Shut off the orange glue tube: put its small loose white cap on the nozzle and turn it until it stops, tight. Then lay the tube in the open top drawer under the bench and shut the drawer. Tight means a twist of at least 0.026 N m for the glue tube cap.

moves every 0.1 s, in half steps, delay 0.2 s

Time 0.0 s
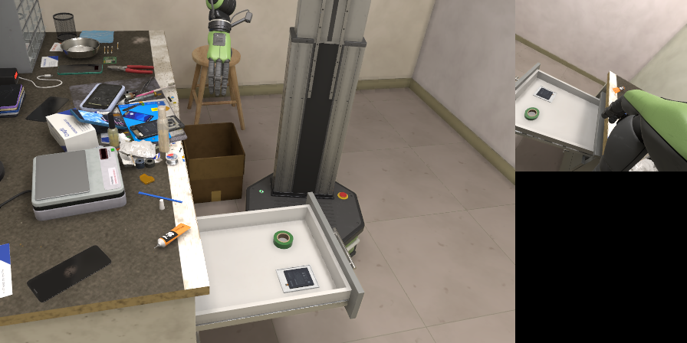C537 R481648547500600500500500400096t515488623i521606624m504606625r487607622e455555624

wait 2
Ri501500500r500489501
Ri502500500m501500500r500458494
Ri502500500m502500500r502437467
Rm502500500r503449447
Rr502478457
Rr501496479
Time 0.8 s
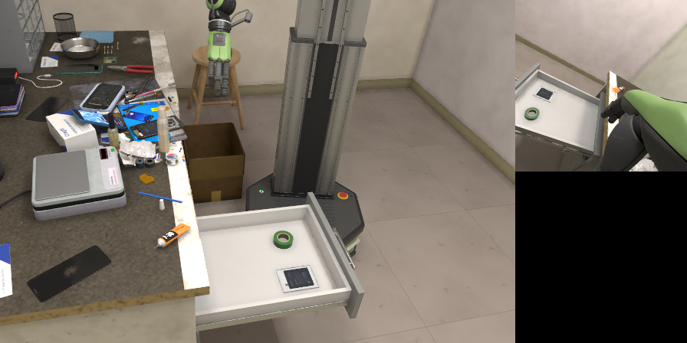C537 R481648547500600500500500400096t515488623i523605624m505606625r488563614e455555624

Rr500499493
Rt500501500i501498501m500499500r500500495
R499494493t500509501i500488501m500491500
R495486479499502502500t500511501i500486501m500488500
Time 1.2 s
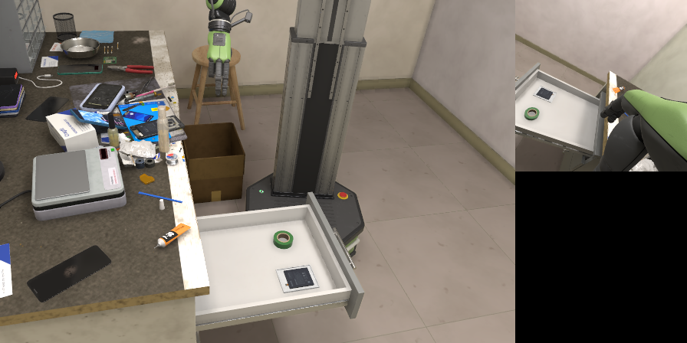C537 R481648547500600500500500400096t515488623i523606624m506606625r490539569e455555624

R490474459496504503500t500515501i500488500m500488500
R486462439494506504500t500512500i500490499m500488500
R484452427489506503500t500513500i500489500m500488500
R482446417487508504500t500507500i500495500m500489500
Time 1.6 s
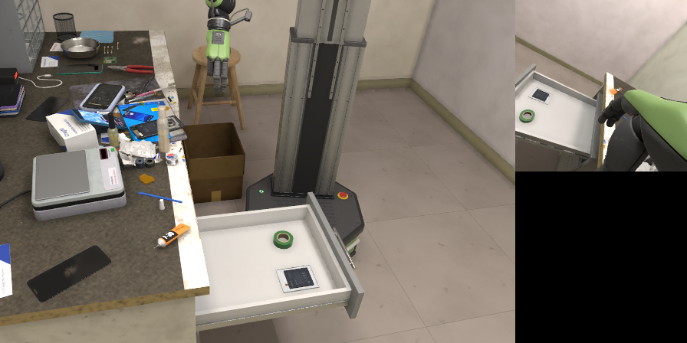C537 R480645542499600499499499400078t515499624i523591626m506595625r490540566e453554620

R480446416484510505500t500506500i500496500m500495500
R480446416482512504500t500501500i500499500m501500500
R479446418479512501500t501511499i500493500m500496499r500500498
R479446418478512500500t500501500i500499500m500498500r501500500
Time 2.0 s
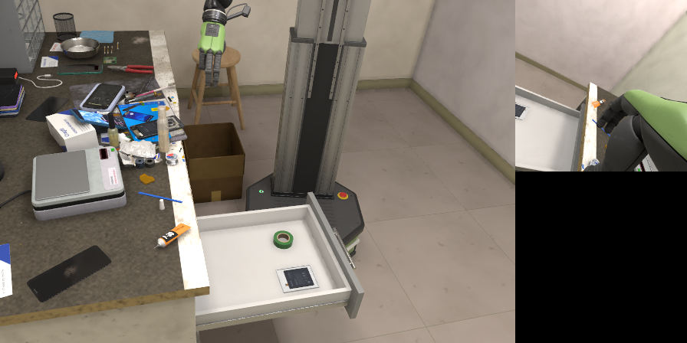C537 R476634525496599490493489401056t515511624i523583625m506582625r490540566e449551610

R480446416476512499500t500510499i500495499m500493499r500500499
R480446416474512498500t499496500i500502500m500501500r500500501
R480446416474512498500m500501500
R480446416472514497500
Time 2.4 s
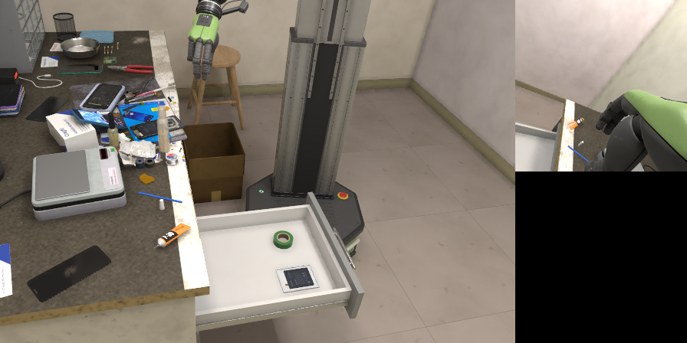C537 R471620505494596472483472406044t515518624i523577625m506578625r490540565e449555604

R480446416473514495500
R479446413473512495500
R479446413473512495500
R479446413474512493500
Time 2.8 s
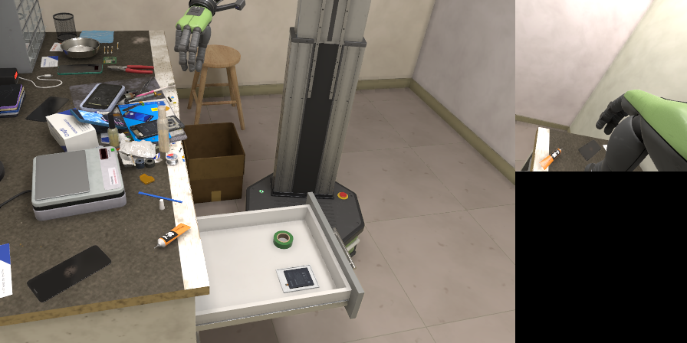C537 R466609487493589455473455415051t514513624i523580625m506580625r490540566e455567598

R479446413475512492500
R480444411477512493500
R480444411480512492500
R478444412480512492500
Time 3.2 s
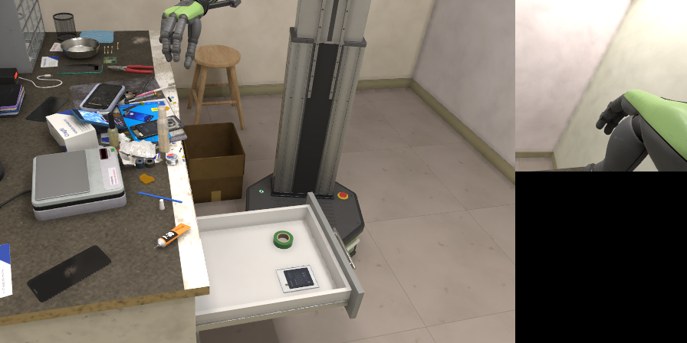C537 R462599471494581442465444425051t514513624i523580625m506580625r490540566e461575590

R478444417480510490500
R477446421482508491500
R482456435486506493500
R487468455491504495500
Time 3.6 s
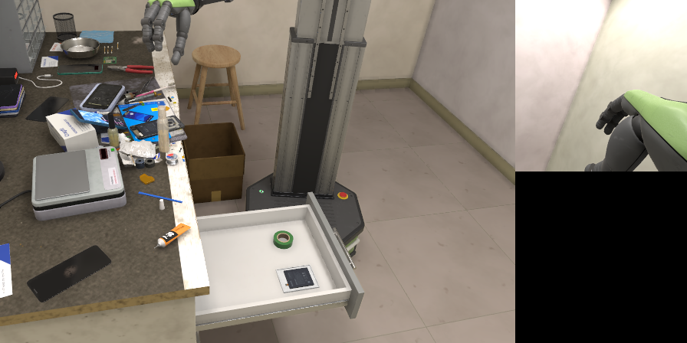C537 R458587452494572431455436437051t514513624i523580625m506580625r490540566e469582573

R490480475495504497500
hold
hold
R499500502500500500500
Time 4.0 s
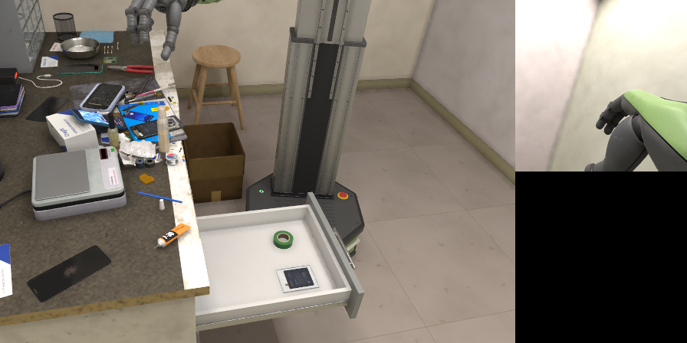C537 R455580441494567426450434444051t514513624i523580625m506580625r490540566e474582563

hold
R500502500
R500506500e500506500
R500514500e500514500
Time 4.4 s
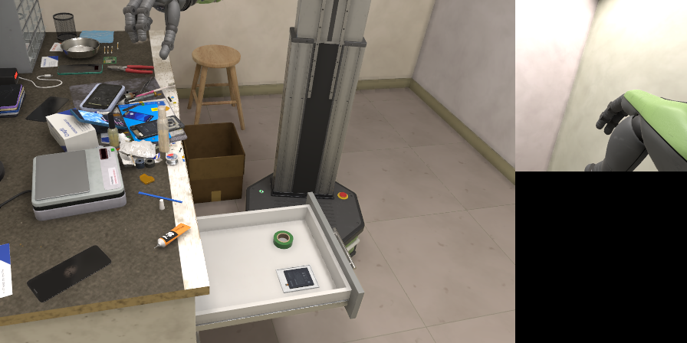C537 R455580441494567426450434444051t514513624i523580625m506580625r490540566e474582562

R500520500e500522500
R502526501e500528500
R502532501e500534500
R500540500e500540500
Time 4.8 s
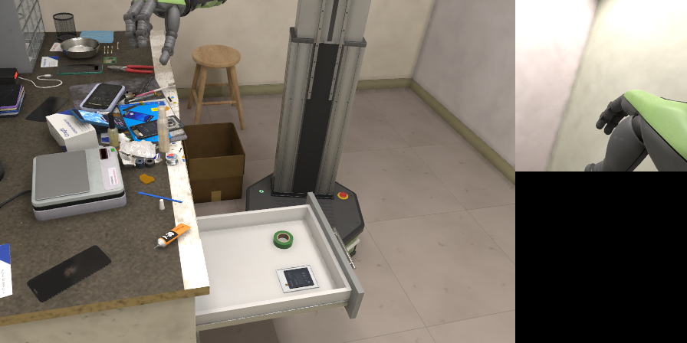C537 R455583441494567426450434444051t514513624i523580625m506580625r490540566e474584562

R500546500e500544500
R502550501e502546501
R503552499e502546501
R501552498e502546501
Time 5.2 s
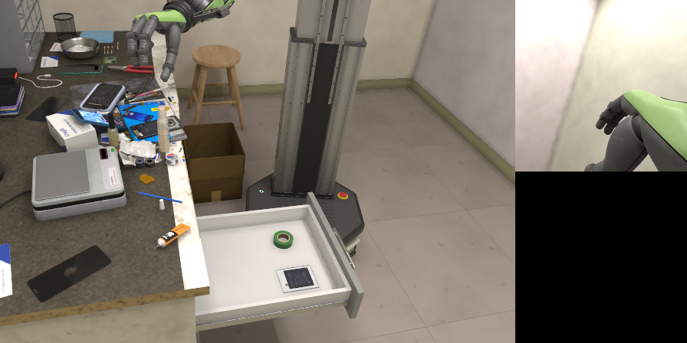C537 R455592441494567426450434444051t514513624i523580625m506580625r490540566e474592562

R500546500e500544500
R502544501e500544500
R502544501e500544500
R502548501e500546500
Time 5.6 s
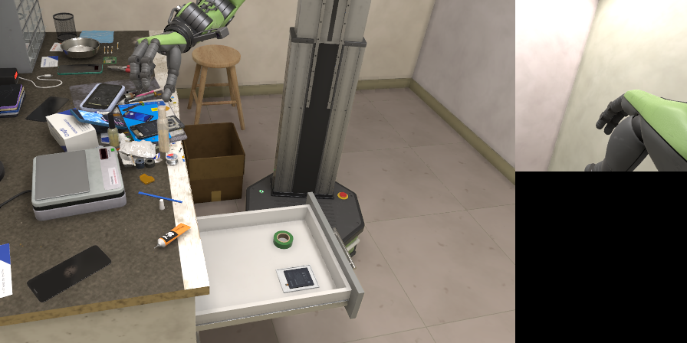C537 R455603441494567426450434444051t514513624i523580625m506580625r490540566e474603562

R500546500e500546500
R500546500e500546500
R500544500e500544500
R502546501e500544500
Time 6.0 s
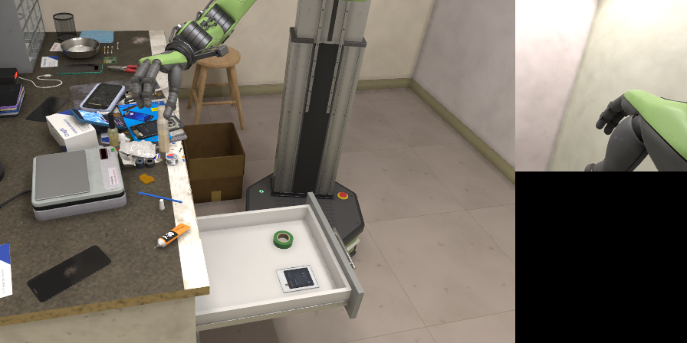C537 R455613441494567426450434444051t514513624i523580625m506580625r490540566e474613562

R502546501e500544500
R502544501e500544500
R500544500e500544500
R500546500e500544500
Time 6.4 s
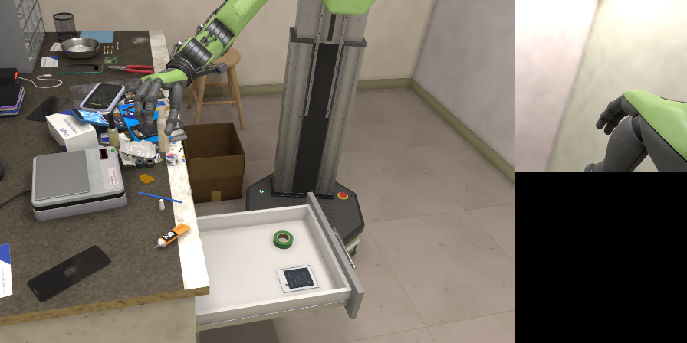C537 R455623441494567426450434444051t514513624i523580625m506580625r490540566e474622563

R501548498e502546501
R503544499e500546500
R502544501e500544500
R500546500e500544500
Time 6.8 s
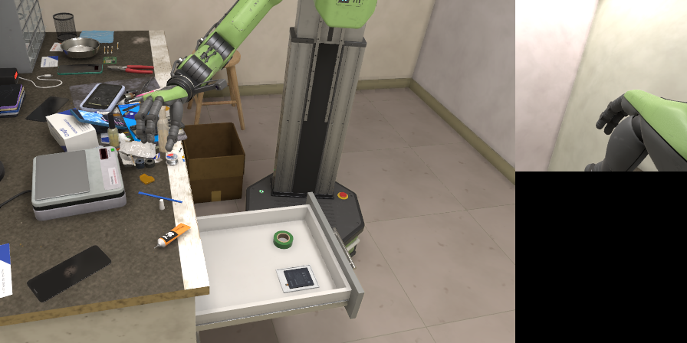C537 R455634441494567426450434444051t514513624i523580625m506580625r490540566e475635562

R500548500e500546500
R502546501e500544500
R502544501e500544500
R500544500e500544500
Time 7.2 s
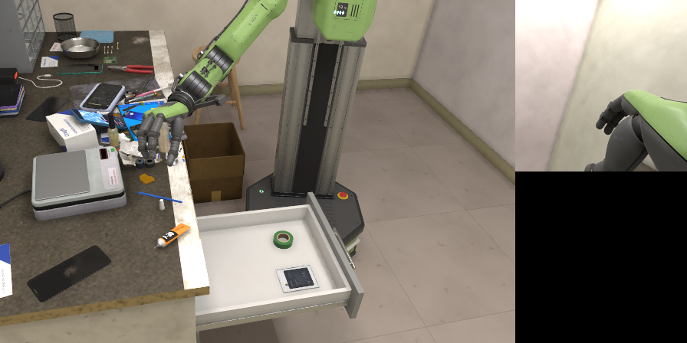C537 R455643441494567426450434444051t514513624i523580625m506580625r490540566e474642562

R500546500e500546500
R500548500e500546500
R502548501e500546500
R502546501e500546500
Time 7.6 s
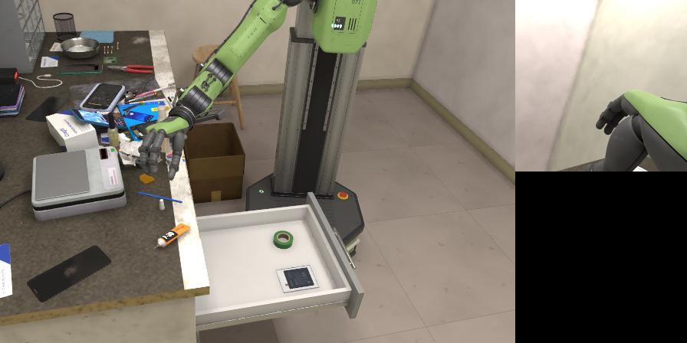C537 R455654441494567426450434444051t514513624i523580625m506580625r490540566e474655562

R502546501e500546500
R500546500e500544500
R500546500e500544500
R500544500e500544500
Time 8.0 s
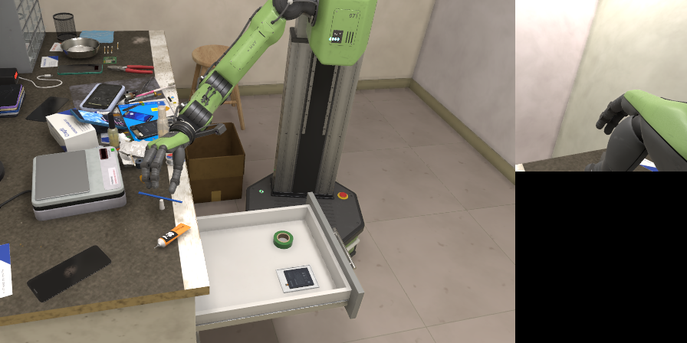C537 R455663441494567426450434444051t514513624i523580625m506580625r490540566e474662562

R500542500e500544500
R502538501e498542499
R502532501e498540499
R500526500e498532499
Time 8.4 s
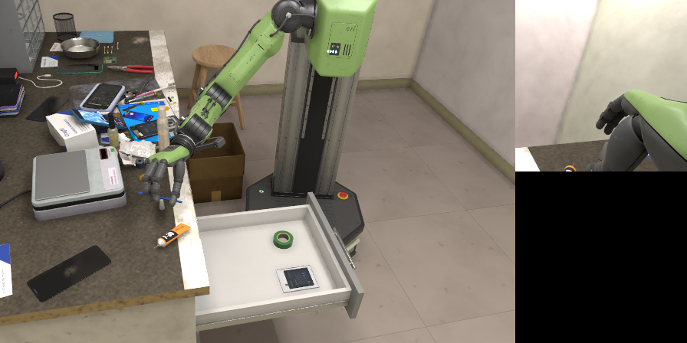C537 R455672441494567426450434444051t514513624i523580625m506580625r490540566e474672562

R500520500e501520498
R500512500e500512500
R500506500
hold
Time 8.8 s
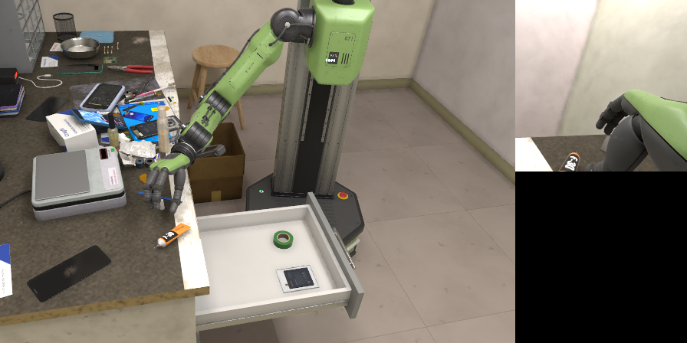C537 R455677441494567426450434444051t514513624i523580625m506580625r490540566e474679562

hold
R501516498502500496500
R501532498505502494500
R504540497505502494500
R506536496505502494500
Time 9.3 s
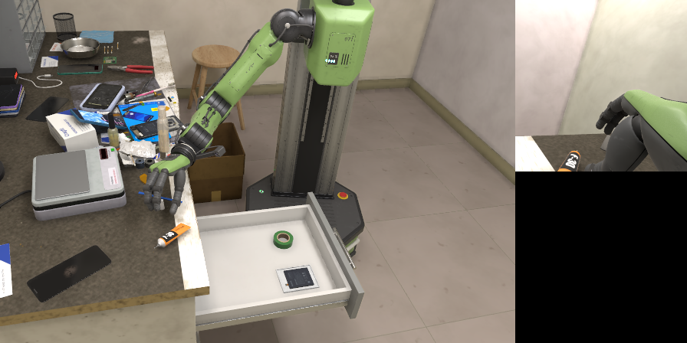C537 R455678441494567426449435444051t514513624i523580625m506580625r490540566e474680562

R513522493504502493500
R520508488499500493500
R526504484497498492500
R526504480497498492500
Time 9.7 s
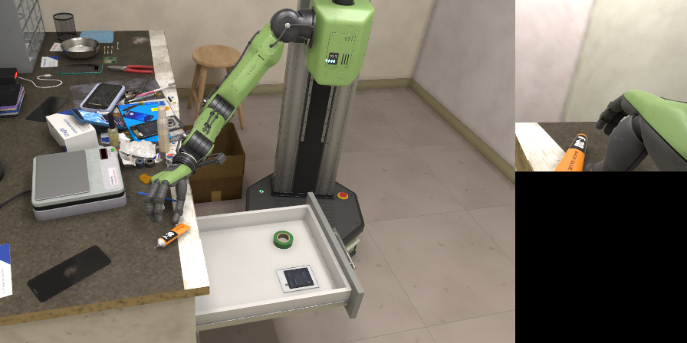C537 R457685440497570429445439442050t515514624i523580625m506580625r490540566e477682561

R527504473498500490500t501497501
R524504470497500487500t501496501
R520504465497502487500
R514504464500502487500t500495500
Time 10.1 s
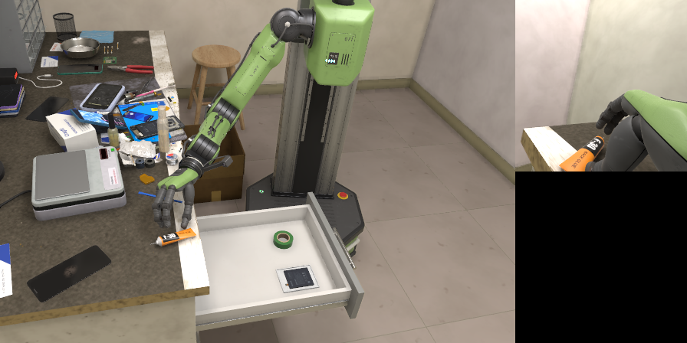C537 R463686435503569428441443443049t515516624i523580625m506580625r490540566e484683555

R508504462502504487500t499495500
R505506460502504487500t499495500
R499506459504506488500t499495500
R494506459505506489500
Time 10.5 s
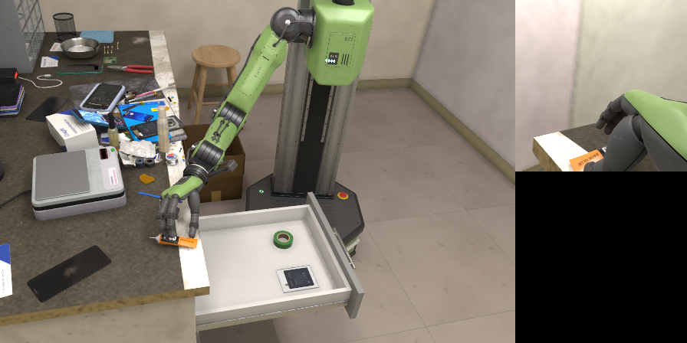C537 R467686428508568427435448444051t516514624i523580625m506580625r490540566e489681547

R487506460505506489500t498495500
R482508461505508489500
R478508468507508490500t497497500
R477508475509508491500
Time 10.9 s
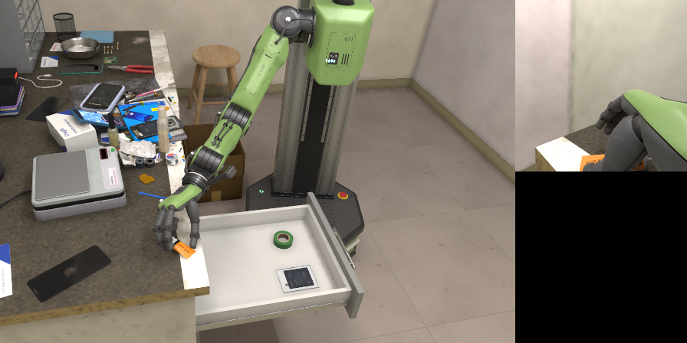C537 R466686420510570429429455446052t517512624i523580625m506580625r490540566e492677540

R477508479508506493500t496499500
R478508482505506494500
R480506487505506494500t495501500
R482504491
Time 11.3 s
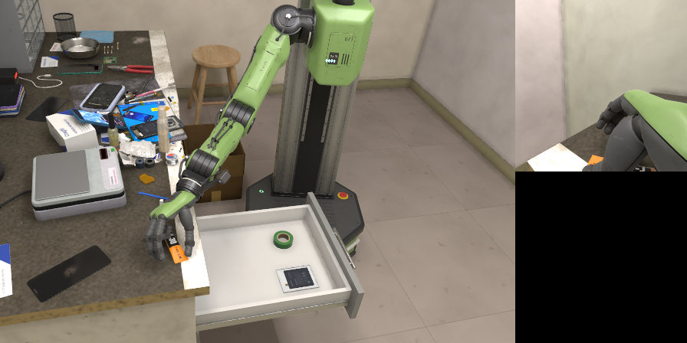C537 R463687415512572432424463447054t517510624i523580625m506580625r490540566e494669532

R492498498499500502500t495502500
R504494505495498504500
R504494506495498504500t497502500
R501494503
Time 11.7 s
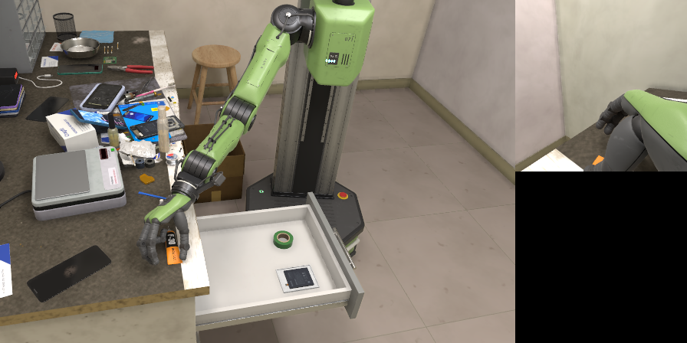C537 R461687412513573433421466448053t515512624i523580625m506580625r490540566e494665529

Rt502501500
Rt503500500
R500498500t503504500i500496500m500496500
R500484500t501512500i500488500m500488500
R500468504498500504500i500488500
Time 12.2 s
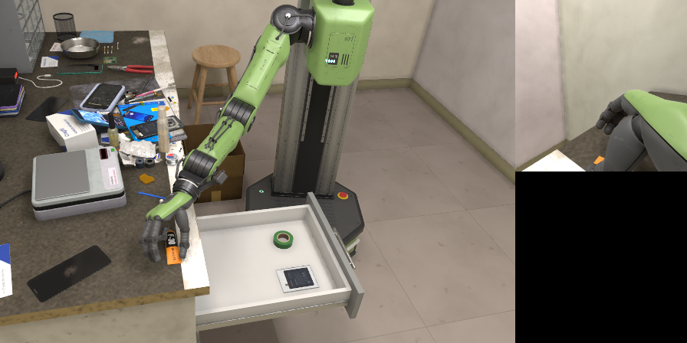C537 R462686413512572432423464448051t514514624i523580625m506580625r490540566e494667530

R498464513503498513500t500511500i500489500m500489500
R496472525508494520500t500503500m500495500
R496480529513492527500t500503500m500497500
R496488529516490531500t501504499i500497499m500498499
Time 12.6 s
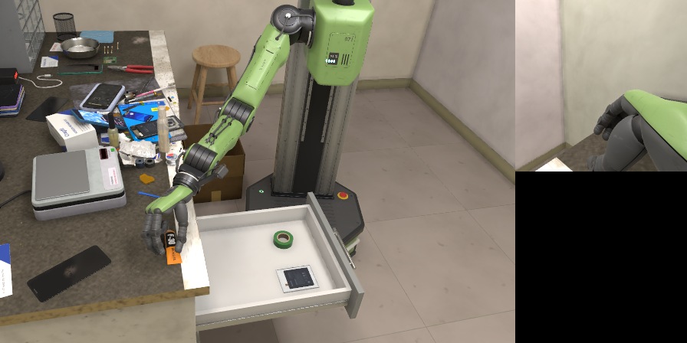C537 R461680415509574433425460447025t515526625i523566626m506567625r490540566e492669532

R497492528516490531500t501512497i499494498m500495498r500500498
R497494528518490531500t500503499i500499500m500499500r500500499
R496494529518490531500t500506499i500497500m500497500r500500498
R496496529519490530500t500495501i501504501m500503501r500500501
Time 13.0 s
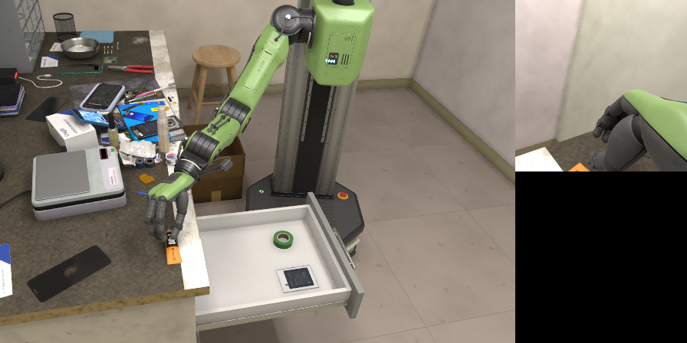C537 R460678421497581441437453438017t515531624i523562625m506563624r490540566e490671535

R496500529519490530500m500502501
R496500529518488531500
R496500529519488530500t500498501
R496498529519488530500
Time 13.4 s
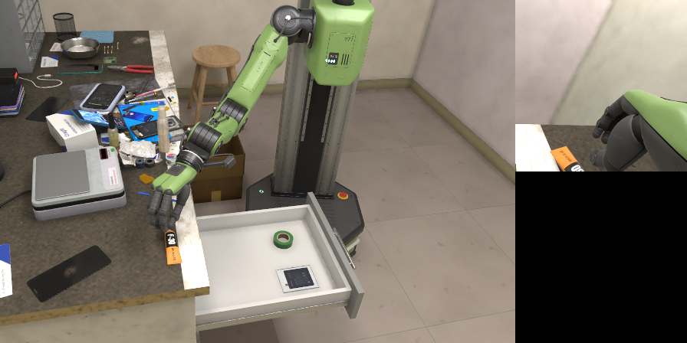C537 R458677428483585451454449427017t515531623i524564625m506564625r490540565e488673538

R497502528519488530500
R496504529519488530500
R496504529519488530500
R496502529519488530500
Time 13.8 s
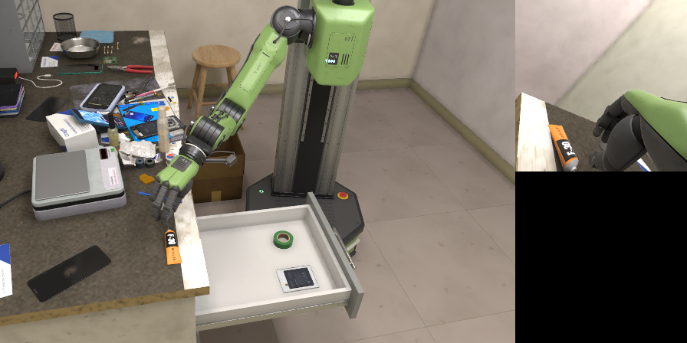C537 R457677435465585462475452416020t515529624i524565625m506565625r490540566e485675543

R496504529519488528500
R496506529519488528500
R496506529519488528500
R496508529519488528500
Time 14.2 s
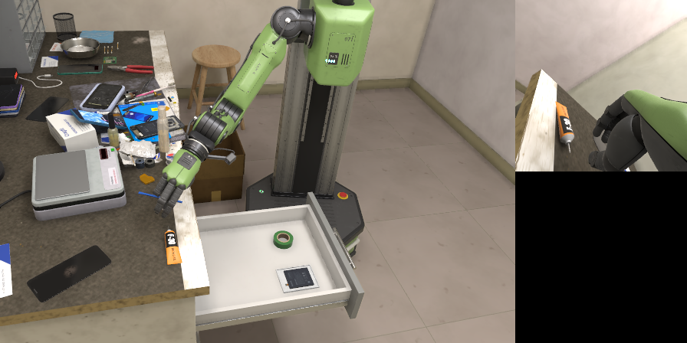C537 R455678441451582468490459409020t515529624i524565625m506565625r490540566e484677546

R497506528519486528500
R496508529519486528500
R494508529519486528500
R494508529519486528500
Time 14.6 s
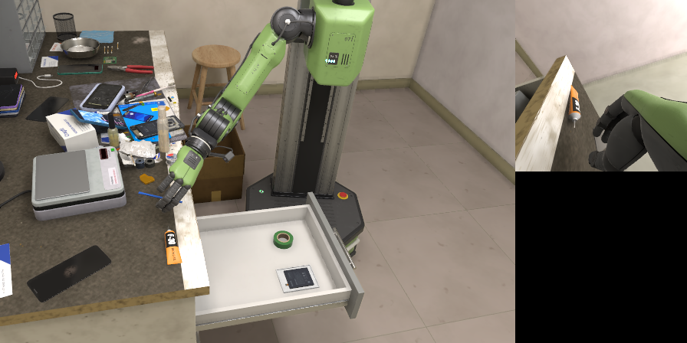C537 R454679448438574474506472404020t515529624i524565625m506565625r490540566e482679550

R496508529520488526500
R495508527519488523500
R496506521515492519500
R498504513510494512500
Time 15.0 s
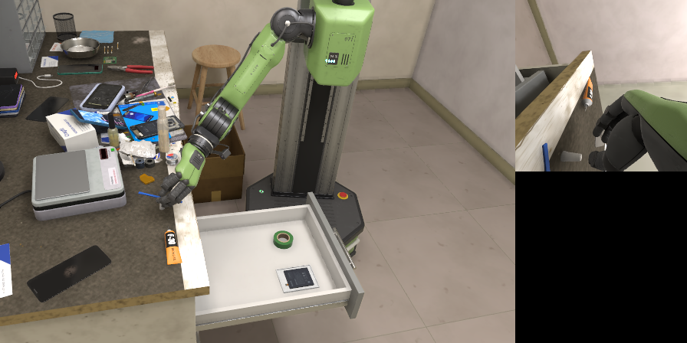C537 R452681455425562478522491403020t515529624i524565625m506565625r490540566e480681556

R499500506
hold
R500500500500500500500
hold
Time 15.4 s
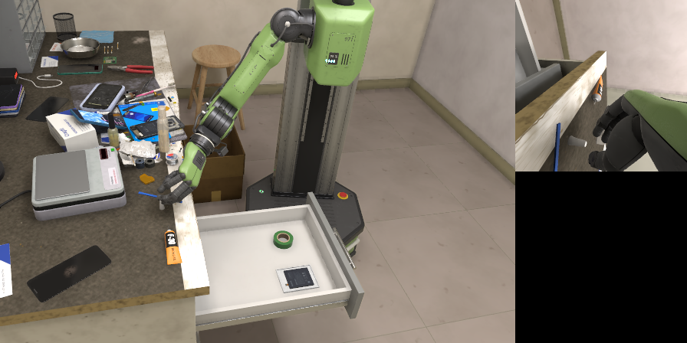C537 R452681457421557478526499403020t515529624i524565625m506565625r490540566e479681557

R500502500
R500510500
R499520502501500498500
R499526502
R499526502503498499500
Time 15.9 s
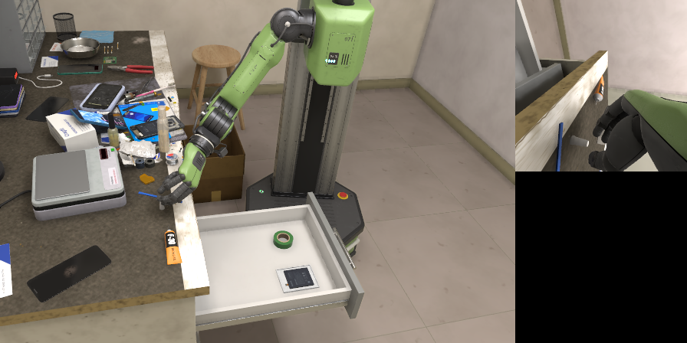C537 R451683457421558478526499403020t515529624i524565625m506565625r490540566e479681557

R500524500
R500520500
R500512500501500498500
hold
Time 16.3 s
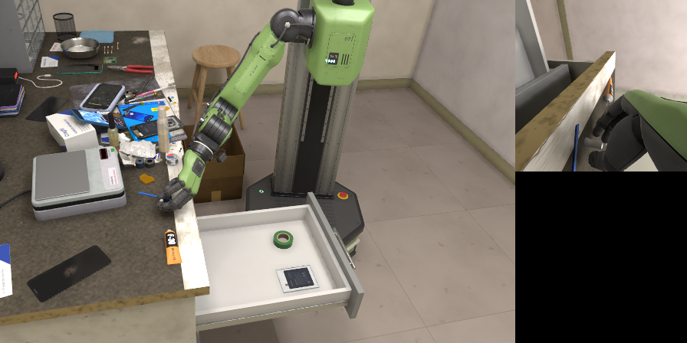C537 R451688458422558478527500404020t515529624i524565625m506565625r490540566e480683559

hold
Rt500505500i500496500m500495500
hold
Rt500505500i500495500m500495500
Rt500505500i500495500m500495500
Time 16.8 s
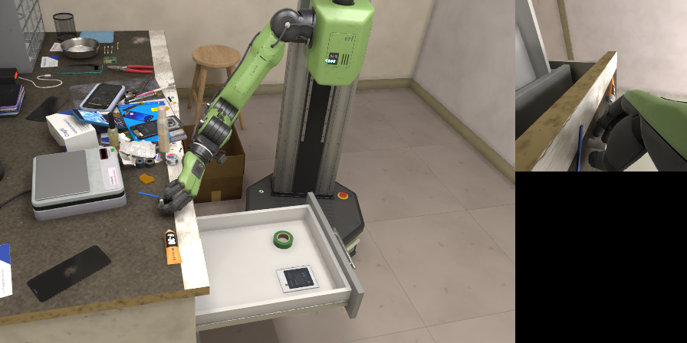C537 R451689458422559479526500404016t515531624i524563625m506562625r490540566e480683559

Rt500504500i500495500m500495500
Rt500504500i500495500m500495500
Rt500501499i500499499m500499499
Rt500506498i500498499m500498498r500500499
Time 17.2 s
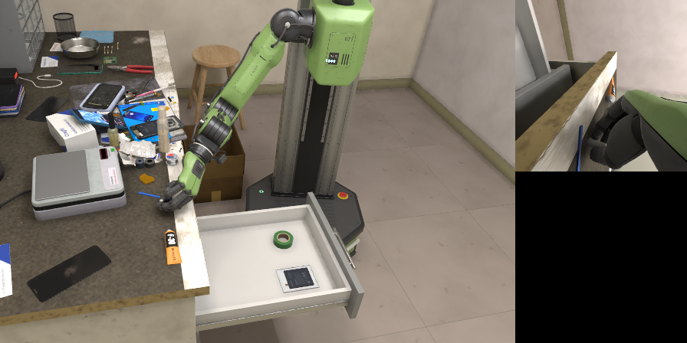C537 R451689458422559479526500404007t515536625i524559626m506557626r490540566e480683559

Rt500508497i500498499m500498498r500500497
Rt500506498
Rt501506498m500497499r500500497
Ri499497499r500500497
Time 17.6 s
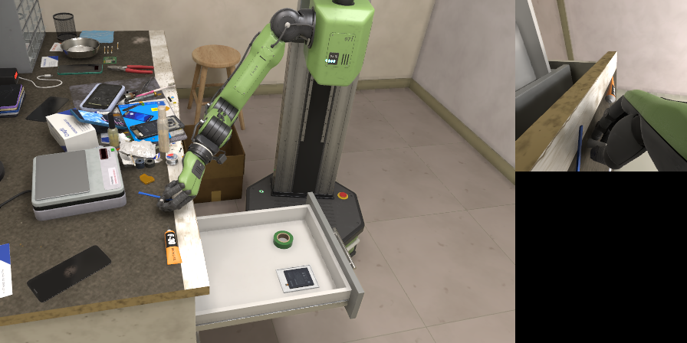C537 R451689458422559479526500404006t515536624i524558625m506557625r490540565e480683559

hold
R500496500498502499500r500501498
R501488498496504495500t501505499
R500482496492508489500t500504499i500498499
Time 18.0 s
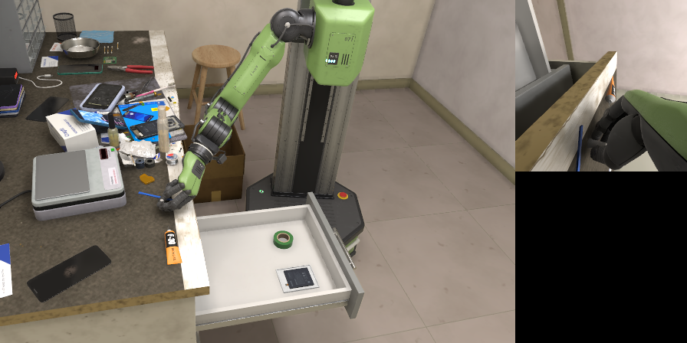C537 R451689458422559479526500404006t515537624i523558625m507557625r490540561e480683559

R500482496489514483500
R499484497487518478500m499498499
R499484497483520476500
R499484497481520475500
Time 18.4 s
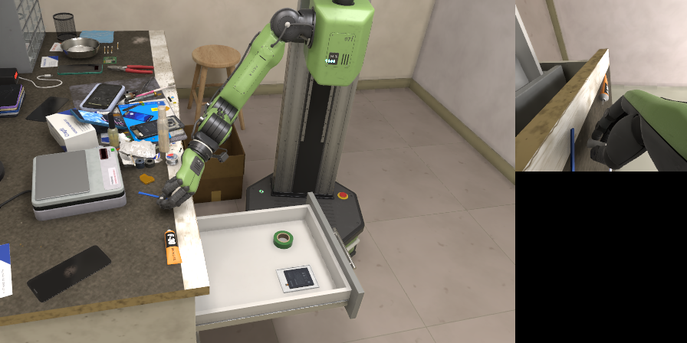C537 R451686457425564480520493402006t515536624i524558625m507556625r490541560e480682558

R499486497482520473500
R500486496482522473500
R498486495482522473500
R498486495481520475500
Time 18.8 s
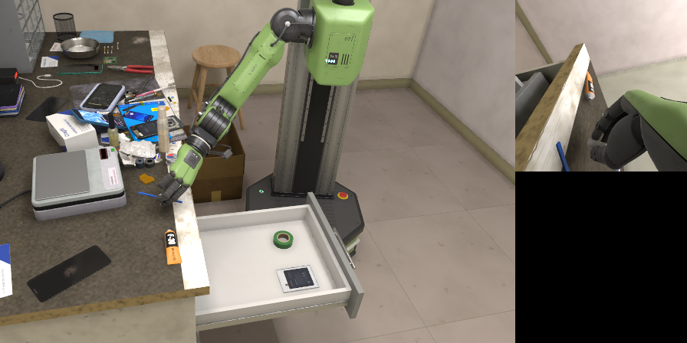C537 R452684457436575482503479402006t515536624i524558625m506556625r490541560e479680556

R498488495481520475500
R501490494482520473500
R502492492484520474500
R500496491482520473500
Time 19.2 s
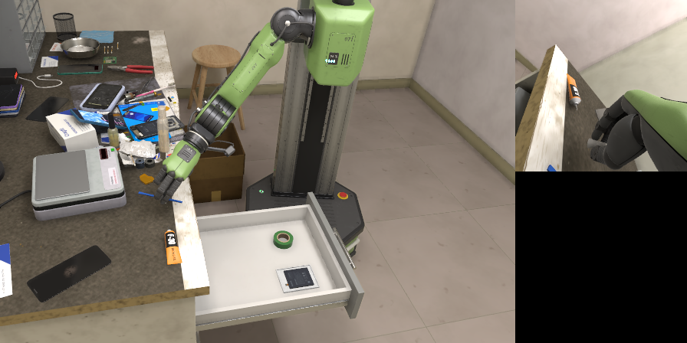C537 R452681455451585480480466408006t515536624i524558625m506556625r490541560e478678554

R500498491482520473500
R500502491482520473500
R503502490482520473500
R502504492482520473500
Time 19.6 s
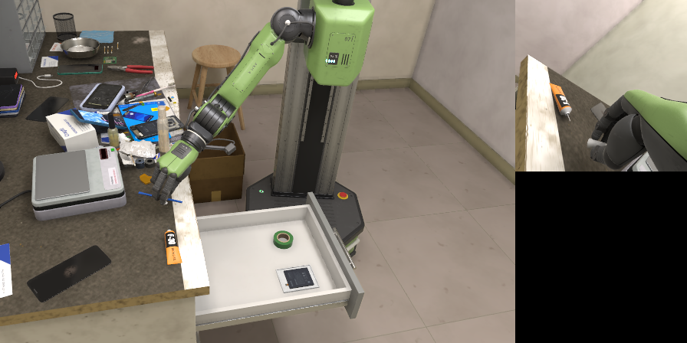C537 R453680453463590475462461416006t515536624i524558625m506556625r490541560e478678553

R500506491484520474500
R499508493484520474500
R501506494482520473500
R501508494482522473500
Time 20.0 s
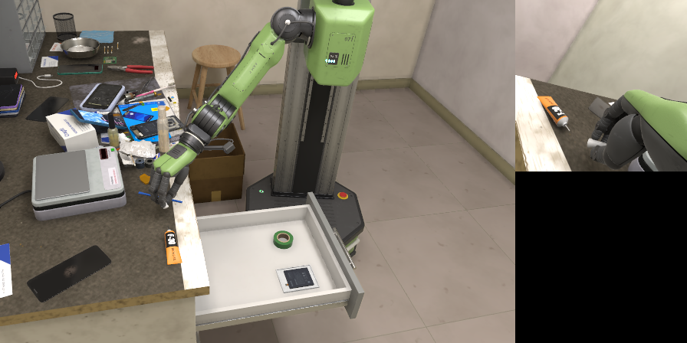C537 R453682451479592467440462430006t515536624i524558625m506556625r490541560e479677552

R501510494482522473500
R501510494484520474500
R501510494484520474500
R501508494482522473500
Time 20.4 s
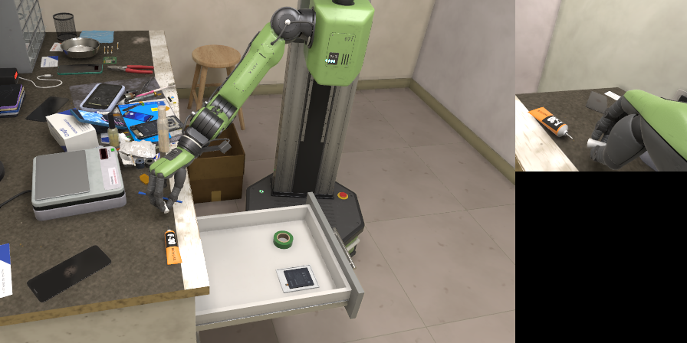C537 R454683449491591459425467443006t515536624i524558625m506556625r490541560e479678552

R500510496482522473500
R500510496484520474500
R500508496487518478500
R501508494489514481500
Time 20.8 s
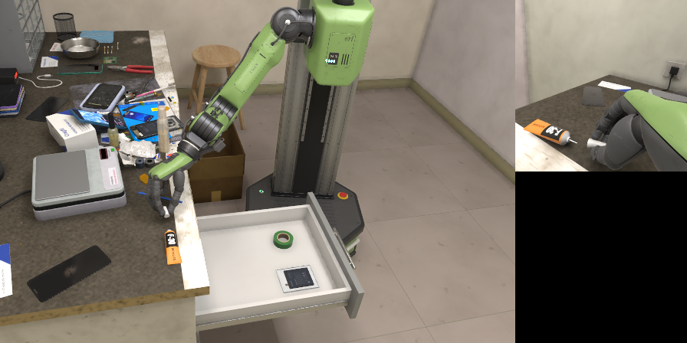C537 R454685448502586448411477460006t515536624i524558625m506556625r490541560e480678552

R502512492493510487500
R502510492496504491500
hold
R500500500500500500500
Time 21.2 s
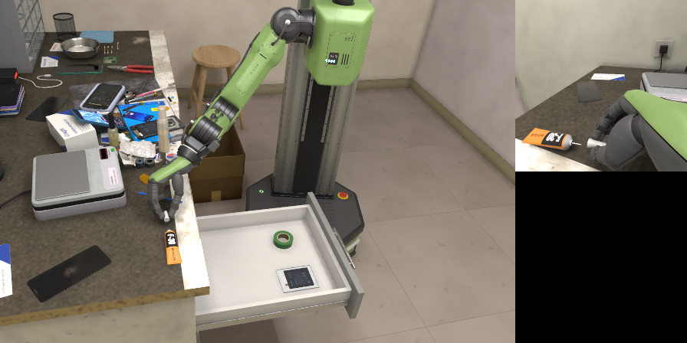C537 R455687446507580441405487471006t515536624i524558625m506556625r490541560e481679551

hold
hold
R503502495503500499500
R505502491507498499500
R506502488507498499500
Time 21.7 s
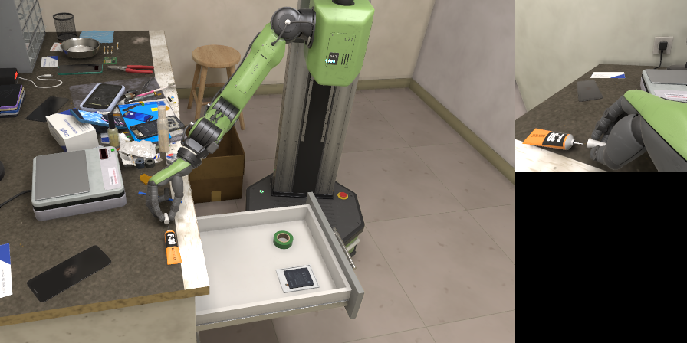C537 R455688445508580441405489472006t515536624i524558625m506556625r490541560e481679551

R506500488505498498500
R504500488504500497500
R505500487504500497500
R505502487502500496500
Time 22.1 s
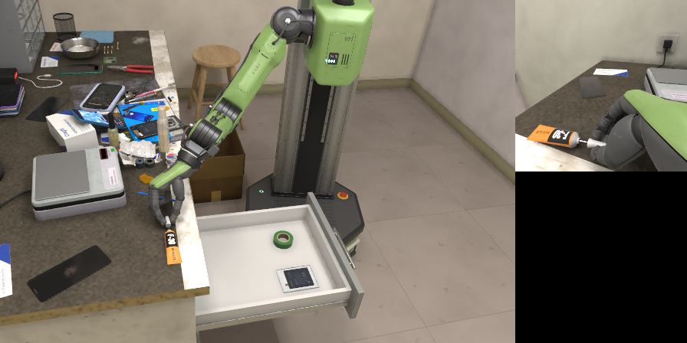C537 R456688443510583445405491470006t515536624i524558625m506556625r490541560e484677546

R505502487
R501500489497500496500
R502502492496500498500
R501502494494500499500
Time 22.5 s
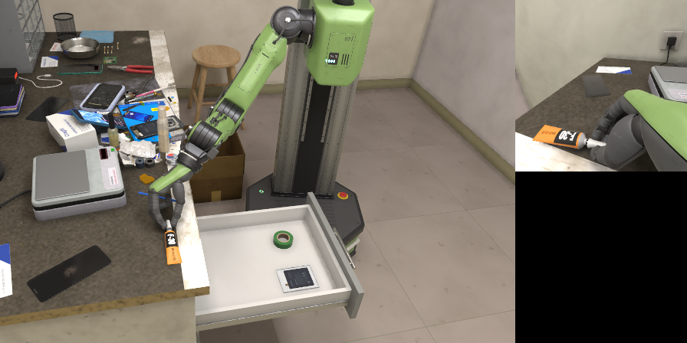C537 R457689440512583445405494470006t515536624i524558625m506556625r490541560e485676544

R503504495492500498500
R502504496492500498500
R502504496494500499500
hold
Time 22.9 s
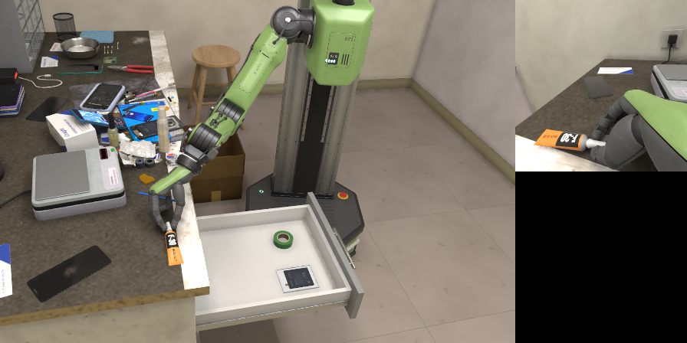C537 R458689439512579441405493471006t515536624i524558625m506556625r490541560e485677545

R501504498t501506498i499497499
hold
hold
Rr500500499
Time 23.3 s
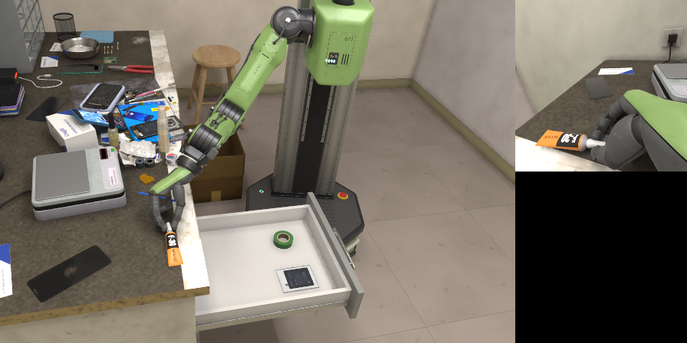C537 R458689438513578439405493471005t515537624i523558625m506556625r490541560e485677545

hold
R499502502
R499502506
R498502508
R497500510502502501500
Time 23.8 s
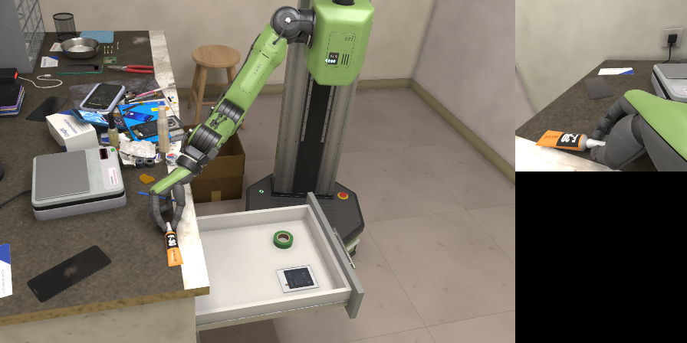C537 R458689438513578439405493471005t515537624i523558625m506556625r490541559e485677545

hold
Rt500504499m500499500
Rr500500501
hold
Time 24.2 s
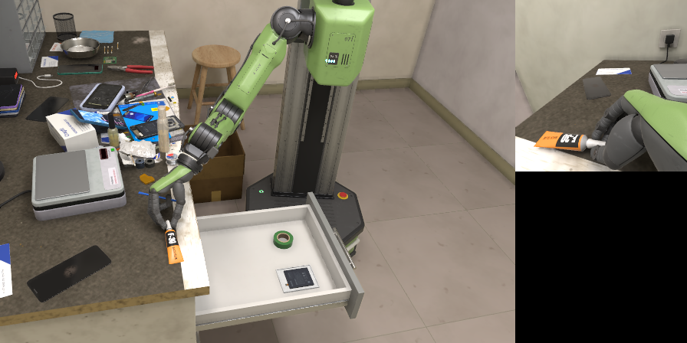C537 R457689440512579440404493472005t515537624i523558625m506556625r490541559e485678546

hold
R500496500
R500486500e499486502
R500470500e499470502
R500456500e500458500
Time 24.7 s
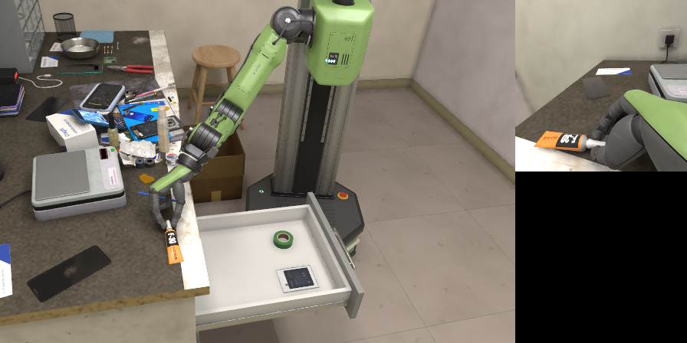C537 R457689440512579440404493472006t515536624i523558625m506556625r490541560e485677546

R500448500e498456499
R500448500e498456499
R500454500e500458500
R500458500e499460502
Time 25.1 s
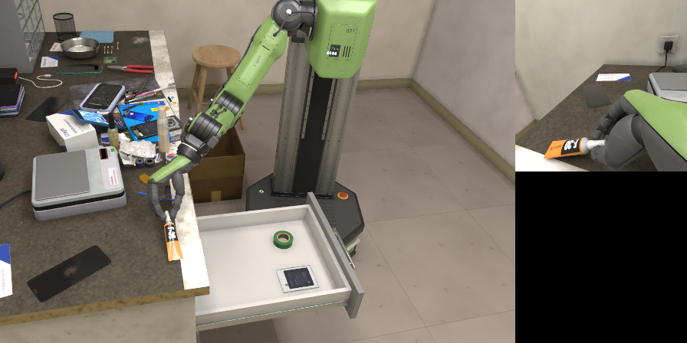C537 R457680440512579440404492472005t515537624i523558625m506556625r490541560e484670546

R500460500e499460502
R500460500e499460502
R500460500e499460502
R500458500e500460500
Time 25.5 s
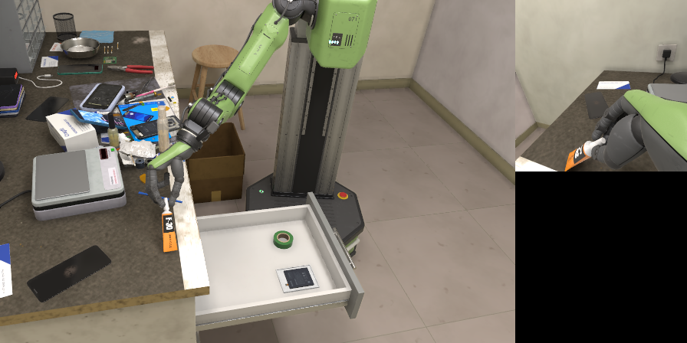C537 R457671440511579440404492472004t515538624i523558625m506556625r490541560e484661546

R502460501e499460502
R502460501e499460502
R500458500e499460502
R500462500e499460502
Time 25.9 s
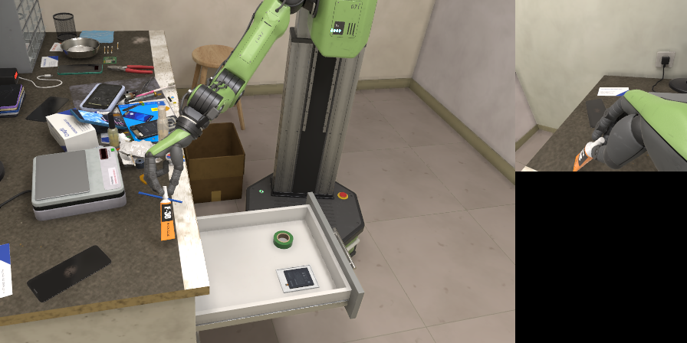C537 R457662440511579440404492472004t515538624i523558625m506555625r490541560e484652546

R500472500m500498499r500500501e500464504
R500486500e500478504
hold
hold
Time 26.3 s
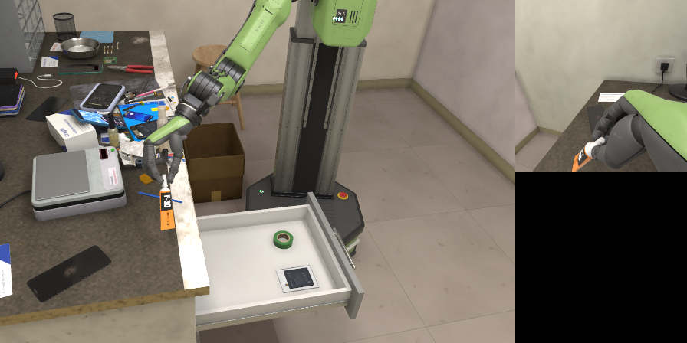C537 R457654440512579440404492472004t515538624i523558625m506555625r490541560e484643546

hold
hold
hold
hold
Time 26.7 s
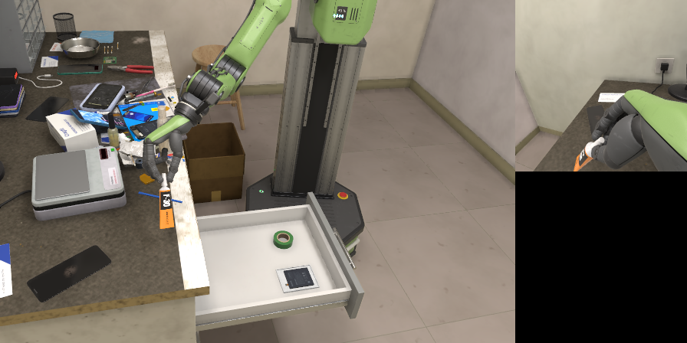C537 R457654440512579440404493472003t515538624i523558625m506555624r490541561e485643546

R517502506500498500500t502505499i500497499
R536504514501496498500t502508498i500495499m500497499r500500498
R560508524506488501500r500501497
R578510531512480506500i499494498m500496498
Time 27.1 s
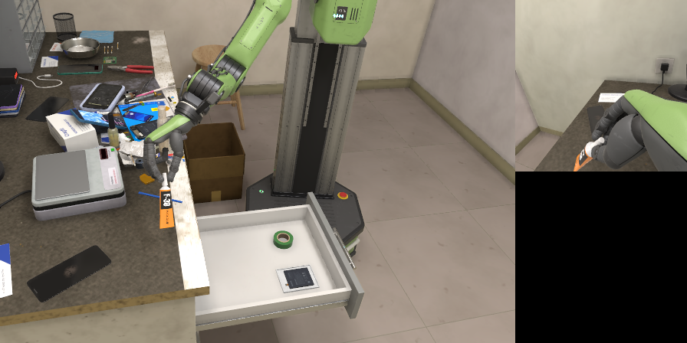C537 R458654440512579440405493471003t515538624i523558625m506555624r490541561e485643547

R593516538517474511500t501508498i498493498r500501498
R596522540519470512500t502509497m500495498r500501498
R594532544519468512500t502511496i498493498
R589540550519468512500t502513495i499492497
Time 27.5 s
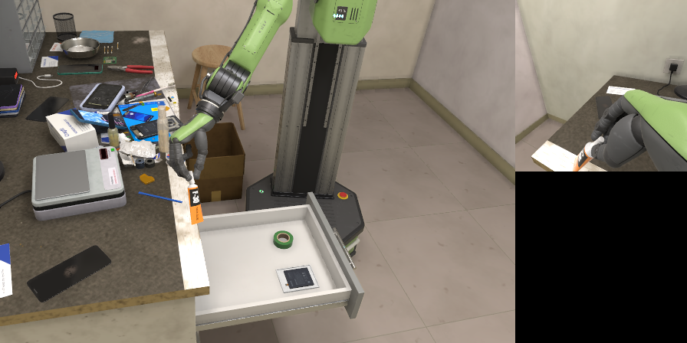C537 R473657447516584448409492459002t515539624i524557625m506554624r490542558e489649551

R580548554518470509500
R575552556518470509500t502512496m499495497
R569558558518470509500t502509497i498493497
R567562559518470509500t502506498m500498499
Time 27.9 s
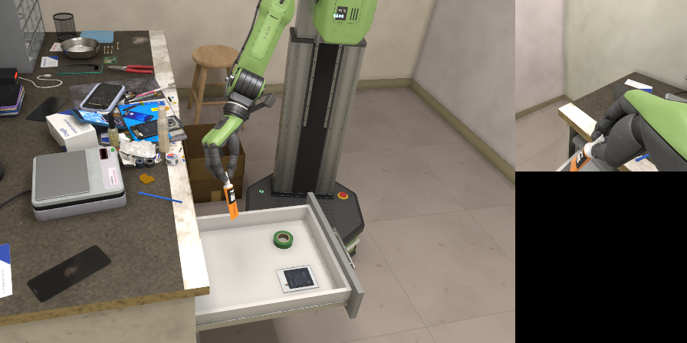C537 R492665459519591464422491438001t515540623i524557625m506554625r490543556e497657558

R564564560516470508500m501500500
R563564561516470508500m501501501
R563564561515470506500
R563566561513470505500
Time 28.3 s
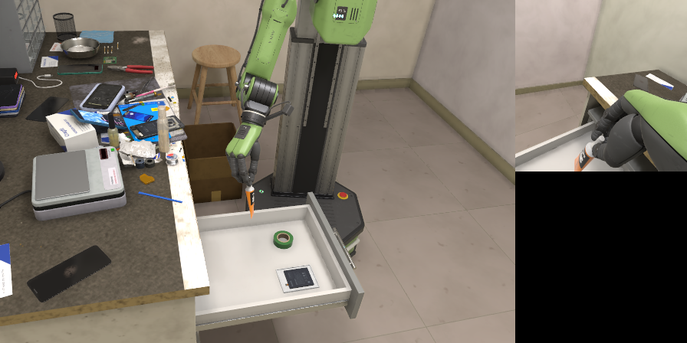C537 R505678472518596480438495421000t515540623i524557625m506551623r490543556e505664569

R563566561513470505500
R563566561514472503500
R561564560513472502500
R561566560513472502500
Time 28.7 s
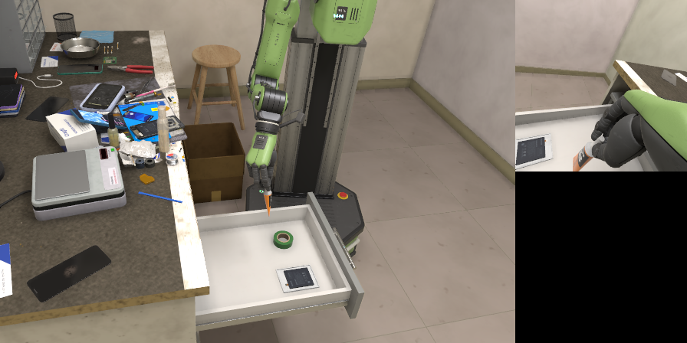C537 R518692486517598494458502409000t515540623i524558625m506551623r490543556e514668581

R561570560511472501500
R559574555511474501500
R550578543508476502500
R540578532506482501500t503507498
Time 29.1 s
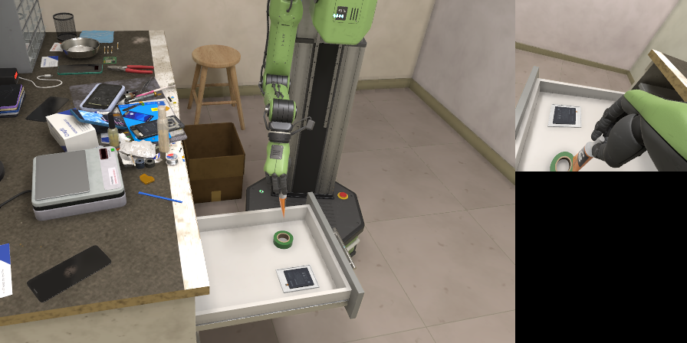C537 R530707500515599506477510403000t515540623i524558625m506551624r490543556e525670593

R525564517504490500500
R513546505504496500500t503508497i498491497
R506524501t503510497m500499500
Rt503507498i498492497m500501500
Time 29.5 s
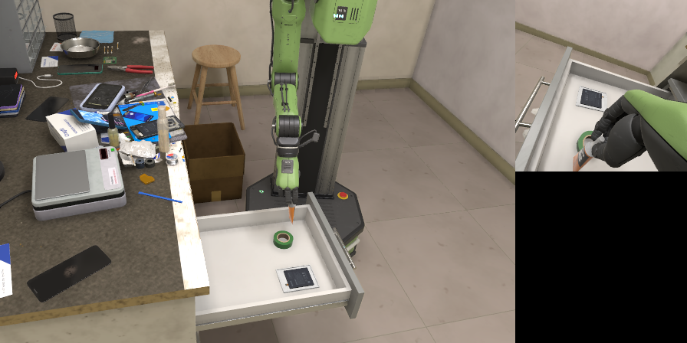C537 R539723507513598513490515402000t515540624i524558625m506552624r490543556e531669598

Rt503506498
hold
hold
hold
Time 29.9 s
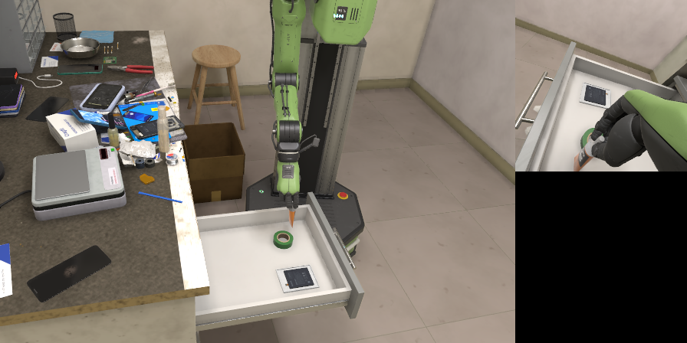C537 R539726507513598514491516402000t515540624i524558625m506552623r490543556e532669597

R512504499501510494500
R523510498503518486500
R532514499506526480500
R537516499506528479500
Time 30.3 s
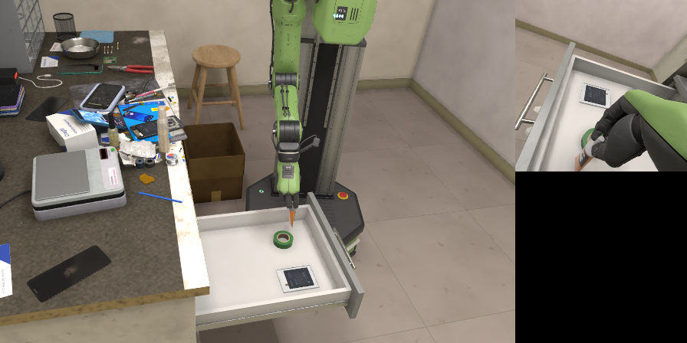C537 R540726507515598514489516402000t516540624i524558625m506552623r490543556e532669597

R528520503504520484500
R515520506502512492500
R498518504507514495500
R485514499513522493500
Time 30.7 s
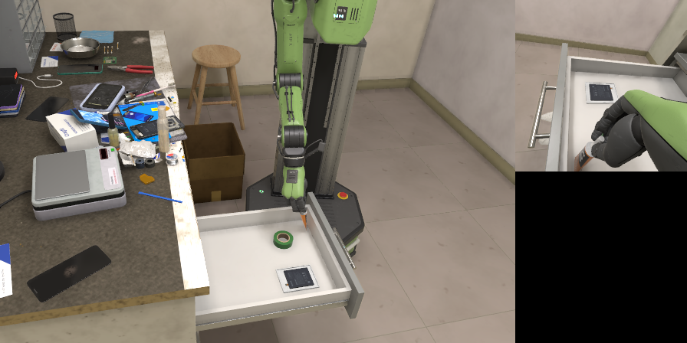C537 R548730507531594514474522406000t516540624i524558625m506552623r490543556e536669597

R475512496522538489500
R473514495530550486500
R474516493536556487500
R476516494539560489500i498491497m500502501
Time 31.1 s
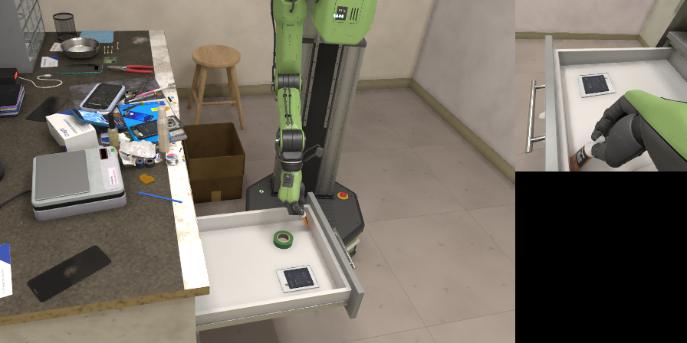C537 R545733507541589517456536417000t516540624i524557625m506552623r490543556e532669592

R478514495542560492500
R479514496544558498500t503509497m500501501
R484510496545556500500t503510496i498490496m500500501
R488508496546556506500t503509497
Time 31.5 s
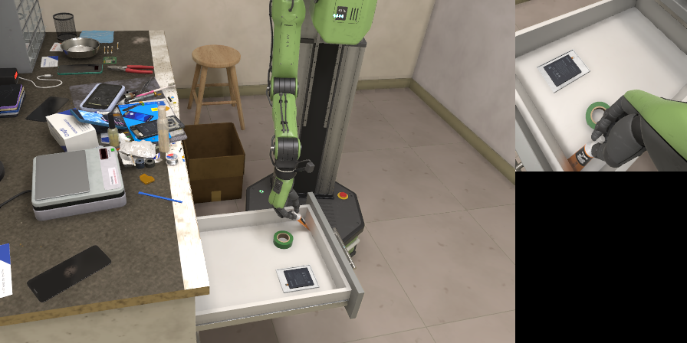C537 R541736506556581521431558457000t516540623i524557625m506552623r490543556e529669579

R492506498547554508500t503507498i498491497m500501501
R495502497546554512500t503506498
R498500499544554516500
R503496499543554522500t503507498
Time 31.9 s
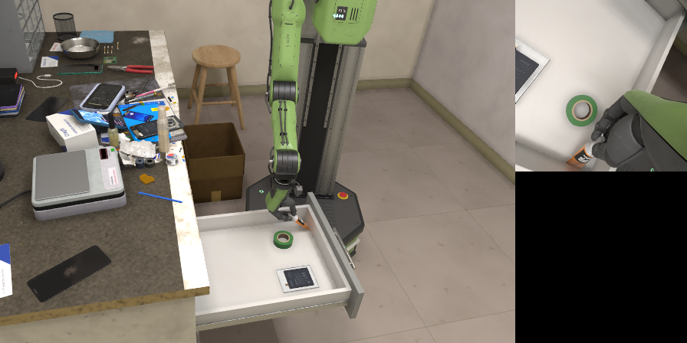C537 R539737506561576523422562502000t515540623i524557625m506552624r490543556e529666567

R508492502541554525500t504509497i498490496
R513488502536554530500t504510497m500500499
R518486505530552533500t504511496m500499499
R520486506526548533500i498490496
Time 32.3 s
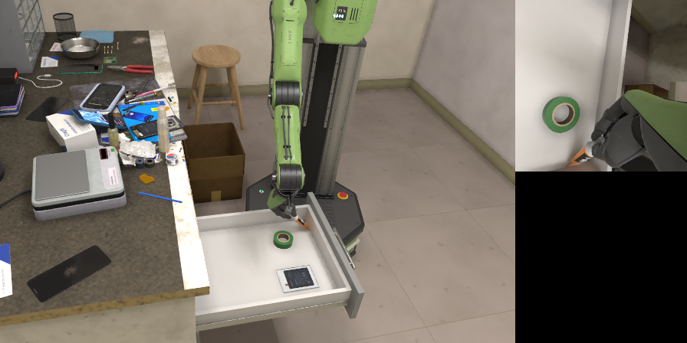C537 R541736506558578522427538556000t515540624i524557625m506552624r490543556e531657547

R518490505519536528500t503508497m500501501
R513490502512524520500t503506498i498492497m500502501
R497486496505508507500
R481482493500494496500
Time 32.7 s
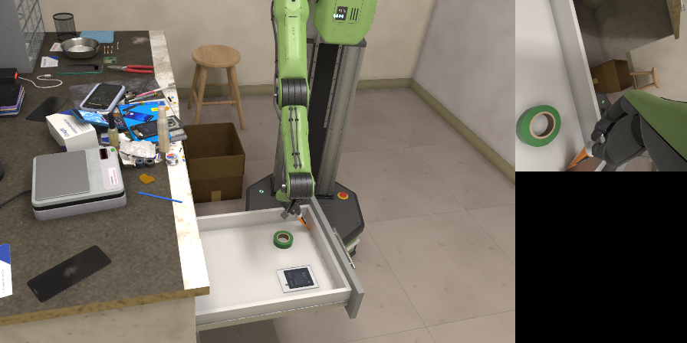C537 R544734507547586520441514580000t515541623i524557625m506552624r490543556e533651540

R468492488489472478500
R459504488478452464500
R460508491466438460500
R467504494457432462500
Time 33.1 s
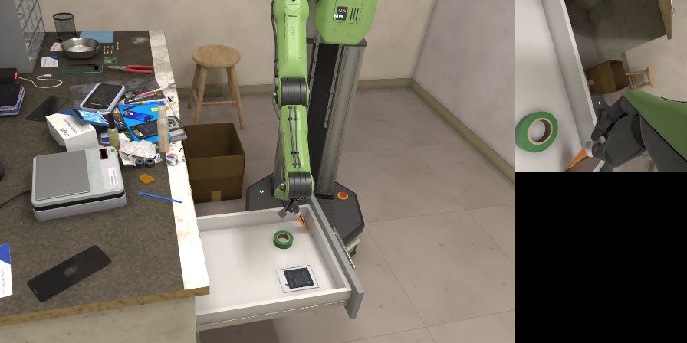C537 R540732505551583522435520573000t515540623i524557625m506553624r490543556e530654543

R481502497451430468500
R496500500446430474500t504508497i498491496m501500500
R505496503444430482500t504510497i498490496m500499500
R509492505443430489500t504510496
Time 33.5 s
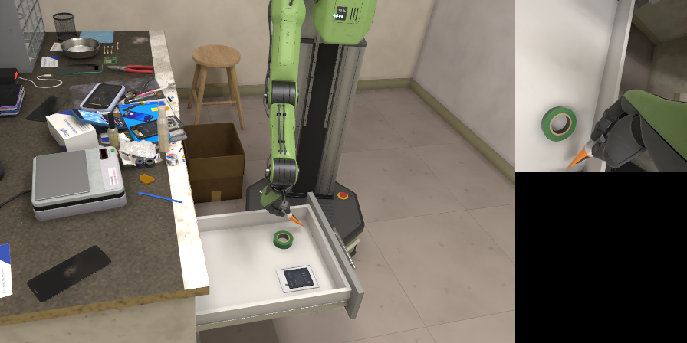C537 R534732504559577524420555523000t515540624i524557625m506552624r490543556e526664561

R513488505443428493500
R521486506444428500500
R528484507448428505500t503510497i497489496
R531482509452426511500
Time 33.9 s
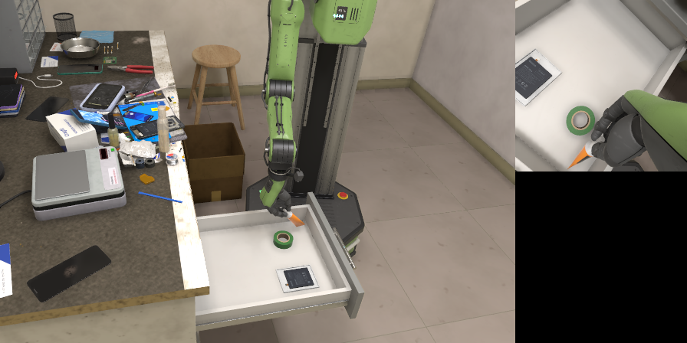C537 R535731505554581522427558465000t516541623i524557625m506552624r490543556e526668577

R536482509455424517500
R542484510461422523500
R543490500477426522500
R540494487495432522500
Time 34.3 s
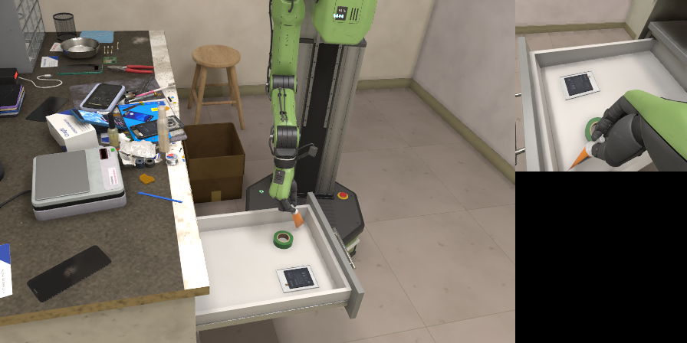C537 R540728506536592516458531415000t515540624i523557625m505551624r490543556e530670594

R531500475510448516500
R522502475518466509500t503508497i498490496m501502501
R511502483513484505500t503506498i499492497m501503501
hold
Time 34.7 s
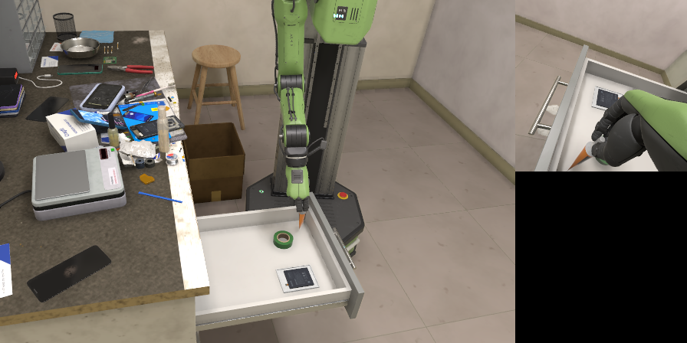C537 R547727504513597521500522402000t515540624i523557625m505551624r490543556e537669591

R502498501500500500500m500502501
hold
hold
hold
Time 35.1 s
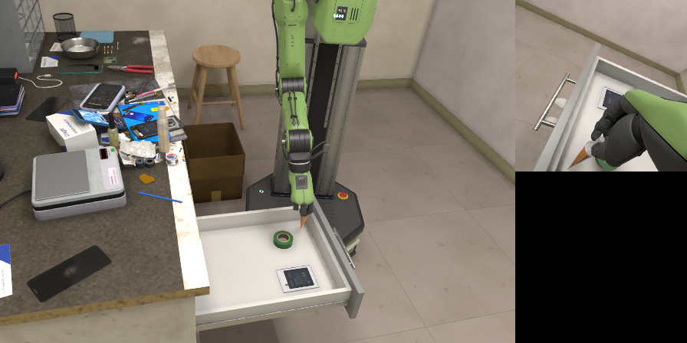C537 R548727502510596528506527404000t516540624i524557625m506553624r490543556e537669585

hold
R510504512495500497500
R519510521490498497500
R517516520490500497500
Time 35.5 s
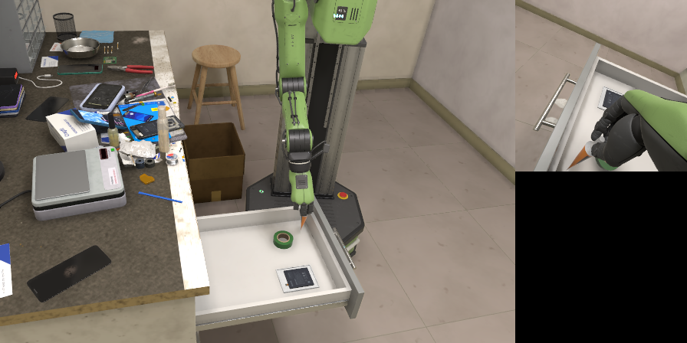C537 R549727503510596527506527404000t516540624i524557625m506553624r490543556e537669585

R508520515493506496500
R494516517493524492500
R482508518494540486500
R470510514505552482500t503507498i498491497m500501500
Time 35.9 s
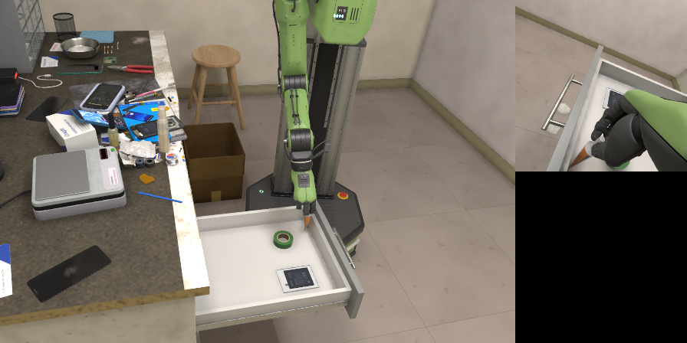C537 R552730506514597520504520402000t516540624i524557625m506553624r490543556e539669592

R465514502520560479500t503509497m500499500
R463516493529564479500t503510496i497490496
R465514489531564482500t503508497i498491496m501500500
R468512493536564487500t503505498i498492497m500501500
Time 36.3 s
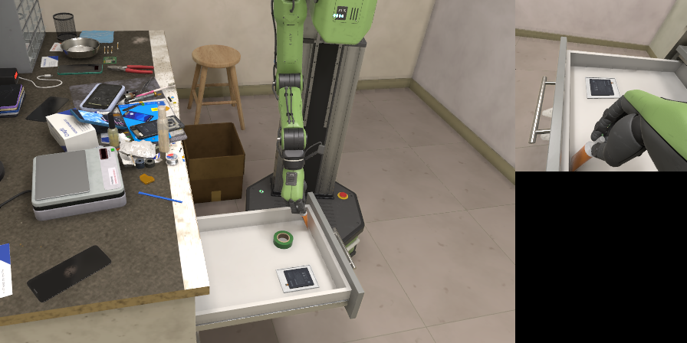C537 R546732508534593518469529409000t516540624i524557625m506552624r490543556e535669596

R471510494539562489500
R476510494539560493500t503507498
R480510494542560497500t503506498
R482510495545560500500
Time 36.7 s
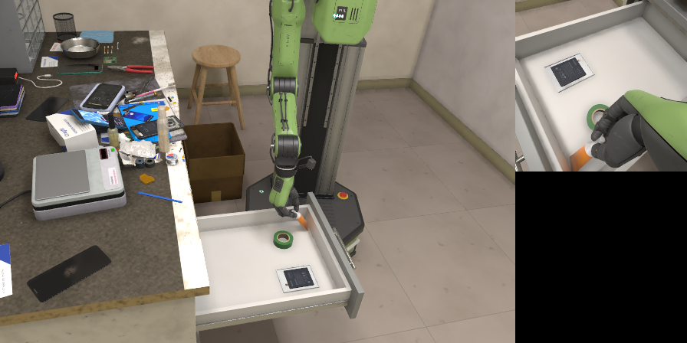C537 R541734506551583521437553443000t516540623i524557625m506552624r490543556e530669586

R487508495545558505500
R490504497543558508500t503508498i498491497
R494502499543558513500t503509497i498490496m501500500
R497500501544556516500t503510497m500499500
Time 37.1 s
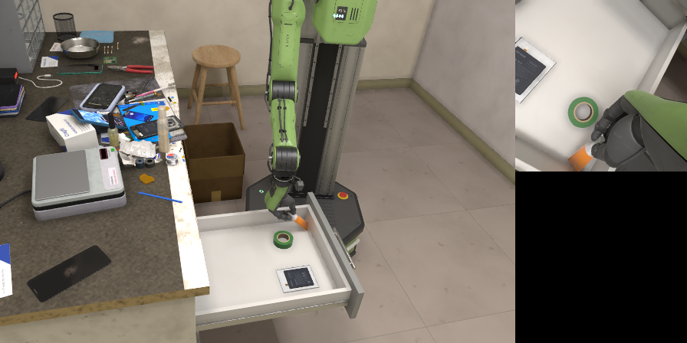C537 R539736506560577522422563494000t516540623i524557625m506552624r490543556e528667572

R502496501542556519500
R506492501539556525500
R513490502536556530500
R518488505532556534500
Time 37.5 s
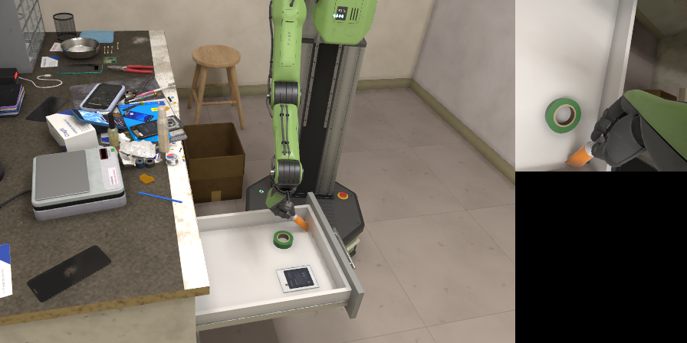C537 R539736506560578520424547545000t516540624i524556625m506552624r490543556e529662557

R524486506527556536500
R528486507521554538500
R530486507517548538500
R524490506511538531500t503506498i498493497m501502500
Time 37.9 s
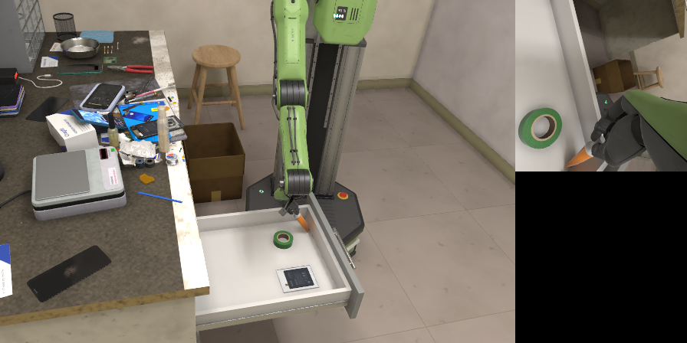C537 R543733507546587516443516580000t516540624i524556625m506552624r490543556e532655545

R516492504507524522500
R501488498503508508500
R484484492501492494500
R465494489493468474500
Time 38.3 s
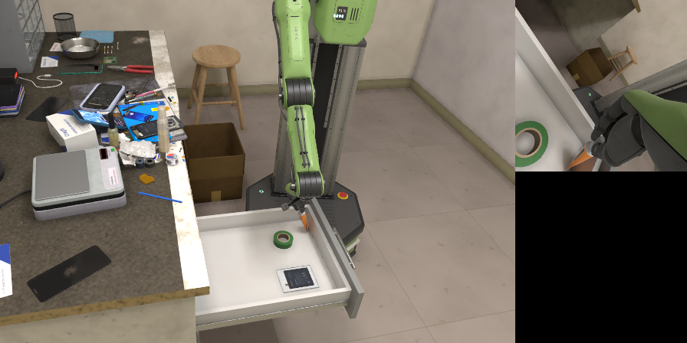C537 R546731507532594514462499592000t516540624i524557625m506553624r490543556e536652541

R454504488486448457500
R454510490475436451500
R458510490467430454500
R471510494458428458500
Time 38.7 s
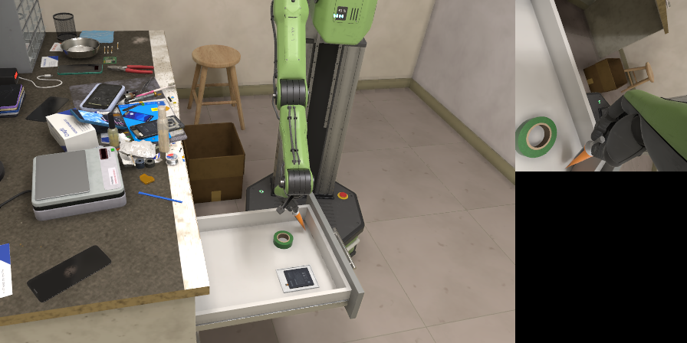C537 R538731505550585519436521574000t516540624i524557625m506553624r490543556e530655545

R486508497453426465500
R495504502448426474500
R501500503446426479500t503508497i497491496m500499500
R507494504444426487500t503509496i497490496
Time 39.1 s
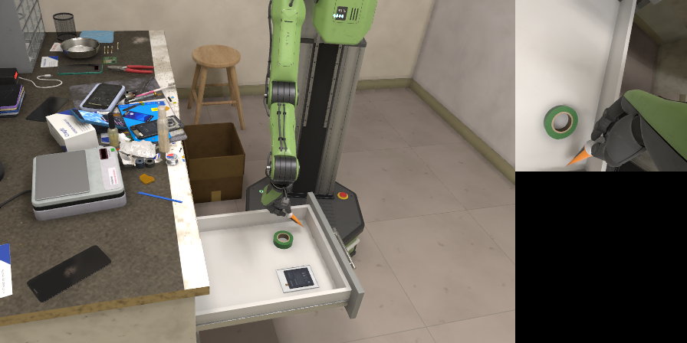C537 R535732504560577522420554528000t516540624i524557625m506553624r490543556e527662556

R514490503446426492500
R520486506446424500500t503510497
R526484507448424505500
R531484509450422510500
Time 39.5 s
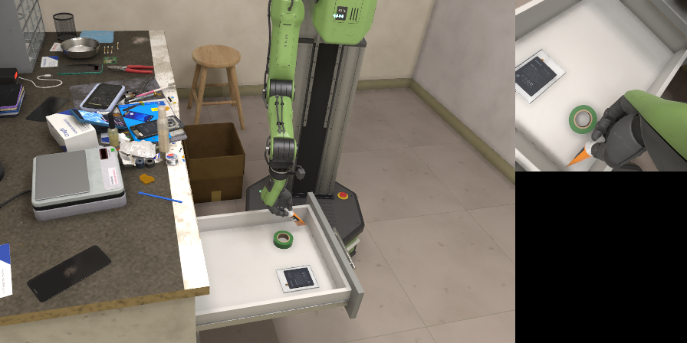C537 R536730505552583522432556453000t516540623i523557625m506552624r490543556e527669581

R536484509456420516500
R540484509462418521500
R545486505469418525500t502507497i498490497m500501501
R545496487494424521500t502505498i498492497m500502501
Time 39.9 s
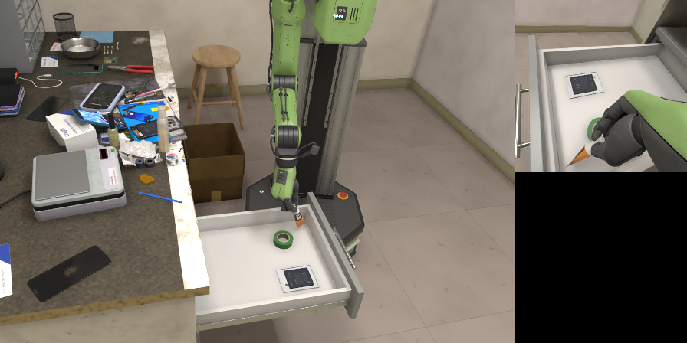C537 R543727507530594518470527408000t516540624i524557625m506552624r490543556e532669594

R540504466520432519500
R529506456530448511500t502507498i498491497
R520506465529468506500t502508498m500501501
R511504483517486502500t502510496i498490496
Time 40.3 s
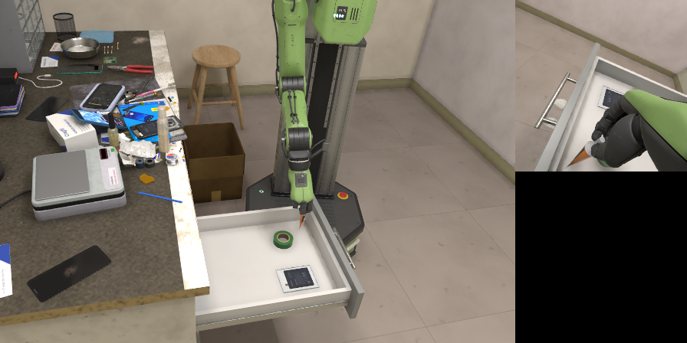C537 R549727503508595529510529405000t516540624i523557625m506552624r490543556e537669587

Rt502508497i498491496
Rt502506498i499491497
Rt502505498i499492497
hold
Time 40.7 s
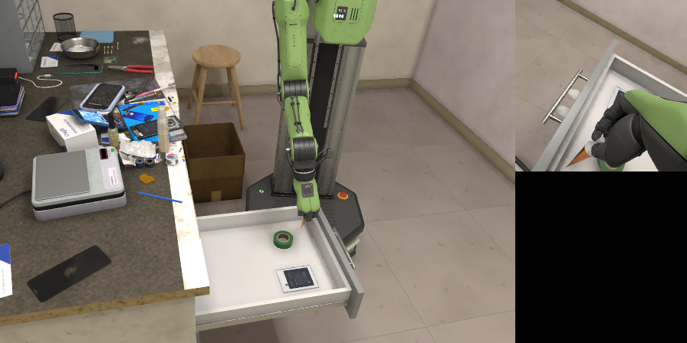C537 R551728500503592540519539410000t516540623i523557625m506552625r490543556e538667574

hold
R509506505498500499500
R518514509495500497500
R516518513491504495500
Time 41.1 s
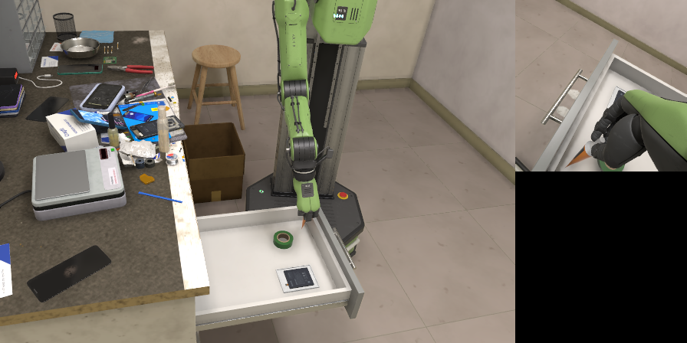C537 R551728500503592539519538409000t516539623i524556625m506552625r490543556e539667575

R506512514487510495500
R493504528478524495500
R480498539471538490500
R470500536480552486500
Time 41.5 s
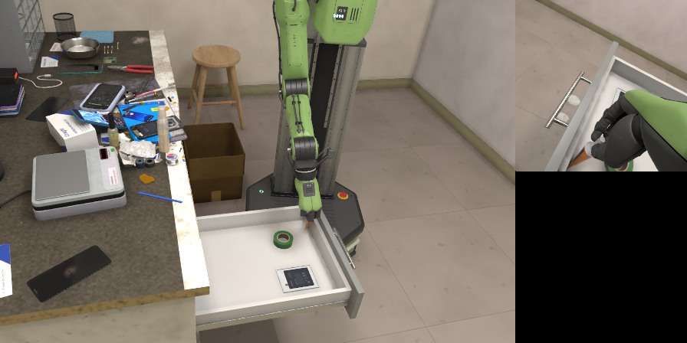C537 R553731502508595532515530406000t516539623i524556625m506552625r490543556e540668580

R465504520496560482500t502508498i498492497m500500499
R462510503511562479500t502509497i498491496
R464512495524562479500t502510497m500499500
R468512493531562482500
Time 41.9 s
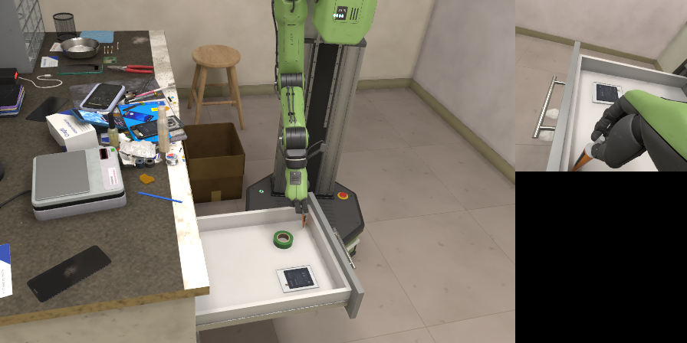C537 R547731508530594516475523406000t516540623i524557625m506552624r490543556e535669596

R471512492532560485500t503508498i498492497m500499500
R472512493535560489500t502505499i498493498m500501500
R474512493538558492500
R479510494540558496500t502506498
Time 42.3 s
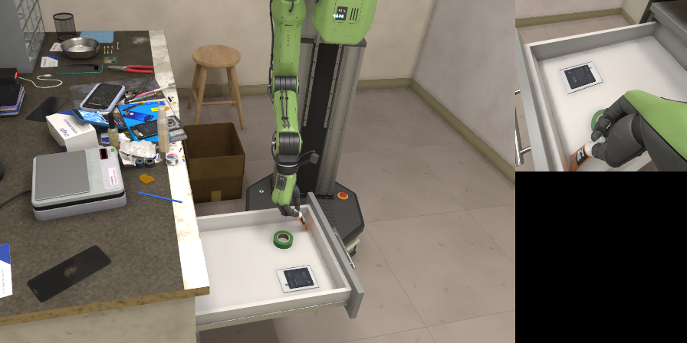C537 R542734507547586519446545429000t515540624i524556625m506552624r490543556e531670590

R482510495543558500500
R486508497544556502500
R487506498544554507500
R492502498543554508500
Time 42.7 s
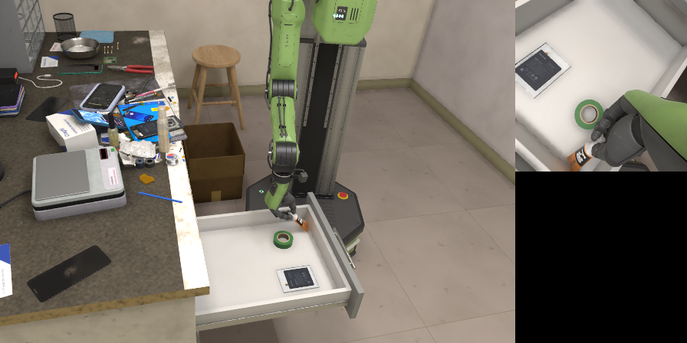C537 R539736506558579522426562474000t515540624i524557625m506553624r490543556e528668577

R496500498543554513500
R500498500543554517500t503508497i498491496m500499499
R502496501541554521500t503507498i498492497m500499500
R508492502536554525500t503508497i498491497
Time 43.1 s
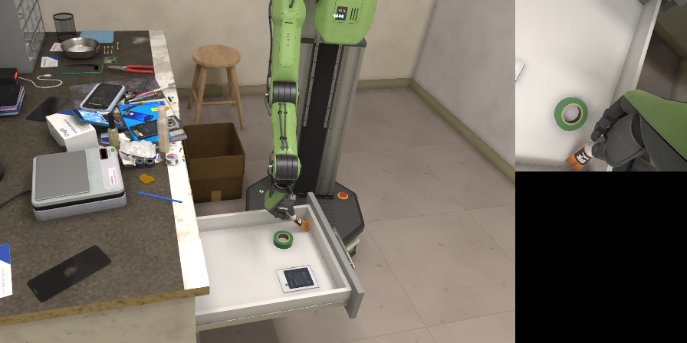C537 R538736506561576522422553532000t515540624i524557625m506553624r490543556e528662558

R514490503534554531500t503510497m500499500
R520488506530554533500i498490496
R524486506526554538500m500498499
R528486507520550540500i497489496
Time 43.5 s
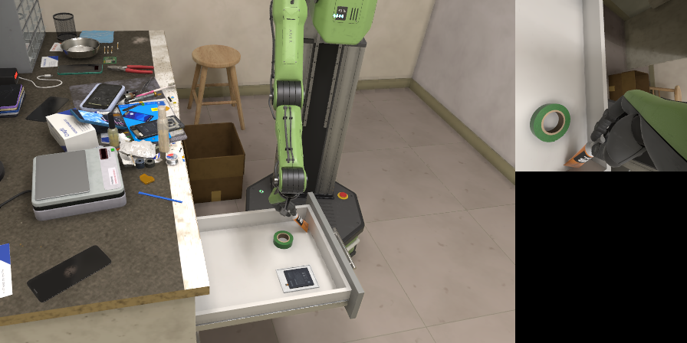C537 R540735506554582520432528568000t516540624i524556625m506552624r490543556e530657548

R530486507515546537500t503509497i497490496
R524490506510534530500t503508498i497491497m501499500
R516492504505524521500t502507498i498492497m501500500
R501490498503508508500
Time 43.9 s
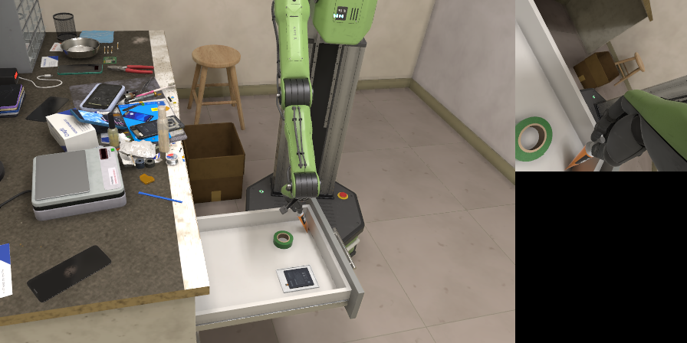C537 R546732507534593515458501591000t515540624i524556625m506552624r490543556e536651540

R486486493501492494500
R470492489497472476500
R458504490489454461500
R454510490479440453500
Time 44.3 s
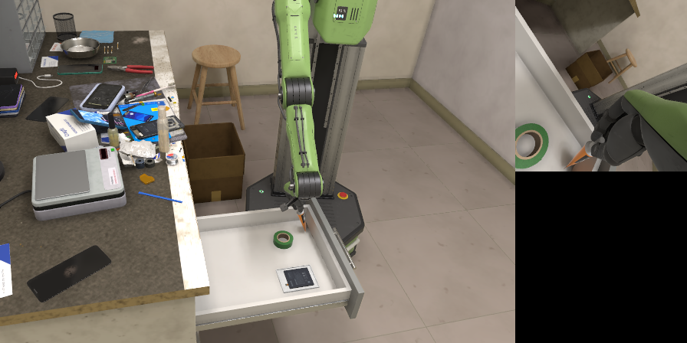C537 R544730506535592516457500590000t516540624i524557625m506552624r490543556e536650539

R458512490470434453500
R470510493463432459500
R481508497457432465500
R491506500452432471500
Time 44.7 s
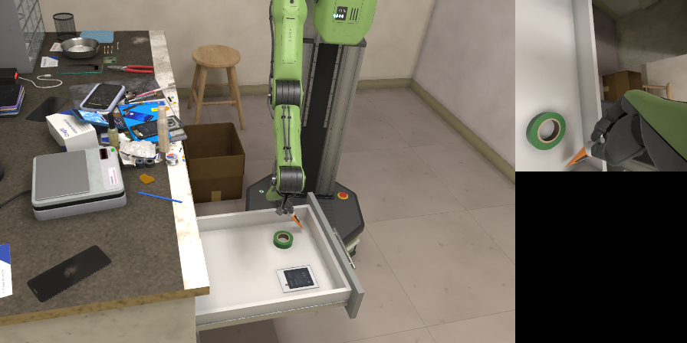C537 R536731504555581522428532562000t516540624i524557625m506552624r490543556e529656546

R500502500448432478500t502509497i498490496
R505496503447432484500t502511496m500499500
R510492503446430491500
R513490505446430495500i497490496m500498499
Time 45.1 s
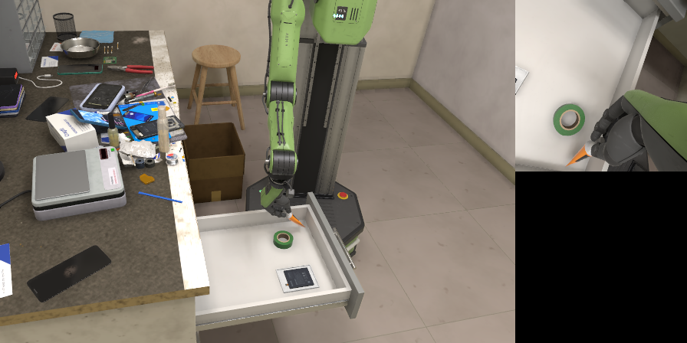C537 R535732504559577523420560505000t516540624i524556625m506552624r490543556e526665563

R520488506448430500500
R526486507450428506500t503511496
R531484509454426510500
R535484511458426517500
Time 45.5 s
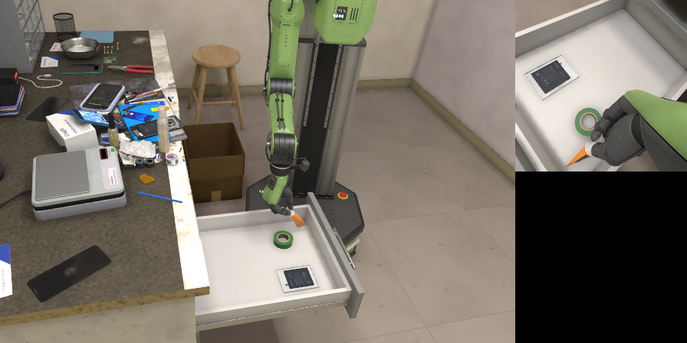C537 R538730505547586520440548436000t516540624i524556625m506552624r490543556e528669586

R538484508462424521500
R544488502474422525500
R546492494487422525500t502509497m500499500
R542498483502428521500t502507498i498492497m500501501
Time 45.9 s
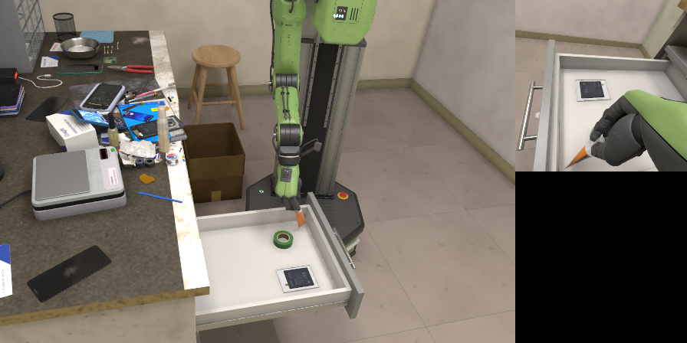C537 R543727507527595516475523406000t516540624i524556625m506552624r490543556e532669595

R535502475516438517500
R521506468525464508500t502508497i498491497
R507508468530490502500
R500506478521502499500t502509496m500499499
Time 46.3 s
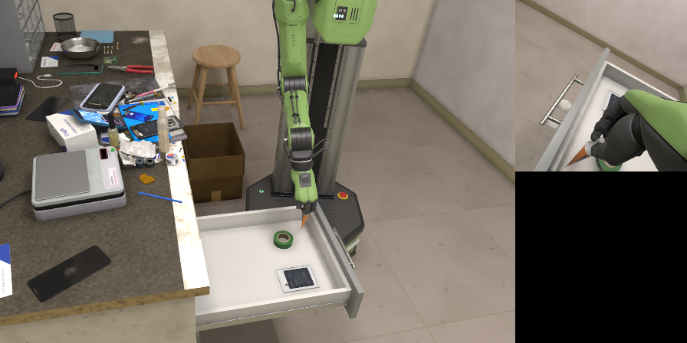C537 R550727503503596527519526405000t516540624i524556625m506552625r490543556e539669588

Rt502510497i497490496m500498499
Rt502509497m500499499
R499498502500500500500t502507498i497492497m500501500
Ri498492497m500501500
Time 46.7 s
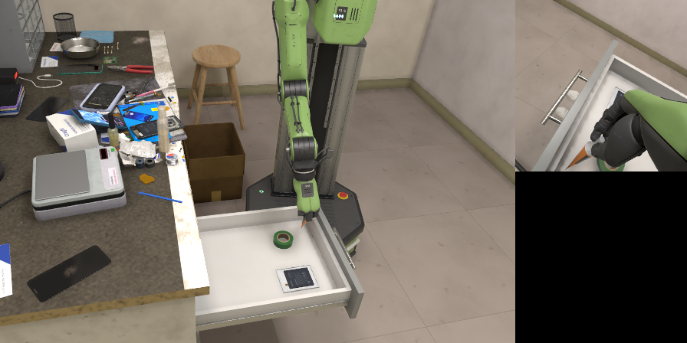C537 R551728500503592538519537409000t516540624i524556625m506552624r490543556e538667575

hold
hold
hold
R513506502499500497500
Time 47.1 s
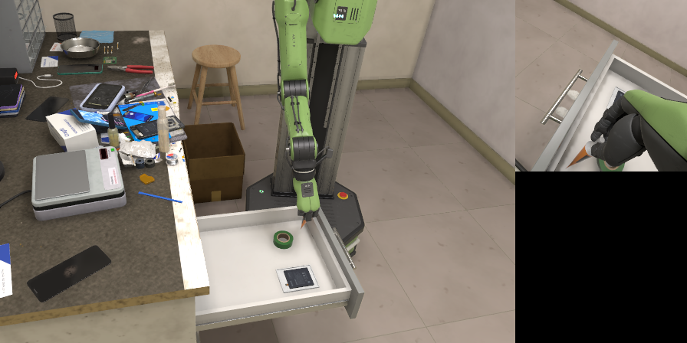C537 R550728500503592539519537409000t516540624i524556625m506552624r490543556e538667575

R522514505
R518518505497502496500
R508516506495504497500
R499508515487510498500
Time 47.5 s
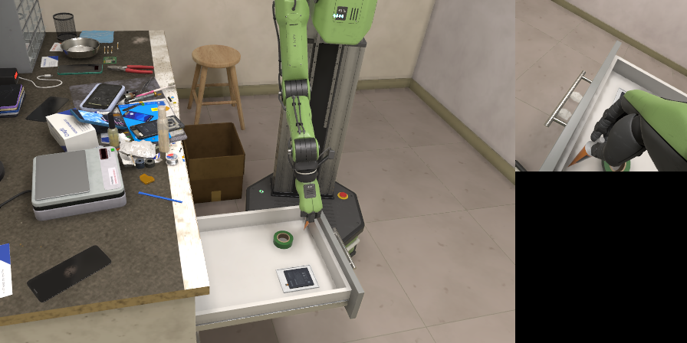C537 R553730501504592538520537409000t516540624i524556625m506552624r490543556e539667576

R493500523479516496500
R488496528478522495500
R485498530479526494500t502509497i497490496m500499500
R482500527481530493500t502510497m500498500
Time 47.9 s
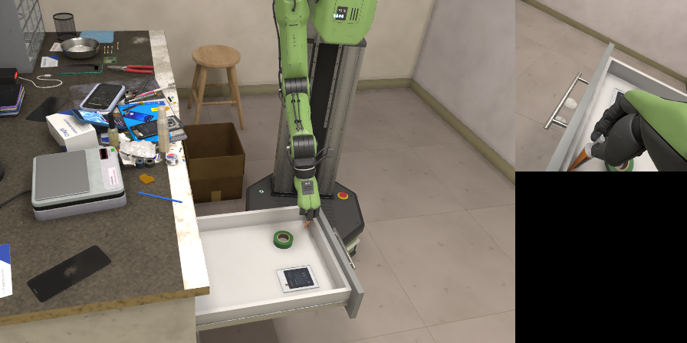C537 R553731504509596527512526404000t516540624i524556625m506552624r490543556e540668584

R483502520487532491500t502511496i497489496
R483504511497532489500
R480506503506532488500
R480508499511532488500
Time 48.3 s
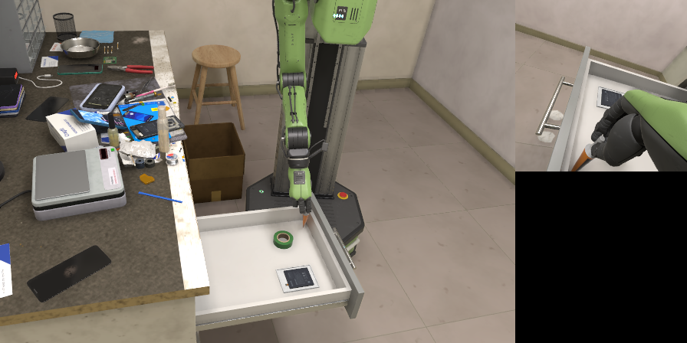C537 R550731508520597513492514401000t516540624i523557626m506551624r490543556e538669597

R482508495514532487500
R482506495514532489500t501506498i499491496m500501500
R482506495516530490500
R482506495516530490500
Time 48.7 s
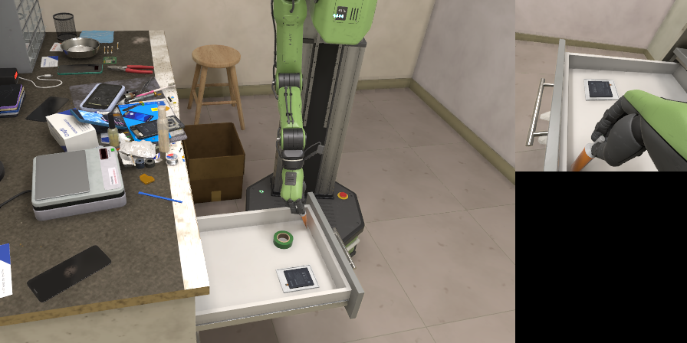C537 R546732508532594514471524407000t516541624i523557626m506552625r490543556e535669597

R482506495516530490500
R484506496518530491500
R487506495519530494500t501508497i498496499m500497498
R487506495519530494500
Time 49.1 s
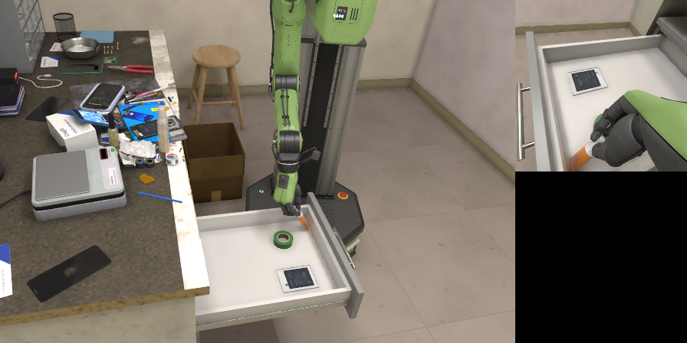C537 R543733507543589517451539422000t515540624i524556625m506553625r490543556e531670591

R486506497521530495500
R486508497520530497500
R488506496520530497500
R492506498521528498500
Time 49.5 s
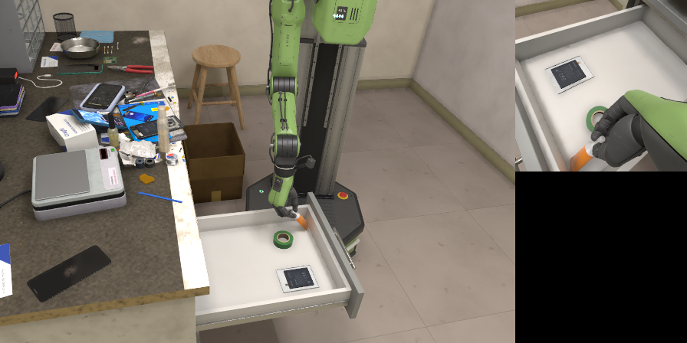C537 R541734506550584519439550439000t515541623i524557626m506553624r490543556e530669587

R492506498521524499500i499493498
R494504499515518501500
R496502500509512500500
R497502501504506500500
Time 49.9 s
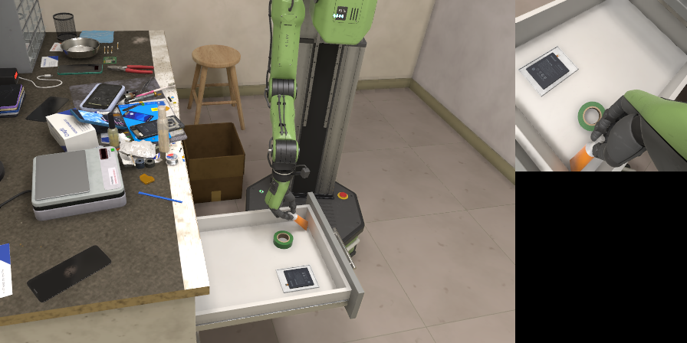C537 R539735506555581521430559459000t514541623i524557626m506553624r490543556e528669580

hold
hold
R501500498503504499500
R500502500506508501500
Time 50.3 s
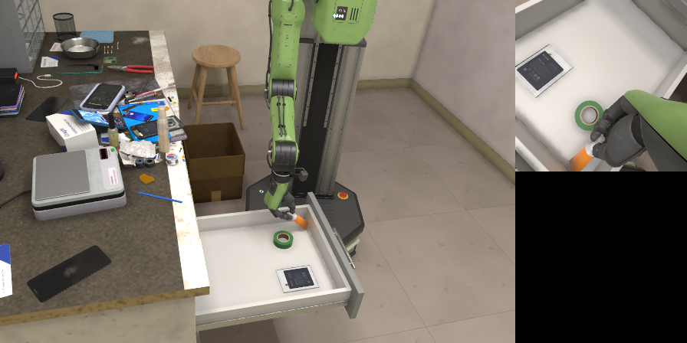C537 R539736506556580521428560464000t514541623i525556626m506553624r490543556e528669578

R498502499509512500500
R498504499511514501500
R498502499511512501500i498495498
R499502502509510500500t502508498
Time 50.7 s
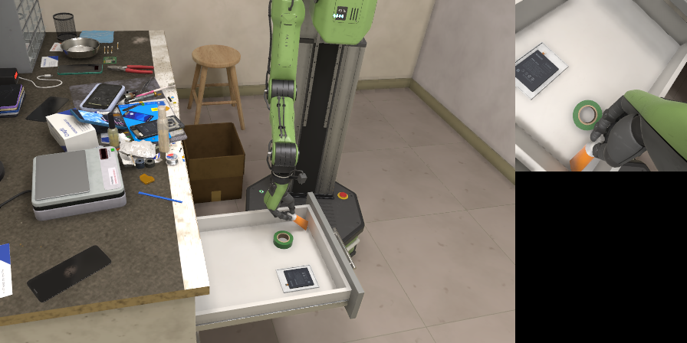C537 R538736506557579521426561472000t514541623i525556626m506553624r490543556e528668577

R500502500t502510497i498494498m500496498
Rt502509497i498495498m500496499
Rt502510496i498494497m500495498
Rt502511496i498493497
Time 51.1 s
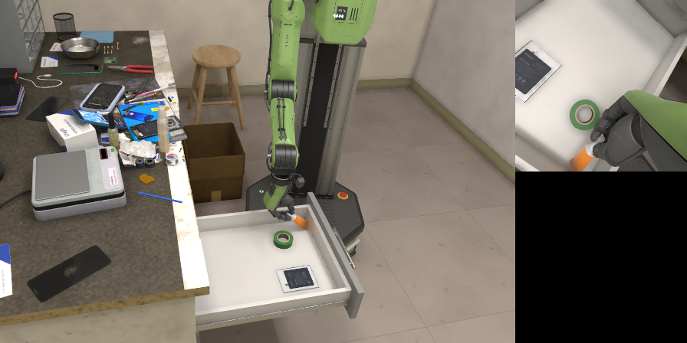C537 R538736505558578522424562479000t514541624i525556626m506553624r490543556e528668574

R500498500t503512496
R496486500502500501500
R487468495498500504500
R470448485481500506500t501506498i498494498m500498499
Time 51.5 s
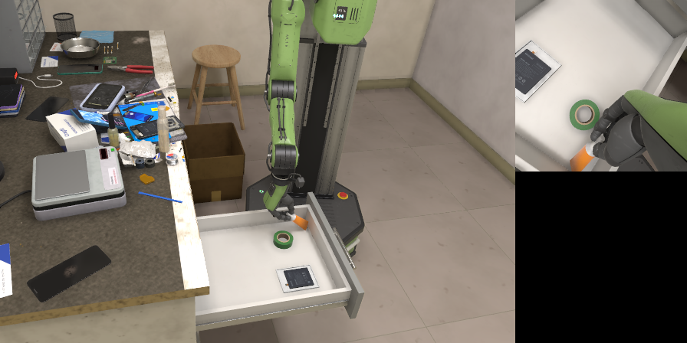C537 R538735506558578522424562479000t514542623i525557625m506553624r490543556e528668574

R455440475464500509500i498493498
R441454457453498512500t501507497
R433476439448498514500t501509497m500498499
R426494430444496516500t501511496i498492497m500497499
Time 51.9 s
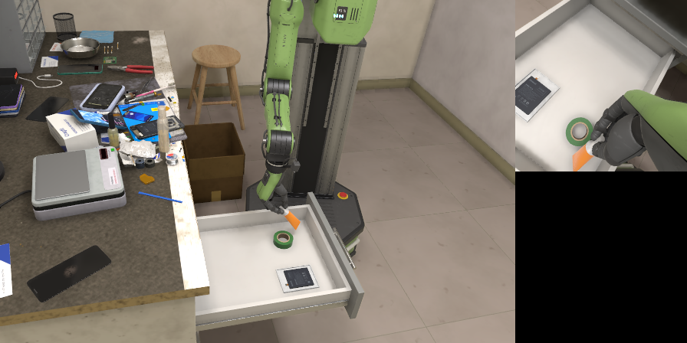C537 R528724499553585504421551466000t515541624i525557626m506552624r490543556e522669581

R423504436444494516500i498491497
R420516450449492517500t501511496
R420526463456492516500
R433528477471496512500t501512496i497491497
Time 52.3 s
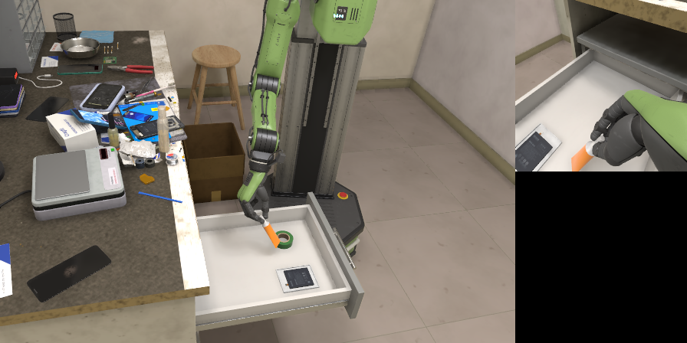C537 R514724486545586476419528449000t515542623i525557626m506552624r490543556e515668584

R453522487486500506500
R476512494
R489504499499500502500t500507497i498492497m500498499
hold
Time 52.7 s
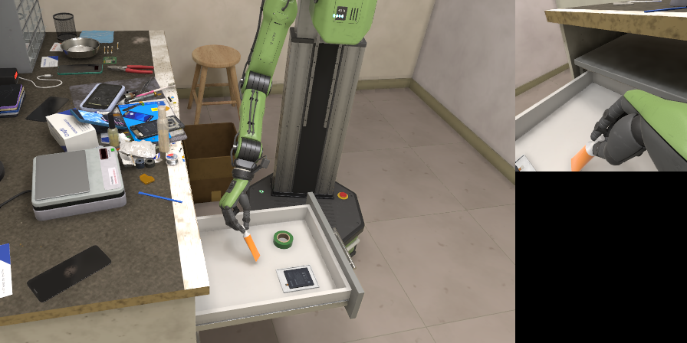C537 R502729481540584462419513443000t515542624i524558626m506552624r490543556e507667585

hold
hold
R502500501
R508510497t500507498i498494498m501500500
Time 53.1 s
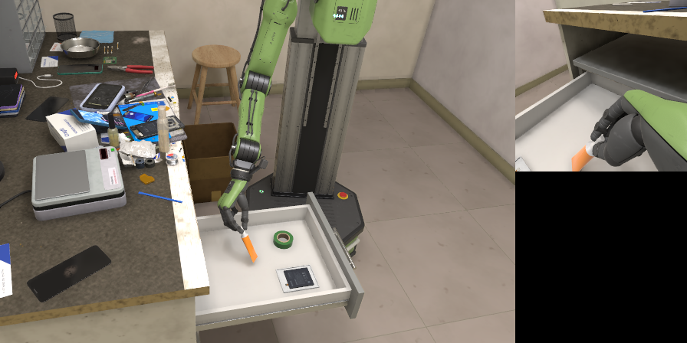C537 R501730481539584462419512443000t514541623i524557626m506551624r490543556e507667585

R513520496501500498500t499506498
R508526502501500498500t499505498i499495498m500501500
R498528513m500501501r500499501
R489528521t499504499
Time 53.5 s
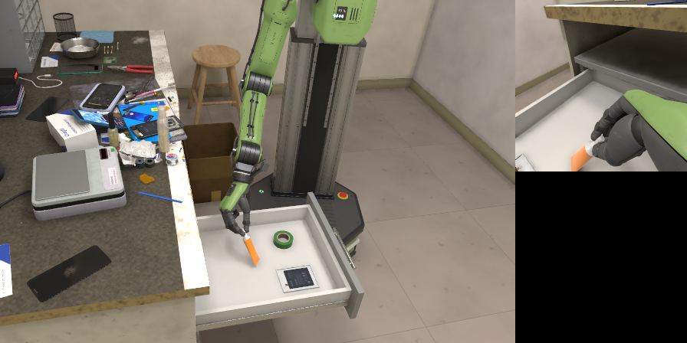C537 R503732480540584462419513443000t514541624i524557626m506551624r490543556e508667584

R482528527501500503500r500499502
R479532528
R481534524501500503500m500499499
R485536521502500501500i498496499r500500501
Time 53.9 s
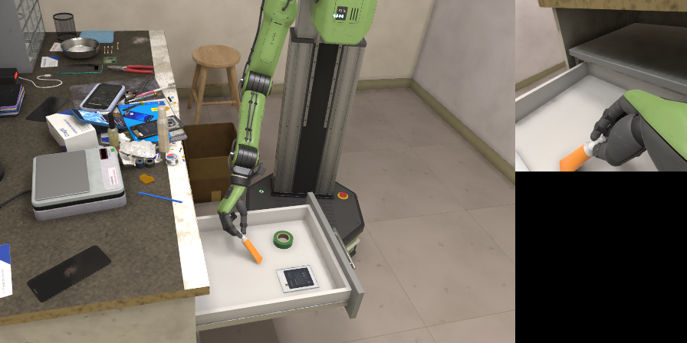C537 R500738485540584463419513443000t514541624i525557625m506553626r490542558e507667585

R487536520504500502500t500503499
R490532515
R492528512
R494522508
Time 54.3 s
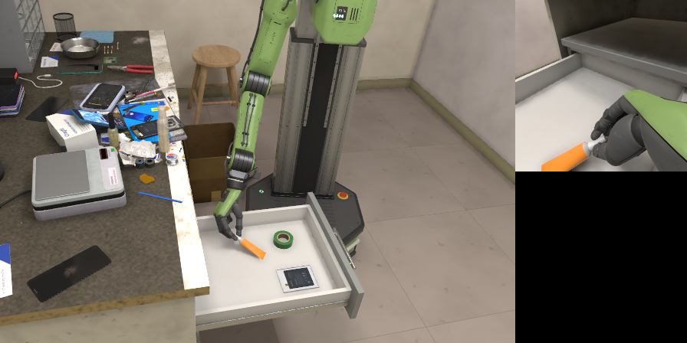C537 R498746490539585464419513443000t514541624i524558626m506554626r490542559e507667586

R495520506502500501500
R495518504
R496516503502500501500
R497510501
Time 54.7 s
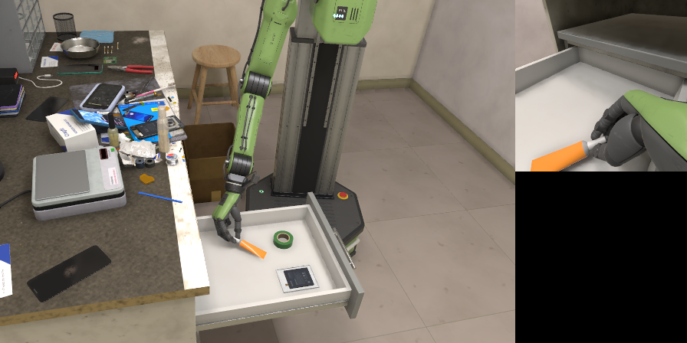C537 R497751491539585465419513443002t514540624i524558626m506556627r490542559e507667583

hold
Rt501504499m500495498r500500501
hold
hold
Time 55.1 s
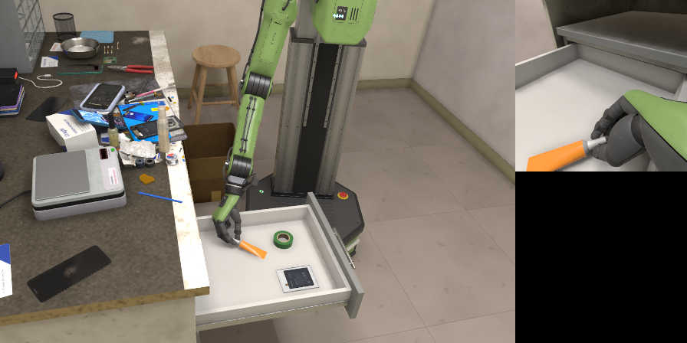C537 R497753492539585465419514443002t513539624i524558626m506556627r490542559e507667583

hold
R496500500
hold
Rt503505499i499495499
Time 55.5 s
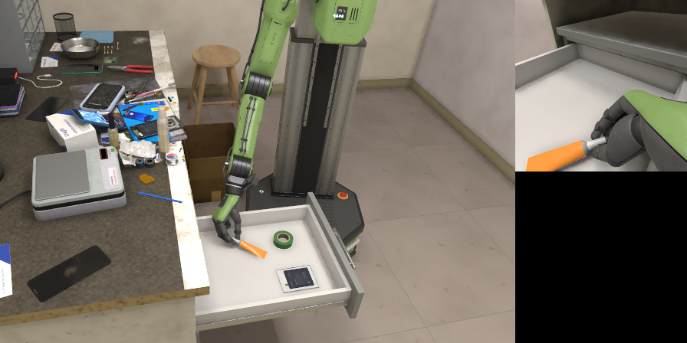C537 R497753492539585465419514443002t513539624i524558626m506554626r490542560e507667583

hold
hold
R497498501t501503499i500498499m500499499
R495496502t499500500i500500499m500501500
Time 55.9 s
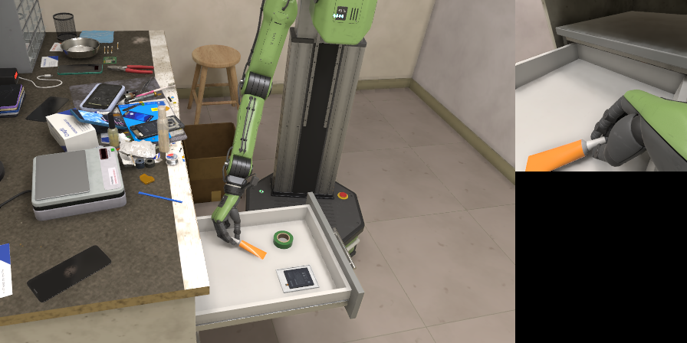C537 R496753492539585465419513443001t513539624i524558626m506553626r490542560e507667582

R495496504t499498500i500501500m500502500
R495496504t500497500i499503500m500503500
R495492504t500496500i499504500m500504500
R498486504497500501500t501492500i500507500m500510500r500499502
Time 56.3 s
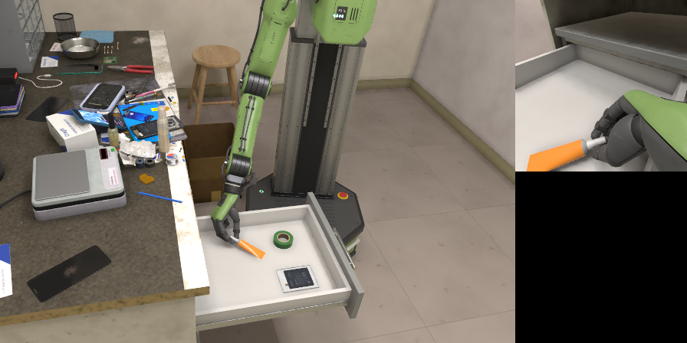C537 R495752492538585465419513443005t512537624i524560626m506555626r490542560e507667584

R499472502496500500500t501488500i500510500m500514500r500499504
R499458502495498502500t502490500i500507499r500499504
R502454501r500499504
R502464501497500501500
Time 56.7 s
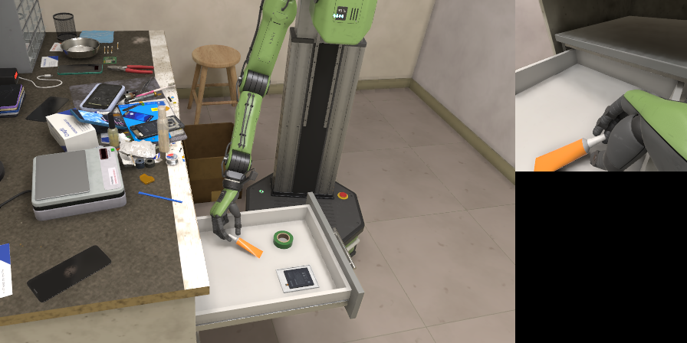C537 R495746493538585463419511443027t514526624i524569626m506568625r490541563e505667589

R500482500
hold
R503500499
hold
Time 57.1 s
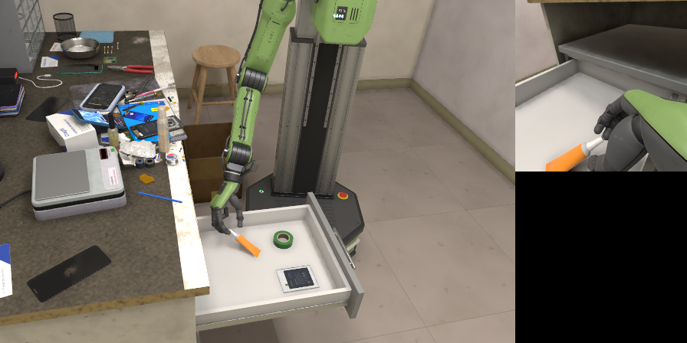C537 R495742493538585462419510442030t514524624i524570625m506570626r490540566e504666592

hold
hold
R502500501
hold
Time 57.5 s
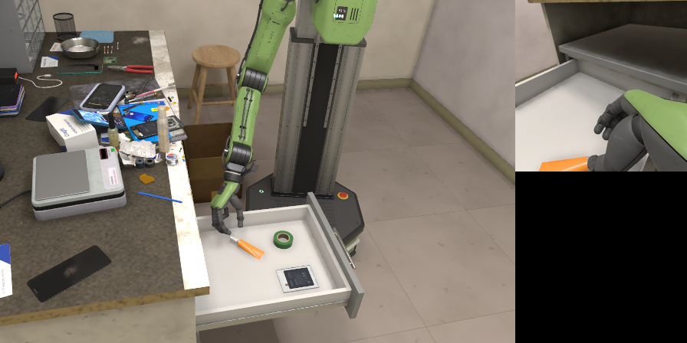C537 R495742493538584462419510442031t514524624i524570625m506570626r490540566e504667592

R502500501
hold
hold
R515492501500496500500t501496500i500504500m500504500
R533484506502492501500t501487500i500512500m500512500
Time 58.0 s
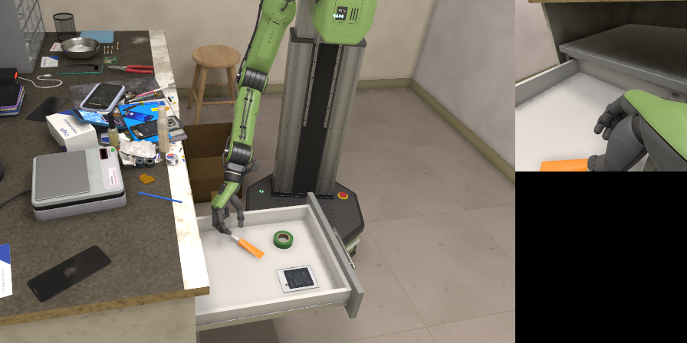C537 R495742493538584462419510442031t514524624i524570625m506570626r490540566e504667592

R550476508505488503500t500480500i500520500m500520500
R563470510505484503500t500475500i500524500m500525500
R573472511505482503500t500475498i500524499m500525499
R575480511508482502500t500483498m500517499
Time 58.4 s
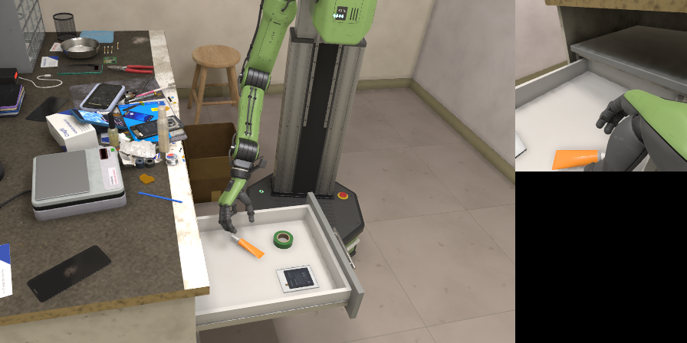C537 R505737494539586467424510436070t515505625i524590626m506590626r490540566e508667596

R578486511508482502500
R580490511509482500500
R580494511507482499500
R580496511507482499500
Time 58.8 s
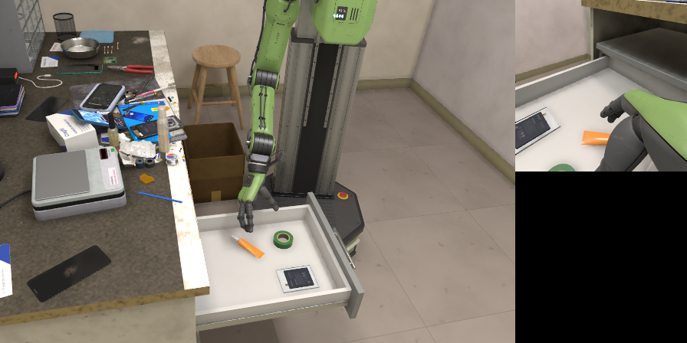C537 R521733497541588478432513427096t515488623i524606624m506606625r490540566e517669598

R580498511507482499500
R578498511507480499500
R578496511505480498500
R575498511506482496500
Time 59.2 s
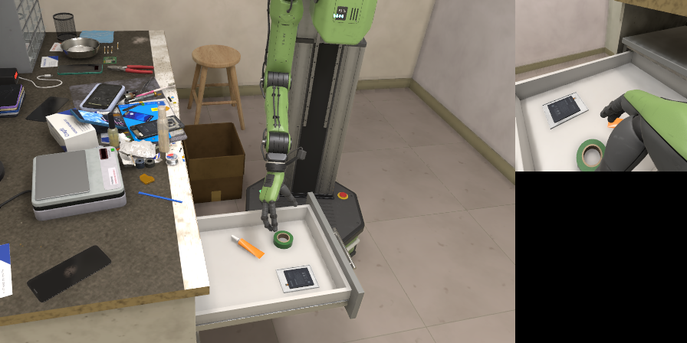C537 R535733500544589487442517421096t515488623i524606624m506607625r490540566e525669598

R563502512505492494500
R546508510505500489500
R535514511505506489500
R529516510505508489500
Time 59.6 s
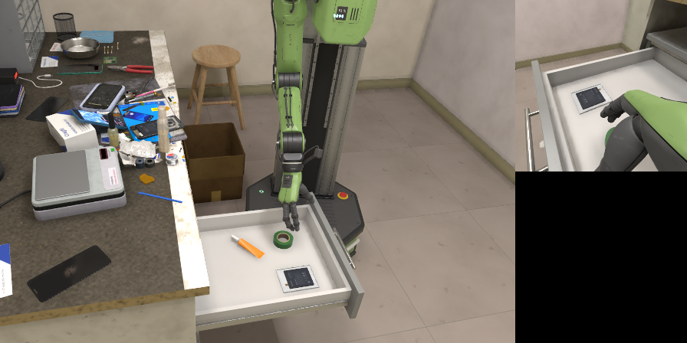C537 R549733503548588495450522416096t515488623i524606624m506607625r490540566e535669598

R525518508504506493500
R520518508501504494500
R517520506
R513520505499502497500
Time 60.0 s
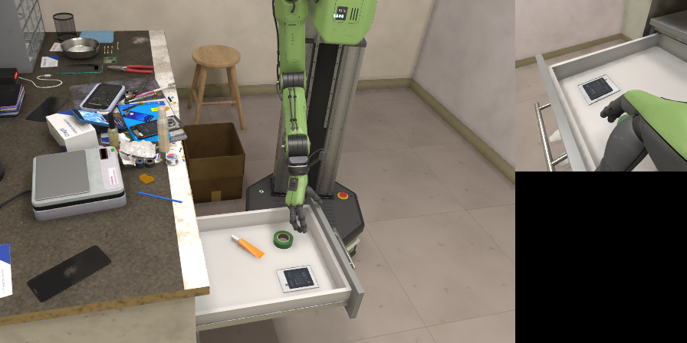C537 R555736505553585495448528419096t515488623i524606624m506607625r490540566e539669598

R513520502499502497500
R514520503499502497500
R513520505
R510518503498500499500
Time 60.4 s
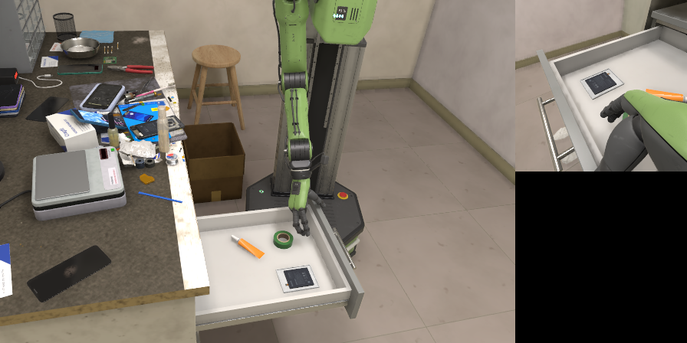C537 R558741505555583494447529420096t515488623i524606624m506607625r490540566e540668598

R506512501
hold
hold
hold
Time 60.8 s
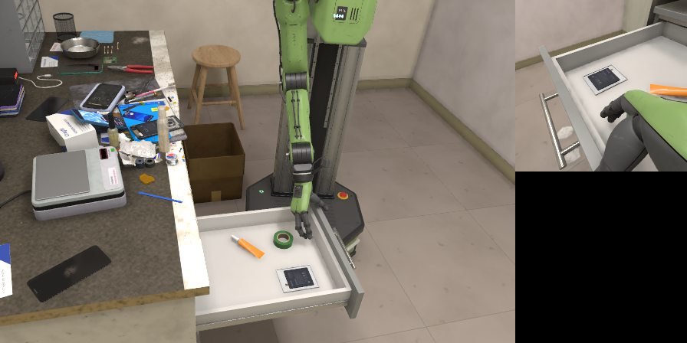C537 R561744506556583493448529420096t515487623i524606624m506607625r490540566e541668597

hold
hold
hold
Rt499501500
Rt499502500
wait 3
Rt498500500
Rt498501500
R495498497498498504500t498503500
R485498494497494505500t498504500
R476496490495492511500
R467494485493488514500
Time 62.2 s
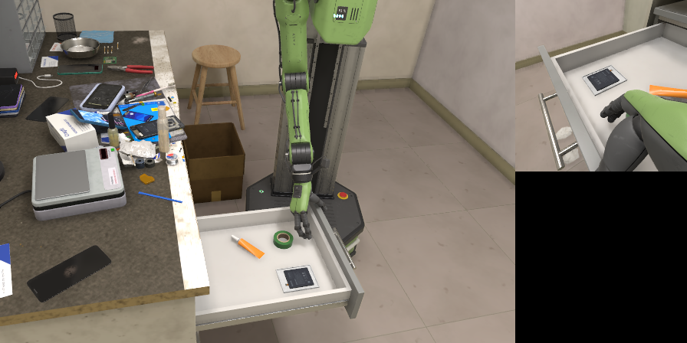C537 R559744506555583493448527419096t517489623i524606624m506607625r490540566e541668597

R455492479490482520500
R445490476490478524500t494502501
R439488474486478527500
R439490474485478528500t493504501
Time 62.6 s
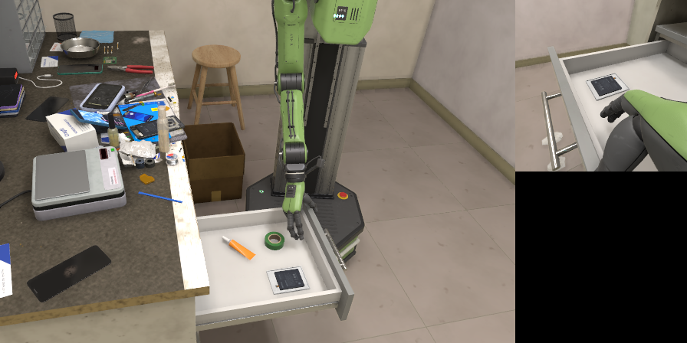C537 R551743503545589494454517413096t518490622i524606624m506607625r490540566e536669596

R439490475485476530500
R439490478485476530500
R441492479483478529500
R441492479483478529500t495504500
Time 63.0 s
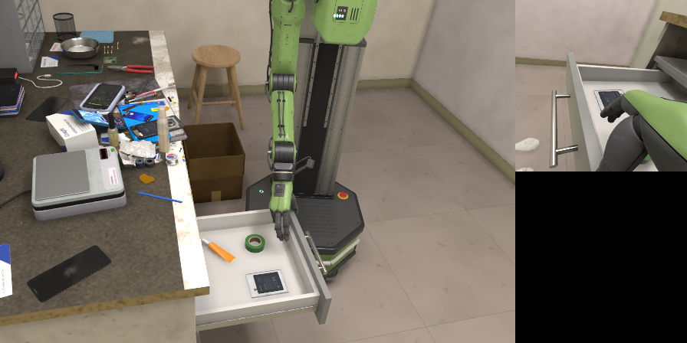C537 R535740497525596490468498405096t515489623i524606624m506607625r490540566e527670595

R443494480483480529500
R445494481481480528500
R447492484478480529500t496503501
R451492486478480529500t497503500
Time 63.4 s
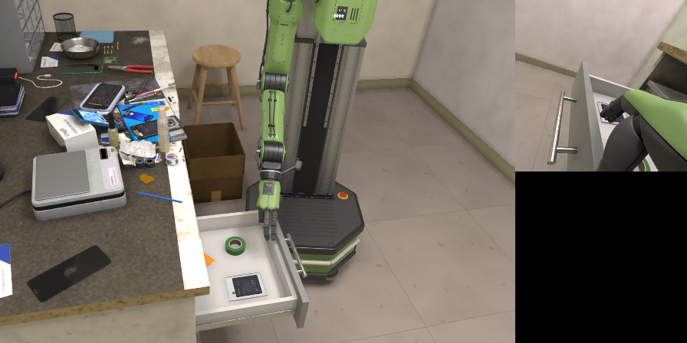C537 R524739493509598482482484403096t514490623i524606624m506607625r490540566e522670594

R447494484485480530500
R444498482492480534500t496504501
R440500481493480535500
R438500482493482535500t494505501
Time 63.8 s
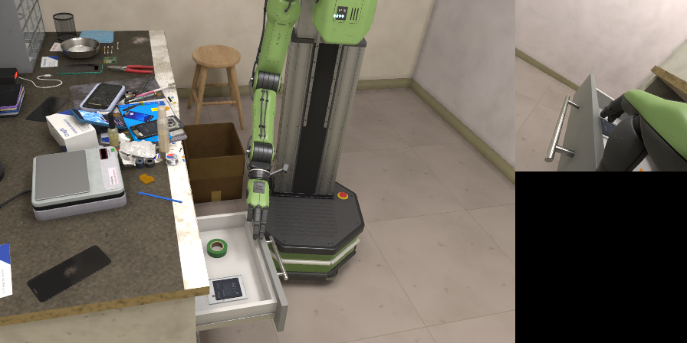C537 R511737490489595470503470405096t517489622i524606624m506607625r490540566e514669594

R438502482493482535500t494505500
R439502482493482537500t494504500
R438502484491482536500t494503500
R437504483493482537500t494504501
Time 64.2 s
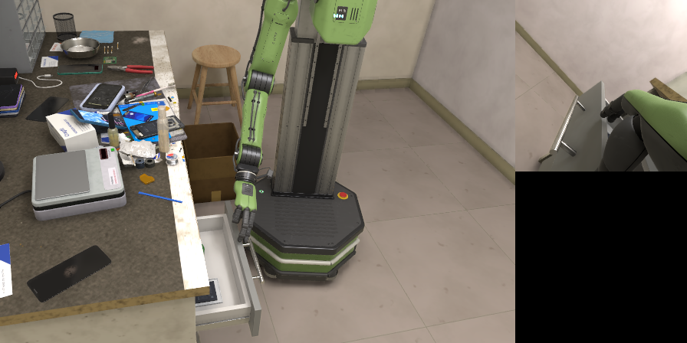C537 R498737486473589465520469407096t516490623i524606624m506607625r490540566e509668591

R432506483494484538500t493504501
R429508481497486537500
R431508481500488536500t493503500
R438506482499490533500t493502499
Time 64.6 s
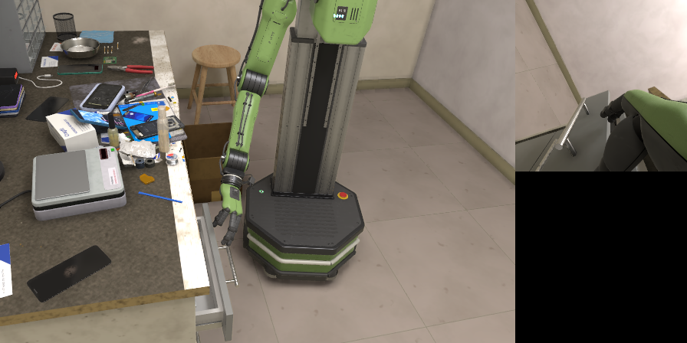C537 R484738483455578457538473412096t516491623i524606624m506607625r490540566e504666586

R448504487498492526500
R460504491499494520500
R471504492501498512500t496501500
R476502494503500508500
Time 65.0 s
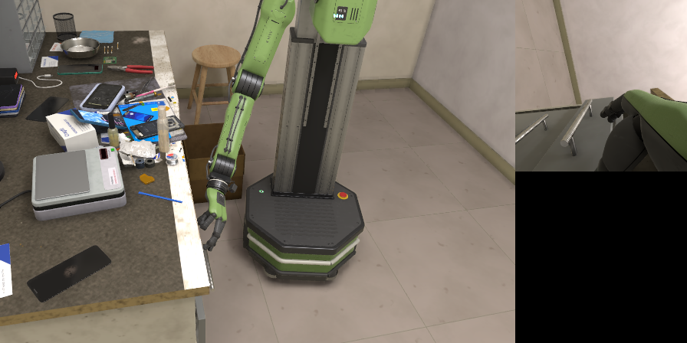C537 R471739479443567453548481414096t513493623i524606624m506607625r490540566e500664577

R480500494502500505500
R486502497500500504500t499501500
R489502499498498504500t503497500
R491502500497498505500t505495500
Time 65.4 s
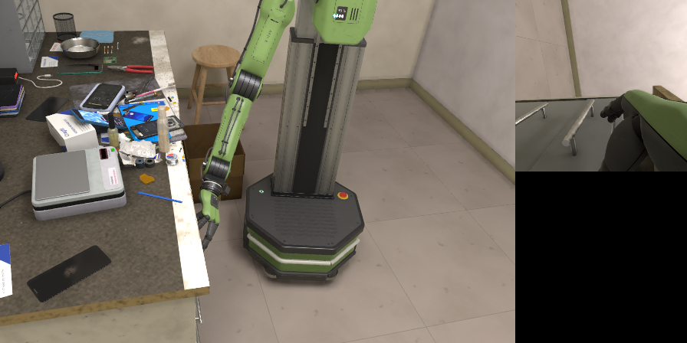C537 R465740478439564454549485414096t510493623i524606624m506607625r490540566e499663573

hold
Rt501495499
hold
Rt499496498
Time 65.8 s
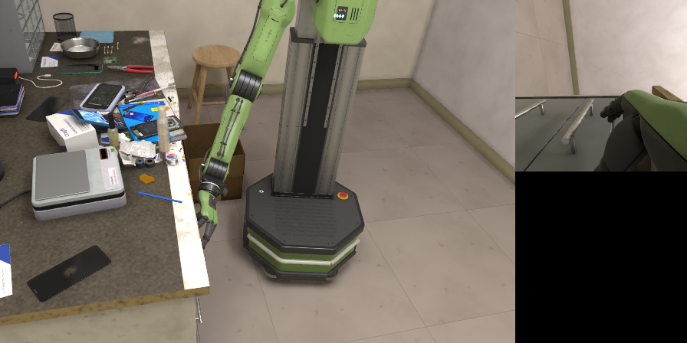C537 R464740477438562452550485415096t516490624i524606624m506607625r490540566e499662570

R500500504t498496498
Rt497496498
Rt497497499
Rt496498499
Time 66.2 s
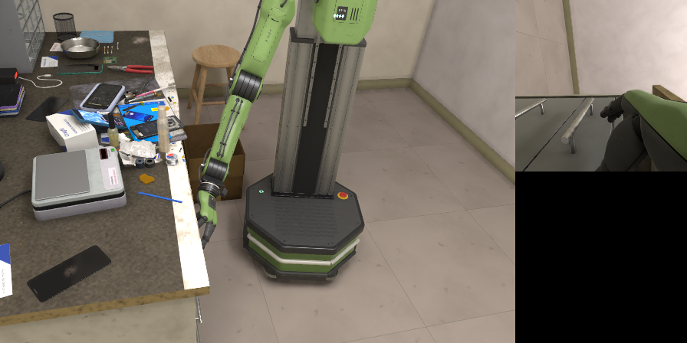C537 R464740477438562453550485415096t518488623i524606624m506607625r490540566e499662569

Rt495499500
Rt494501500
Rt494502500
Rt494502500
Rt493503500
Rt493504501
R506498505t492505501
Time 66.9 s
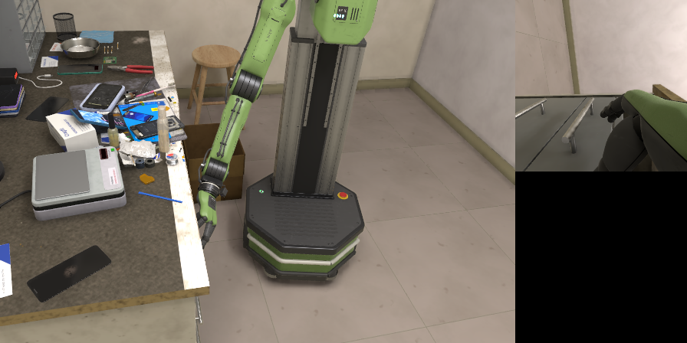C537 R464740477438563453549485414096t518489623i524606624m506607625r490540566e499661569

R516492508495494502500t491503500
R531484514493490501500
R555474519491488500500t491502499
R573470524490486497500t500497500
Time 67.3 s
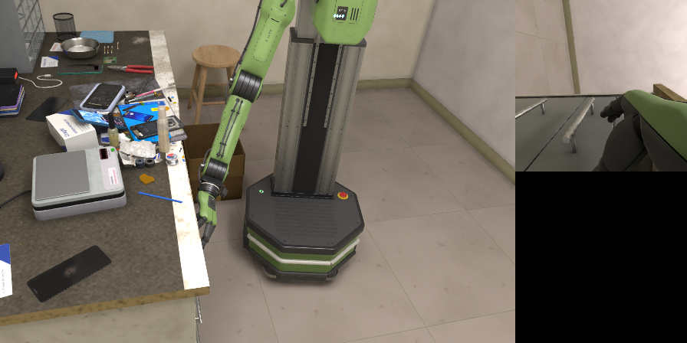C537 R464740477438562452550485415096t517491624i524606624m506607625r490540566e499662570

R575468525490488497500t504495500
R568468521490490497500t505496500
R555474515493492496500t503498500
R539482511495494497500t502499500
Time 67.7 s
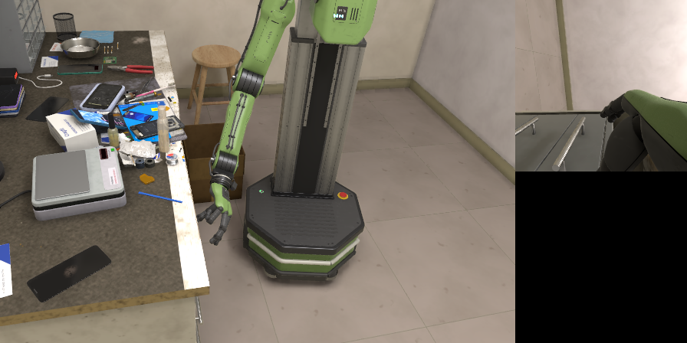C537 R477734481443560443557479421096t512490623i524606624m506607625r490540566e501665584

R521490506
hold
hold
hold
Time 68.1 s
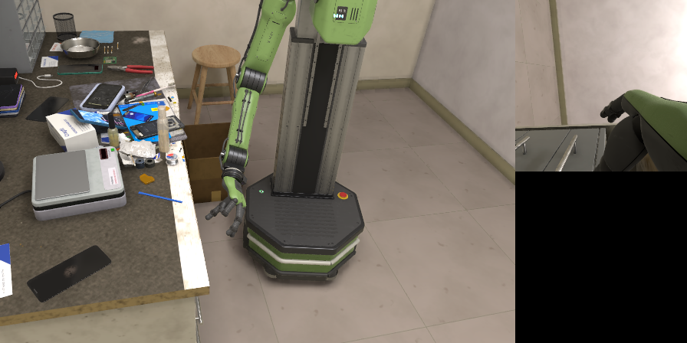C537 R486730483447559439560475424096t515488623i524606624m506607625r490540566e503666591

hold
hold
hold
hold
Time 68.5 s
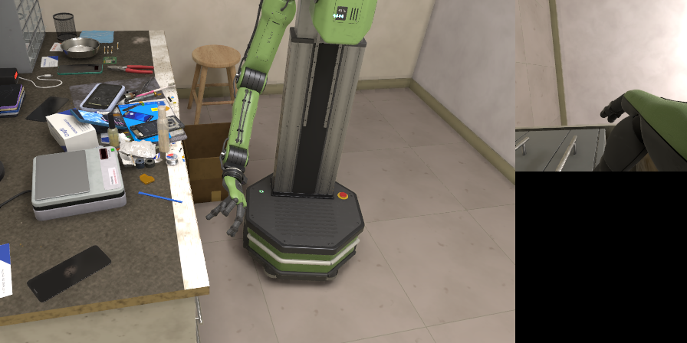C537 R486730483447559439560475424096t515488623i524606624m506607625r490540566e503666591

hold
hold
hold
hold
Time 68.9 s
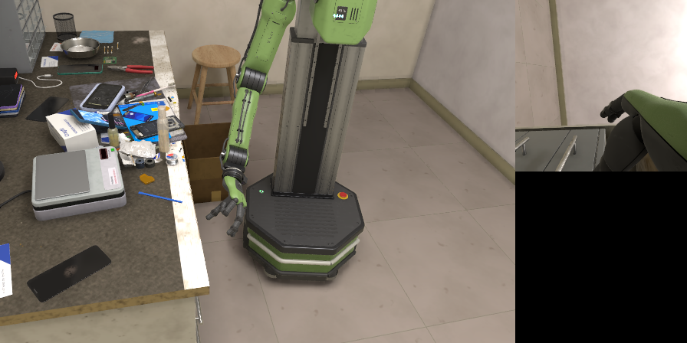C537 R486730483447559439560475424096t515488623i524606624m506607625r490540566e503666591

hold
hold
hold
hold
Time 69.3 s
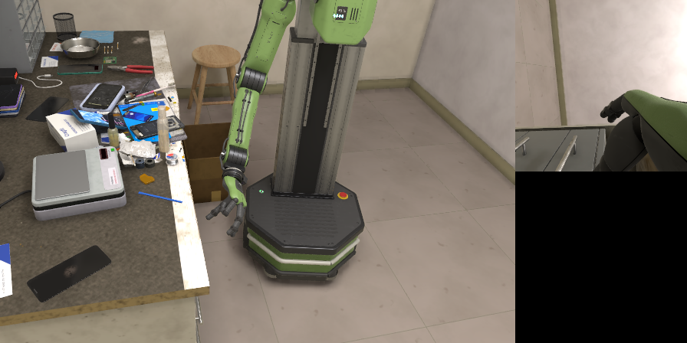C537 R486730483447559439560475424096t515488623i524606624m506607625r490540566e503666591

hold
hold
hold
hold
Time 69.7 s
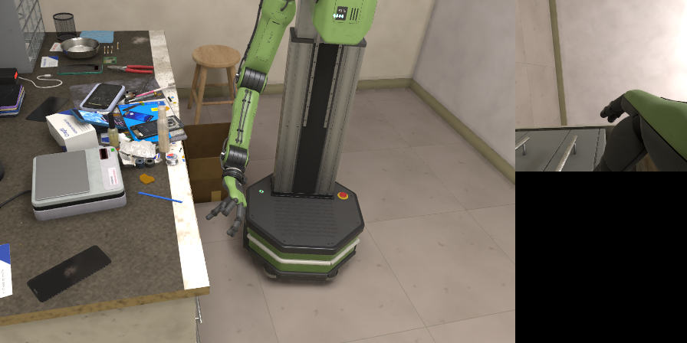C537 R486730483447559439560475424096t515488623i524606624m506607625r490540566e503666591

done
